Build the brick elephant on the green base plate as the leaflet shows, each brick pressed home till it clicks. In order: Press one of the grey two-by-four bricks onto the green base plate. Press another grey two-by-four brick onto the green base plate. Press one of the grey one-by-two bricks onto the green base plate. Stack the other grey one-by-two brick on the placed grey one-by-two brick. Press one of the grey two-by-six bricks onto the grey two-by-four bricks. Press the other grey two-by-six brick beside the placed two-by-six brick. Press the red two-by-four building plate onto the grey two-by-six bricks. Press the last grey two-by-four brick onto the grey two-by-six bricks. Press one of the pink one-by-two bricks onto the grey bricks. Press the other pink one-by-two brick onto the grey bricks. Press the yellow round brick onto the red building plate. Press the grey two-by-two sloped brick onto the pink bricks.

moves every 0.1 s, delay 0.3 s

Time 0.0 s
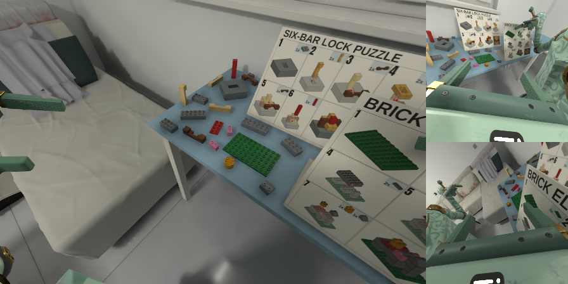C550 R568550282425534556566541563110e617591212 L437551295595525520520500402110e391603254

hold
R500498499 L500498499
R500494499e503490493 L500494499e495492493
R499489499e505482488 L500489499e492485487
R499484497501500500500e505476487 L499485497501500500500e492480486
R500481498e504473488 L499481498e492477488
R500477499e505469490 L500477500e491473491
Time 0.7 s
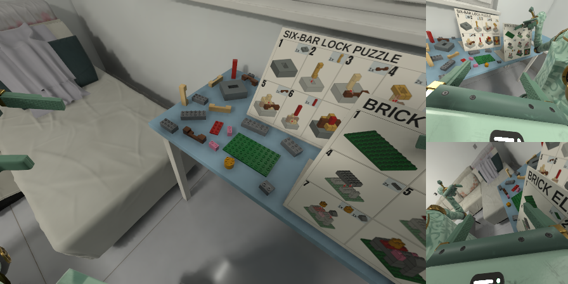C550 R568549282425534556566541563110e618591212 L438550296595525520520500402110e390603254

R500473499e506466492 L500473499e490471494
R500474499e505468493 L499474499e492473494
R500477500e502471493 L500478499e494475493
R500479499e501473492 L500480499e496477492
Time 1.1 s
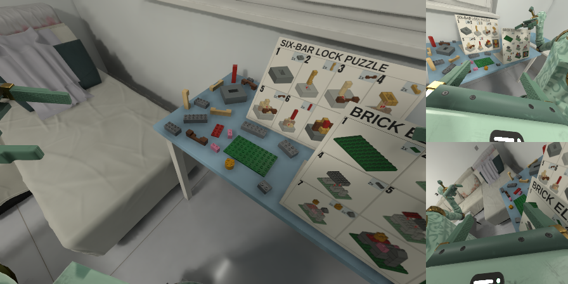C550 R569548286425534557566540563110e621587211 L439550300595525520520501402110e387601254

R500479499e501473493 L500479500e495476493
R500479500e501473494 L500478500e495475494
R500479500e500474494 L500480500e496476493
R500479500e500473494 L499479500e496476493
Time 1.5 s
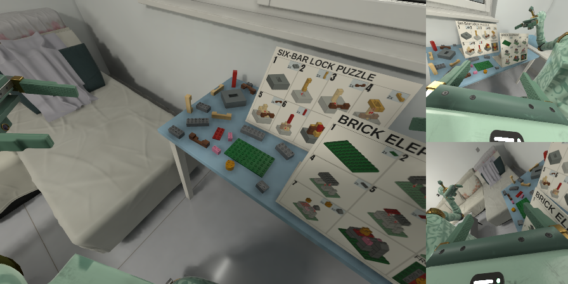C550 R570548290425534557566540563110e624582212 L440549303595525520520501402110e385598255

R500478499e501472494 L500478499e495475494
R500477499e502472494 L500477499e495475495
R500479500e501474495 L500479500e496476495
R500479500e501474495 L500479500e496476495
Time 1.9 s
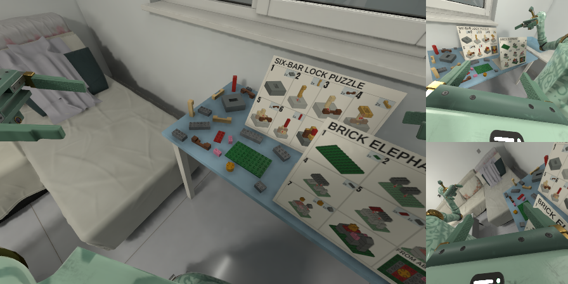C550 R572548295425534557566540563110e625582215 L441550308595525520520501402110e384598258

R500480500e500475495 L500480500e496477495
R500480500e500475496 L500480500e496477495
R500479500e501474496 L500479500e496476495
R500479500e501474496 L500479500e496476495
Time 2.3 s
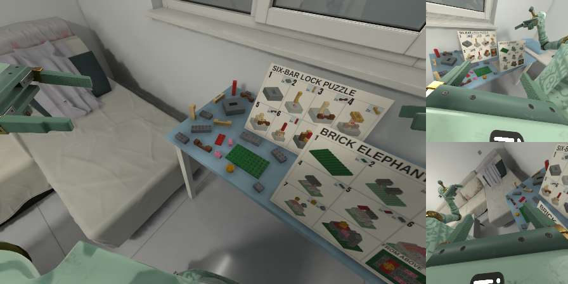C550 R573548299425534557566540563110e627579216 L442550312595525520520501402110e383596260

R500480500e500475496 L500480500e497477495
R500480500e500474496 L500480500e497476495
R501478500e501473495 L500479500e496475495
R500479500e501473496 L500479500e496475495
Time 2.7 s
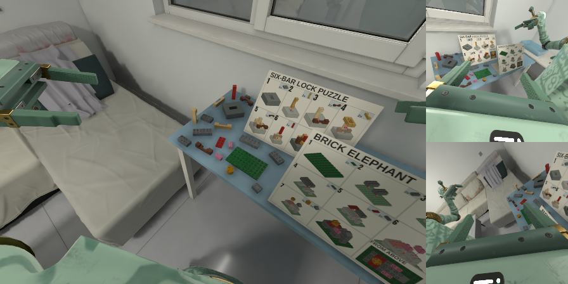C550 R574549303425534557566541563110e628577218 L444550316595525520520501402110e383595261

R500479500e501473496 L500479500e496475495
R500481500e501473495 L499481500e496475494
R500485500e500475494 L500484500499500500500e497477493
R500490500e501480494 L500489500e497483494
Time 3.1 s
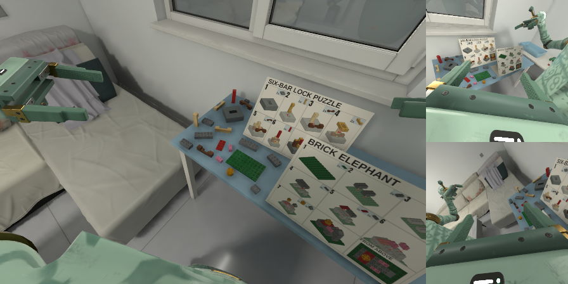C550 R574549306425534557566540563110e629575219 L444551319595525520520501402110e382594263

R501494500499500500500e502487496 L500494500e497490496
Re502494499 L500498501e497496498
hold
hold
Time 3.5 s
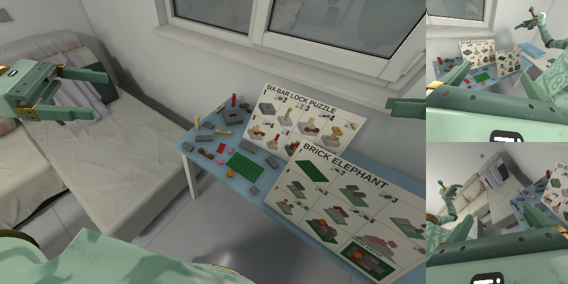C550 R575552308425534557566541563110e630573219 L445553322595525520520500402110e381592262

hold
hold
B500501499
B501503494
B502506486
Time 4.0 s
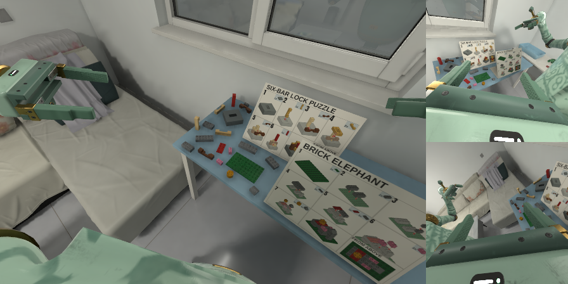C550 R575551308425534556566541563110e630571218 L445553322595525520520500402110e380591262

B503509477
B504512470
B506515462
B507519455
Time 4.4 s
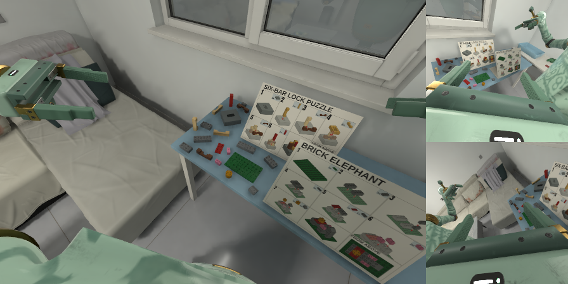C550 R575551308425534556566541563110e631571219 L445553322595525520520500402110e380591261

B508522449
B509524443
B510526437
B511528431
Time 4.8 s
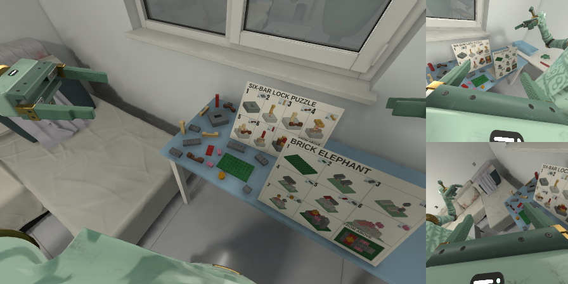C550 R575551308425534556566541563110e631571220 L445553322595525520520500402110e380591259

B512529427
B513531424
B513532421
B514533418
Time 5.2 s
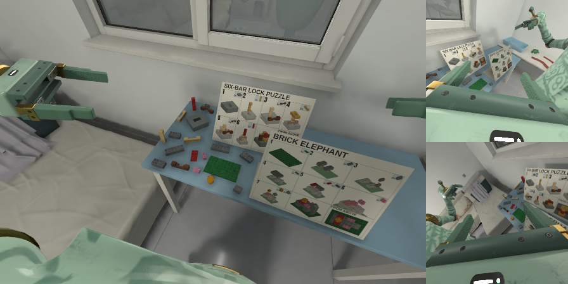C550 R575551308425534556566541563110e632571221 L445553322595525520520500402110e380591258

B514534417
B514534416
B514534416
R500500500 B514534417
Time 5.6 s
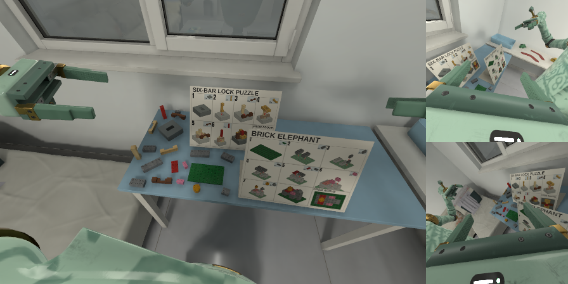C550 R575551308425534556566541563110e632571221 L445552322595525520520500402110e381591257

B513533420
B513532422
B513531425
B512529428
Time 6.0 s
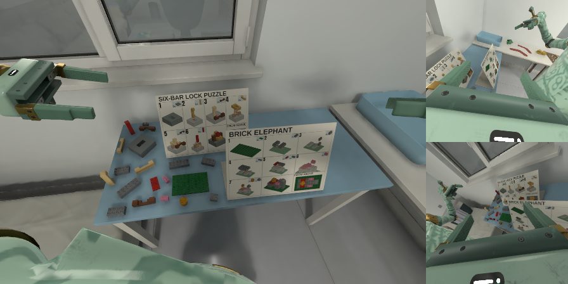C550 R575551308425534556566541563110e632571221 L445553322595525519520500402110e381591257

B511527433
B510526438
B509523444
B507520451
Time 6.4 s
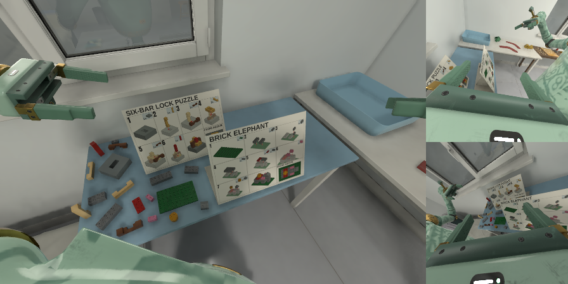C550 R575551308425534556566541563110e632571221 L445553322595525519520500402110e381590258

B506518457
B505515464
B504511472
B503508480
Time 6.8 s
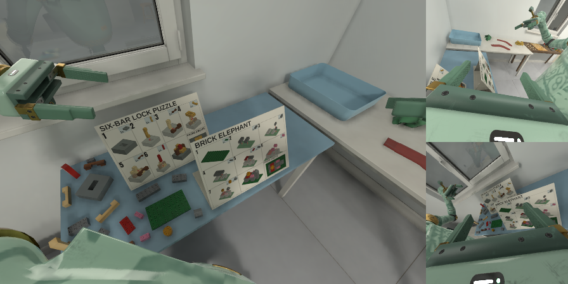C550 R575551308425534556566541563110e631571220 L445553322595525519520500402110e380590259

B502505488
hold
hold
hold
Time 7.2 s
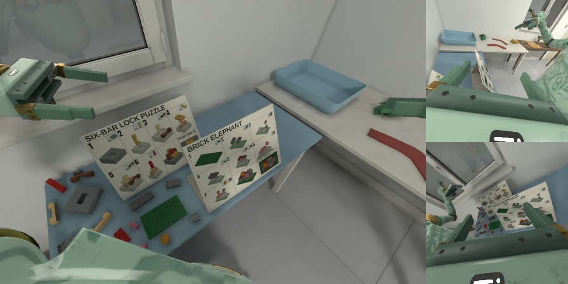C550 R575551308425534556566541563110e631571218 L445553322595525519520500402110e380591261

hold
hold
hold
L501500501
L502501503501499498500
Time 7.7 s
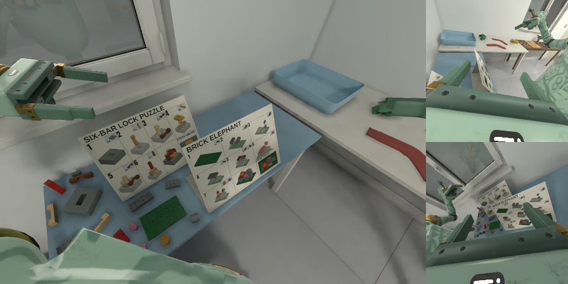C550 R575551308425534556566541563110e630571218 L445553322595525520520500402110e380591262

L503503506502498496500e502504495
L505505509502497494500e502505491
L506506512503496492500e503506490
L506507515504494490500e505509487
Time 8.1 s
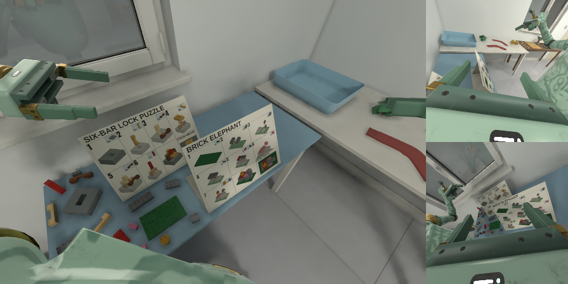C550 R575551308425534556566541563110e630571218 L446553323595523521521500402110e381591262

L506510518504492488500e506510485
L505513521503490487500e507510482
L502516522502487486500e508511479
L499520523501483486500e509511476
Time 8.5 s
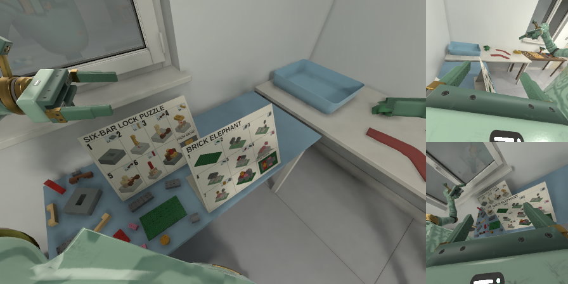C550 R575551308425534556566541563110e630571218 L448556329595510528528502404110e382594258

L495525524500480487500e510511474
L490531523498477487500e511509472
L484539521496475489500e512507469
L479546517493473491500e512506468
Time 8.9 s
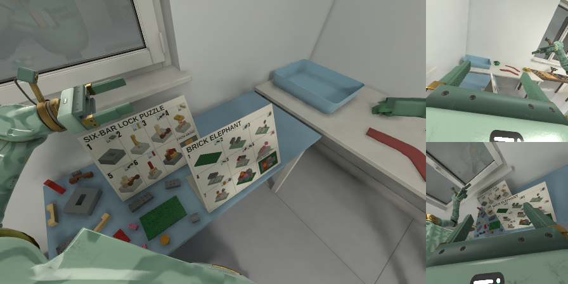C550 R575551308425534556566541563110e630571218 L449564339587490548547497412110e385598249

L476553511491471494500e512504467
L473560504489470497500e512502467
L471564496486470500500
L470567486484471502500
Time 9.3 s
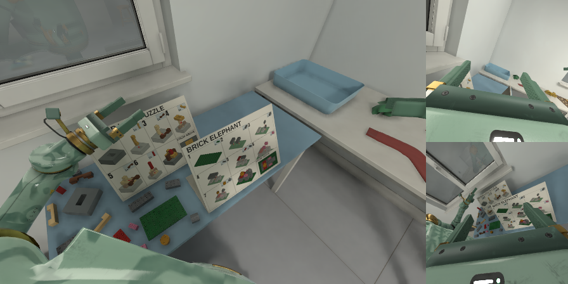C550 R575551308425534556566541563110e630571218 L442582347561483577575482436110e390602237

L471567477483473504500e512496469
L473565470481475506500e511494472
L476561464480478508500e509493475
L479555460481481508500e509493477
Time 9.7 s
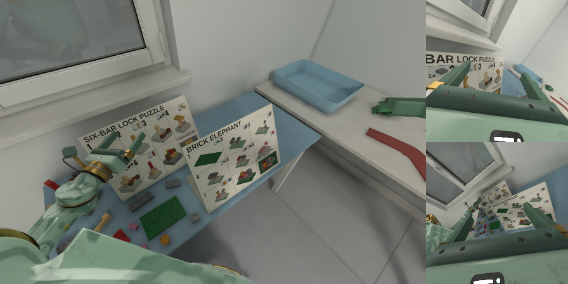C550 R575551308425534556566541563110e630571218 L429610344523501597594474478110e396602223

L482548459482483508500e508493480
L486539461484486508500e507493484
L489531465486490507500e506494486
L492523471488492505500e505495489
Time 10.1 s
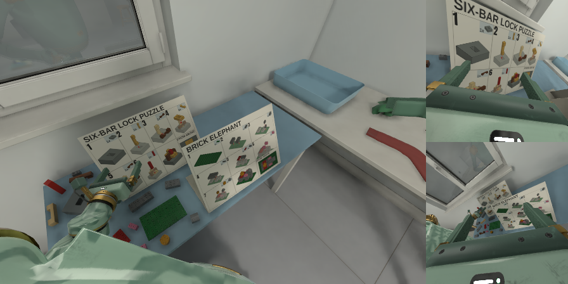C550 R575551308425534556566541563110e630571218 L420635328490529595598484515110e401600211

L495516478491494504500e504497493
L497509487495497502500
L499504495498499501500
hold
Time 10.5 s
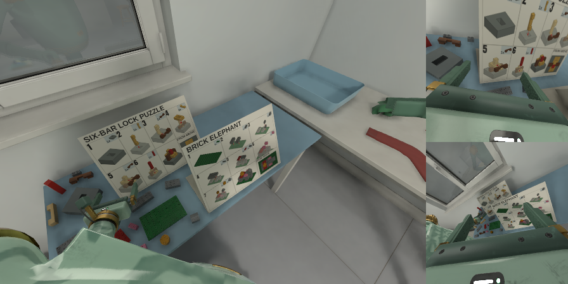C550 R575551308425534556566541563110e630571218 L415647314473545585595497531110e404597205

hold
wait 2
L489498496498496499500
L476498492497492498500
L463497487496487498500
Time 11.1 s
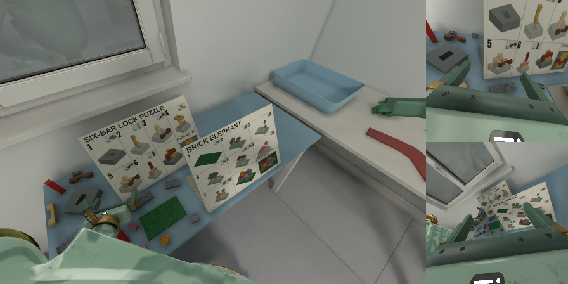C550 R575551308425534556566541563110e630571218 L415649312471547584595500533110e404597203

L454496484495484498500
L450496482494482497500
L451496482494482496500
L456497484494481496500
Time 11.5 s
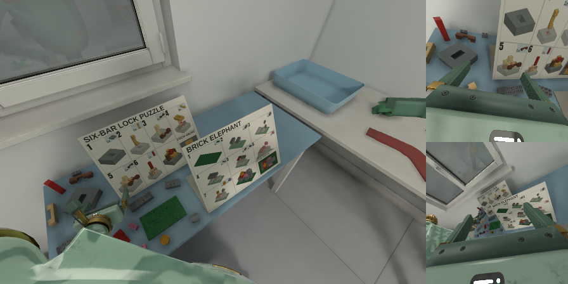C550 R575551308425534556566541563110e630571218 L405648309463551578590499543110e404594202

L463498487495481497488
L475500492497481498500
L486502497499481499487
L492503500499480500500
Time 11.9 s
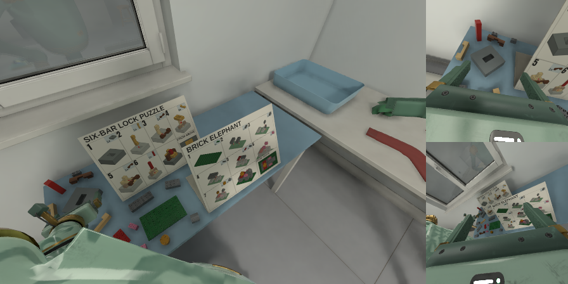C550 R575551308425534556566541563110e630571218 L385647301448559561576499565110e402591200

L493503500499480500490
L493503499499481499500
L494503499500481499491
L494503500500481499500
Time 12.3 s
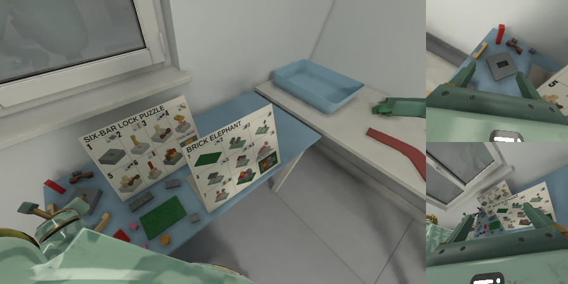C550 R575551308425534556566541563110e630571218 L377647299434562543555500584088e410601204

L494503500499481499491
L494503499499481500500
L495503498500480500495
L497504495500481499500
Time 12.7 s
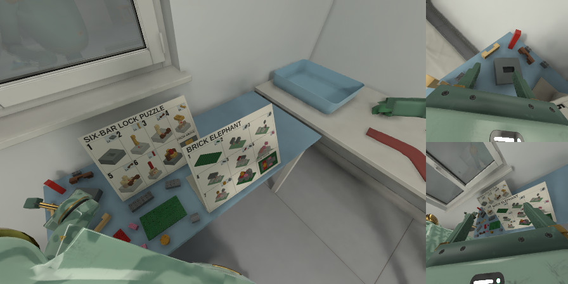C550 R575551308425534556566541563110e630571218 L374649299426564522529499596069e422612214

L498506491500481498500
L499509487500481498500
L501511483501481497500
L502512481501481497500e510502513
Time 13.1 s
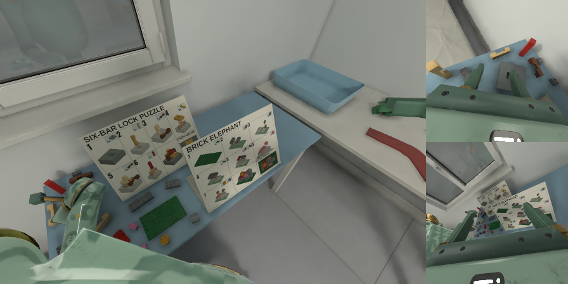C550 R575551308425534556566541563110e630571218 L372651298424565500500500600055e433619227

L502512481500482497500e504502511
L501512482501482497500e502502511
L502513482501481497500e503502511
L503512482501481498500e501501510
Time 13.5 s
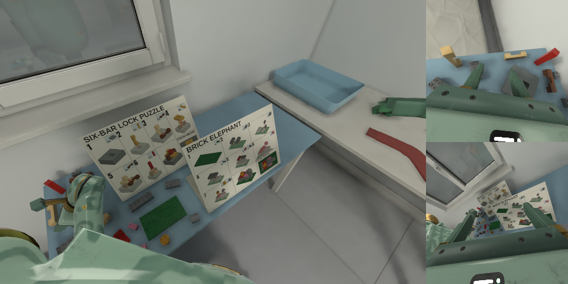C550 R575551308425534556566541563110e630571218 L373655291430568480472500596055e440621235

L503512483502482498500e502501510
L502509486502485498500e504500510
L501507490501489498500
L501503495500494499500
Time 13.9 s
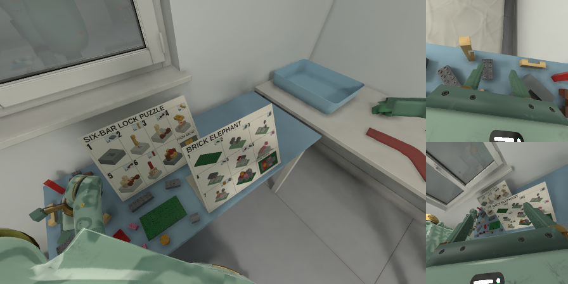C550 R575551308425534556566541563110e630571218 L373660284439571464449500586055e441621240

L500501498
hold
hold
hold
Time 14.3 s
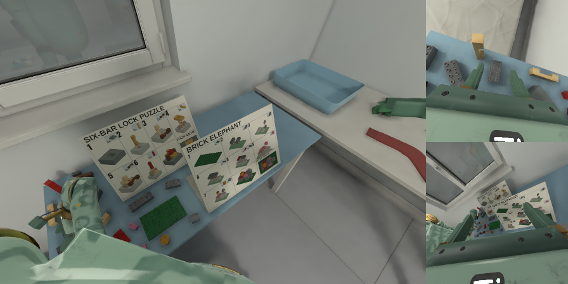C550 R575551309425534556566541563110e630571218 L374664279449573454433500574055e442622243

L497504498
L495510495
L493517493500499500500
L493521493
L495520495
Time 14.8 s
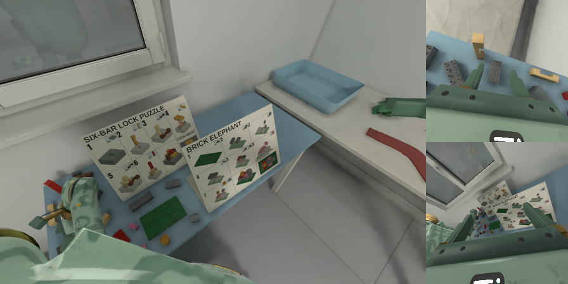C550 R575551308425534556566541563110e630571218 L374665278449573454433500574055e442622243

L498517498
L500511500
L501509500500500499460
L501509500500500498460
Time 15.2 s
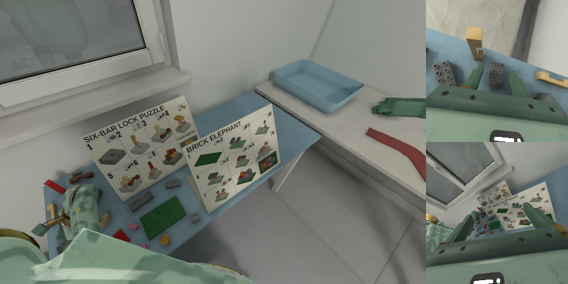C550 R575551308425534556566541563110e630571218 L371673276450573454432500573055e438621241

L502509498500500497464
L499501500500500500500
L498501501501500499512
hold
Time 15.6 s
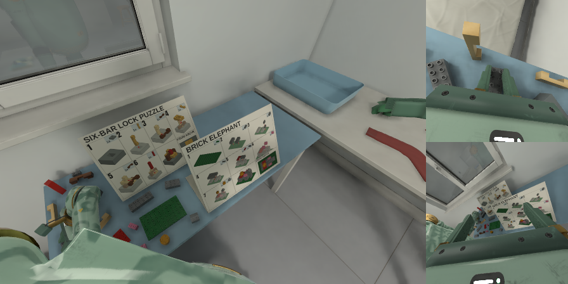C550 R575552309425534556566541563110e630571218 L370674277448572454432498573015e437621242

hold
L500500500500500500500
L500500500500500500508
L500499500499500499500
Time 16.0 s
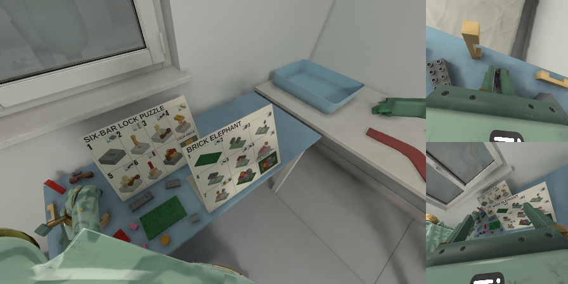C550 R575551308425534556566541563110e631571218 L371674277448572454432498573015e438621242

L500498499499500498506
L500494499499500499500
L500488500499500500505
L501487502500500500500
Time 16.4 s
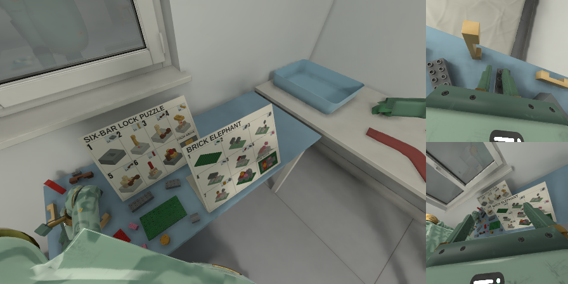C550 R575551308425534556566541563110e630571218 L371674277449572454432499573023e438621242

L503491504500500500516
L506491508500500500500
L508488513500500499505
L507488513
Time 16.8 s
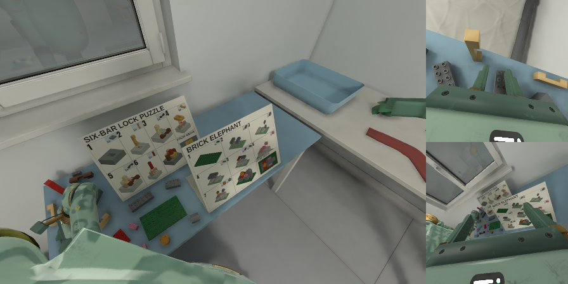C550 R575551309425534556566541563110e630571218 L371670277449572453432500573034e439622243

L505491510
L503494505
L501497502501500500500
hold
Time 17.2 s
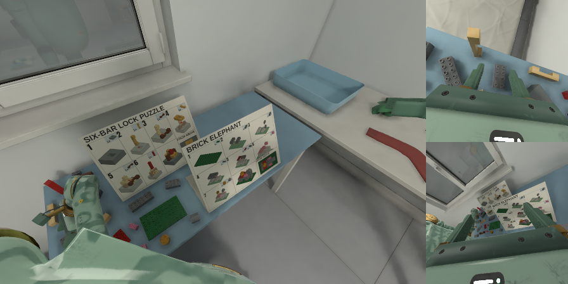C550 R575551308425534556566541563110e630571218 L374666281450573453432501573055e441622247

hold
hold
L497506499500499500500
L494511499500497500500
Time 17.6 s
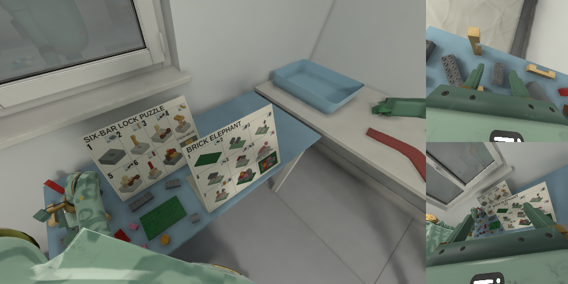C550 R575551309425534556566541563110e630571218 L375664283450573454432500573055e442622248

L491517500500496500500
L490521501500496500500
L493521500
L497517500500499500500
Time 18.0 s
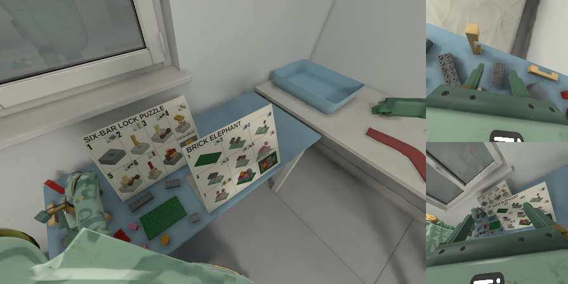C550 R575551309425534556566541563110e630571218 L373668283451573452430500571055e441622249

L500511500
L500506500
hold
hold
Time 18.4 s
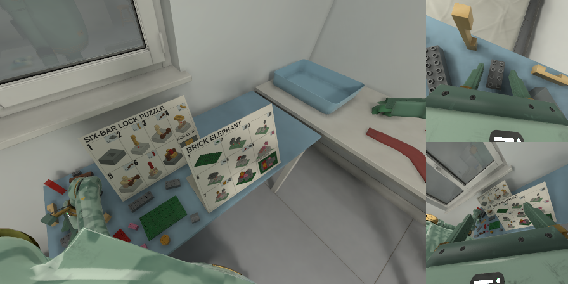C550 R575551309425534556566541563110e630571218 L370676283453573450428500569055e437621251

L500500500500500500460
L500500500500500500460
L500500500500500500460
L500500500500500500490
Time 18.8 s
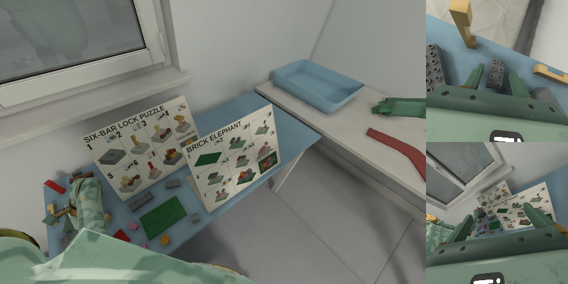C550 R575551309425534556566541563110e630571218 L370677283453573450428500569055e436621251

L500500500500500500490
L500500500500500500490
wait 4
L500493499
L500485500
L501477502500503500500
L502472506500507500500
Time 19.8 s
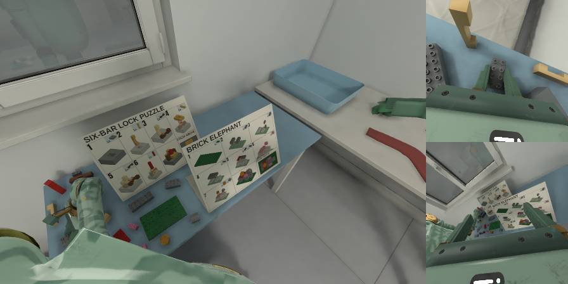C550 R575551309425534556566541563110e630571218 L370677283453573450428500569030e436621251

L504472510499512501500
L506475513498515501500
L507477516499517502500
L510479516499518502500
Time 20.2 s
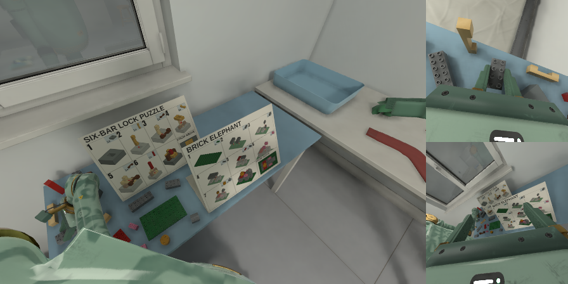C550 R575551309425534556566541563110e630571218 L371670284451573452430500571030e439622250

L517486515499518501500e499499481
L525493515500518500500
L530498515500518499500
L533501515500518499500
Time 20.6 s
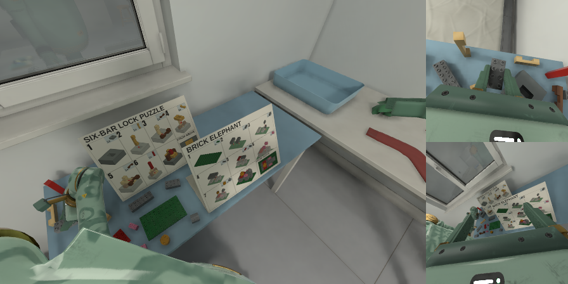C550 R575551309425534556566541563110e630571218 L374658291439571466451500587030e440622244

L533502515500518499500
L534502515500519500500e493497483
L534502515500519499500e490497485
L534502515500518499500
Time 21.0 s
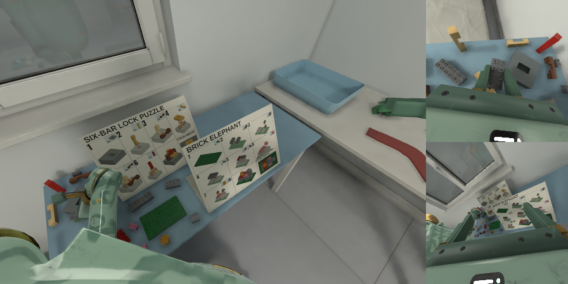C550 R575551309425534556566541563110e630571218 L387656297432571483476500597030e441621236

L534502516500518499500
L535502515500518499500
L534502512500518499500
L535502508500519499500
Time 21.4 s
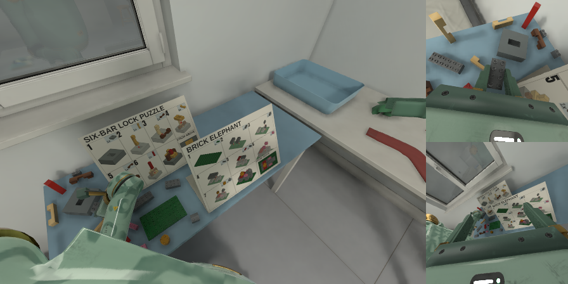C550 R575551309425534556566541563110e630571218 L401657304430571502504501600030e439620230

L535503501500519499500
L535504497500518499500
L535504494500518499500
L535504494500518499500
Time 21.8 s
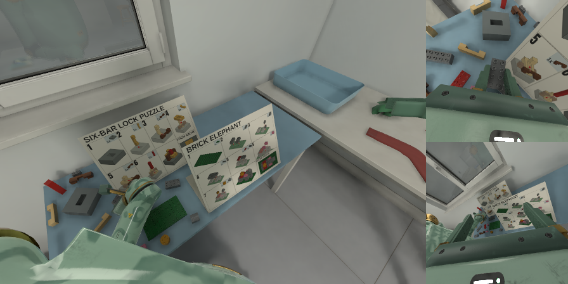C550 R575551308425534556566541563110e630571218 L417658309434572521531501595030e436619227

L535504494500518499500
L536504494500518499500
L536504494500518500500
L535505494500518500500
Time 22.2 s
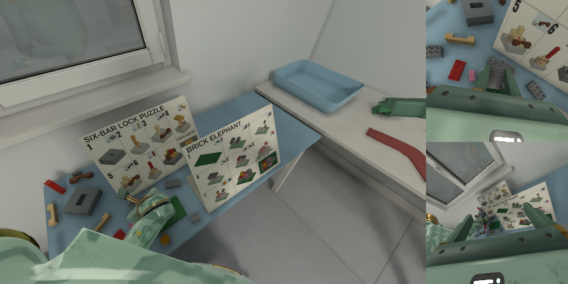C550 R575551309425534556566541563110e630571218 L432659307443572538556501583030e430617222

L528509495500514499500
L520512496500510499500
L510513498
L503512500500502500500
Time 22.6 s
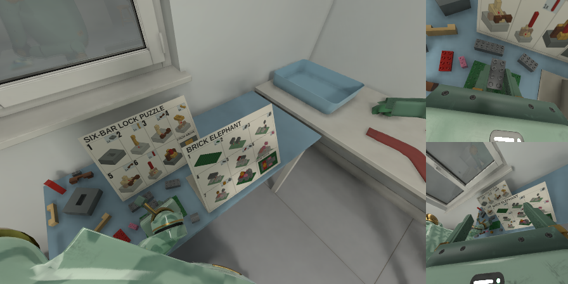C550 R575551309425534556566541563110e630571218 L448661305455572552576501565030e426615221

L500508500e496500505
hold
hold
hold
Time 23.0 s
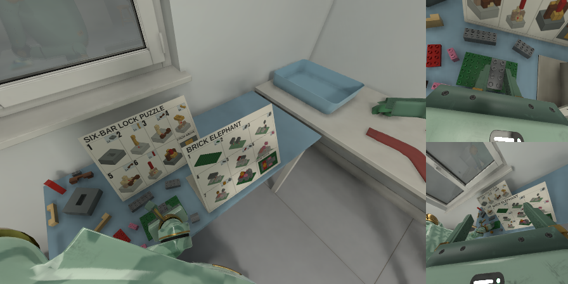C550 R575551309425534556566541563110e630571218 L453667304460572556582500558030e424616222

hold
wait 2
L498502505
L497506509500499500500
L498510507
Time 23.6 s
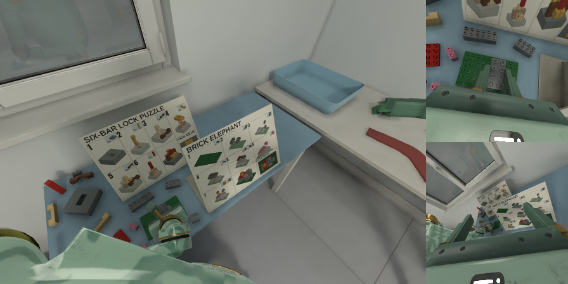C550 R575552309425534556566541563110e630571218 L453667304460573556582500557030e423616223

L499512501
L500510499
L500508500
L500506500
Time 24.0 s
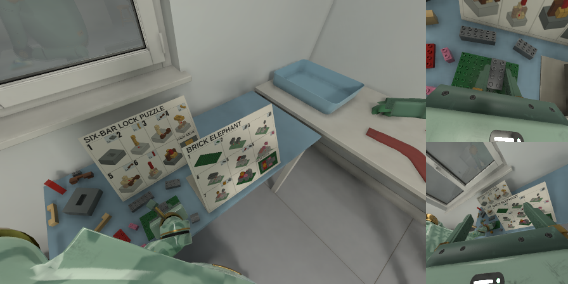C550 R575552309425534556566541563110e630571218 L453671306460573556581500558030e424617225

L500505500
L500503500
hold
L500500499
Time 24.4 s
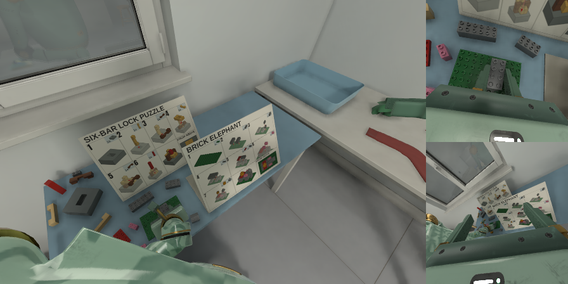C550 R575552309425534556566541563110e630571218 L452674306460573556581500558030e424617226

L500501498
L501501499
L501502500499500499500
L500505500
L500508500499500499500
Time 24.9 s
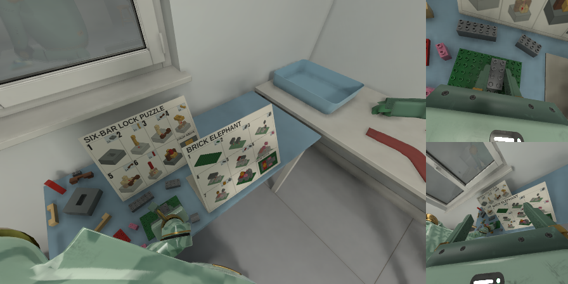C550 R575552309425534556566541563110e630571218 L452675306460572556581500558030e424617227

L499511500498500499500
L499513500
L499511500497500498500
L499511500496500497500
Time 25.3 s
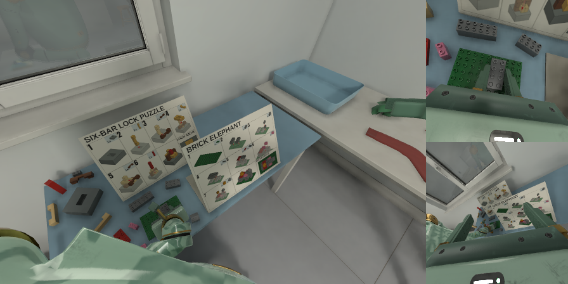C550 R575552309425534556566541563110e630571219 L452675307460572556581500558030e424617227

L499507500497500498500
L499502500499500499500
L499501500
hold
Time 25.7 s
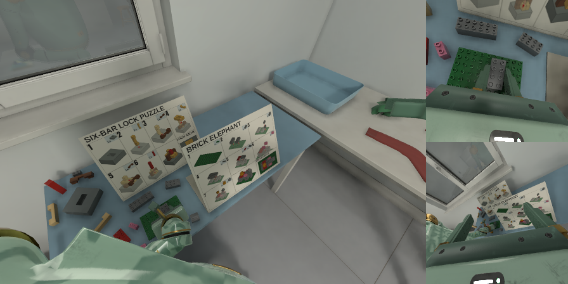C550 R575552309425534556566541563110e630572219 L452676307460574555581500558030e424617228

hold
hold
L500501500500500500510
L500501500500500500507
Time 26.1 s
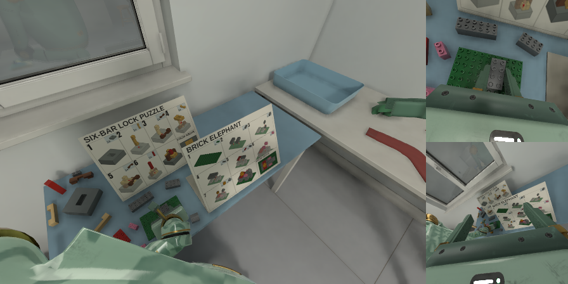C550 R575552309425534556566541563110e630571218 L452676306461574555581500558030e424617227

hold
hold
L499498500
L499494500
L500489501
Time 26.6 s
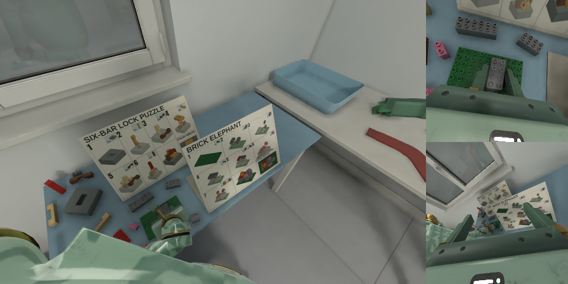C550 R575552309425534556566541563110e630571218 L453676306460574555581500558037e424617227

L499482505501502500500
L497478512502504501500
L493480526504508503500
L492483537507511504521
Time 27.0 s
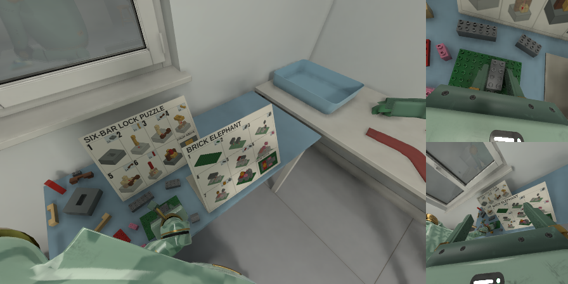C550 R575552309425534556566541563110e630571218 L453673306461574555581500558037e424617226

L496489538507513504500
L501493534507514503530
L505497530506515502500
L508500527505514502503
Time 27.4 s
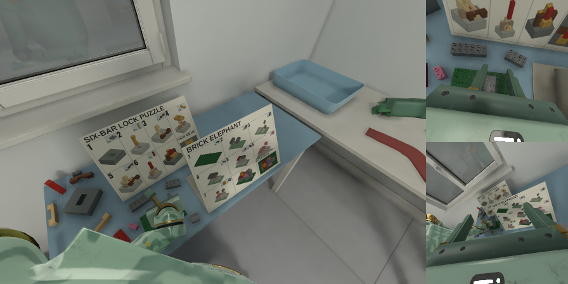C550 R575552309425534556566541563110e630571218 L450665317465569563587500549054e418617232

L509503522503510501500
L508504517502507500500
L505502508
L502500502
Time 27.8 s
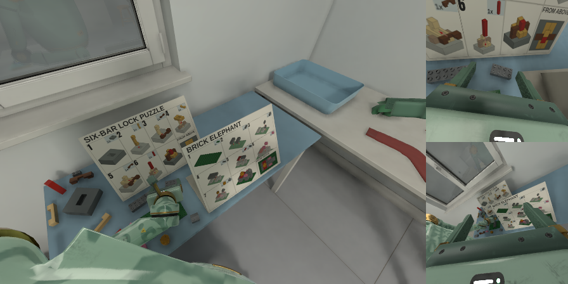C550 R575552309425534556566541563110e630571218 L452663330476561575596501530087e410615244

hold
hold
hold
L500505503
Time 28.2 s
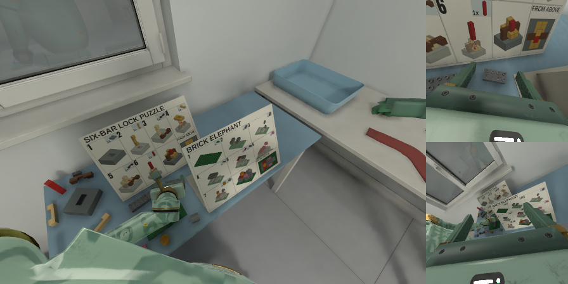C550 R575552309425534556566541563110e630571218 L455664335481560578597500524087e410615248

L500511505
L500517507
L500520507
L500519505
L499516501
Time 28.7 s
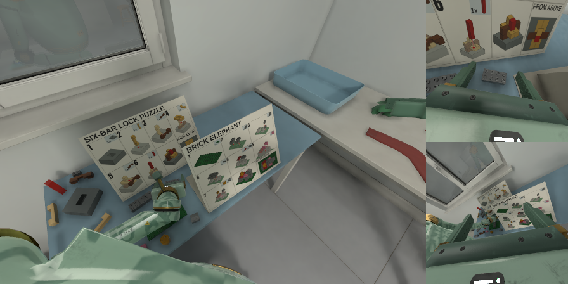C550 R575552309425534556566541563110e630571218 L455667336481560578597500524087e410615249

L500510500
L500506499
hold
hold
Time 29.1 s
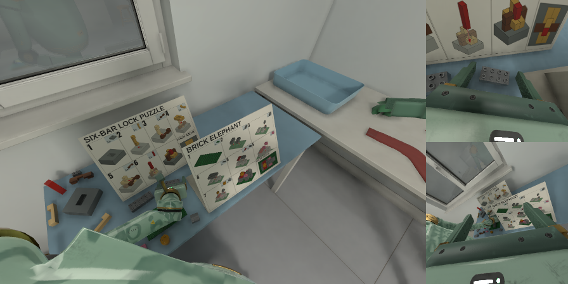C550 R575552309425534556566541563110e630571218 L454675338481560578597500524087e413616252

L500499500500500500460
L500500500500500500460
L500500500500500500460
L500500500500500500490
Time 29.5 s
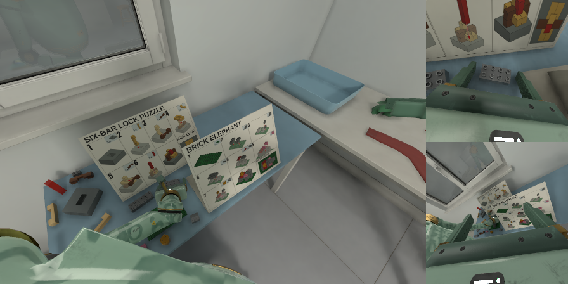C550 R575552309425534556566541563110e630571218 L455676338481560578597500524087e413616252

L500500500500500500490
L500500500500500500490
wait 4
L500493500
L499486499
L498480496500503500500
L497477493500506500500
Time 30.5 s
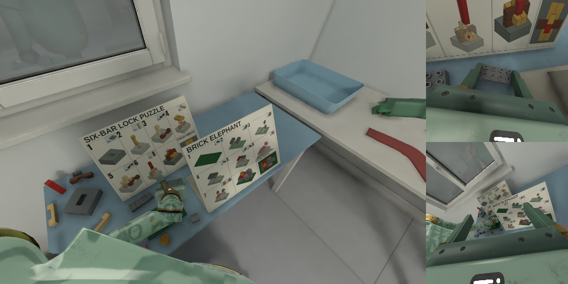C550 R575552309425534556566541563110e630571218 L455676338481560578597500524062e413617252

L495479487500511500500
L493483482500515500500
L492486479500518500500
L492487478500518500500
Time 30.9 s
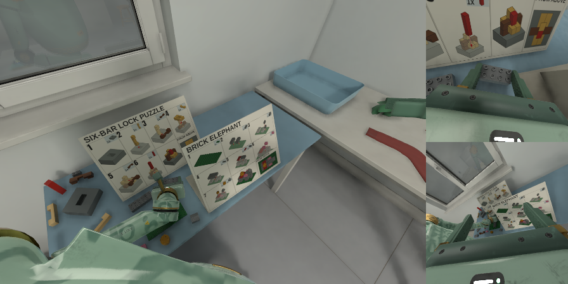C550 R575552309425534556566541563110e630571218 L454669336485560578598500519062e408614250

L492490478500518500500
L493493478500518500500
L493495478500518500500
L492497478500517500500
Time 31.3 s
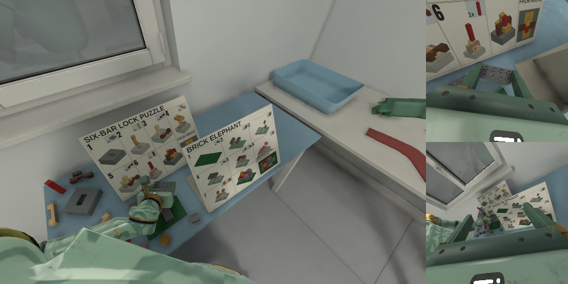C550 R575552309425534556566541563110e630571218 L451662328504560580600500495062e390603250

L492497478500517499500
L492497478500518499500
L492498478500518500500
L492499477500518500500
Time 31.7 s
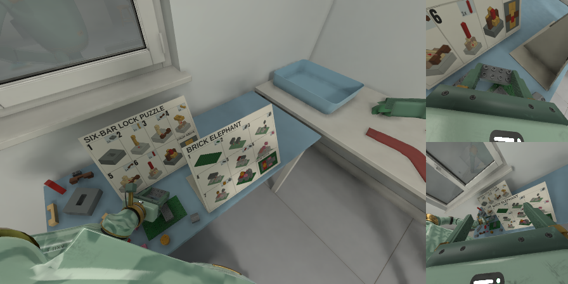C550 R575552309425534556566541563110e630571218 L448659318525560576595501469062e377589252

L492502477500518500500
L492506477500518500500e493482506
L493507476500518499500e495486506
L493508476500518499500
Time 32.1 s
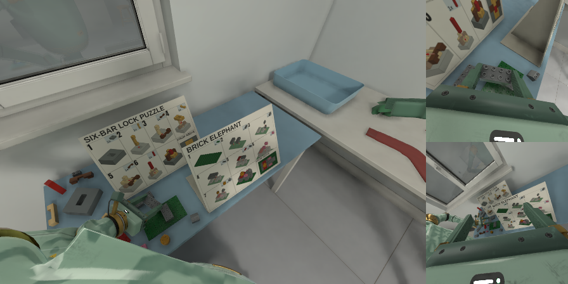C550 R575552309425534556566541563110e630571218 L444659309544561566583500444062e370576255

L493512481500514500500
L495515486500510500500
L498514493500506500500
L500511498
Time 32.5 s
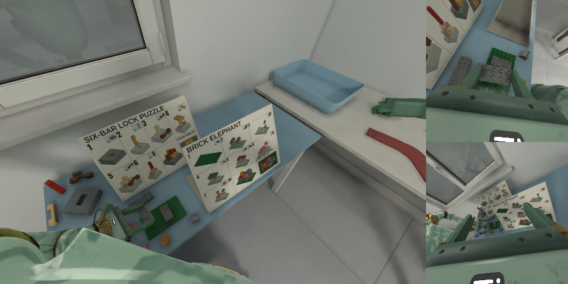C550 R575552309425534556566541563110e630571218 L441662298560561552565500424062e368569257

L501507500
hold
hold
hold
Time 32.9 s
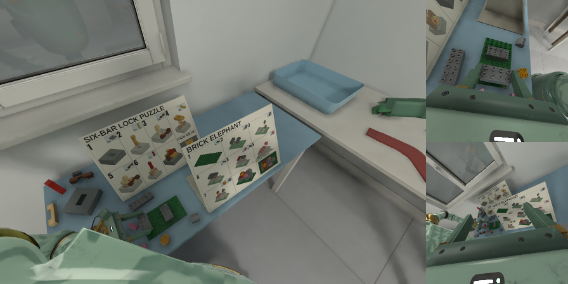C550 R575552309425534556566541563110e630571218 L439668295565561546558500418062e369572257

hold
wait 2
L504499504
L509500508501500500500
L507505507
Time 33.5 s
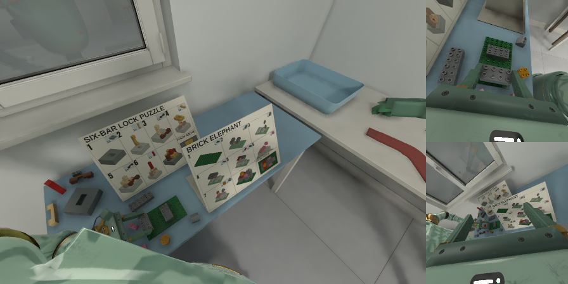C550 R575552309425534556566541563110e630571218 L440668295565561546558500418062e369573257

L502510503
L500510500
L500508500
L500505499
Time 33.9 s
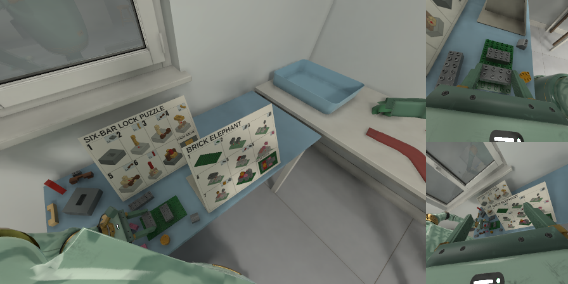C550 R575552309425534556566541563110e630571218 L442670297565561546558501418062e370575257

L500503499
L500502500
L500502500
L500502501
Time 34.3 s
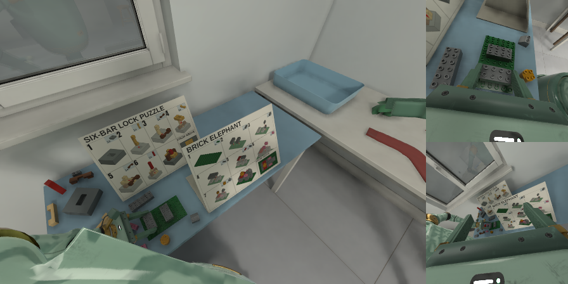C550 R575552309425534556566541563110e630571218 L442673297565561546558501418062e371578256

L499501501
L499500499
hold
L501500499
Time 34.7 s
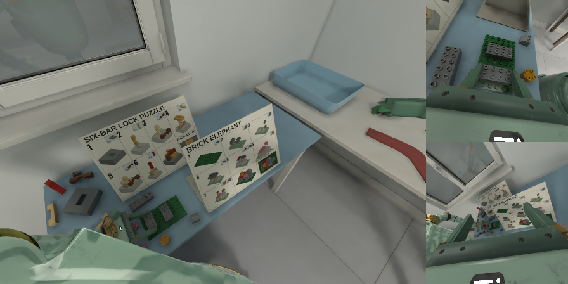C550 R575552309425534556566541563110e630571218 L442674297565561546558500418062e372579256

L502501500
L501505500499500501500
L499508500
L499510500
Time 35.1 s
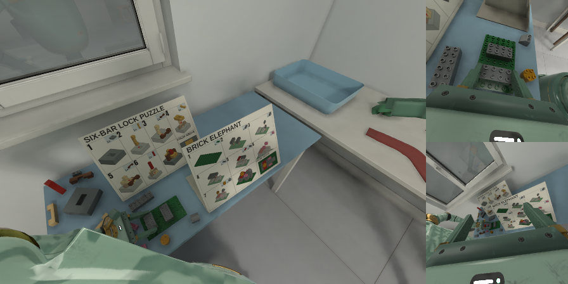C550 R575552309425534556566541563110e630571218 L442674297565561546558501418062e372579256

L499512500498500502500
L499511500497500503500
L499510500
L499506500
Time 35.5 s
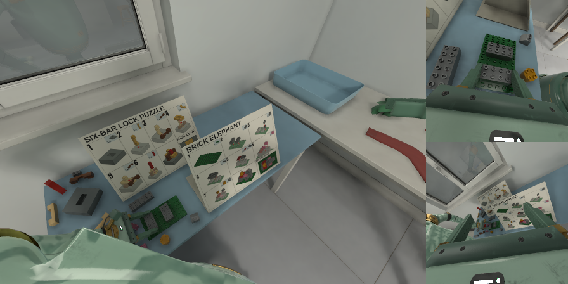C550 R575552309425534556566541563110e630571218 L442675298565560546558501418062e372580257

L499502500499500501500
L499500500499500500500
hold
hold
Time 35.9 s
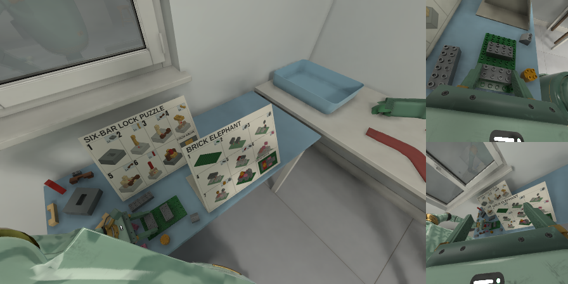C550 R575552309425534556566541563110e630571218 L442675297564561546558501418062e372580256

hold
L500500500500500500510
L500500500500500500507
hold
hold
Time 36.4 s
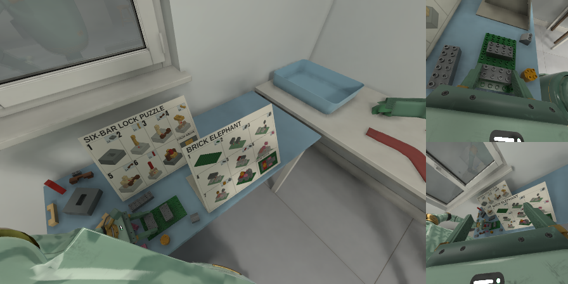C550 R575551309425534556566541563110e630571218 L442675297564562546558501418062e372579256

L500497499
L500490500
L495483497
L488479492500499500500
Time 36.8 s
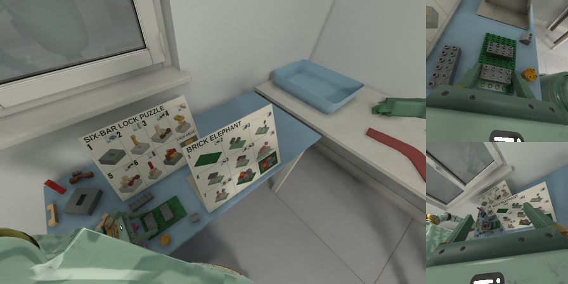C550 R575552309425534556566541563110e630571218 L442675297564562546558500418069e372580256

L476481484501498499500
L463486476502497498500
L456489471502497497500
L453490469502497497500
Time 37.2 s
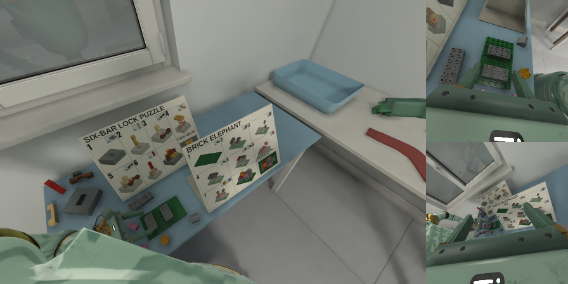C550 R575552309425534556566541563110e630571218 L438668295564562546558500419069e369573257

L454491473502497497500
L455492479502495498500
L460494495501491499503
L465497518500486500500
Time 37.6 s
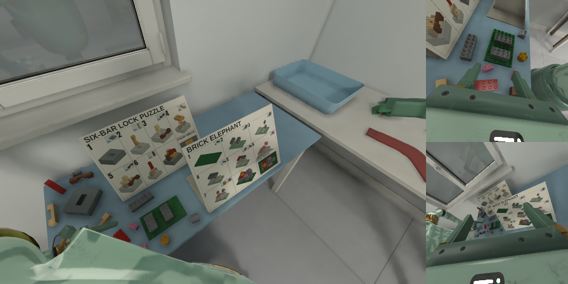C550 R575552309425534556566541563110e630571218 L420663283564558550562500421069e366562259

L469500535499483501503
L471501541498482502500
L471501541498481502503
L471500542498480502500
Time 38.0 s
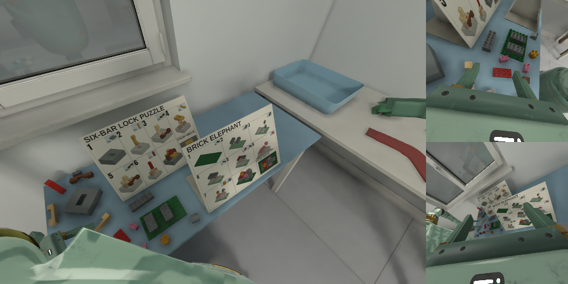C550 R575552309425534556566541563110e630571218 L403661285556557560573500432075e365558260

L470500542498480502503
L470500541497481502500
L471501541497481501503
L471501541498480501500
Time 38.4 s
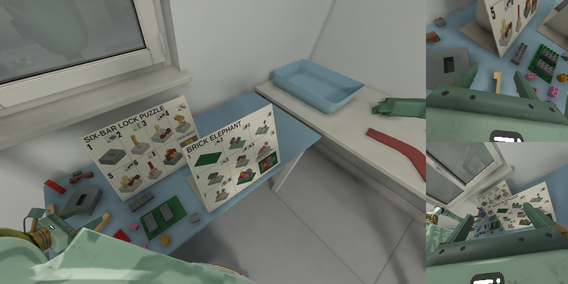C550 R575552309425534556566541563110e630571218 L391661303536560571589500455081e365556264

L471500540498480501503
L471500539497481501500
L471500540497481501503
L470500540497481501500
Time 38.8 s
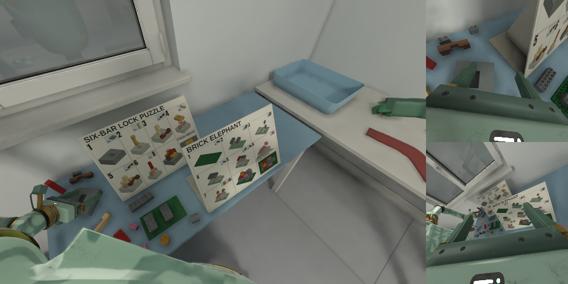C550 R575552309425534556566541563110e630571218 L379661321514563576598500482087e366555266

L471501538497481500503
L472501536497481500500
L474502530496481500500
L478504518494482499500
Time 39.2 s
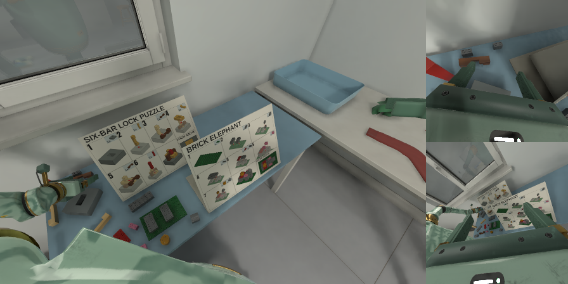C550 R575552309425534556566541563110e630571218 L366661339492567574599500510093e366558267

L482505508493482498500
L483506502492482497500
L485506500493484497500
L489505499494488497500
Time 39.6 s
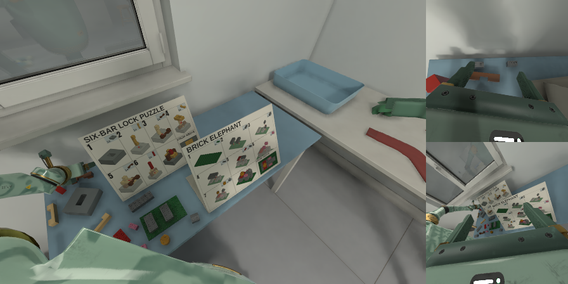C550 R575552309425534556566541563110e630571218 L356662349474572565593500537093e369565269

L494503499496492498500
hold
L499500499
hold
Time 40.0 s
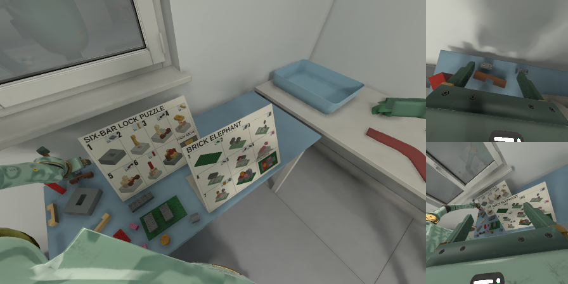C550 R575552309425534556566541563110e630571218 L350665350466578552583500555093e371567274

hold
hold
L497503505500499501500
L493508510501497501497
L492513513501497501500
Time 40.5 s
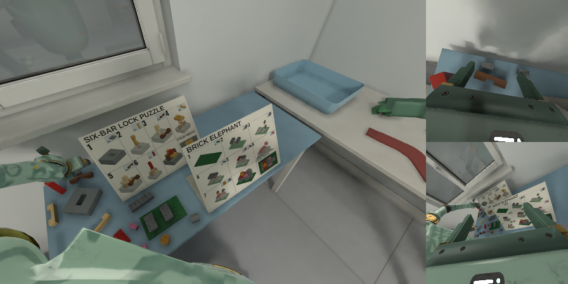C550 R575552309425534556566541563110e630571218 L350665350465579551582500557093e371567274

L492516512501497501500
L495518507
L499518502
L500513500
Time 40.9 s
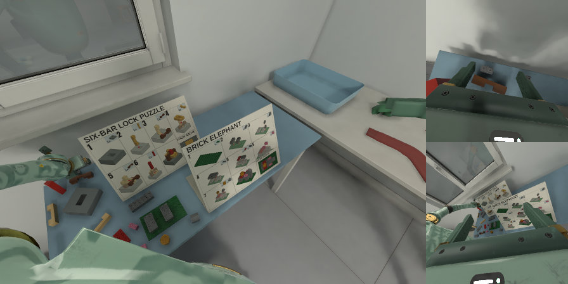C550 R575552309425534556566541563110e630571218 L347668353463578550580501559090e374573276

L500507500
L500503500
hold
hold
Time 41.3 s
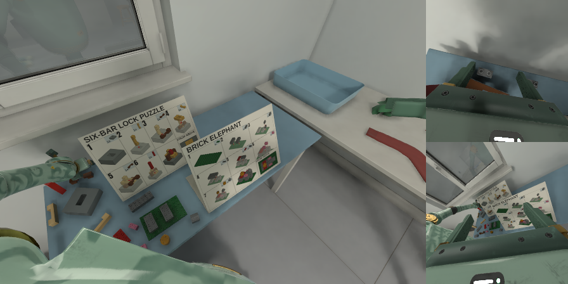C550 R575552309425534556566541563110e630571218 L346675355461578550579501561090e380581279

L500499500500500500460
L500500500500500500460
L500500500500500500460
L500500499500500500460
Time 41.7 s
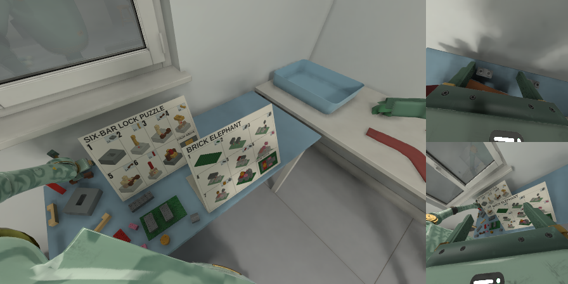C550 R575552309425534556566541563110e630571218 L346676355461578550579501561090e380581279

L500499499500500500490
L500499500500500500490
L500499500500500500490
L500500500
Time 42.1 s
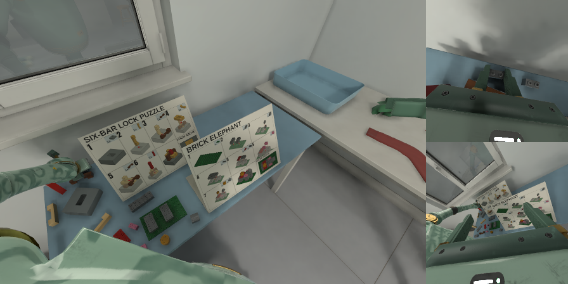C550 R575552309425534556566541563110e630571218 L346676355461578550579501561030e380582279

hold
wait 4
L500492499
L501484498
L504476494
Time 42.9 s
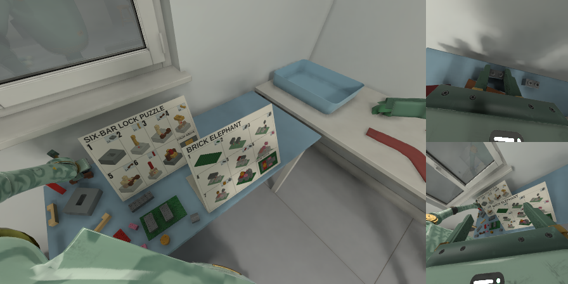C550 R575552309425534556566541563110e630571218 L346676355461578550579501561030e380581279

L509471488
L513470477502500501500
L515474466505501503500
L512481456509502506500
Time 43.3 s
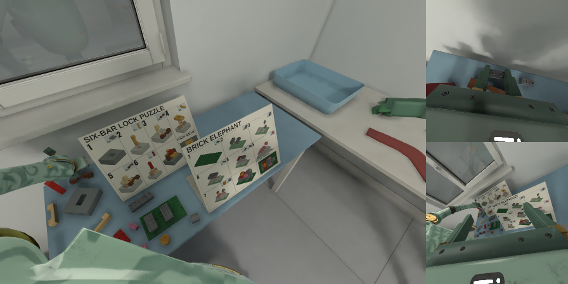C550 R575552309425534556566541563110e630571218 L347670354461578550579501561030e376575277

L508488450512503509500
L506490447514504510500
L507490448514505509500
L514490455512506508500
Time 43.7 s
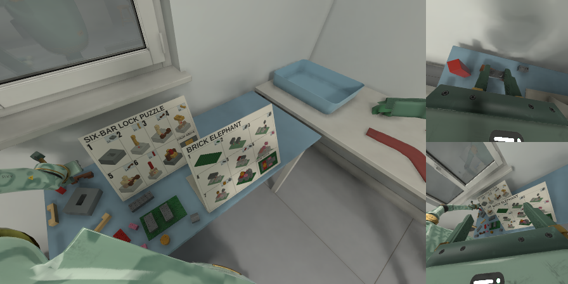C550 R575552309425534556566541563110e630571218 L352659341458572555580501560030e368559271

L522491464509509506500
L536494478504513502500
L549496491500517499500
L555497497497518499500
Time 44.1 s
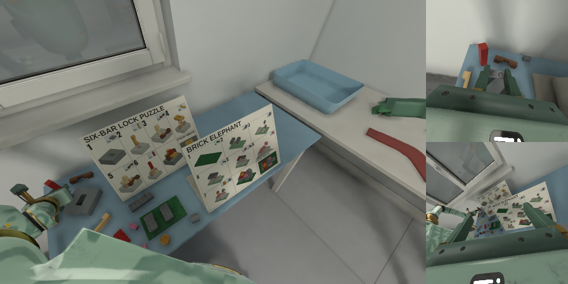C550 R575552309425534556566541563110e630571218 L356655320455554571584501554030e366556268

L556497498496519499500
L556496498496520498500
L556496497496520498500
L557496497496520499500
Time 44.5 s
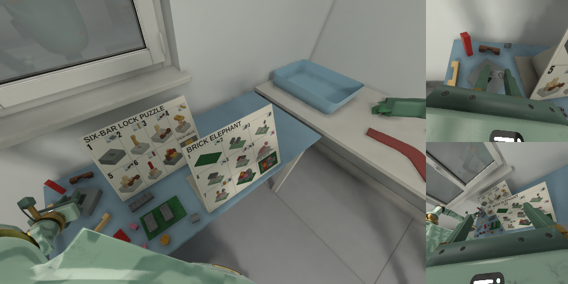C550 R575552309425534556566541563110e630571218 L375653314471553580594501534030e366556267

L557497497496520500500
L556497497496519500500
L556496496496519499500
L556496496496520500500
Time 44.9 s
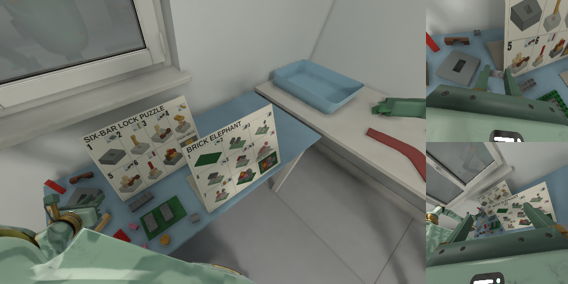C550 R575552309425534556566541563110e630571218 L399651312495558581600501506030e366557267

L557496495496520501500
L556496495495520501500
L555497495495520501500
L552500496496520501500
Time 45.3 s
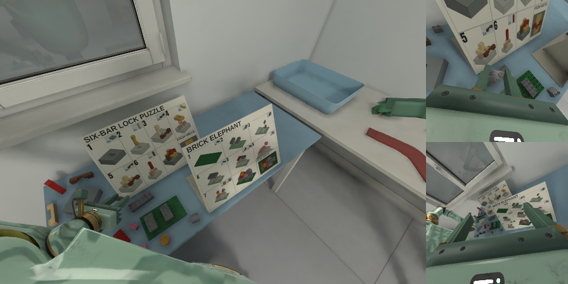C550 R575552309425534556566541563110e630571218 L423650311516562576598501478030e367561266

L546504497496520501500
L534512500495520502500
L523520503495519504500
L518524505495519504500
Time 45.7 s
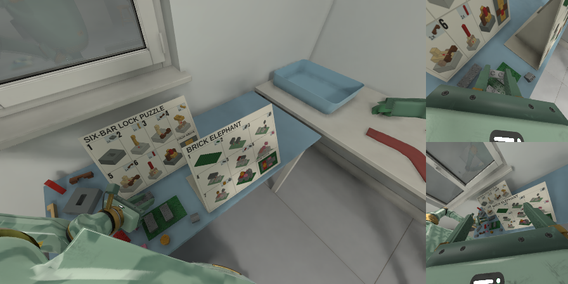C550 R575552309425534556566541563110e630571218 L446649309534568565588501452030e369569266

L516525505495518504500
L512525504495515504500
L509524503496512503500
L505520501
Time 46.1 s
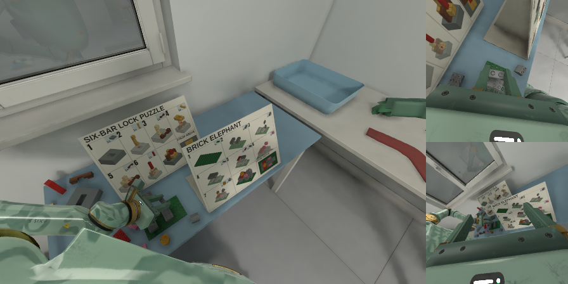C550 R575552309425534556566541563110e630571218 L458656310547574549571501430030e373575270

L501515500
L500508499500501500500
hold
hold
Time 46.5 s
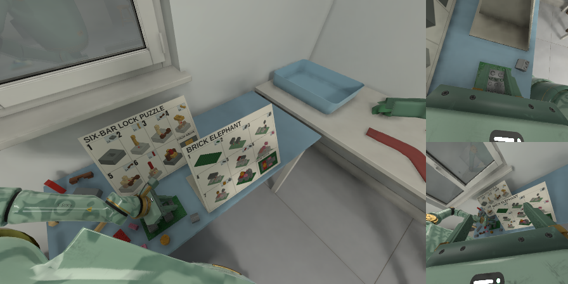C550 R575552309425534556566541563110e630571218 L462667311551578536558500419030e378580276

hold
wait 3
L503500503500499500500
L505501505
L504505504
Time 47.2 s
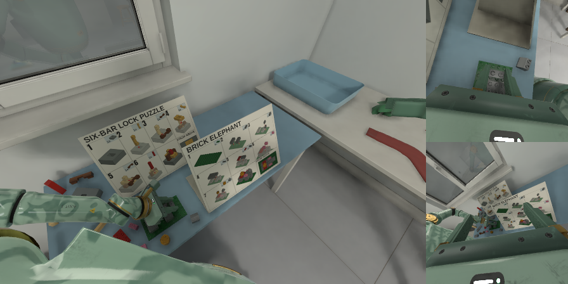C550 R575552309425534556566541563110e630571218 L462669311551578536557500418030e379581276

L501509502
L500509500
L500507500
L501506500
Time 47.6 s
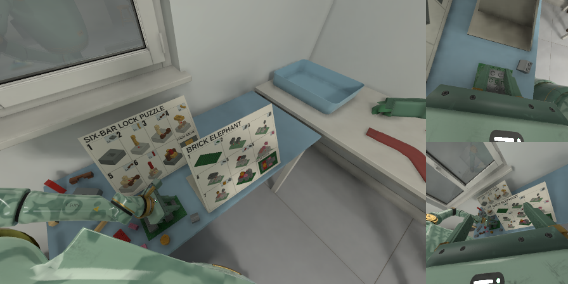C550 R575552309425534556566541563110e630571218 L463670312551578536558500419030e380583277

L501505500
L500503500
hold
L500500499
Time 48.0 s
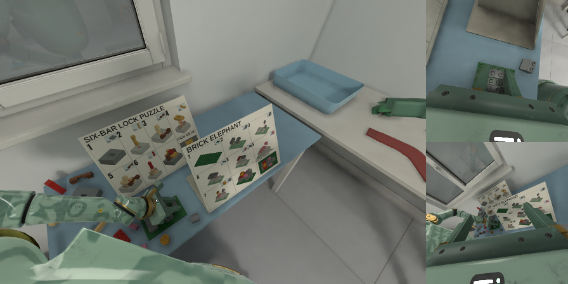C550 R575552309425534556566541563110e630571218 L464673313551578536558500419030e381585276

L500500498
L501501499
hold
hold
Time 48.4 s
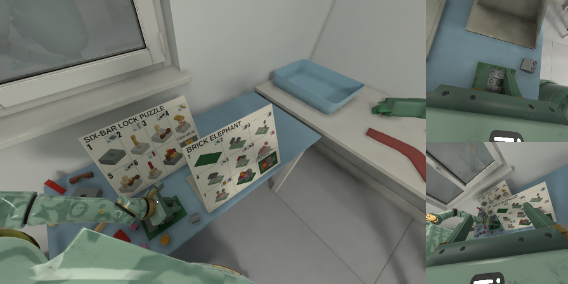C550 R575552309425534556566541563110e630571218 L464674313551578536558500418030e382586276

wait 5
L499501500
L499504500
L500507499500500501500
L500507499
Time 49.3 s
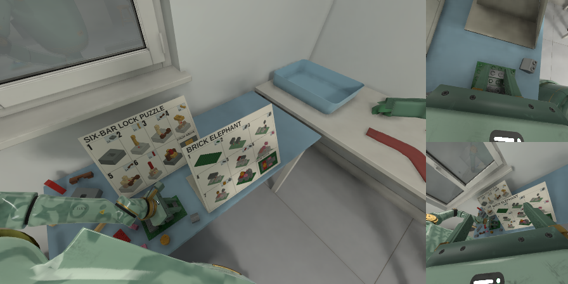C550 R575552309425534556566541563110e630571218 L464675313551578536558500418030e382586276

L500507499499500501500
L500507499498500502500
L500507499497500502500
L500504499498500501500
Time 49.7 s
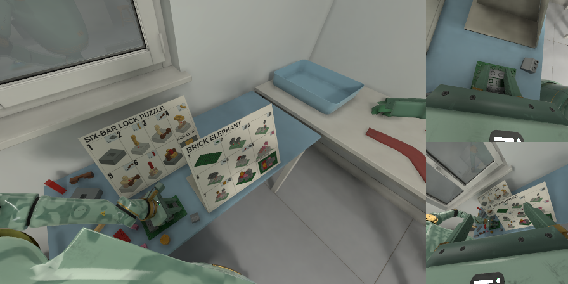C550 R575552309425534556566541563110e630571219 L464676313551578537558501418030e382587276

L499501499499500500500
L499500499
hold
hold
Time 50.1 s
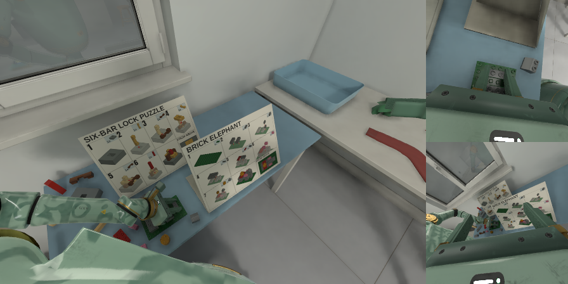C550 R575552309425534556566541563110e630571218 L464675313550579536558501418030e382587277

hold
L500500500500500499510
L500500500500500499507
hold
hold
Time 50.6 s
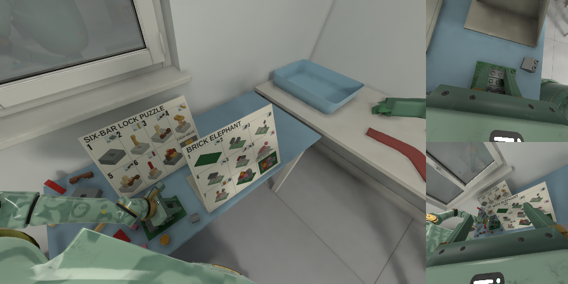C550 R575551309425534556566541563110e630571218 L464675313550579536558501418030e382586277

L501496500
L500490500
L499484500501500499500
L500480500502500497500
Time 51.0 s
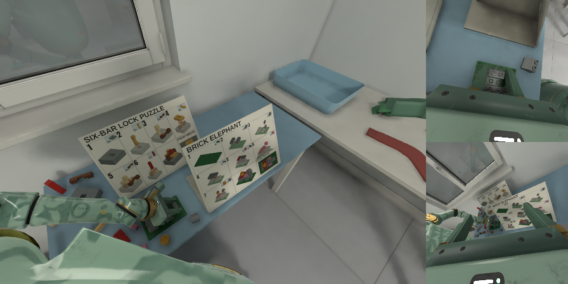C550 R575552309425534556566541563110e630571218 L464676313551578536558500418037e382586277

L500480501505500493500
L500484502508500488500
L500487502511500485500
L501487502512501483500
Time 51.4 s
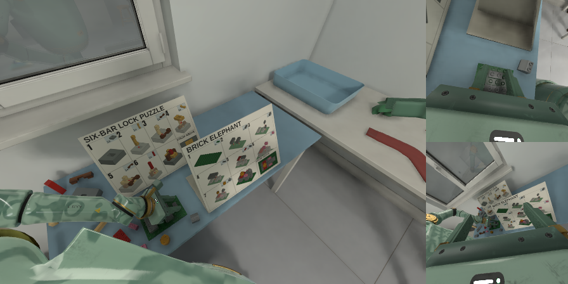C550 R575552309425534556566541563110e630571218 L464669313552577537558500418037e380583276

L500488502511501484500
L496490502510500485500
L489491501510498487500
L481492500509496489500
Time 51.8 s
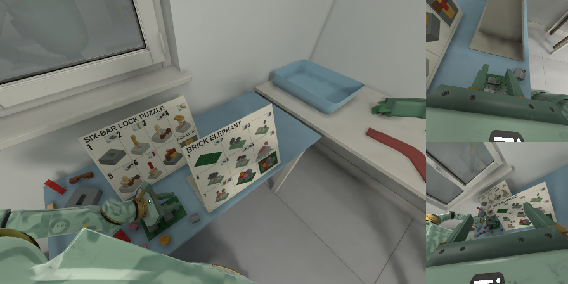C550 R575552309425534556566541563110e630571218 L464663314567559546557500418037e377586261

L470492501507492492507
L456494501503487497500
L447497500500484500506
L444497500499483501500
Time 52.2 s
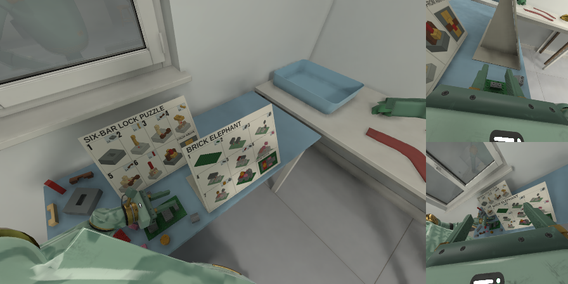C550 R575552309425534556566541563110e630571218 L461659314575541552557500418037e386598233

L443497500499482501506
L443497500499482501500
L443497500499482501506
L443497500498482501500
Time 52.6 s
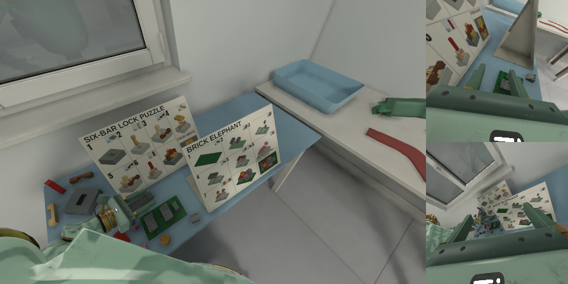C550 R575552309425534556566541563110e630571218 L438657314563536569574500432050e390595219

L442498500498483501505
L442497499499483500500
L442497499499482500506
L442497499498482500500
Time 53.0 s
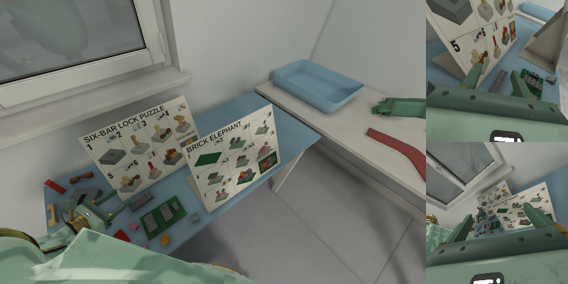C550 R575552309425534556566541563110e630571218 L413656313543539581588500453062e392591210

L442498499498482501506
L442498499498482501500
L444498499498483500506
L446498501498483500500
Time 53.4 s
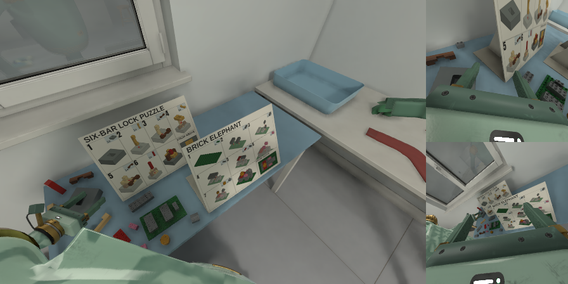C550 R575552309425534556566541563110e630571218 L388654313522541589597500476073e393590207

L458501512496484500500
L476506529494486499500
L491510544492488499500
L499512550491489499500
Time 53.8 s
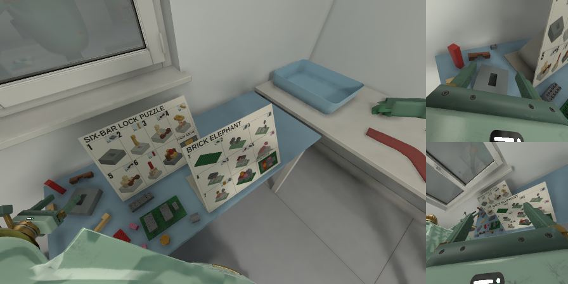C550 R575552309425534556566541563110e630571218 L364653312499544590600500501085e391589208

L503513552490489498500
L503513551490489498500e475487568
L502512550490490498500e485490569
L503512550490490497500e494492569
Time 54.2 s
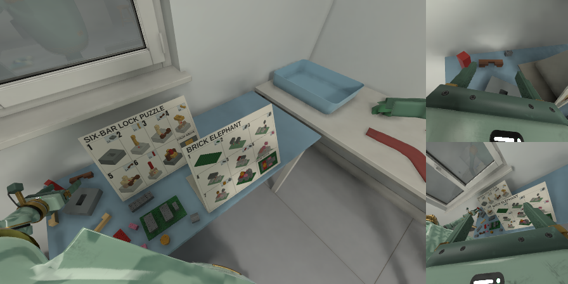C550 R575552309425534556566541563110e630571218 L358656328484552584598500519085e380586224

L501509544491491497500e502495561
L500506534493493498500
L501503521495496499500
L502501508
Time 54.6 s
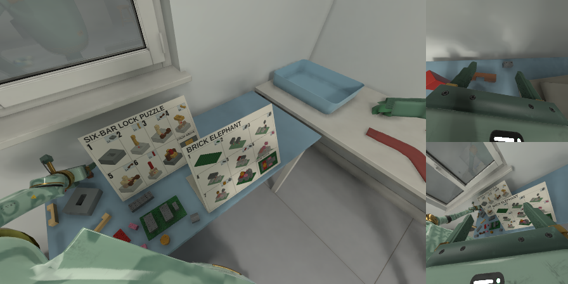C550 R575551309425534556566541563110e630571218 L359661348475562574595499533085e374583253

hold
hold
hold
hold
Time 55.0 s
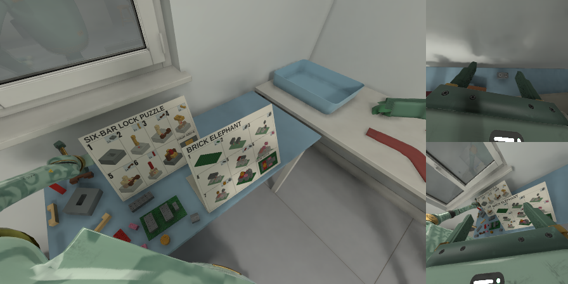C550 R575552309425534556566541563110e630571218 L359664361470569566591501541085e376583267

L499505503
L498511506500500500503
L498516507
L498519506
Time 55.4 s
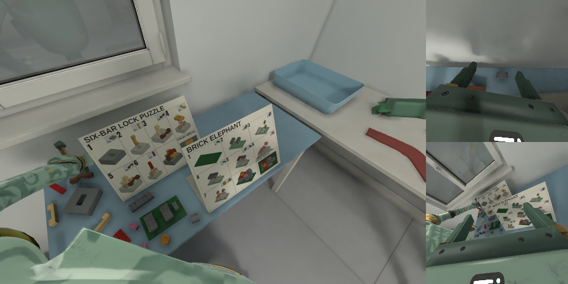C550 R575552309425534556566541563110e630571218 L359664361470569566591501541085e376583267

L500519504
L500517501
L500512500
L500506500
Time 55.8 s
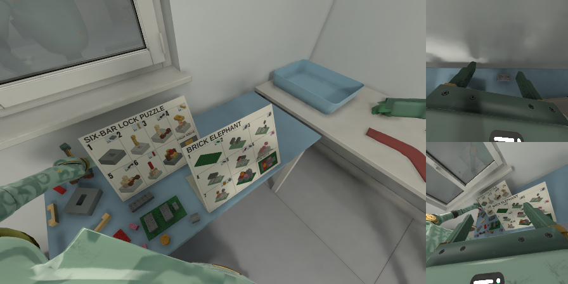C550 R575552309425534556566541563110e630571218 L358672364470569565591501541088e381588270

hold
hold
L500499500500500500460
L500500500500500500460
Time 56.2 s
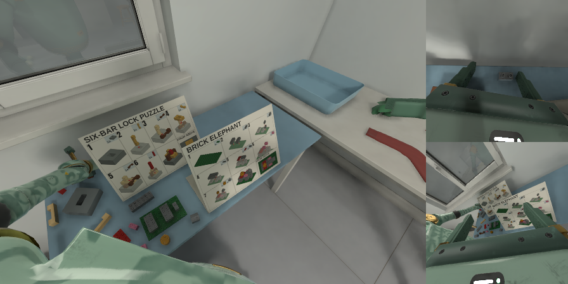C550 R575552309425534556566541563110e630571218 L358676364470570565591501541088e385592273

L500500500500500500460
L500500499500500500460
L500499499500500500460
hold
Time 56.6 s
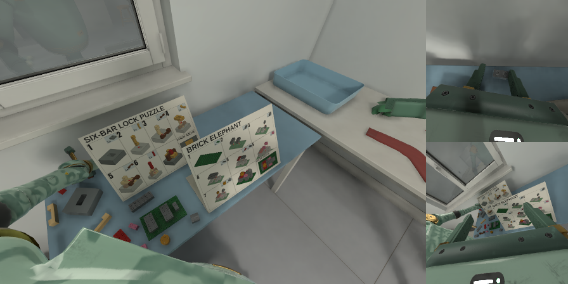C550 R575552309425534556566541563110e630571218 L358676364470570565591501541040e385592273

hold
hold
L500493500
L500485499
L502476492
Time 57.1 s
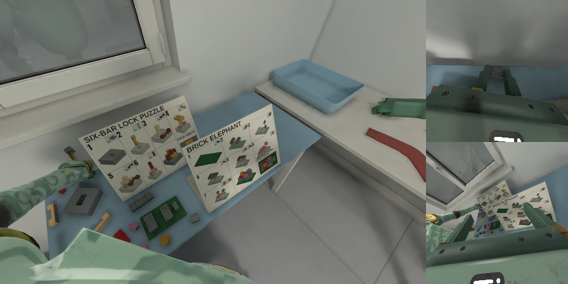C550 R575552309425534556566541563110e630571218 L359676364470570565591501541030e385592273

L505471483
L504472472501499500500
L501476463e479478463
L492484456503498501500e485484457
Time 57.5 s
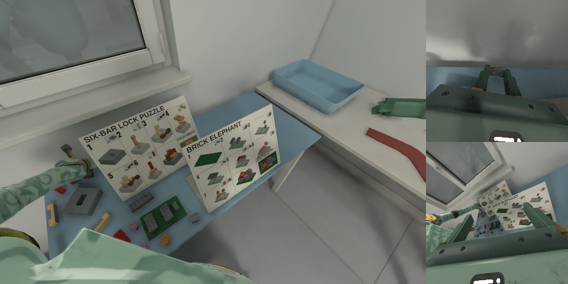C550 R575552309425534556566541563110e630571218 L359670363470569565591501541030e380588269

L483490452504497502500e491489454
L479492450505497502500
L478492449505497502500
L477492448505497503500
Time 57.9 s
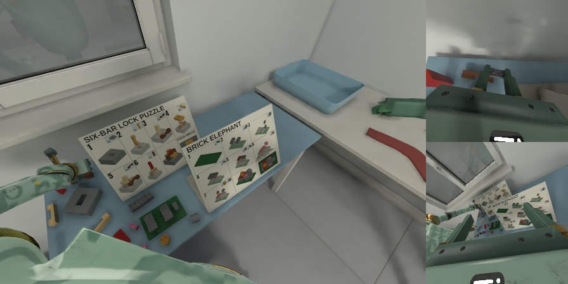C550 R575552309425534556566541563110e630571218 L359660348469568566590500543030e371578255

L477492448505496503500
L478492449505496503500
L483493453504498503500
L501493467503501502500
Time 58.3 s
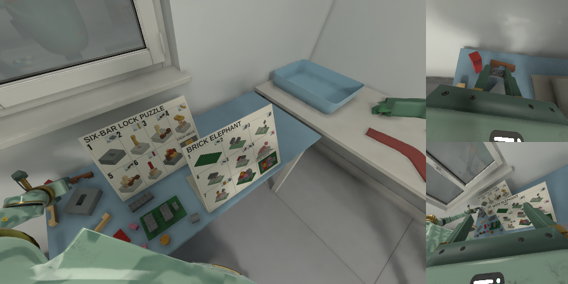C550 R575552309425534556566541563110e630571218 L351657330465563569589500546030e371576233

L522493485502505501500
L540493500500508500500
L551493509499510499500
L555492512499511499500
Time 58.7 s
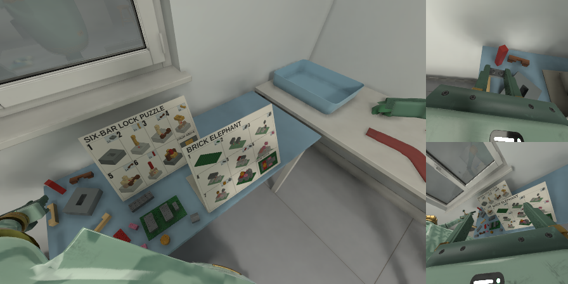C550 R575552309425534556566541563110e630571218 L345653309461557572588500548030e378576214

L555492512499512499500
L555492512499512499500
L555492512499511500500e496503511
L555492512499511500500
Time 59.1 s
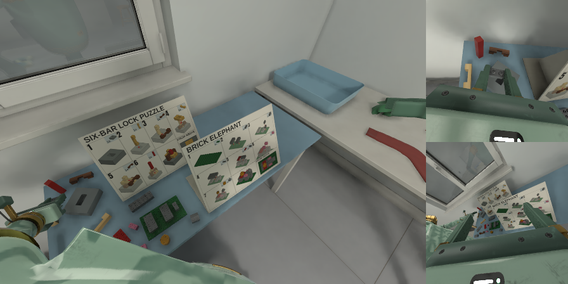C550 R575552309425534556566541563110e630571218 L365650311471558576593501535030e378573212

L555492512499512499500
L555492512499512499500
L551493511499511499500
L532495507
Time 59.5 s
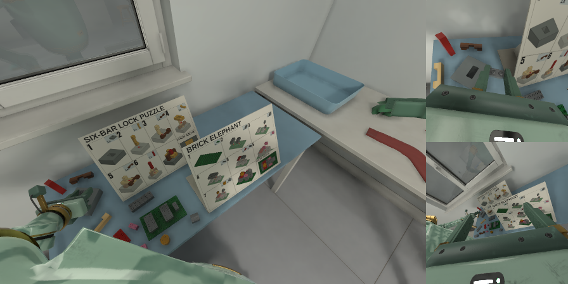C550 R575552309425534556566541563110e630571218 L389647316484559579598501520030e376574216

L511498502500503500500
L501500499500501500500
hold
L503499501
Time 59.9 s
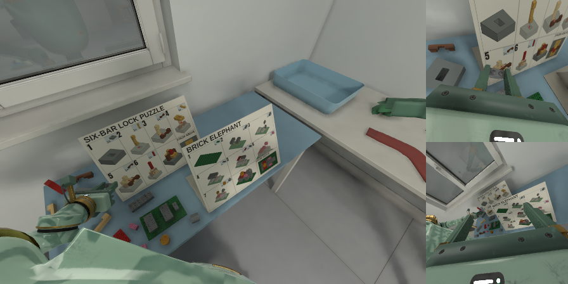C550 R575552309425534556566541563110e630571218 L409644320495560580600501506030e374577224

L523496505500505500500
L544493510499509500500
L554492511499511500500
L555492511499512499500
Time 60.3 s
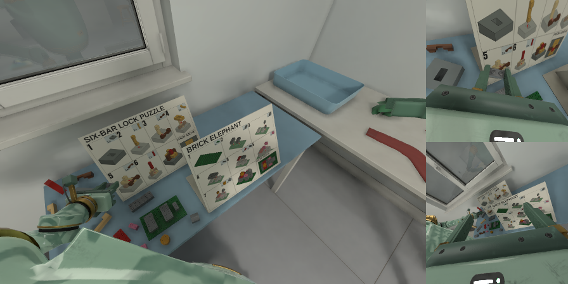C550 R575552309425534556566541563110e630571218 L409644320496560580600501505030e374577224

L555492511498512499500
L553493510498512500500
L544498504498514500500
L533505497498516500500
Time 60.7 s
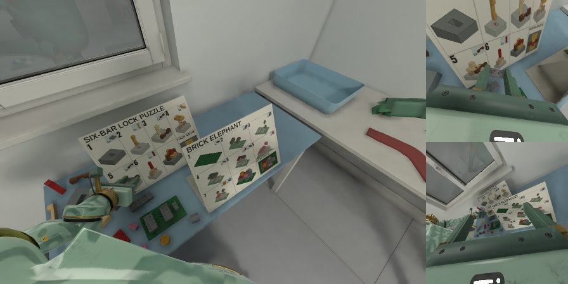C550 R575552309425534556566541563110e630571218 L431641324507561579600501490030e375584235

L522511491498517500500
L514515487498518500500e490486512
L511517485497519500500e490484513
L511518484497519501500
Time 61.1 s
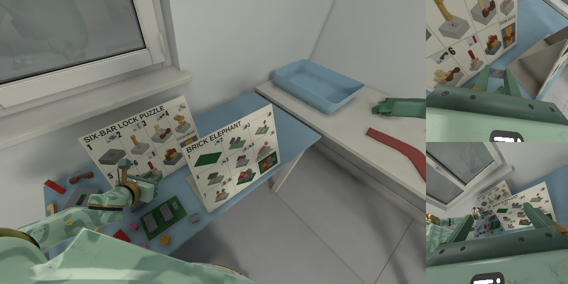C550 R575552309425534556566541563110e630571218 L449640326522563574596501471030e378590247

L511518484497519501500
L510517484498519501500
L510516484498519502500
L510517484498519502500
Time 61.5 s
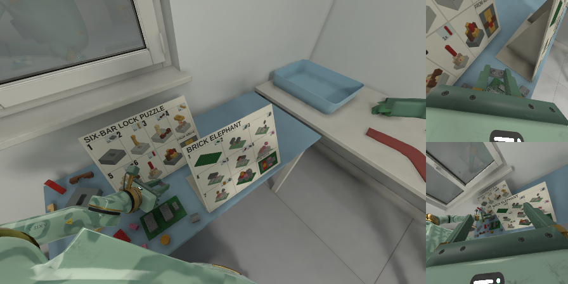C550 R575552309425534556566541563110e630571218 L456648320540566564584501446030e375585253

L508519487498515501500
L505519491498511501500
L503517494499506501500
L501513497
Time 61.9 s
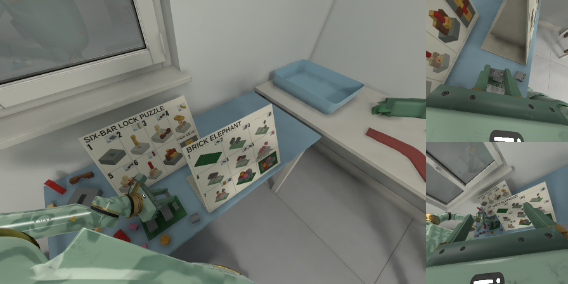C550 R575552309425534556566541563110e630571218 L460655314554569548566501425030e374581260

L500507499
L500502500
hold
L500500500
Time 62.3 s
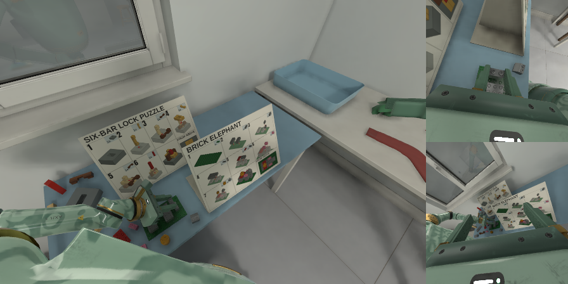C550 R575552309425534556566541563110e630571218 L462663311558570542558501418030e375583263

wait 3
L502501502500501500500
L503503504
L502508503
L501511501
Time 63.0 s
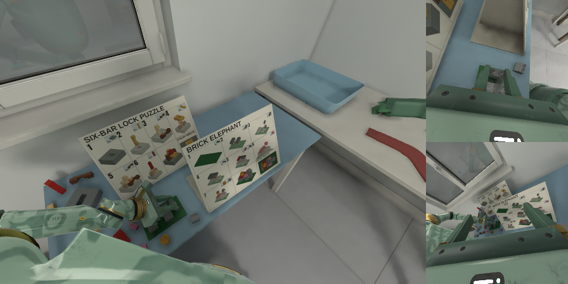C550 R575552309425534556566541563110e630571218 L462663311558570542558501418030e376584263

L500510500
L501508500
L501507500
L501505500
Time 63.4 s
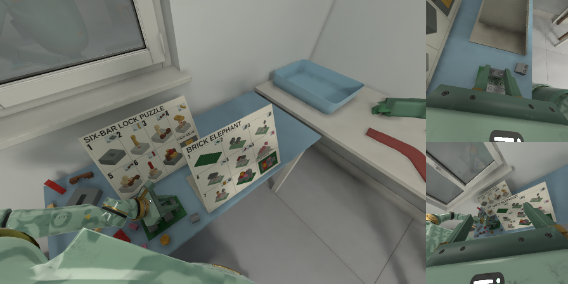C550 R575552309425534556566541563110e630571218 L463666312558570541557501418030e377586264

hold
L500502501
L500502500
L500502499
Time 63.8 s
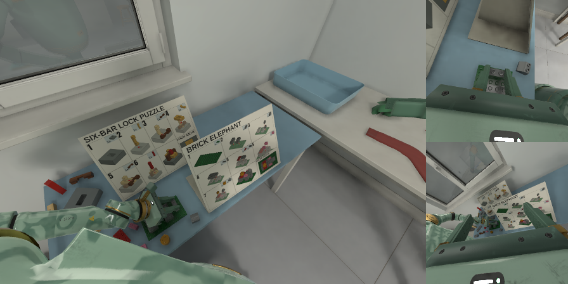C550 R575552309425534556566541563110e630571218 L463669312558570541557500418030e379588264

L501503499
L502503500
L501503500499501500500
hold
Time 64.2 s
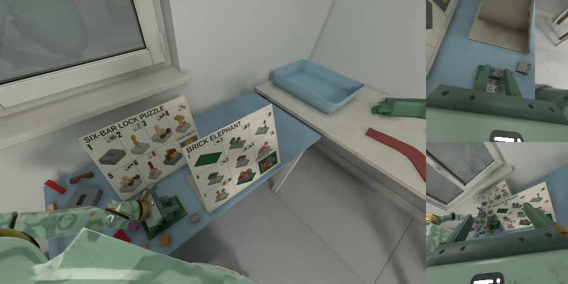C550 R575552309425534556566541563110e630571218 L463669313558570541557501418030e379588264

hold
hold
hold
L500500500500499500500
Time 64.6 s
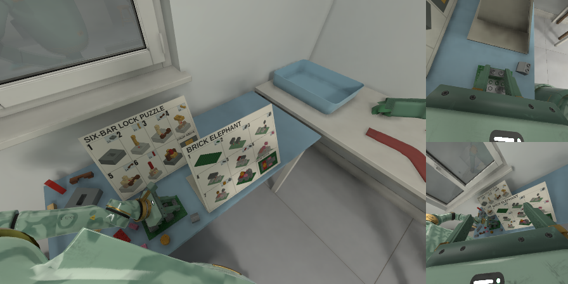C550 R575552309425534556566541563110e630571218 L463669313559570541556500417030e379588264

L499497500
L500495499
L500495498
L500498499
L500501500
L500503500
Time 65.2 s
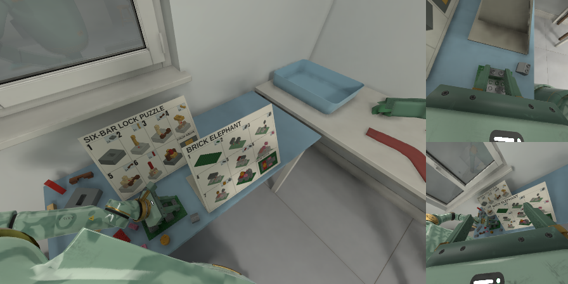C550 R575552309425534556566541563110e630571218 L463668312559570541557500418030e378588264

L500503500
L500502499
L499502499
L499502500
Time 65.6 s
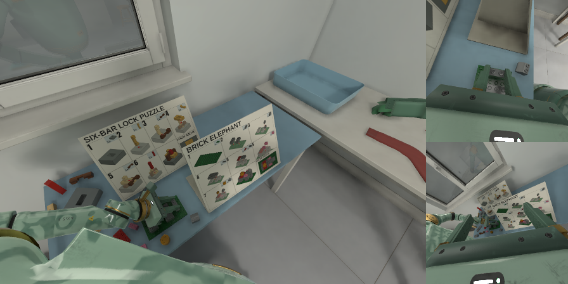C550 R575552309425534556566541563110e630571218 L463669312559570541557500418030e378588264

L499501500
hold
L501502499
L501502500
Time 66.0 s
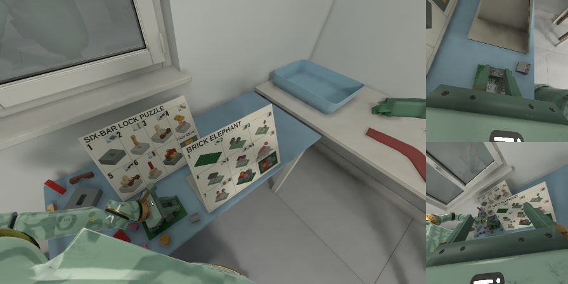C550 R575552309425534556566541563110e630571218 L463669312559570541557500418030e379588263

L500502501
hold
L499502500
hold
hold
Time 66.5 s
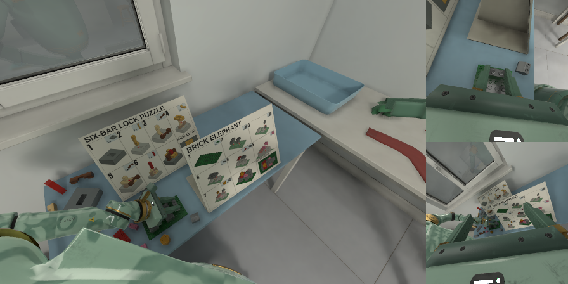C550 R575552309425534556566541563110e630571218 L463669312559569541557500418030e379588264

hold
L500499500499499501500
L500497500
L500495501
L501495501
L501498500
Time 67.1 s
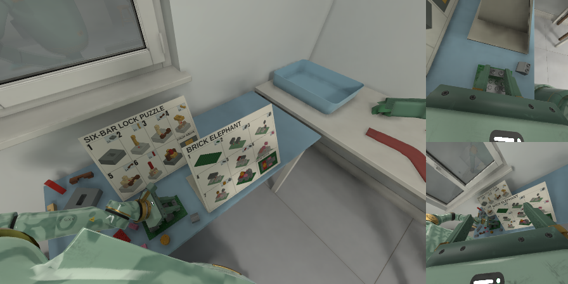C550 R575552309425534556566541563110e630571218 L463669312558570541558500418030e379588263

L500502500
L500503500
L500502500
L500503499
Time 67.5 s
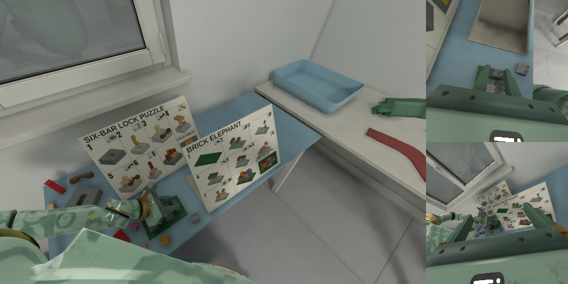C550 R575552309425534556566541563110e630571218 L464668313558570541558500418030e378587264

L500503499
hold
L499500499
L500501500
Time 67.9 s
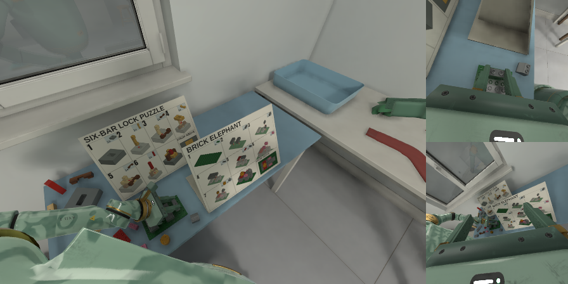C550 R575552309425534556566541563110e630571218 L464669312558570541558500418030e379588264

hold
L500501501
L499501501
hold
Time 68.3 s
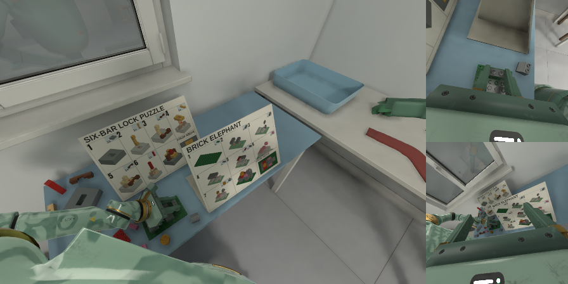C550 R575552309425534556566541563110e630571218 L463670312558570541558500418030e379589264

L500501500
hold
hold
hold
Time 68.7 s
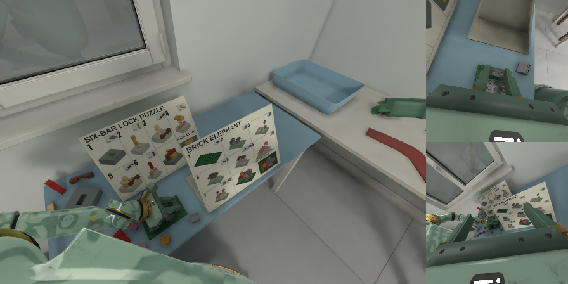C550 R575552309425534556566541563110e630571218 L463670313558570541558500418030e379588264

hold
L500502500
L500505500
L500508500499500501500
L500507500
L499509500
L499509500498500502500
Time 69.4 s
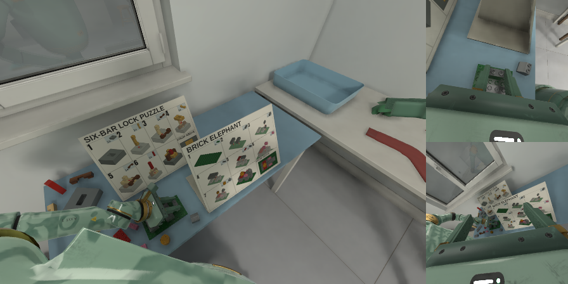C550 R575552309425534556566541563110e630571218 L464670313558570541558500418030e379589264

L499509500497500503500
L499506500498500502500
L499502500499500500500
hold
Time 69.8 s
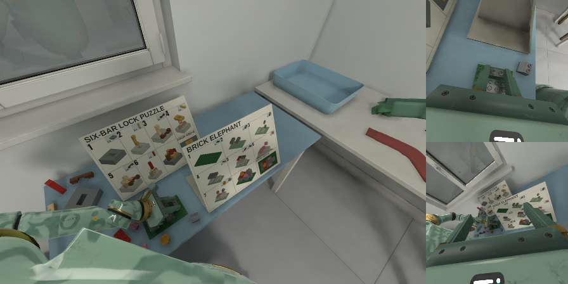C550 R575552309425534556566541563110e630572219 L464671313558571541558501418030e380589265

hold
hold
hold
L499502500500500501510
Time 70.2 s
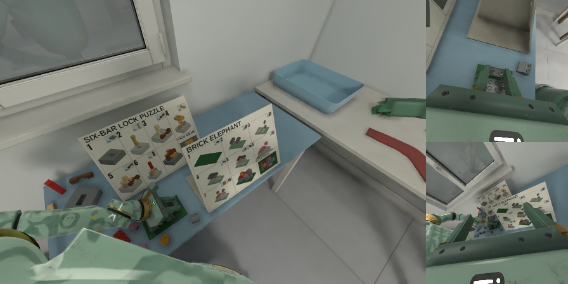C550 R575552309425534556566541563110e630571218 L464670313558571541558500418030e379589265

L499502500500500501507
L500500500500500500500
hold
L500498499
L500493500
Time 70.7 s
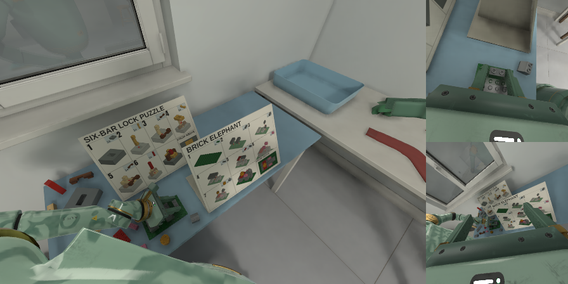C550 R575552309425534556566541563110e630571218 L464671313557571541558500418037e380589265

L500487500500499500500e495494498
L498483501500497500500e493493494
L495481500500494500500
L492485502500488500500
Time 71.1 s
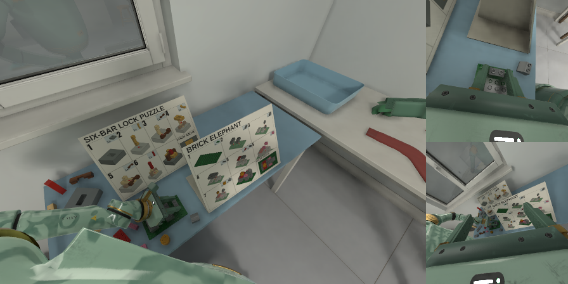C550 R575552309425534556566541563110e630571218 L463670313557571541558500418037e379588265

L489491503500484500500
L487494503500482500500
L486494503500481500500
L485494503500481501500
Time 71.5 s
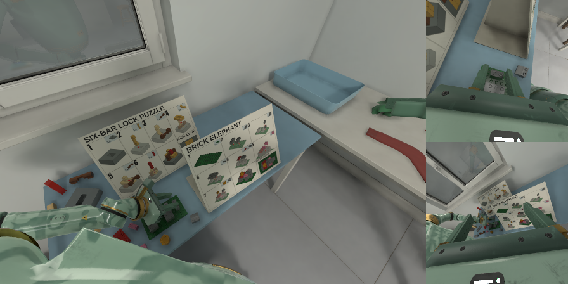C550 R575551309425534556566541563110e630571218 L461662313553571546565500424037e376586261

L485494503500481501512
L486496502500481500500
L486498502500481500515
L486499502500481501500e515515474
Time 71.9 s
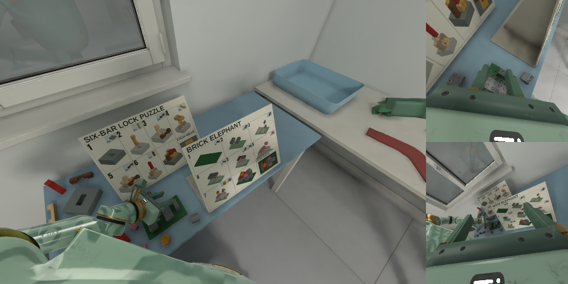C550 R575551309425534556566541563110e630571218 L455660314538572558583500445037e377589250

L485500502500481501515e518516474
L485501501500481500500e519515476
L485501501500481500516e520515478
L485500501500481501500e522515480
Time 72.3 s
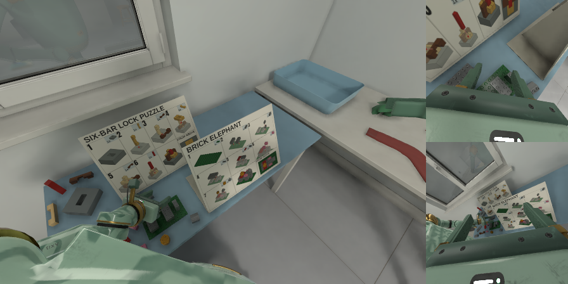C550 R575552309425534556566541563110e630571218 L449659315521572566596500470064e382594240

L486500501499481501515e523515482
L486500501499482500500e524515484
L485501500500482500500e525514485
L485503500500481500500
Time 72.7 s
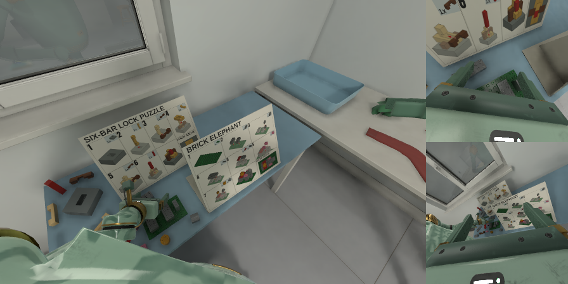C550 R575552309425534556566541563110e630571218 L442659316501572569600500498095e390600231

L486505500500481500500
L486506500500481500500
L486506500500482501500
L485506500500482501500
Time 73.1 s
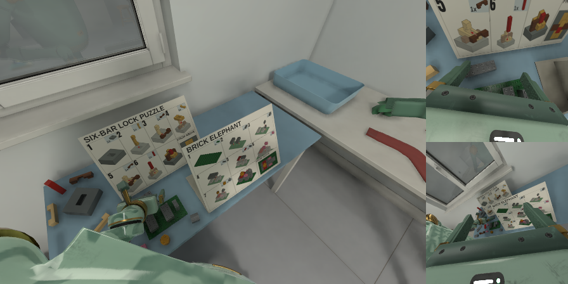C550 R575552309425534556566541563110e630571218 L436660316482573566597500526110e401606224

L486507499500482500500
L489505499500485500500
L492504498499489500500
hold
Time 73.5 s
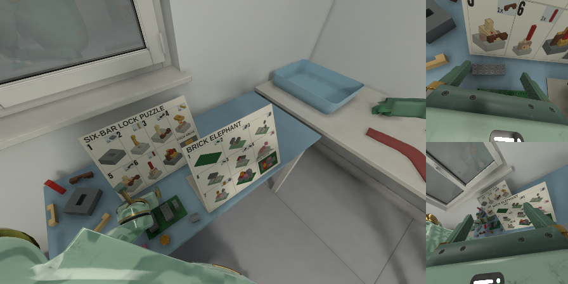C550 R575552309425534556566541563110e630571218 L430663316465573559586500551110e412612222

L499500500500498500500
hold
hold
hold
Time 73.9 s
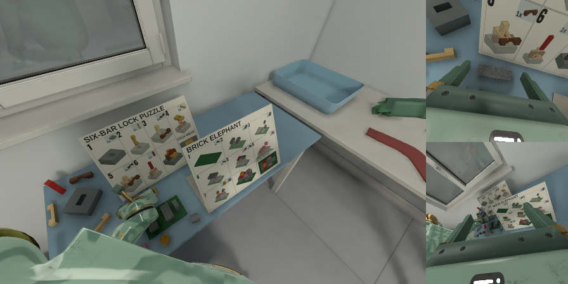C550 R575552309425534556566541563110e630571218 L426665315456573552576500565110e420614222

L498505502
L496511504
L495517506
L495521506500499500500
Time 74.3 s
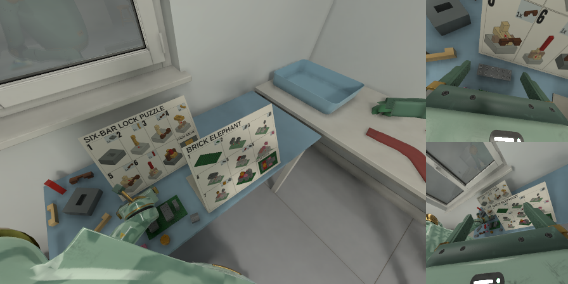C550 R575552309425534556566541563110e630571218 L426665315455573551576500565110e420614222

L497520504
L500516501
L500511500
L500506499
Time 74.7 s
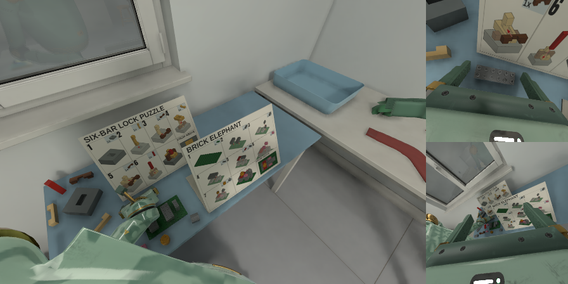C550 R575552309425534556566541563110e630571218 L424673318455573551575500566110e419615225

hold
hold
L500500500500500500460
L500500500500500500460
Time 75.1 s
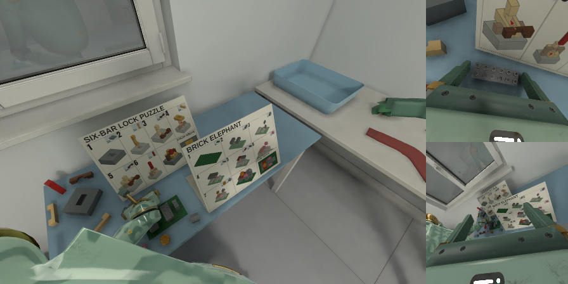C550 R575552309425534556566541563110e630571218 L424677318455573551575500566110e419616227

L500500500500500500460
L500500499500500500490
L500500499500500500490
L500500500500500500490
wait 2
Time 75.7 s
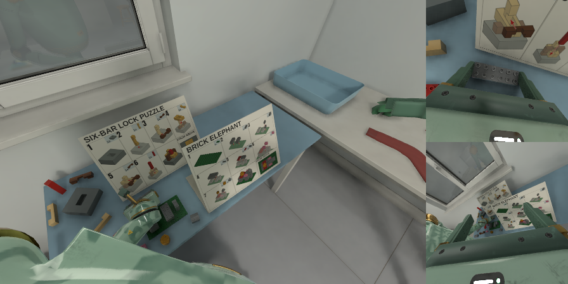C550 R575552309425534556566541563110e630571218 L424677318455573551575500566094e419616227

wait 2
L499492500
L500484499
L506474495500501500500
L514467490500502500500
L524467482500503500500
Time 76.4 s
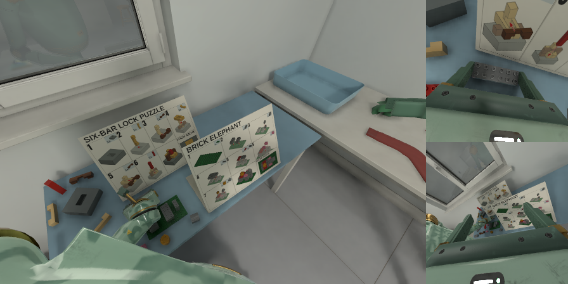C550 R575552309425534556566541563110e630571218 L424674318455573551575500566094e419616226

L532470475500503500500
L538478470500504500500
L540488469500504500500
L534502473500503500500
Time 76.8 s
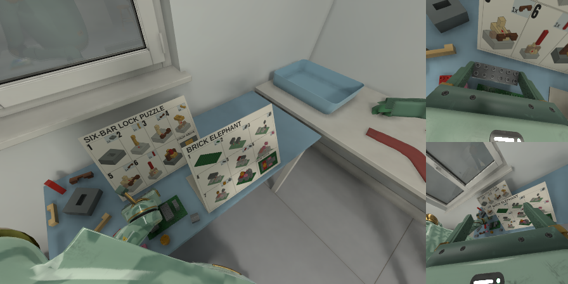C550 R575552309425534556566541563110e630571218 L432662312457573552577500563094e421614220

L526512480500503500500
L515516489
L505514496
L500508500
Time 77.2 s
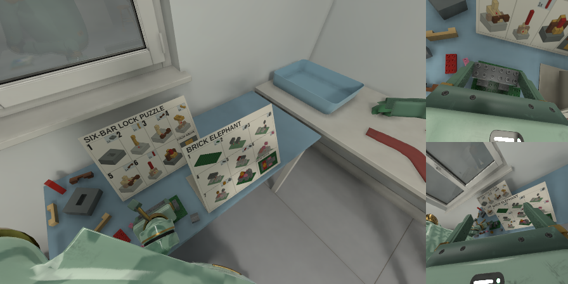C550 R575552309425534556566541563110e630571218 L447659300459573555581501559094e428611211

hold
hold
hold
hold
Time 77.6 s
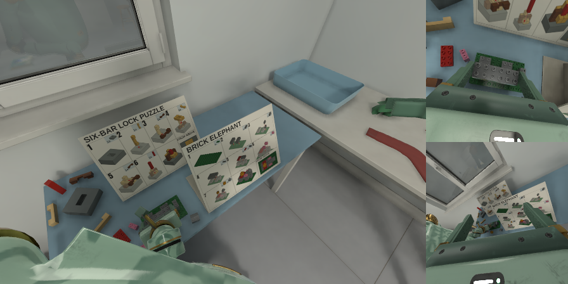C550 R575552309425534556566541563110e630571218 L449664298460573555581500558094e428611210

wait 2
L499504500
L498509501
L498512501
L499511501
L500509500
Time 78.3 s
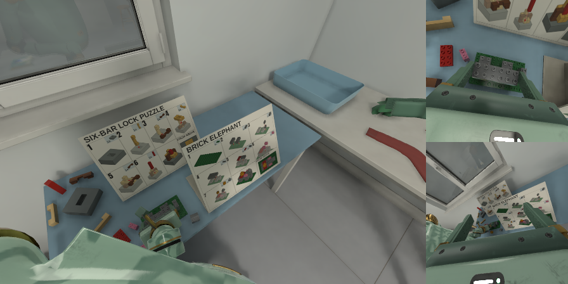C550 R575552309425534556566541563110e630571218 L449665298460573555581500558094e428611211

L500506500
L500503500
L501501500
L500501500
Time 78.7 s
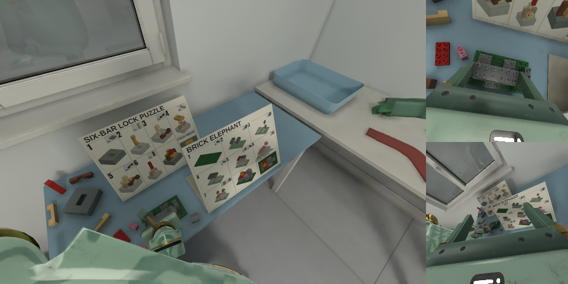C550 R575552309425534556566541563110e630571218 L449669299460573555581500558094e428612212

L499501500
L499501499
L499502498
L500505499499500499500
L499509500
L499511500
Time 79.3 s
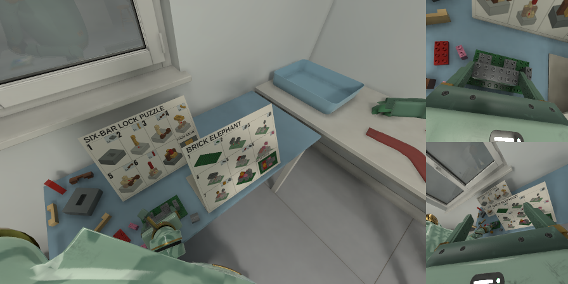C550 R575552309425534556566541563110e630571218 L449670299460573555581500558094e428612212

L499512500498500499500
L499512500497500498500
L499511500496500497500
L499507500497500498500
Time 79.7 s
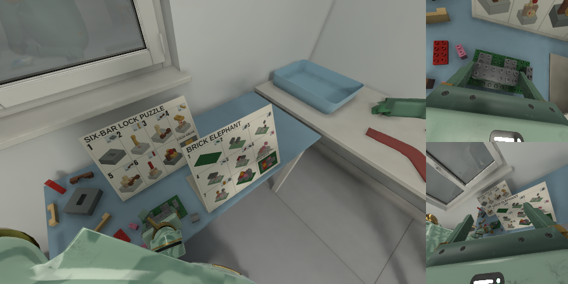C550 R575552309425534556566541563110e630571219 L449671299460573555581500558094e427612213

L499502500499499499500
L499501500
hold
hold
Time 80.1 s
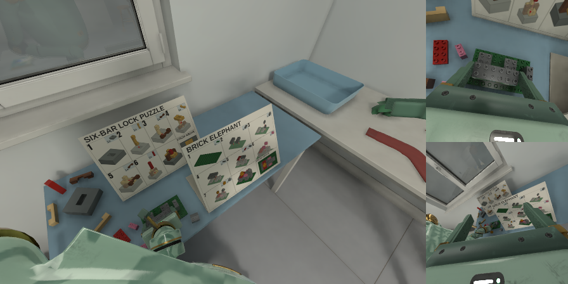C550 R575552309425534556566541563110e630571218 L449671299461574554581500558094e427612213

hold
L500501499500500500510
L500501499500500500507
L499499500
L499494500
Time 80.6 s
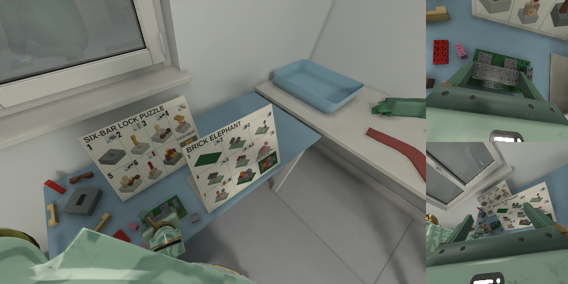C550 R575551309425534556566541563110e630571218 L449671299461574554581500559094e428612213

L499487500
L492481501500498500500
L482477501500495500500
L467478502501490501500
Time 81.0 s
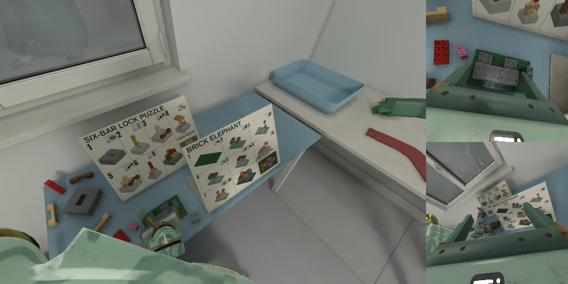C550 R575552309425534556566541563110e630571218 L449670299461574554581500559101e428612212

L454481503502486502506
L449486499502483502500
L450491492502483502500
L455498479501483502503
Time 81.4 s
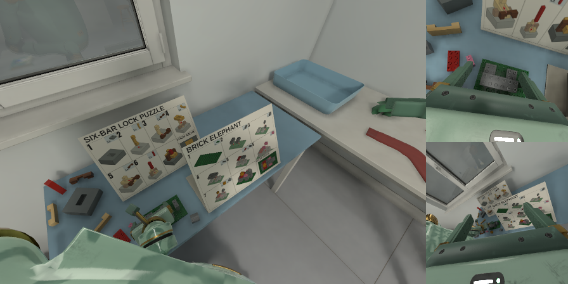C550 R575552309425534556566541563110e630571218 L441661299456574551576500565101e427610210

L460504467500483501500
L465509459500483500500
L467511456500484500500
L468511455499484500500
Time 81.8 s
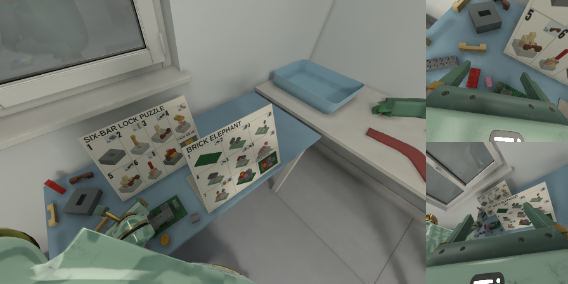C550 R575552309425534556566541563110e630571218 L420657296443572541558500581110e427608205

L469511456499484499500
L475509463499487499500
L482506473499491500500
L491503486500495500500
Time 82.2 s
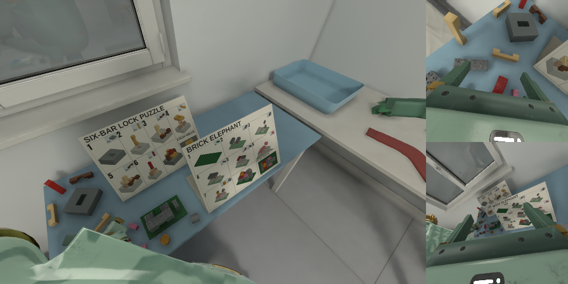C550 R575552309425534556566541563110e630571218 L405661277436572526537500593110e427600195

hold
hold
L500500500
hold
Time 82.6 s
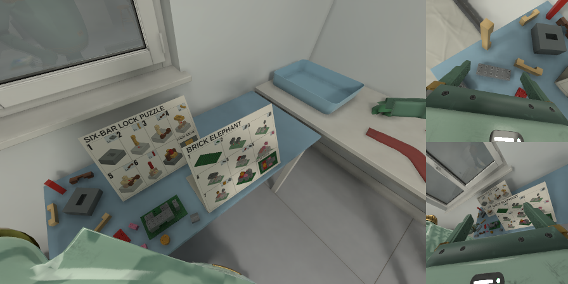C550 R575552309425534556566541563110e630571218 L397664266433573516523500597110e428595190

hold
L497505501
L494511502
L492518502
L493522502500501500500
L496521501
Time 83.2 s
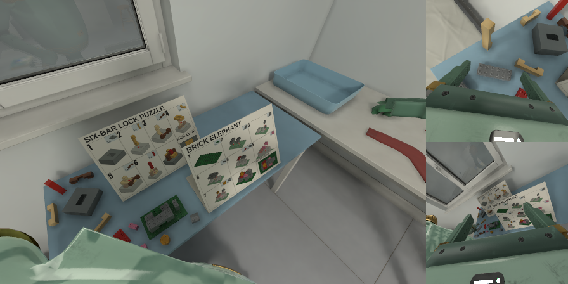C550 R575552309425534556566541563110e630571218 L396665266433573516523500597110e428595191

L498516500
L500510500
L500506500
hold
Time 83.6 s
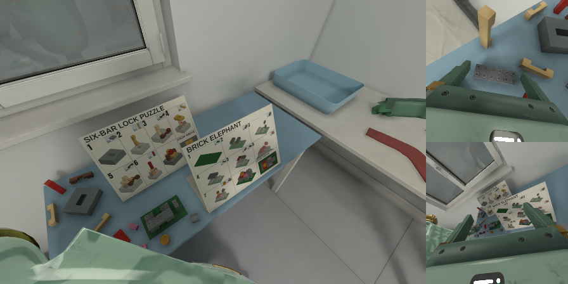C550 R575552309425534556566541563110e630571218 L394674266433573516524500597110e425598194

hold
L500500500500500500460
L500500500500500500460
L500500500500500500460
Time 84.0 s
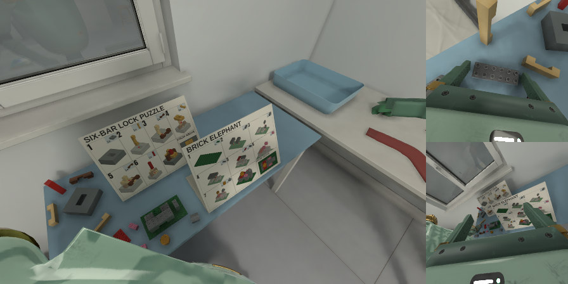C550 R575552309425534556566541563110e630571218 L393677266433573516524500597110e425599195

L500499500500500500490
L500499500500500500490
L500500500500500500490
hold
hold
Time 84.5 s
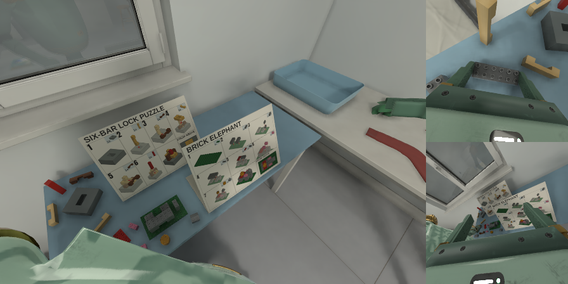C550 R575552309425534556566541563110e630571218 L393677266433573516524500597094e425599195

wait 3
L500493500
L501486500
L505479503500502499500
L511474509500505500500
L521473519500509500500e498498499
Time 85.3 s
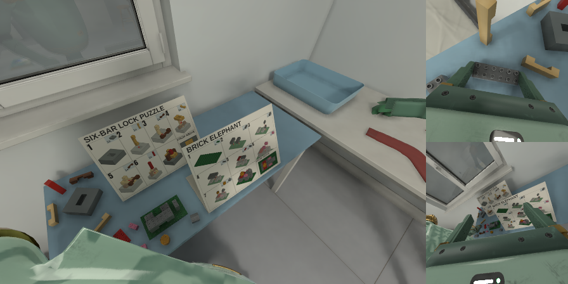C550 R575552309425534556566541563110e630571218 L393676266433573516524500597094e425599195

L531476526500513500500
L536479531500516500500
L538483532500516500500
L539487533500517500500
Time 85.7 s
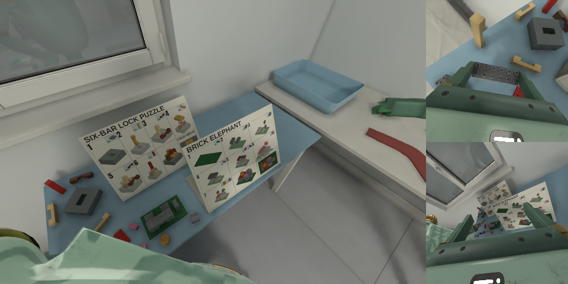C550 R575552309425534556566541563110e630571218 L399666271435573521531500595094e425597193

L540490533500517500500
L541493534500517499500
L541496533500517499500
L541501533501518499500
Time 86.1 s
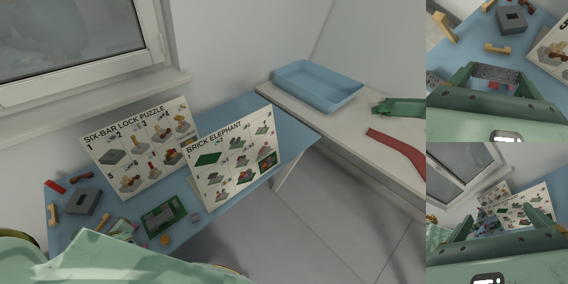C550 R575552309425534556566541563110e630571218 L415658284442573535553501585094e425601197

L539507532501517499500
L531513525500513499500
L522516516500509499500
L511515507500505500500
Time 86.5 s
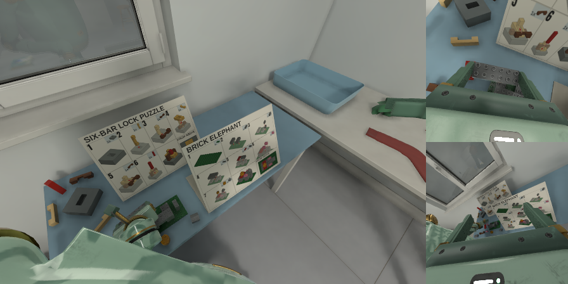C550 R575552309425534556566541563110e630571218 L433656299453573549572501569094e426609207

L503512502
hold
L500502500500500499500
hold
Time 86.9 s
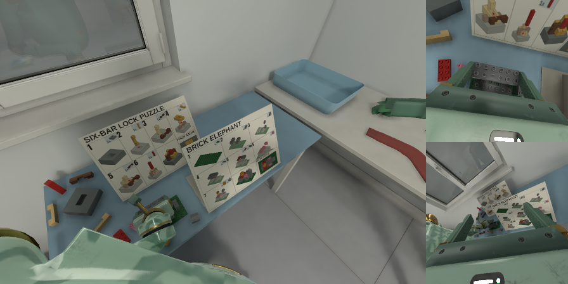C550 R575552309425534556566541563110e630571218 L443662306460573555582501558094e426613215

hold
hold
hold
hold
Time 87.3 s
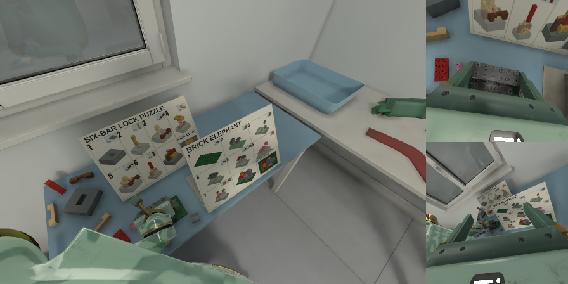C550 R575552309425534556566541563110e630571218 L443664306461574555582500558094e425613216

L501500499
L502501498
L502506498
L501511499
L500511499
L501508498
L501505498
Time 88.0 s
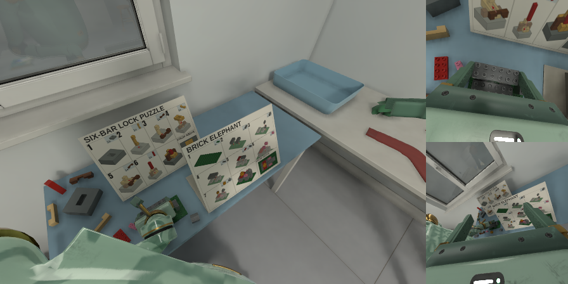C550 R575552309425534556566541563110e630571218 L444665306461574555582500558094e426613216

hold
L500502500
L500503500
hold
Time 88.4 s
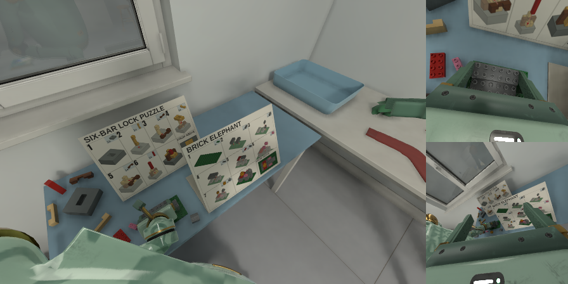C550 R575552309425534556566541563110e630571218 L444669305461574555582500558094e426613216

L501501500
L500501500
L499502499
L499506499
L499509499499500499500
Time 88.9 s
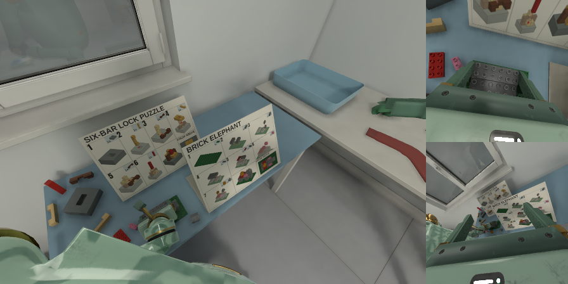C550 R575552309425534556566541563110e630571218 L444670305461573555582500558094e426614216

L500512499498500499500
L500513500497500499500
L499512500497500498500
L499511500496500497500
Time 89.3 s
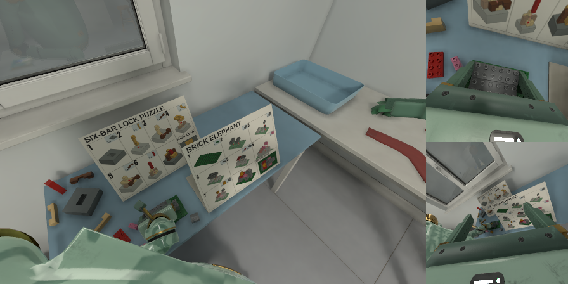C550 R575552309425534556566541563110e630571219 L444671306461573556582500558094e425614217

L499507499
L499503499499500499500
L499502499
hold
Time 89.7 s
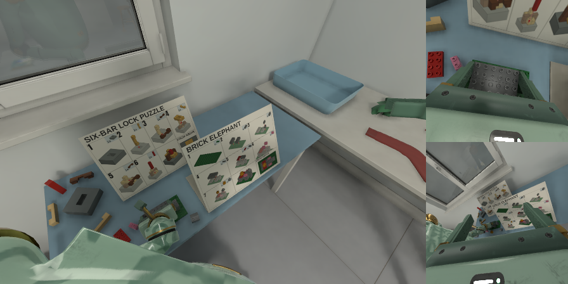C550 R575552309425534556566541563110e630572219 L444671306461574555582500558094e425614218

hold
hold
L499501500500499500510
L499501500499499500507
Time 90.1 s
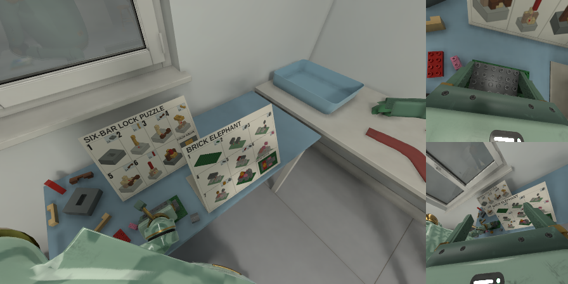C550 R575552309425534556566541563110e630571218 L444671305461574555582500558094e426614217

L500501500
L500500500500500499500
L500499500
L500493499
L500487499500501500500
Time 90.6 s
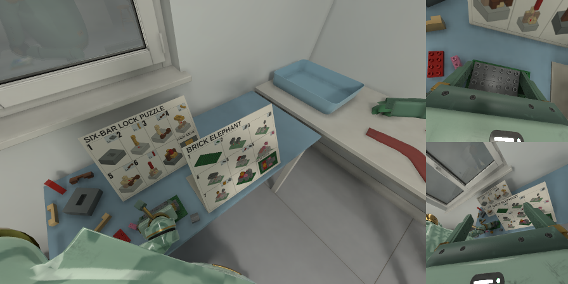C550 R575552309425534556566541563110e630571218 L444671305461575554581501558101e426614217

L499481499500503500500
L496478498501507501500
L493481496501512501500
L492485493501516500500
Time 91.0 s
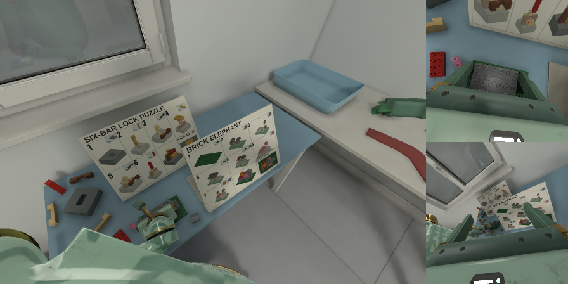C550 R575552309425534556566541563110e630571218 L444669305462575554582500558101e426613216

L491488491501518500500
L490490489501519501493
L489494482501519501500
L488498475501519500492
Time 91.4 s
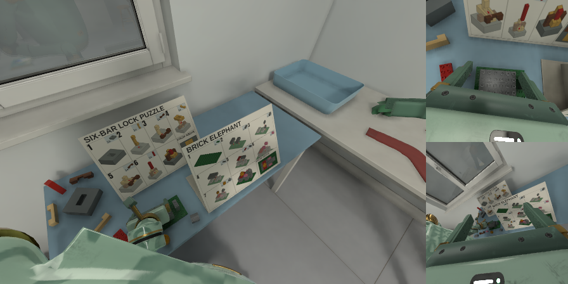C550 R575552309425534556566541563110e630571218 L442660303470574561590500544101e414608213

L486501471500518499500
L486502469500518500494
L486502469501518500500
L486502471500519500497
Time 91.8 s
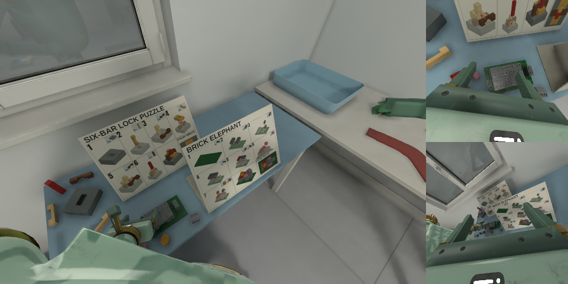C550 R575552309425534556566541563110e630571218 L437658296488573568599501516086e392594213

L485505479500519500500
L482508489500519500500
L480509497500518500500
L479510502500518500500e482480536
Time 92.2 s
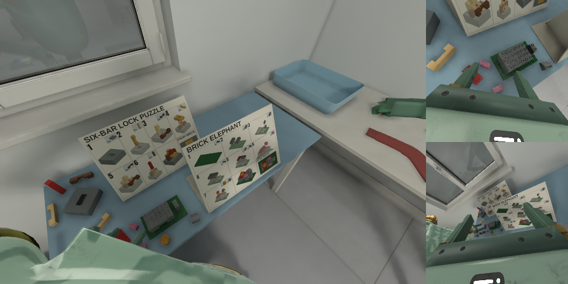C550 R575552309425534556566541563110e630571218 L431658283508573568599500488077e376575217

L478511504500519500500e484484547
L479511504500518500500e488486544
L483509503500514500500e493490535
L488506502500510500500e496493529
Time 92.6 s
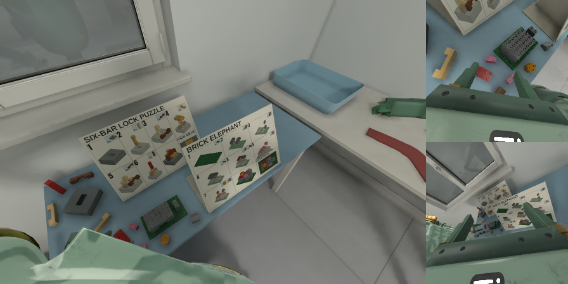C550 R575552309425534556566541563110e630571218 L424662280524573564593500464077e368564229

L493503501500506501500
hold
hold
hold
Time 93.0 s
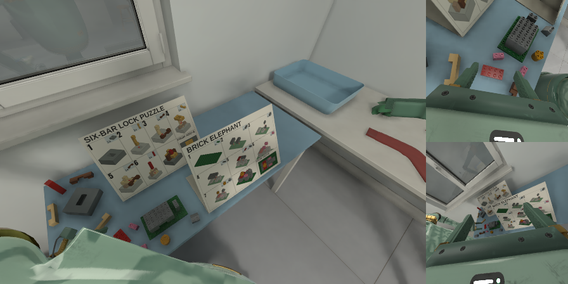C550 R575552309425534556566541563110e630571218 L416666282540573556581500442077e365560245

hold
L502505503500501500500
L503511505500502499500e502510500
L505517507500502499500e504517501
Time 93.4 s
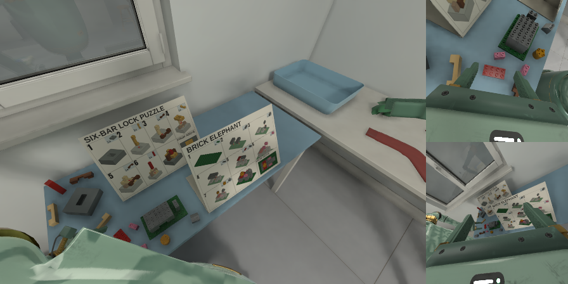C550 R575552309425534556566541563110e630571218 L415667282540573555580501440077e364560247

L505521508500502500500
L504521505500502500500
L501517501
L500511500
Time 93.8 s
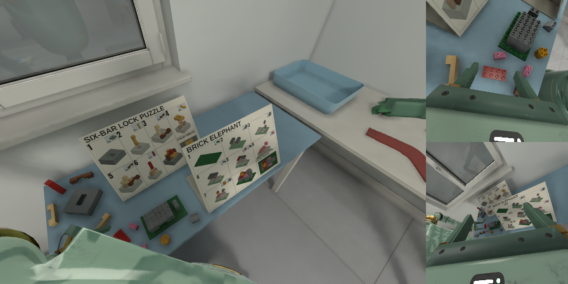C550 R575552309425534556566541563110e630571218 L416671284542573554579500439077e366564246

L500506500
hold
hold
hold
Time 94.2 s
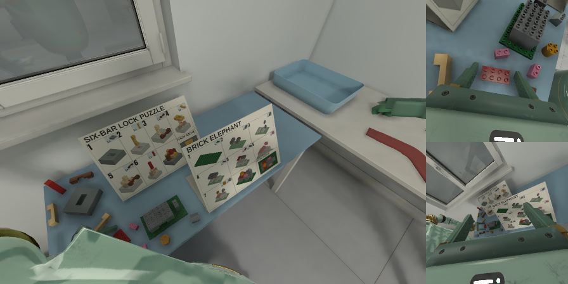C550 R575551309425534556566541563110e630571218 L417678286543573553578500437077e368571244

L500500500500500500460
L500500500500500500460
L500500500500500500460
L500500500500500500490
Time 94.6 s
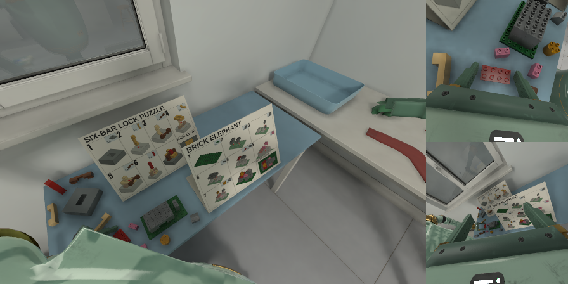C550 R575552309425534556566541563110e630571218 L417679286543573553578500437077e368572244

L500500500500500500490
L500500500500500500490
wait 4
L500492500
L501483500
L506473503500502500500
L515466508500505500500e492472532
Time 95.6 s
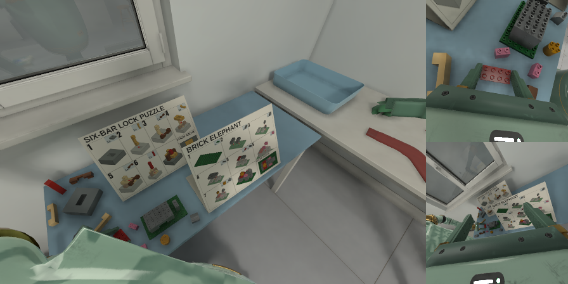C550 R575552309425534556566541563110e630571218 L417679286543573553578500437062e368572244

L527464513499508501500e495472545
L536466518499510501500e500479542
L542472521499512501500
L543481520499514501500
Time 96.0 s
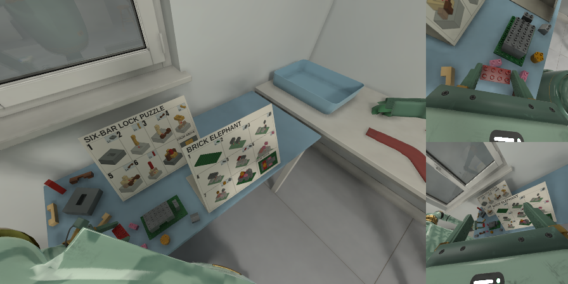C550 R575551309425534556566541563110e630571218 L422666288545573551575500434062e365563251

L539495517500512500500
L531506514500509499500
L518512508500506500500
L506512503
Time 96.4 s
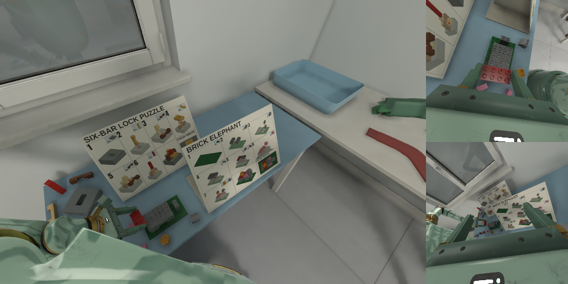C550 R575552309425534556566541563110e630571218 L439656296552575541562501421062e366558263

L500508500
hold
hold
hold
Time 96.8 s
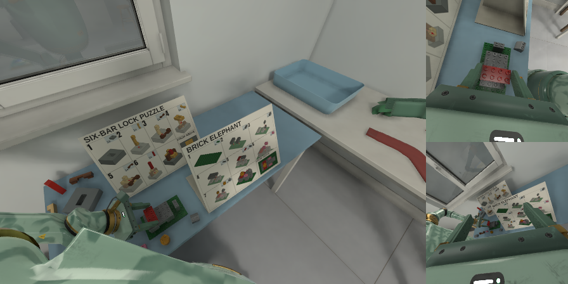C550 R575552309425534556566541563110e630571218 L446661299555575538556500417062e368567263

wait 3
L501503501500499500500
L502507503
L502510502
L500511501
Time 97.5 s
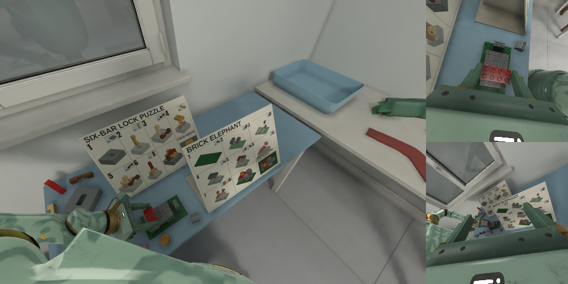C550 R575552309425534556566541563110e630571218 L446661299554575538556501417062e368568263

L500509500
L500506499
L499503500
hold
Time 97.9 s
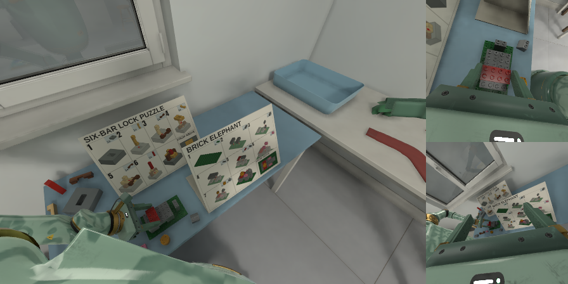C550 R575552309425534556566541563110e630571218 L446665300554575538557501418062e369572262

L499501500
L500501499
hold
L501502499
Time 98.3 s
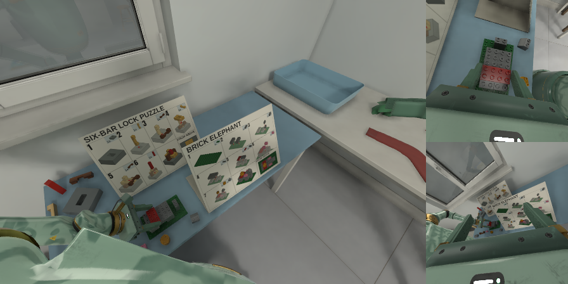C550 R575552309425534556566541563110e630571218 L446667300554575538557500418062e370573261

L501506499
L500509499499500501500
L499511499
L499513499
L499512499498500502500
L499511499497500503500
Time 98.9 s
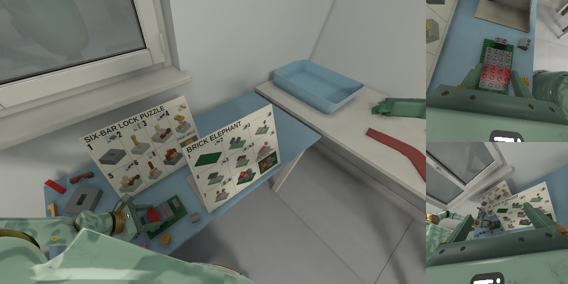C550 R575552309425534556566541563110e630571219 L447667301554575539557501418062e370574262

L499506499498500502500
L499499499500500500500
L499498499
L500498500500500499500
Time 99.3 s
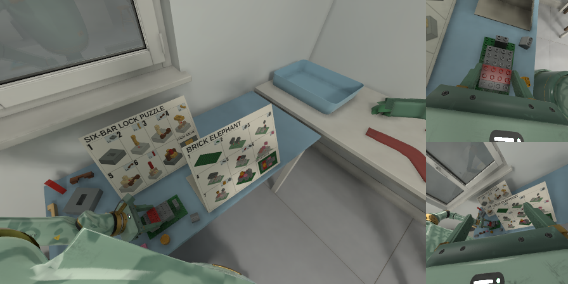C550 R575552309425534556566541563110e630572219 L446669301553576538558501418063e370574263

hold
hold
L501499500500500500513
hold
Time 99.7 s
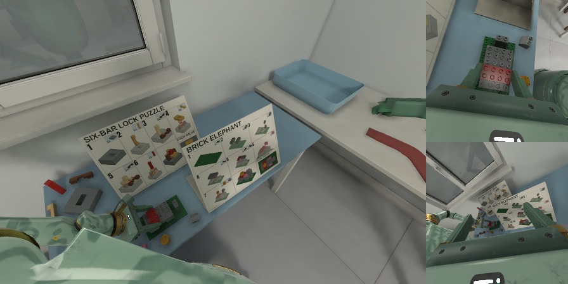C550 R575551309425534556566541563110e630571218 L446668300553576538558500418063e370574262

L500500500
hold
L500499500
L500493500
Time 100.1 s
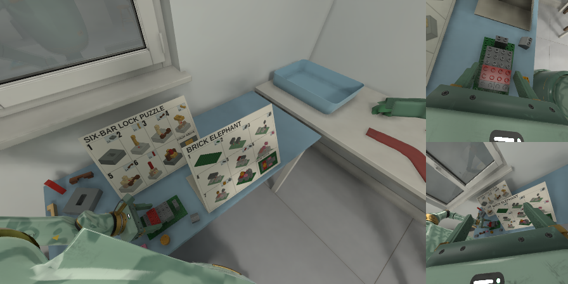C550 R575552309425534556566541563110e630571218 L446668300553576538558500418076e370574262

L499487499
L497482497500498500500
L495479493500494500500
L491480487501489500500
L487483482501485499500
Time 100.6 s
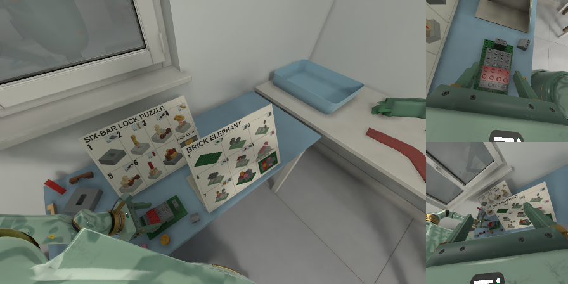C550 R575552309425534556566541563110e630571218 L446664300553576538558500419076e369572263

L485484479501482499500
L485485479502481499500
L484485479502481499500
L484486478501482499500
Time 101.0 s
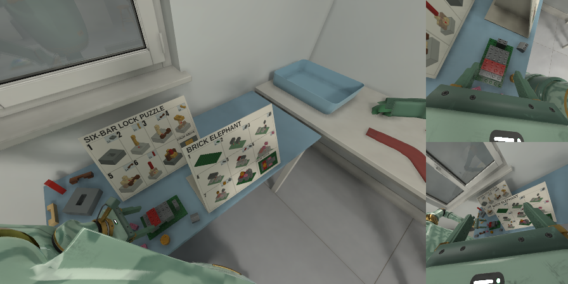C550 R575552309425534556566541563110e630571218 L442656294546575547571500430076e367564260

L484491478501482500500e499500488
L483496477502481500500e500506485
L483499477502481500500e500508482
L483501477502482500500e502511480
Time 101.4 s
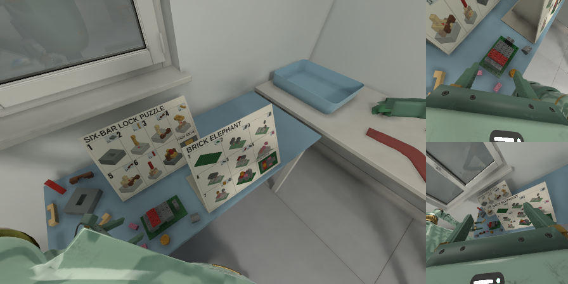C550 R575552309425534556566541563110e630571218 L435650285533574559587500451076e365560257

L483501476501482500500e502509477
L484501476501482500500e503509476
L484501476501482500500e504509477
L483502477502482501503e505511479
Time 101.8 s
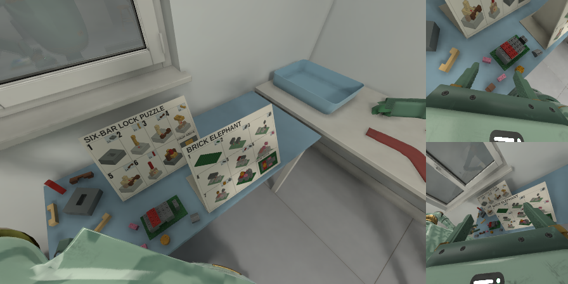C550 R575552309425534556566541563110e630571218 L428650275516572568597500477076e365563250

L483503477502482501500e506511480
L484504476501482500500e507511481
L484509475501481500500e508513480
L483514475501482501500e510513476
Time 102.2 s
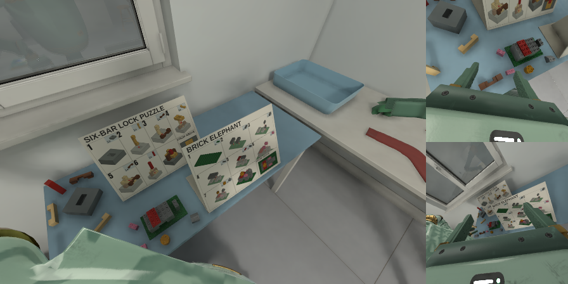C550 R575552309425534556566541563110e630571218 L420650265497570571600500504079e367566240

L484516476501482501500e512512472
L484517475501482501500e513510471
L484517475501482501500
L484517476501482501500
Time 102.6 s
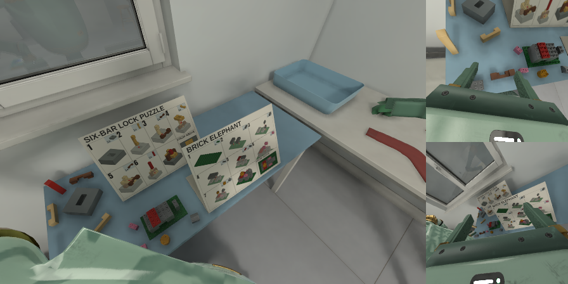C550 R575552309425534556566541563110e630571218 L413655254478569569595500531079e370572231

L487514480501486501500
L491510485500490501500
L495505492
L498501497500498500500
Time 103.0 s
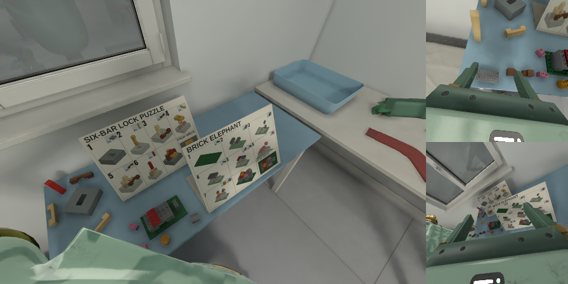C550 R575552309425534556566541563110e630571218 L406663244460567562584500555079e376576219

hold
hold
hold
L499505503
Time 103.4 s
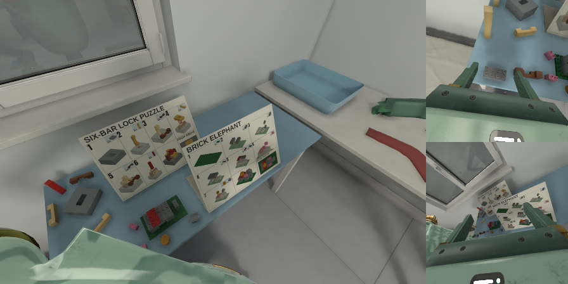C550 R575552309425534556566541563110e630571218 L404665241455567560580500560079e378577215

L496511506
L495517507
L495521507499501500500
L497521505
L499517502
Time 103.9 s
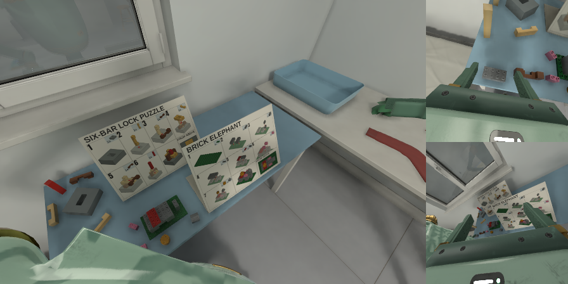C550 R575552309425534556566541563110e630571218 L404667242455567560580500560079e378578215

L500511500
L500506499
hold
hold
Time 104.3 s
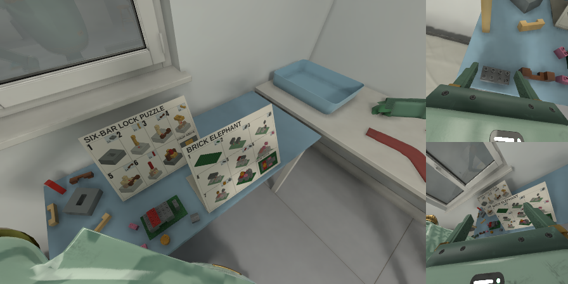C550 R575552309425534556566541563110e630571218 L402675244455567560580500559079e381583217

L500500500500500500460
L500500500500500500460
L500500500500500500460
L500500500500500500490
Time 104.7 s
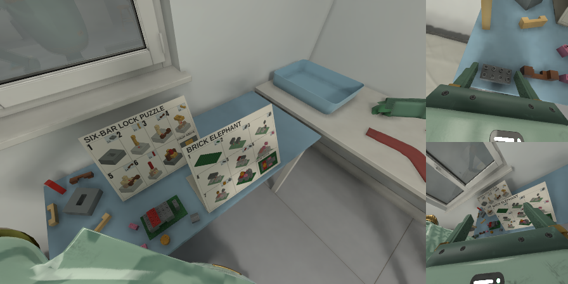C550 R575552309425534556566541563110e630571218 L402677244456567559580500560079e381584217

L500500500500500500490
L500500500500500500490
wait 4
L499492500
L499483502
L500476509501500501500
L501472520503499502500
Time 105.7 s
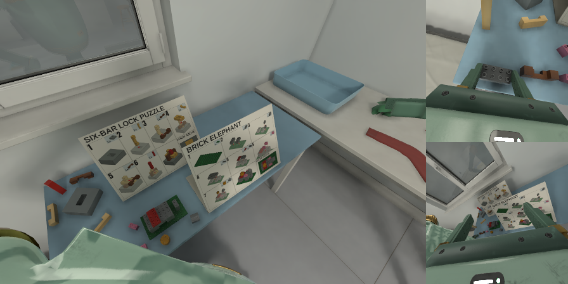C550 R575552309425534556566541563110e630571218 L402677244456567559580501560062e381584217

L503471533504499502500e491493511
L506474543504499503500e493499514
L514482548503500502500e501510512
L522489549502500501500e507519510
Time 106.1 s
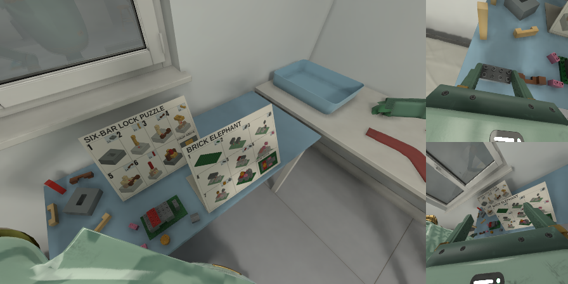C550 R575552309425534556566541563110e630571218 L402668248455566560580501560062e378579218

L528493548501501501500e512526510
L530494548e515529512
L531495548501501500500
L531495548501502499500
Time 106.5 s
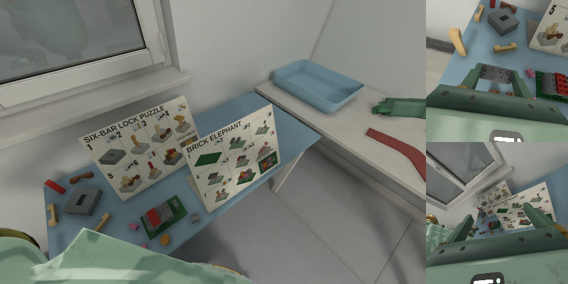C550 R575552309425534556566541563110e630571218 L408659268452562562579500561062e377582223

L531495547
L531495547
L532495545501501500500
L534494541500502499500
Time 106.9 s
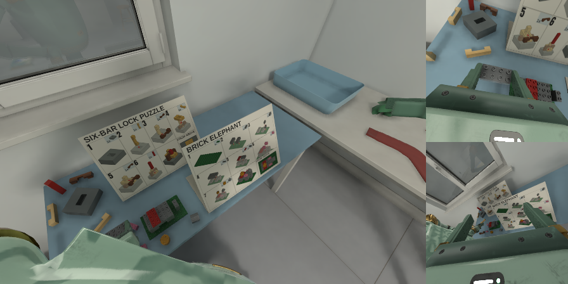C550 R575552309425534556566541563110e630571218 L422657288452561563580501560062e386595228

L541494527498501498500e536526519
L548496513496501496500
L544501504495501496500
L534506501496500497500
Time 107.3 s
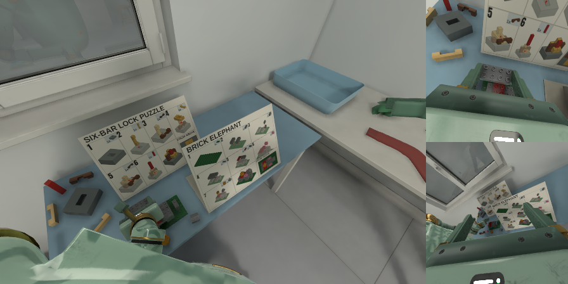C550 R575552309425534556566541563110e630571218 L436655307453561564581501559062e399609237

L519510500498500498500
L506512500
L500508499
hold
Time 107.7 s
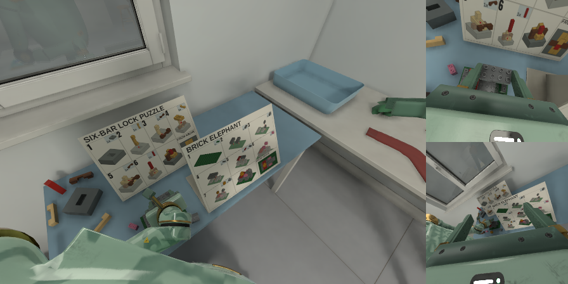C550 R575551309425534556566541563110e630571218 L453655311456567560581501559062e415617240

hold
hold
L499500500
hold
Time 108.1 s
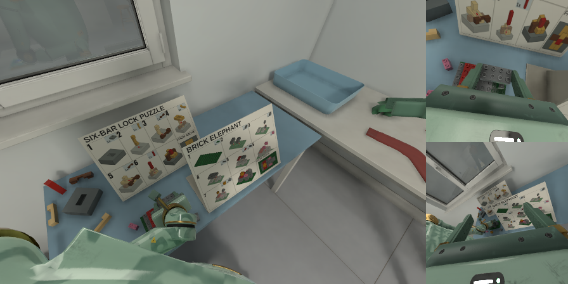C550 R575551308425534556566541563110e630571218 L455658311457568559581500558062e417618241

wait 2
L502501497
L503503495500499500500
L502508496
L501511498
L500510499
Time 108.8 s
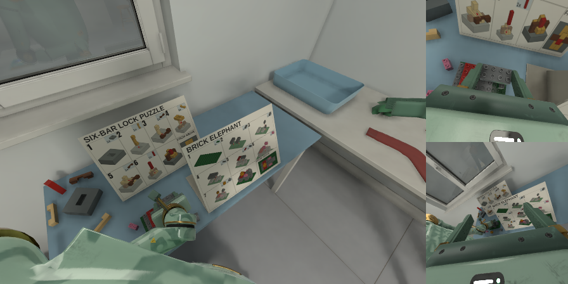C550 R575551309425534556566541563110e630571218 L455658310457568559581500558062e417617241

L500508500
L500506500
L500505500
L500503500
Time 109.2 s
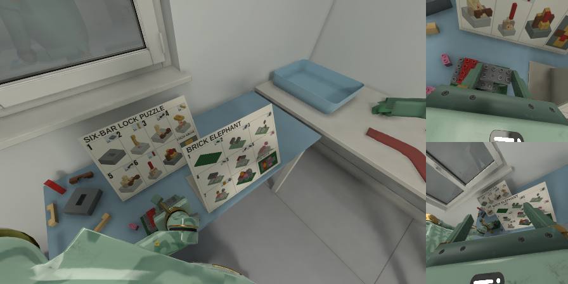C550 R575551309425534556566541563110e630571218 L456662309457568559581500559062e417618241

hold
hold
L499502500
hold
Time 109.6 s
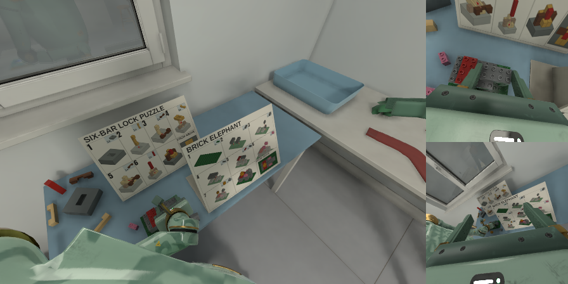C550 R575551309425534556566541563110e630571218 L456664309457568559581500559062e417618241

L500503499
L500506499
L499510500498500499500
L499512500
L499511500497500499500
L499512500497500497500
L499512501496500497500
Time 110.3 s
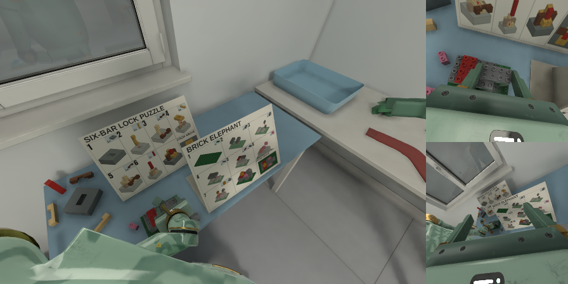C550 R575551309425534556566541563110e630571218 L456665310457568560581500559062e417618242

L499507500497500498500
L499503500498500499500
L499502500499500499500
hold
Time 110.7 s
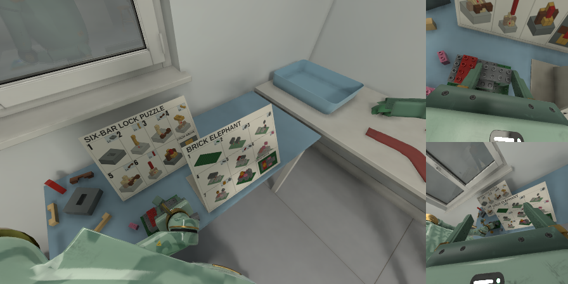C550 R575552309425534557566541563110e630571219 L456666310457568559581500559062e417618242

hold
hold
L499502500499500500510
L499502500499500500507
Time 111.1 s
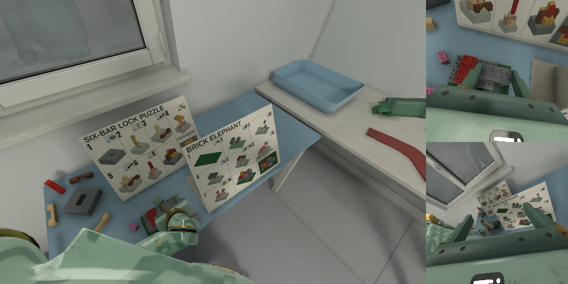C550 R575551309425534556566541563110e630571218 L456665309457569559581500559062e417618241

hold
hold
L500498500
L500493500
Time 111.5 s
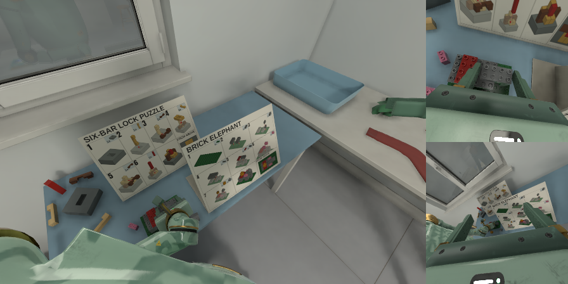C550 R575551308425534556566541563110e630571218 L456666309457569558581501559069e417618241

L499488500
L497482498500502500500
L493480496500506500500e481493499
L486483492500511499500e464485502
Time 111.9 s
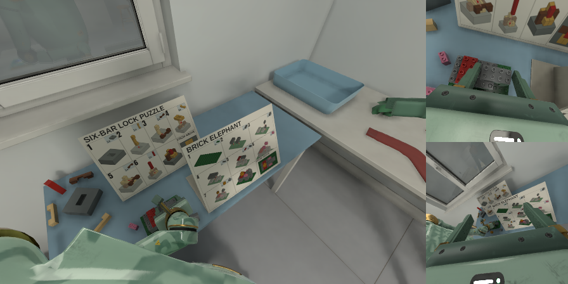C550 R575551308425534556566541563110e630571218 L456664309457569558581501559069e417618241

L480487489499515499500e451477504
L478491487499517499500e446470508
L478495487499518500494
L478499487499517500500
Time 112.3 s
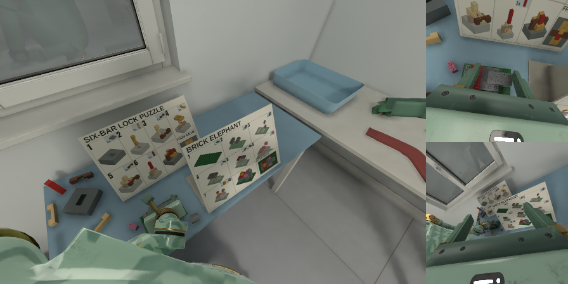C550 R575552309425534556566541563110e630571218 L452657307465570563587500549069e409615241

L477502487499517500495
L477504487499518500500
L478505486499518500500
L478507485498517500500
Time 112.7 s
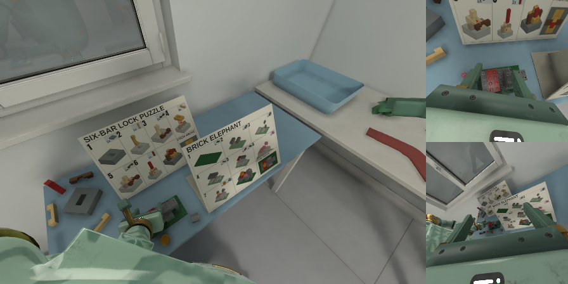C550 R575551308425534556566541563110e630571218 L442655302482571569597500525058e386600245

L477510486498517500500
L477514486499518500500
L479517486499517500497
L483515488499514500500
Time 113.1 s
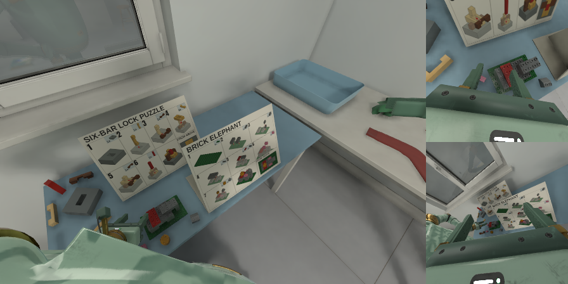C550 R575551308425534556566541563110e630571218 L433657296501572569600500498058e372581254

L487510491499510500500
L493505495499505500500
hold
hold
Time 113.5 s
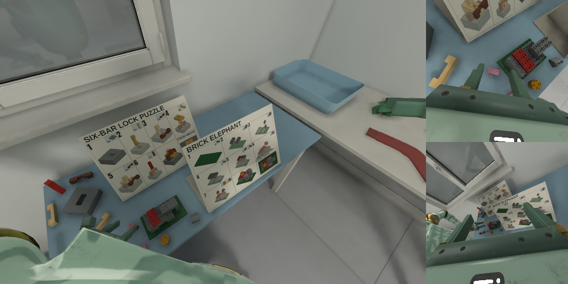C550 R575551308425534556566541563110e630571218 L425664291517573566597501475055e368570259

L500499500500500500500
hold
L500500500
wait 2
L502505503
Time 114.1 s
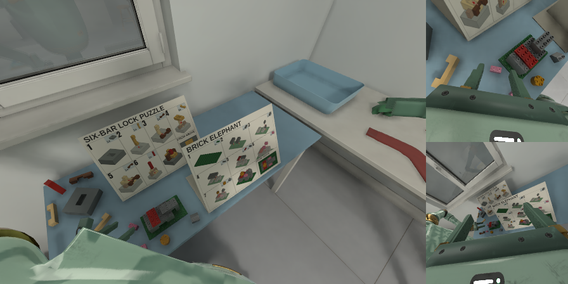C550 R575551308425534556566541563110e630571218 L423664290519573565596500472055e368568259

L503511507500501500500
L503517509500502500500
L503520509500502500500
L502520505
L501517502
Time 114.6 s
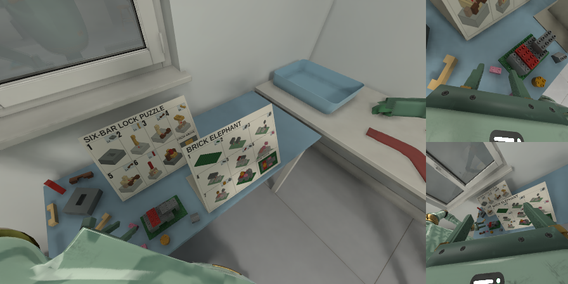C550 R575551308425534556566541563110e630571218 L424666291519573565596500472055e368570259

L500511500
L500506500
hold
hold
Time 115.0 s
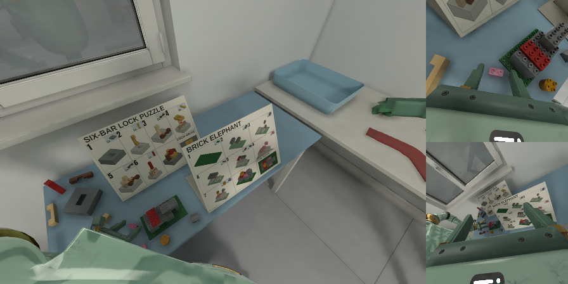C550 R575551308425534556566541563110e630571218 L425675294520573565595500470055e371577257

L500499499500500500460
L500499500500500500460
L500500500500500500460
L500500500500500500469
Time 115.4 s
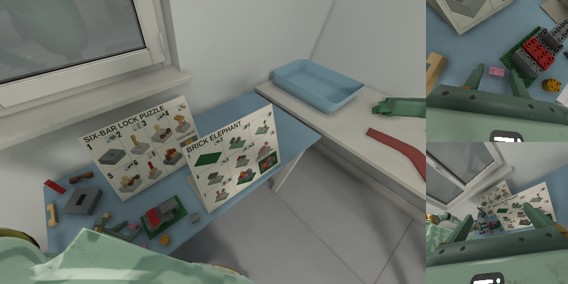C550 R575551308425534556566541563110e630571218 L425677294520573565595500470055e371578257

hold
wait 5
L500493500
L500485500
L500476501501498500500
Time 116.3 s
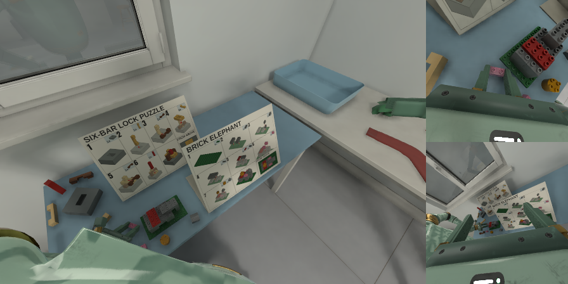C550 R575551308425534556566541563110e630571218 L425677294520573565595500470030e371578257

L500471502502494499500
L501471506503488499500
L503474512504484500500
L507481523503482500500
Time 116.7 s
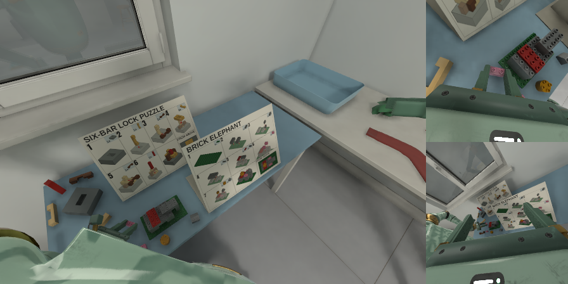C550 R575551308425534556566541563110e630571218 L425669294519573566596500472030e370574258

L511487533502482500500
L513491540501482500500
L514492540501482500500
L518493530501482500500
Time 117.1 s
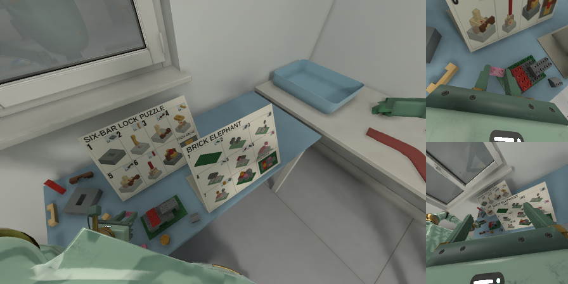C550 R575551309425534556566541563110e630571218 L427659302503570572600500495030e369573258

L523493516500482500500e532544493
L530494496499482500500
L536495479498483499500
L538495470497482499500
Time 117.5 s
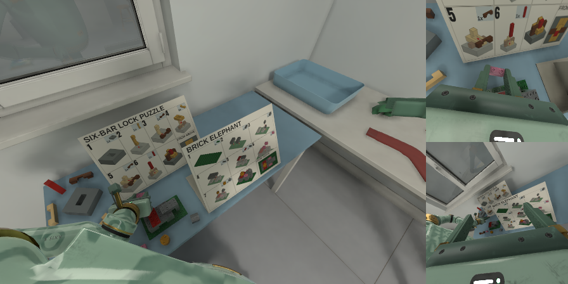C550 R575551308425534556566541563110e630571218 L434656316484569570597500523030e378588256

L537495471498482499500
L530501476498486499500
L522507483499490499500
L512511491
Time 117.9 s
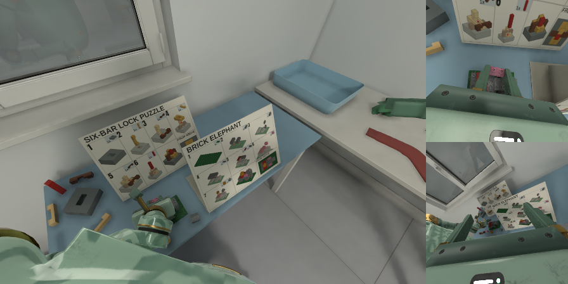C550 R575552309425534556566541563110e630571218 L449654307467572561588500548030e398609246

L504512496500498500500
L500508499
hold
hold
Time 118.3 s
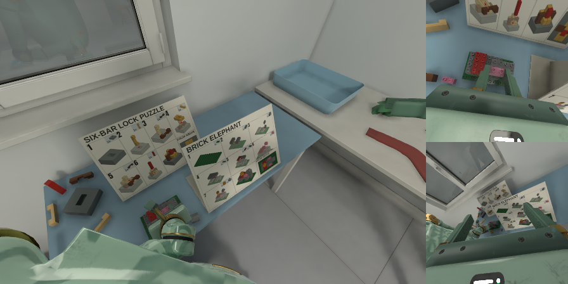C550 R575552309425534556566541563110e630571218 L457658301460573555581500558030e415616237

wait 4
L501501499
L501503499500501500500
L501507499
L500511500
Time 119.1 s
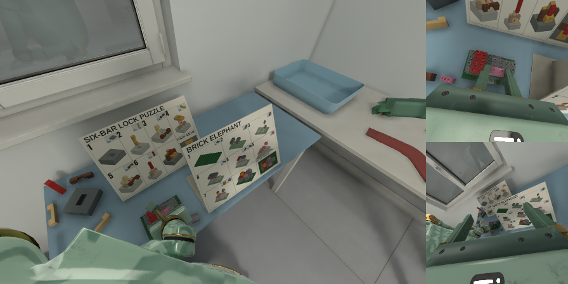C550 R575552309425534556566541563110e630571218 L457659301460573555581500559030e415616237

L499510501
L499508502
L499505502
L499503501
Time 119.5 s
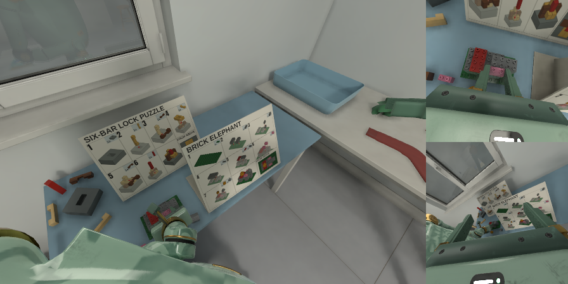C550 R575552309425534556566541563110e630571218 L457662300460573556581500558030e415616238

L500502500
L500502500
L500502499
hold
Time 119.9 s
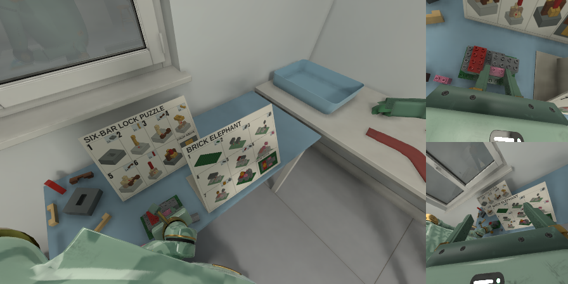C550 R575552309425534556566541563110e630571218 L457665301460573556581500558030e414616239

L500502500
L501502500
L501502500
L500502500
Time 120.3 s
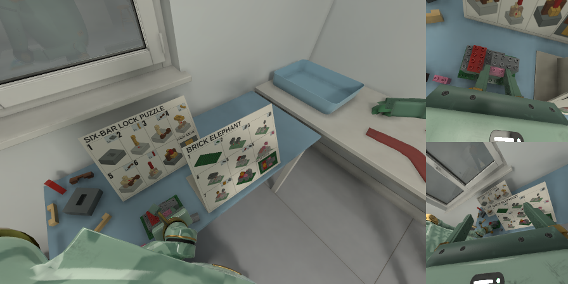C550 R575552309425534556566541563110e630571218 L457665301460573556581500558030e414616239

hold
hold
hold
hold
L499502501499499500500
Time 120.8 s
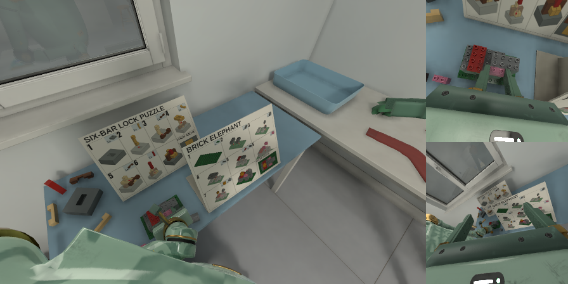C550 R575552309425534556566541563110e630571218 L457666301460573556581500558030e415617239

L499505501499499499500
L499508501499500499500
L499509500498500499500
L499510501
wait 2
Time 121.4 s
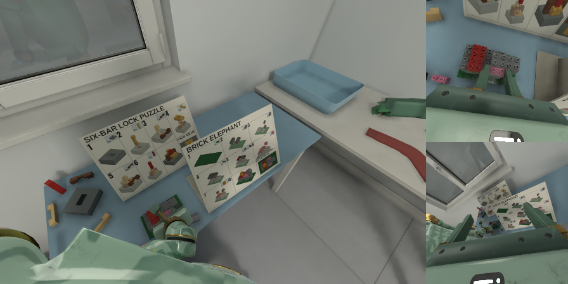C550 R575552309425534556566541563110e630571219 L457666302460573555581500559030e415617240

L499507500
L499504500499500499500
L499503500
hold
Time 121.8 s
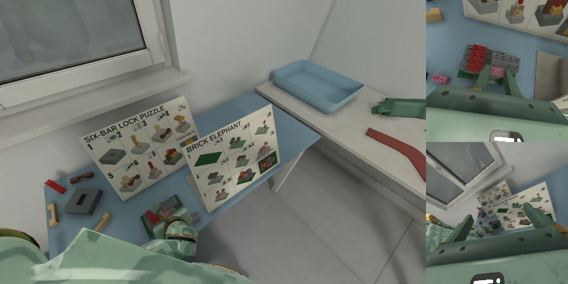C550 R575552309425534556566541563110e630572219 L457666302460573555581500559030e415617240

hold
L499502501500500500500
hold
L499505501
L499508501499500499500
L499511501498500499500
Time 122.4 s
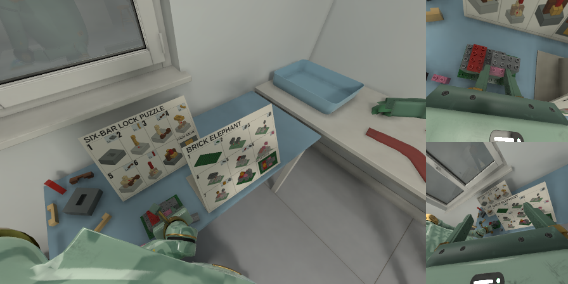C550 R575552309425534556566541563110e630571218 L457666302460573555581500559030e415617239

L499513501
L498514501
L498513501497500498500
L499509501497500498500
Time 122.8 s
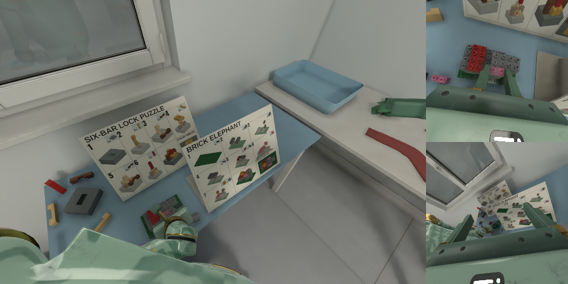C550 R575552309425534557566541563110e630572219 L457666302460573555581500559030e415617240

L499505501498500499500
L499504501
hold
hold
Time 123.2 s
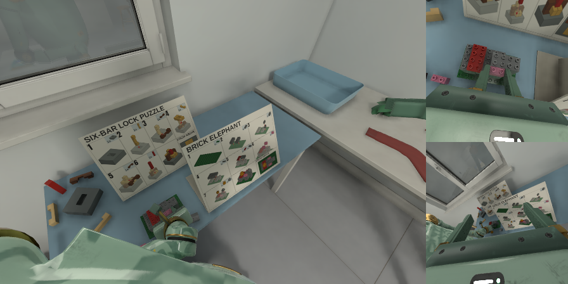C550 R575552309425534556566541563110e630571219 L457666302460573555581500559030e415617240

hold
L499504500499500500510
L499504500499500500506
hold
L499501501
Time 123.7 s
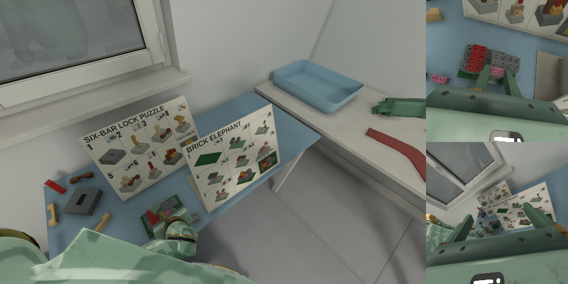C550 R575552309425534556566541563110e630571218 L457666302460573555581500559030e415617239

hold
L500494500
L499487500e497499500
L494481500499501499500
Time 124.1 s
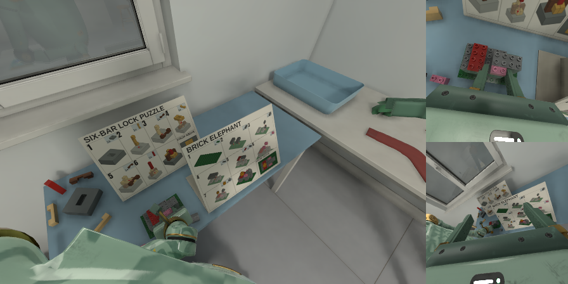C550 R575552309425534556566541563110e630571218 L457667302460573555581501559036e415617239

L486478500498503499500
L472481500497505498500
L461486500497508497504
L458495498497510498500
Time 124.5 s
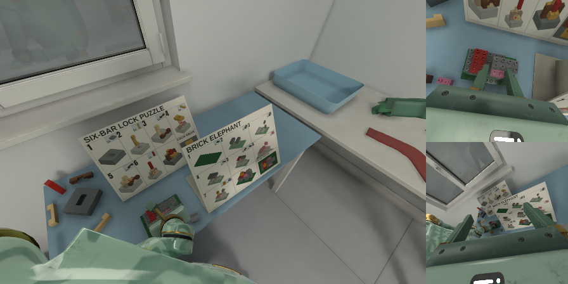C550 R575552309425534556566541563110e630571218 L455661302461574554582500558036e413616239

L462504492497510499500
L476510477
L491513462499499500500
L501513453500495500500
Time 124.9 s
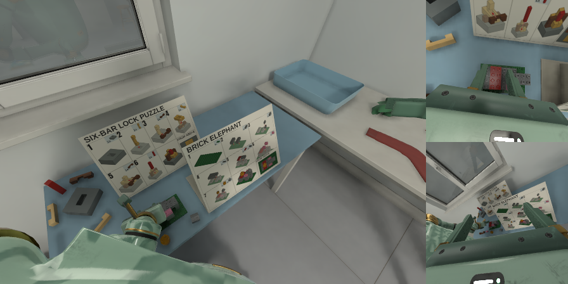C550 R575552309425534556566541563110e631571218 L440657301471578555588500547040e393605241

L504512452500495500500
L503510461500496500500
L502508472500497500500
L502504485
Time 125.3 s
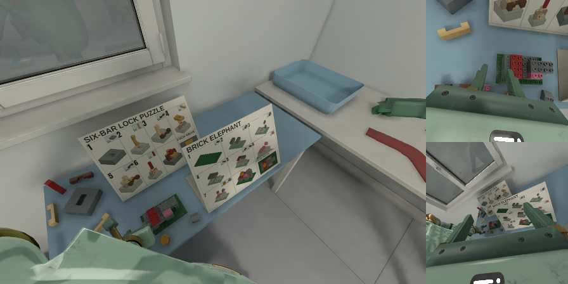C550 R575552309425534556566541563110e630571218 L436662285471579554588500548040e385597236

hold
L500500500
hold
hold
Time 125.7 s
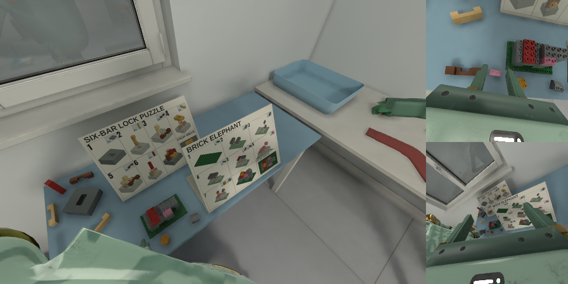C550 R575552309425534556566541563110e630571218 L437665275469579553586500551040e388597228

hold
L499505502500499500500
L498511505
L497518507500499500500
L497522507500499500500e504507510
L498520504500499500500e504507509
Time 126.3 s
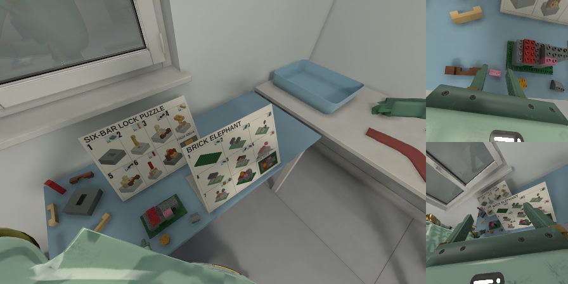C550 R575552309425534556566541563110e630571218 L436666275469579553586500551040e388598228

L499516501
L500511500
L500506500
hold
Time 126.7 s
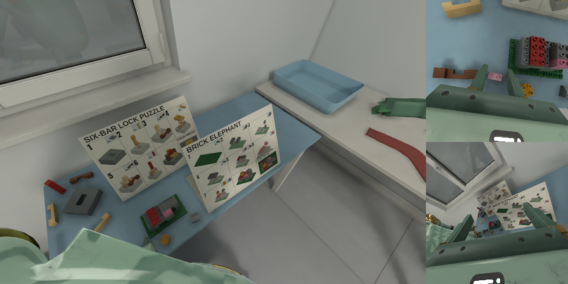C550 R575552309425534556566541563110e630571218 L435674278467579553585500553040e390600231

hold
L500500499500500500460
hold
hold
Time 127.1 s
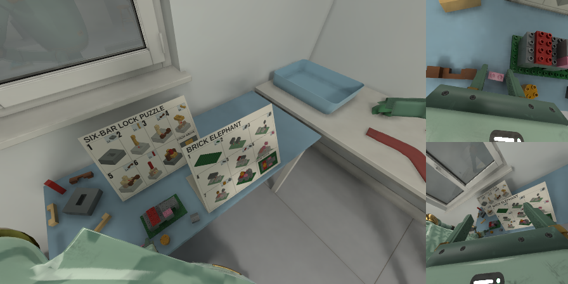C550 R575551309425534556566541563110e630571218 L435677278467579553585500553040e391601232

L500500500
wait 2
L500493500
L499485500
L492477502502500501500
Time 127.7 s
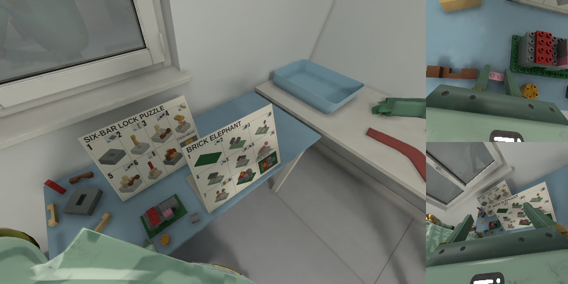C550 R575551309425534556566541563110e630571218 L435677278467579553585500553030e391601232

L485471506504499503500
L481471514505497504500
L481475524506496505500
L494481535505494503500
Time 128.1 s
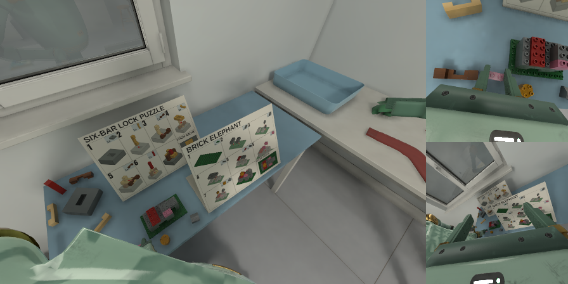C550 R575551309425534556566541563110e630571218 L434671278467578553585500553030e388599231

L508485544502493501500
L515487549501492500500e530530515
L519488547500493500500e534530519
L527489539497498498500
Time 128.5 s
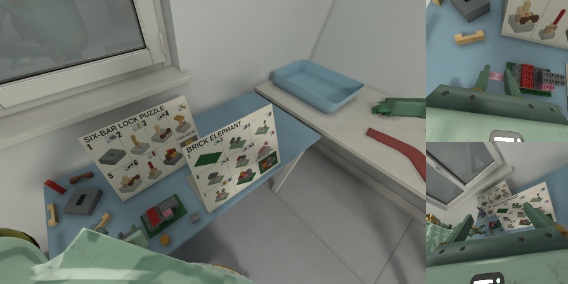C550 R575551309425534556566541563110e631571218 L428661288460572556582500558030e386597232

L535492530495504496500
L534498520495506495500
L527505512496505495500
L515510505498503497500
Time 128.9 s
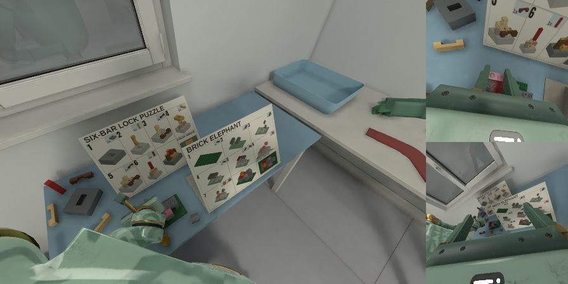C550 R575552309425534556566541563110e630571218 L437656307456574551576501565030e401610239

L505511502499502499500
L500508500
hold
hold
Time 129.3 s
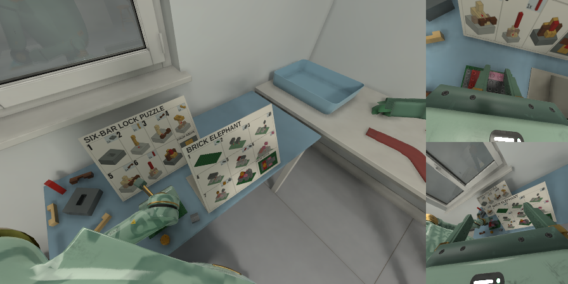C550 R575552309425534556566541563110e630571218 L448657313463579549580500559030e408615245

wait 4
L499499501500499500500
L498500503500498500500
L498506502
L499510500
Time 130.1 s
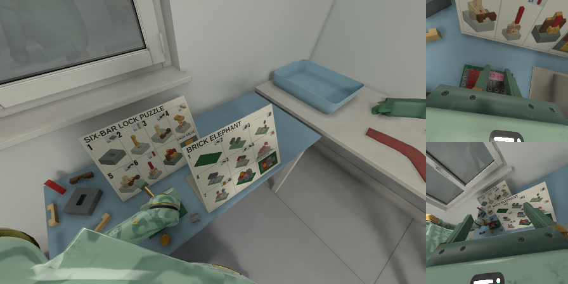C550 R575552309425534556566541563110e630571218 L448659313464579549581500559030e408614246

L501510499
L502508498
L502505498
L501503499
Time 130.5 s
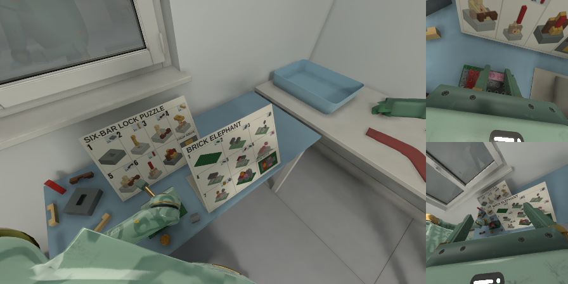C550 R575552309425534556566541563110e630571218 L448661314463579549580500560030e408614246

L501502500
L500502500
L501502500
hold
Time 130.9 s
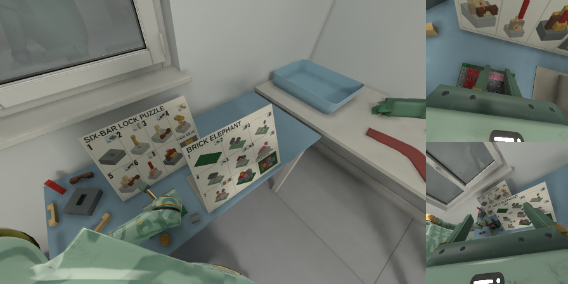C550 R575552309425534556566541563110e630571218 L448664314463579549580500560030e409615247

L500501499
L498501499
L499501499
hold
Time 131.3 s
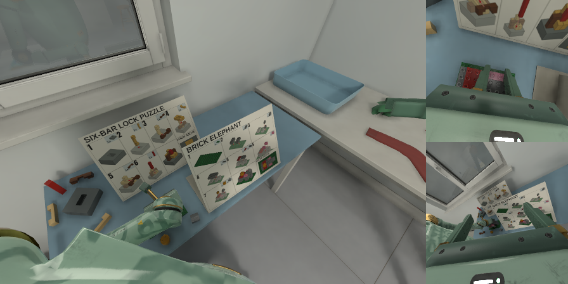C550 R575552309425534556566541563110e630571218 L449665314463579549580500560030e409615247

hold
hold
L500501500
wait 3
L501502499
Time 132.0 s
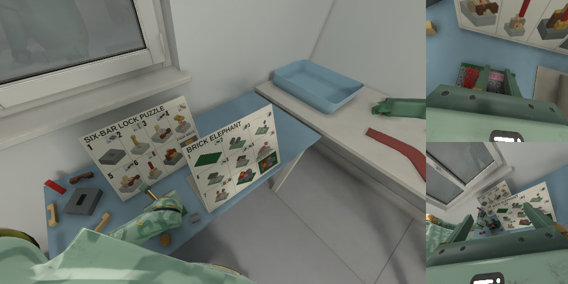C550 R575552309425534556566541563110e630571218 L448665314463579549580500560030e409615247

L501505499
L501508499
L501507499499501499500
L501508499
L501509499
hold
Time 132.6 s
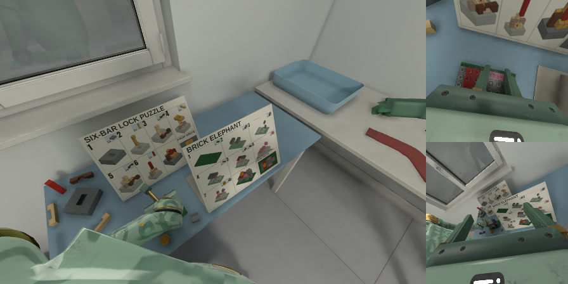C550 R575552309425534556566541563110e630572218 L449666314463578550580500560030e409615247

L501506499
L500503499
L500502499
hold
L500502499500500500500
hold
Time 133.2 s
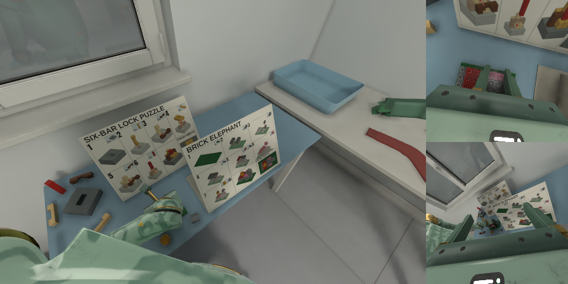C550 R575552309425534556566541563110e630571218 L449666314463579549580500560030e409615247

hold
L500502500499500499510
L500502500499500499507
L500501500
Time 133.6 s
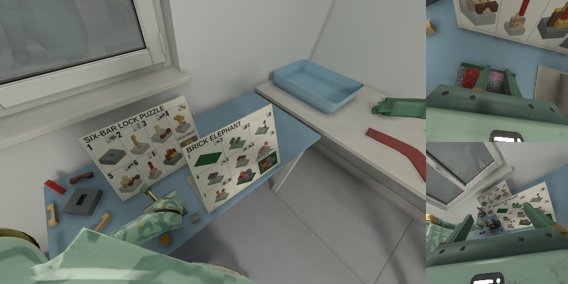C550 R575552309425534556566541563110e630571218 L449666314463579550580500560030e408615247

hold
L500498500
L500493500
L499487499
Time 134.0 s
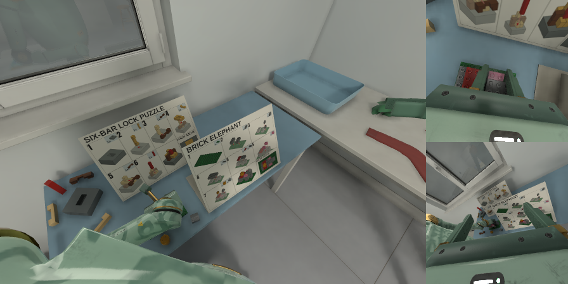C550 R575552309425534556566541563110e630571218 L449667313464579549580500560037e408615247

L495481497502502501500
L490478494504505503500
L480480489506509504500
L473485484508512505504
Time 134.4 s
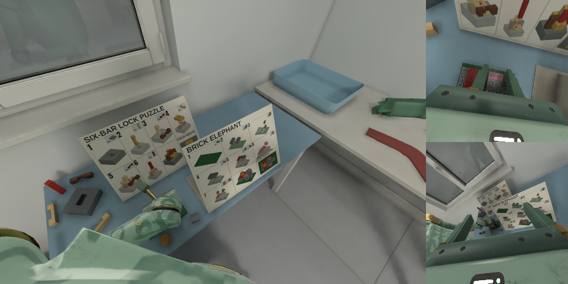C550 R575552309425534556566541563110e630571218 L448663313464579549580500559037e408615246

L472490479508514505500
L476495474506515504519e454460504
L485504468503516502500
L495513465500517500500
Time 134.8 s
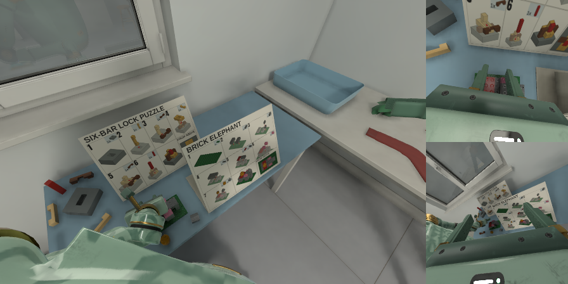C550 R575552309425534556566541563110e630571218 L440655308468572562588500547041e395607244

L513516467497518499500
L529515472496518499500
L538513475497518500500
L539512476497518500500
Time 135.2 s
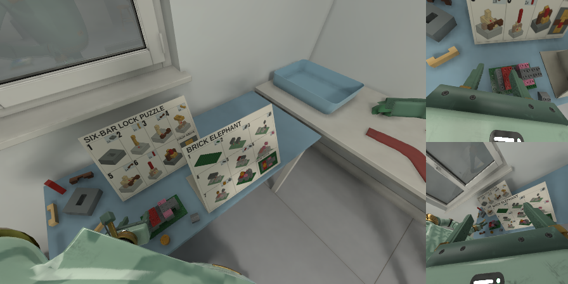C550 R575552309425534556566541563110e630571218 L435657294483569571597500523056e379591245

L533510480497515499500
L524507486498511499500
L513504493499506500500
hold
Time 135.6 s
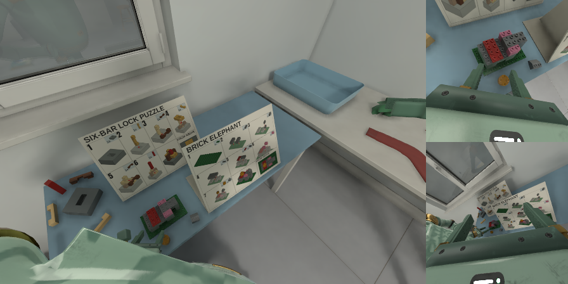C550 R575552309425534556566541563110e630571218 L451663283502572569600501497056e382595244

hold
hold
hold
L501504502
L502510505
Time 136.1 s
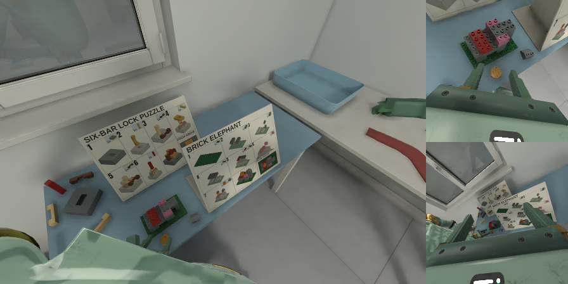C550 R575552309425534556566541563110e630571218 L455665281507573568599501489056e384598244

L503517507
L503521507
L502521504
L501517502
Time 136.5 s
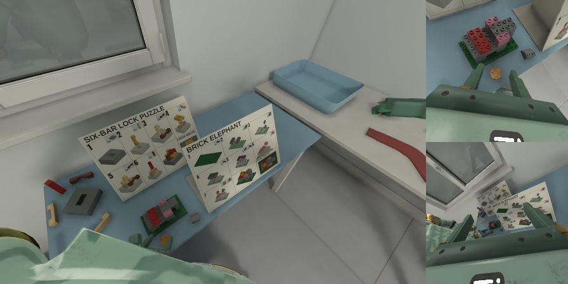C550 R575552309425534556566541563110e630571218 L456668282507573568599501489056e385598245

L500511500
L500506499
hold
L500500500
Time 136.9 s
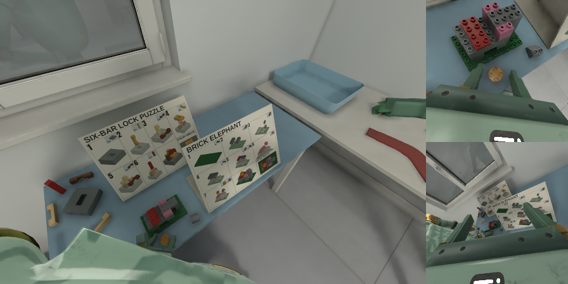C550 R575552309425534556566541563110e630571218 L457676284507573568599501490056e389602246

L500500500500500500460
L500500500500500500460
L500499500500500499461
hold
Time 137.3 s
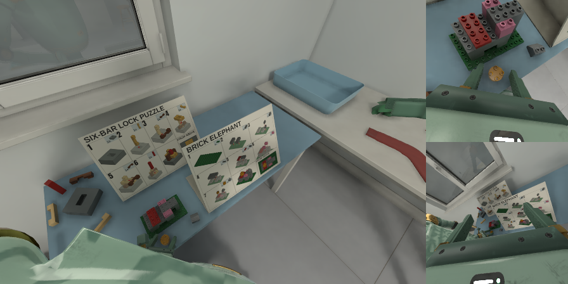C550 R575552309425534556566541563110e630571218 L457677284507573568599501489054e389602246

L499500500500500500500
hold
hold
hold
L500493500
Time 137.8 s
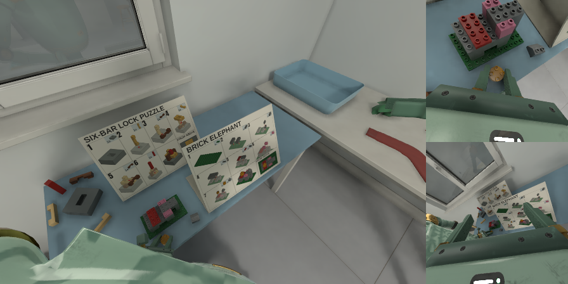C550 R575552309425534556566541563110e630571218 L457677284507573568599500489030e389602246

L499484499
L496475497500503500500
L492468497500506500500
L486467505501510500500
L482469516501512500500
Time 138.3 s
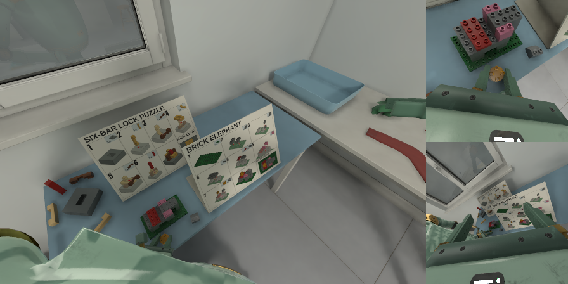C550 R575552309425534556566541563110e630571218 L456674284507573568599500489030e388601246

L481471529501512500500
L482476537501511500500
L486488533500510500500
L490500525499508500500
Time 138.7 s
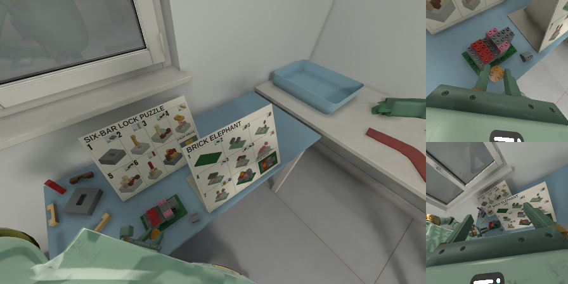C550 R575552309425534556566541563110e630571218 L451660286516573567597500476030e377589253

L494508513
L498510504
L500507499
hold
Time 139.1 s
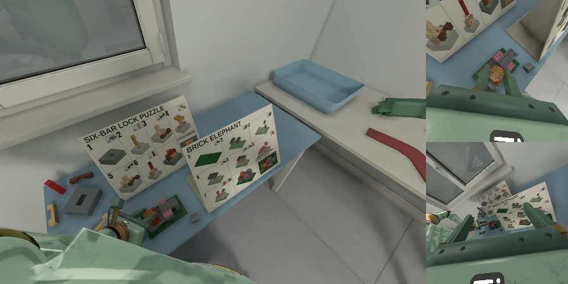C550 R575552309425534556566541563110e630571218 L445655300526573563593500462030e371574264

hold
hold
hold
hold
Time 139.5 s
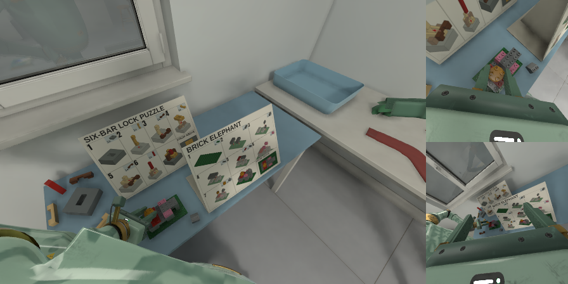C550 R575552309425534556566541563110e630571218 L445658301526573563592500462030e371575264

hold
L501503500500503500500
L501506501500505500500
L501509501
L501511501500501500500
L501509500
L501506500
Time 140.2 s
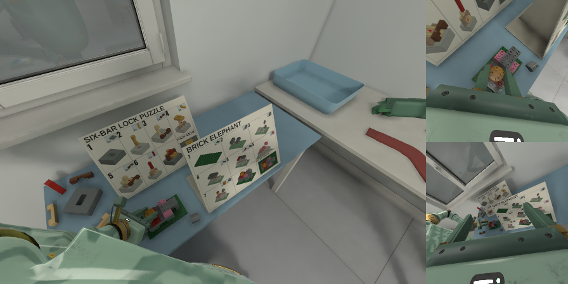C550 R575552309425534556566541563110e630571218 L445659301528573562591500458030e371575264

L501503501
hold
L499500500
L499501500
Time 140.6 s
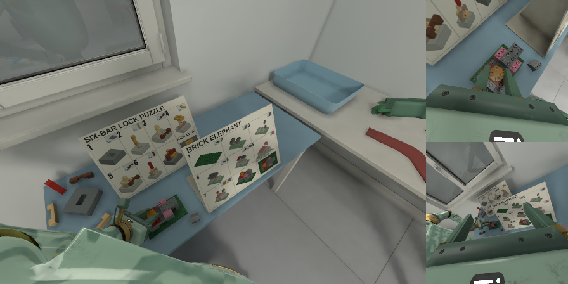C550 R575552309425534556566541563110e630571218 L446663301529573562590500457030e373578264

L499501499
L500501498
L501501499
L501501500
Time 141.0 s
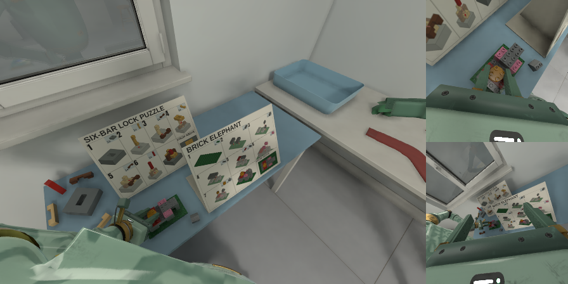C550 R575552309425534556566541563110e630571218 L445663301529573562590500457030e373578264

hold
hold
hold
L500501500
L500502500500501500500
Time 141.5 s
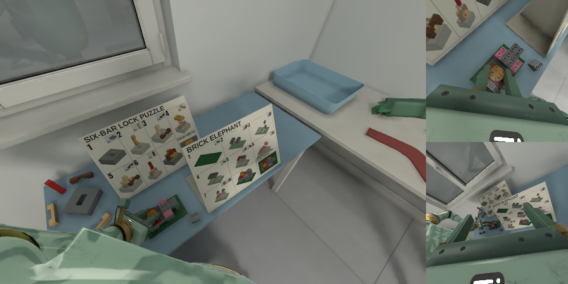C550 R575552309425534556566541563110e630571218 L445663301529573562590501457030e373578264

L500505500499501500500
L500508500
L500509500
L500509500498500501500
L500510500497500501500
L500510500496500501500
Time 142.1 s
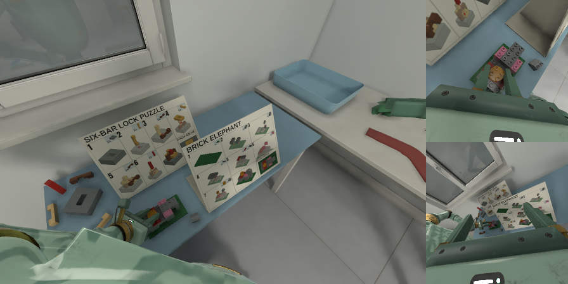C550 R575552309425534556566541563110e630571218 L445664302529573562590500457030e373579264

L500506500497500501500
L500502500499500500500
hold
L500501500
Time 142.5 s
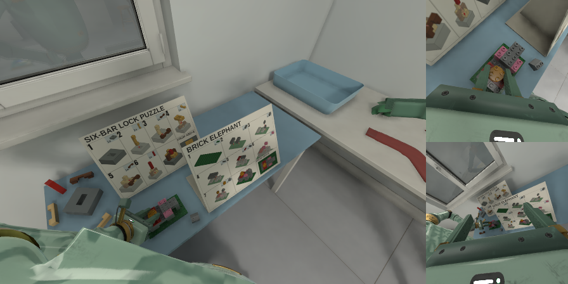C550 R575552309425534556566541563110e630572219 L445664302529574561590501457030e373579264

hold
hold
L500501500500500499510
L500501500500500499506
L500501500
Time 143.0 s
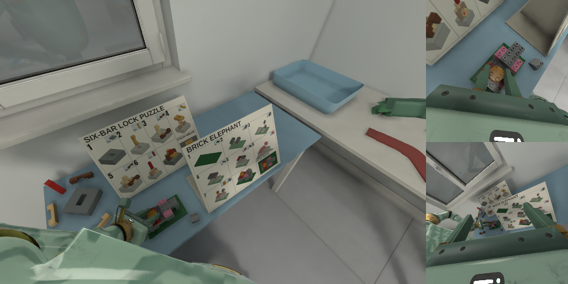C550 R575552309425534556566541563110e630571218 L445664301529574561590501457030e373579264

hold
L500499500
L500493500
L500486500
L502481502500497500500
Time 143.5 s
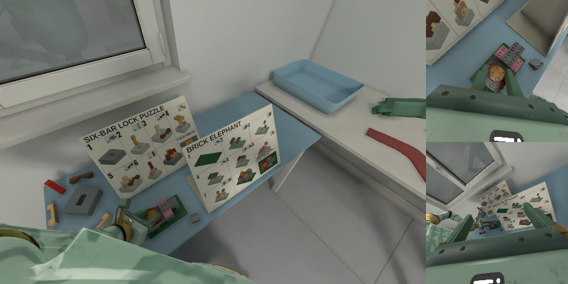C550 R575552309425534556566541563110e630571218 L445665301529574561590500457036e373579264

L505480506500493500500
L509484512501487500500e507513502
L512489515501483500500
L514494513500482500500
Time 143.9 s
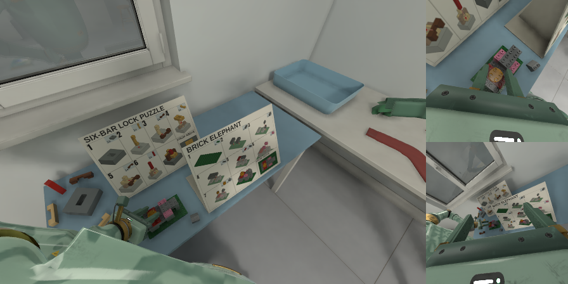C550 R575552309425534556566541563110e630571218 L446659302528574561591500458036e372576265

L514498510499481500503
L514499508499481501500
L515500507499481501500
L515500506499481500500
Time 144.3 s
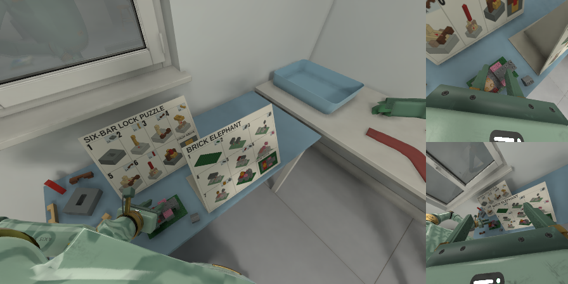C550 R575552309425534556566541563110e630571218 L450654306516573566597500476036e377585264

L515500506499481500500
L515500507499481500500
L515501506499482500500
L519504500499485500500
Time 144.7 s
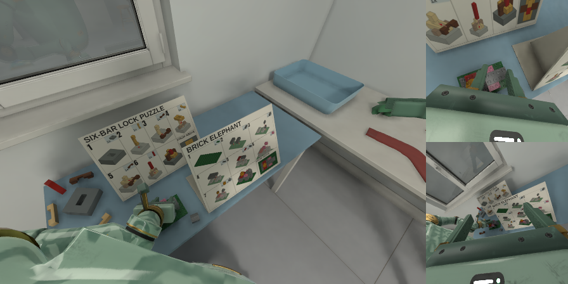C550 R575552309425534556566541563110e630571218 L457654310495575566600500508039e390602259

L525508492501489501500
L533515483502495501500
L537520476503500501500
L533518477503502501500
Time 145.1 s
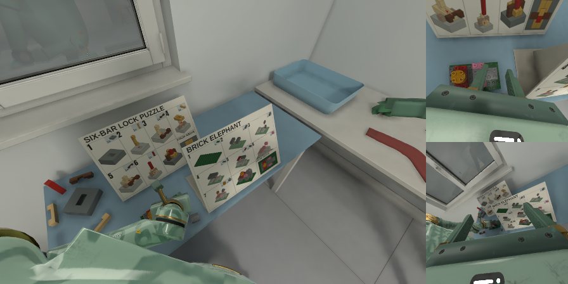C550 R575552309425534556566541563110e630571218 L464655312478576561594500534039e408614252

L524513482502502500500
L513507490
hold
hold
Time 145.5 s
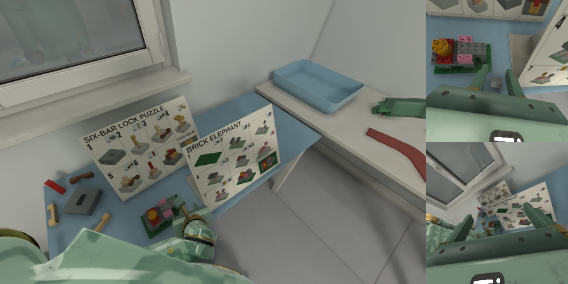C550 R575552309425534556566541563110e630571218 L478663303474573563593501537039e423620247

hold
hold
L499505502500500500503
L498511504500500500507
L498518505500499500500
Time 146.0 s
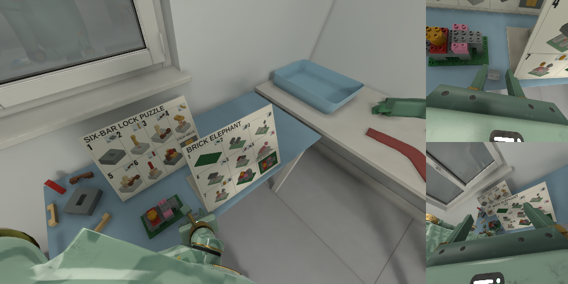C550 R575552309425534556566541563110e630571218 L482665301475573564593500536039e426620246

L498522505
L499521503e501500511
L499517501
L499511500
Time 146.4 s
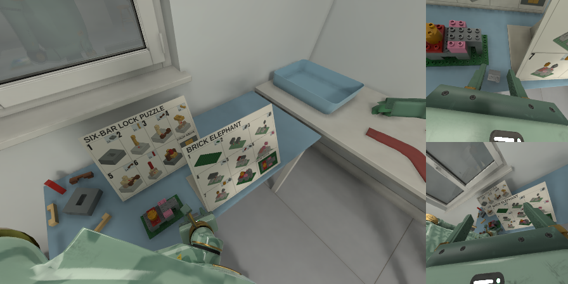C550 R575552309425534556566541563110e630571218 L481669302475573563593500537046e426620247

L500505500
L500502500
hold
hold
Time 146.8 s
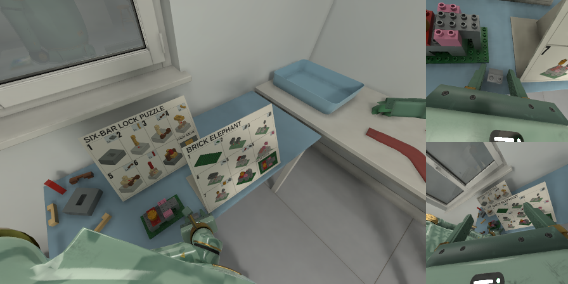C550 R575552309425534556566541563110e630571218 L481676303474573563593500537046e426620251

L500499500500500500460
L500499499500500500460
L500500499500500500468
L500500500
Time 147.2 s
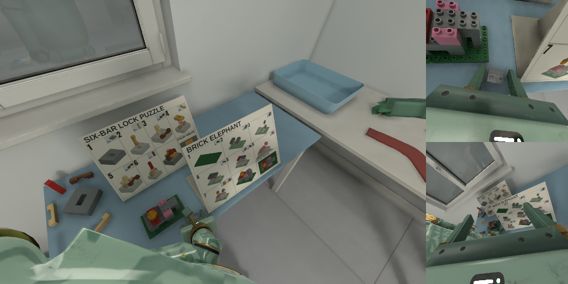C550 R575552309425534556566541563110e630571218 L481677303475573563593500537046e426620251

hold
hold
hold
hold
hold
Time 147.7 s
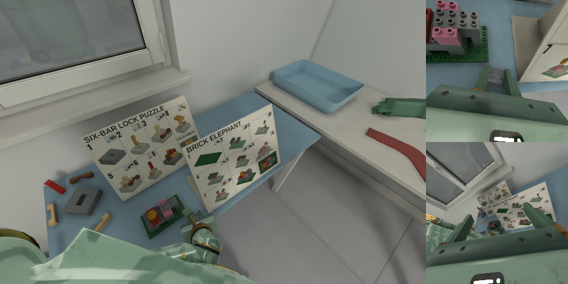C550 R575552309425534556566541563110e630571218 L481677303474573563593500537030e426620251

L499492500
L499484500
L499480500499503500500
L499480501498507500500
L497485502497512499500
L496491502496516499500
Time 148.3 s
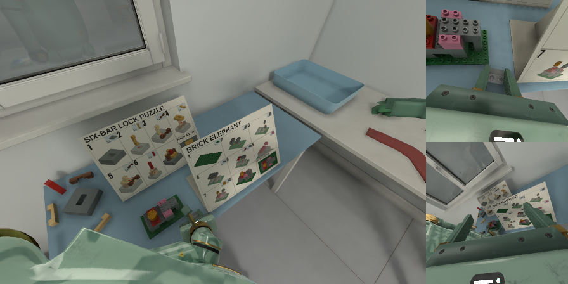C550 R575552309425534556566541563110e630571218 L481673303475573563593500537030e426620250

L496494502496518499500
L496494503495518499500
L496494503495518499500
L495493502496518500500
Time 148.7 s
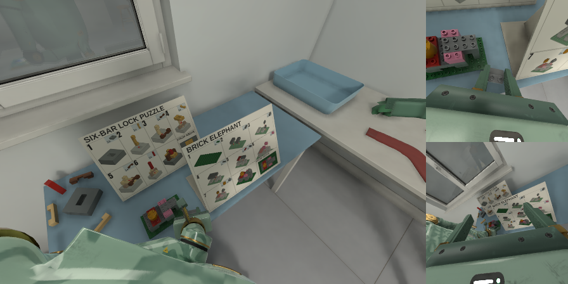C550 R575552309425534556566541563110e630571218 L480667304486576563598500521030e417618253

L495491502499518500500
L496489503503518499500
L496487504506517498500
L495486504507517497500
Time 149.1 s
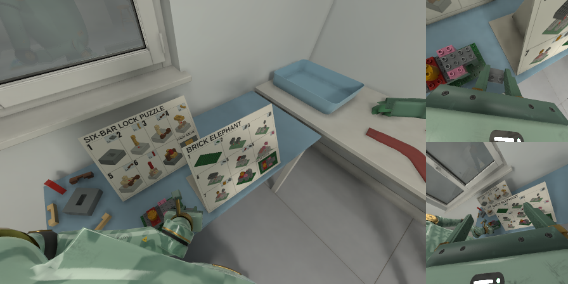C550 R575552309425534556566541563110e630571218 L478664305505580559600500491030e405611263

L495486503508517497500
L495486503508517497500
L495486504506517497500
L494487504504517497500
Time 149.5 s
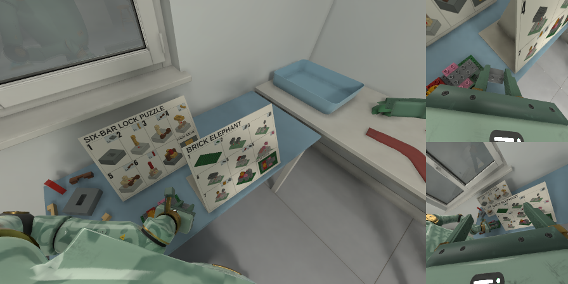C550 R575552309425534556566541563110e630571218 L476659307523575562594500465030e394602270

L490489504501517499500
L487491504499518501500
L486492505497519502500
L486494505496518503500
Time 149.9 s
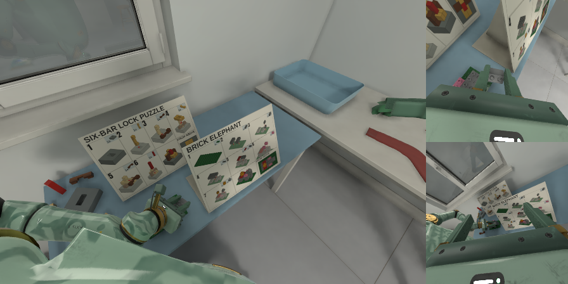C550 R575552309425534556566541563110e630571218 L473653308542569560582500443030e384590275

L487499504497515502500
L491505503498511501500
L495509501499506501500
L498511500
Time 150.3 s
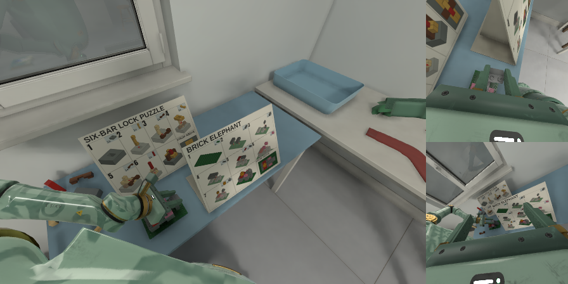C550 R575552309425534556566541563110e630571218 L467650311553572544564501423030e377575280

L500508499
hold
L500500500
hold
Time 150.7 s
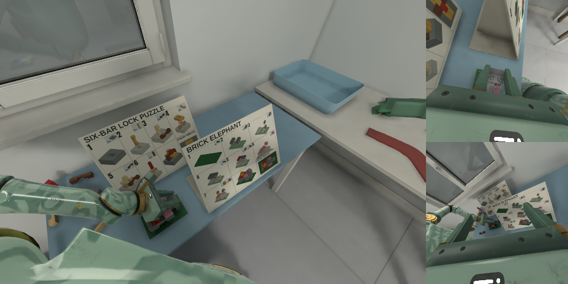C550 R575552309425534556566541563110e630571218 L466654311555573539557500418030e376572280

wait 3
L495500503
L490501506
L492504505
L497508502
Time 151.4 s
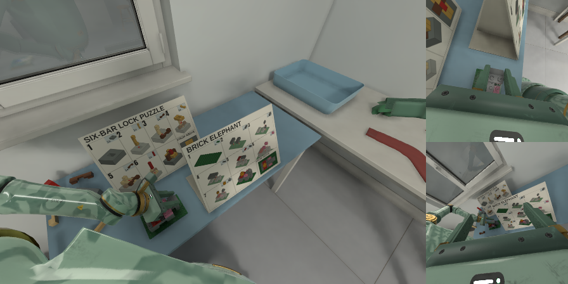C550 R575552309425534556566541563110e630571218 L466654311555573539558500418030e376573280

L500510500
L501508500
L501506499
L501505499
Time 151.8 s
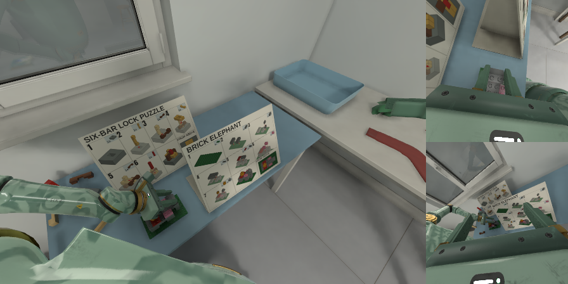C550 R575552309425534556566541563110e630571218 L463657313555573539558500418030e376572280

L501503500
hold
L499500501
L498501500
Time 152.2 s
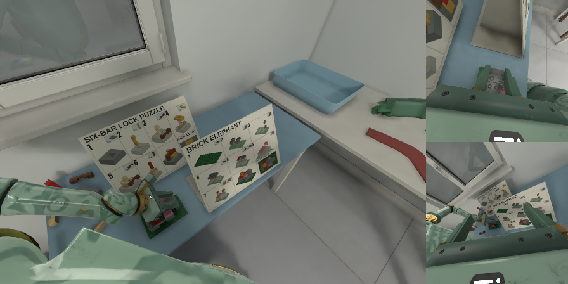C550 R575552309425534556566541563110e630571218 L463660313555573539558500418030e377574280

L499501499
L501500498
hold
L500501500
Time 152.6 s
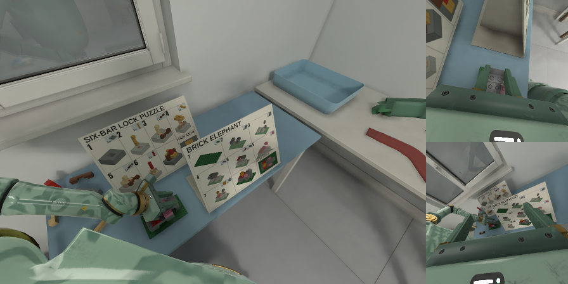C550 R575552309425534556566541563110e630571218 L463660313555573539558500418030e377575280

L500501501
hold
hold
L500500500
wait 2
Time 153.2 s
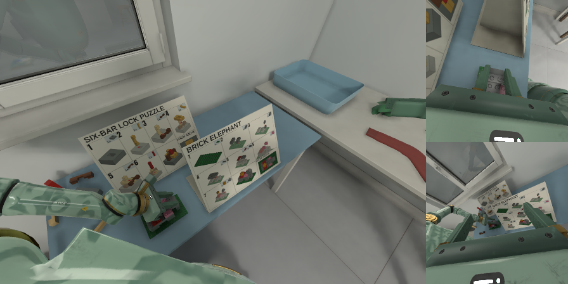C550 R575552309425534556566541563110e630571218 L463660313555574539558500418030e377575280

hold
L500501500
L500504500
L500507500499500501500
L500508500
L500508500
L500509500498500502500
hold
L500505500
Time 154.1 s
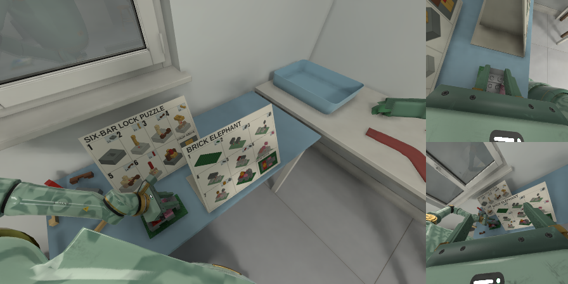C550 R575552309425534556566541563110e630571218 L463661313555574539558501418030e377576281

L500501500499500500500
L500500500
hold
hold
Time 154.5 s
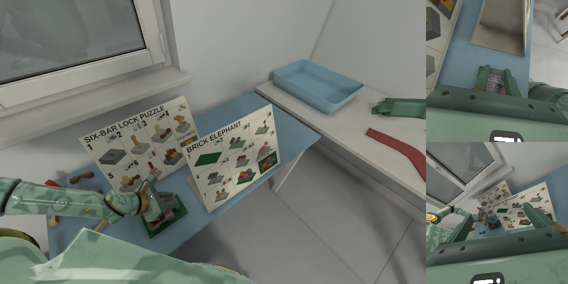C550 R575552309425534556566541563110e630571218 L463661313554574539558501418030e378575281

hold
L500500500500500500510
L500500499500500500507
hold
hold
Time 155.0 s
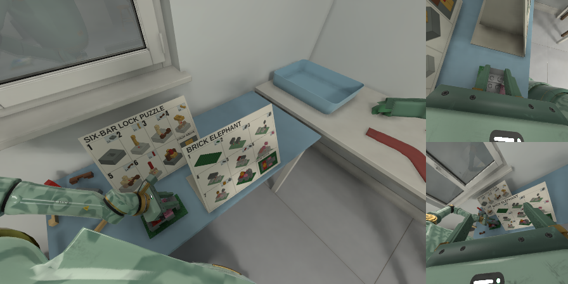C550 R575552309425534556566541563110e630571218 L463661313555574539558500418030e378575281

L500499500
L500494500
L499488500500500500504
L496481498
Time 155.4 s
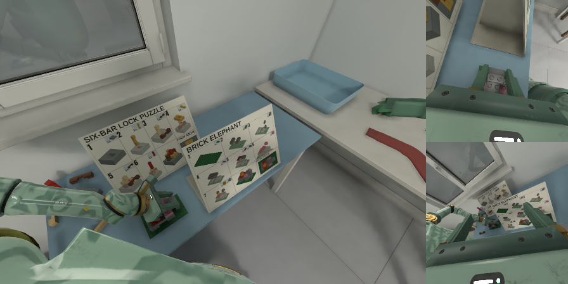C550 R575552309425534556566541563110e630571218 L463661313555574539558500418037e378575281

L493474495500500500528
L485469489
L478468484500500500513
L480473485
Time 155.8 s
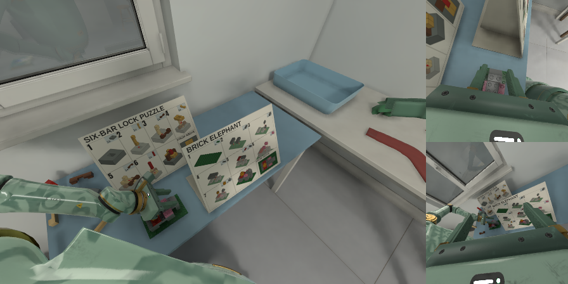C550 R575552309425534556566541563110e630571218 L462655312555574539558500418056e376572280

L486481489
L493490495
hold
L499500500
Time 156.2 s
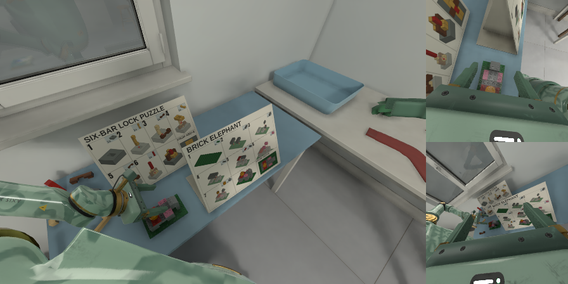C550 R575552309425534556566541563110e630571218 L454643307554575539558501418080e369558276

hold
hold
hold
hold
hold
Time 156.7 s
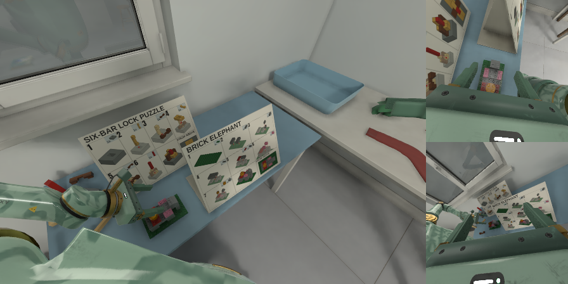C550 R575552309425534556566541563110e630571218 L453641306554574539557500418080e368554274

hold
hold
hold
hold
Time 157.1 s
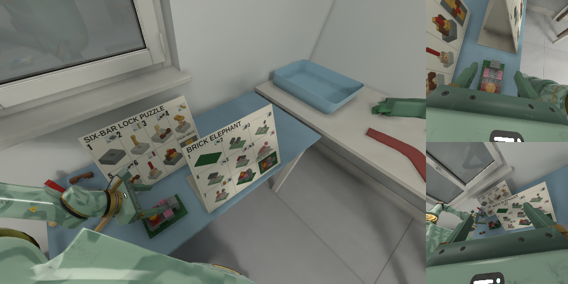C550 R575552309425534556566541563110e630571218 L453641306554574539557500418080e368554274

hold
hold
hold
hold
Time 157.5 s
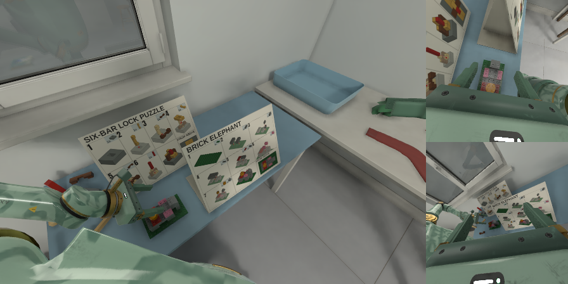C550 R575552309425534556566541563110e630571218 L453641306554574539557500418080e368554274

done
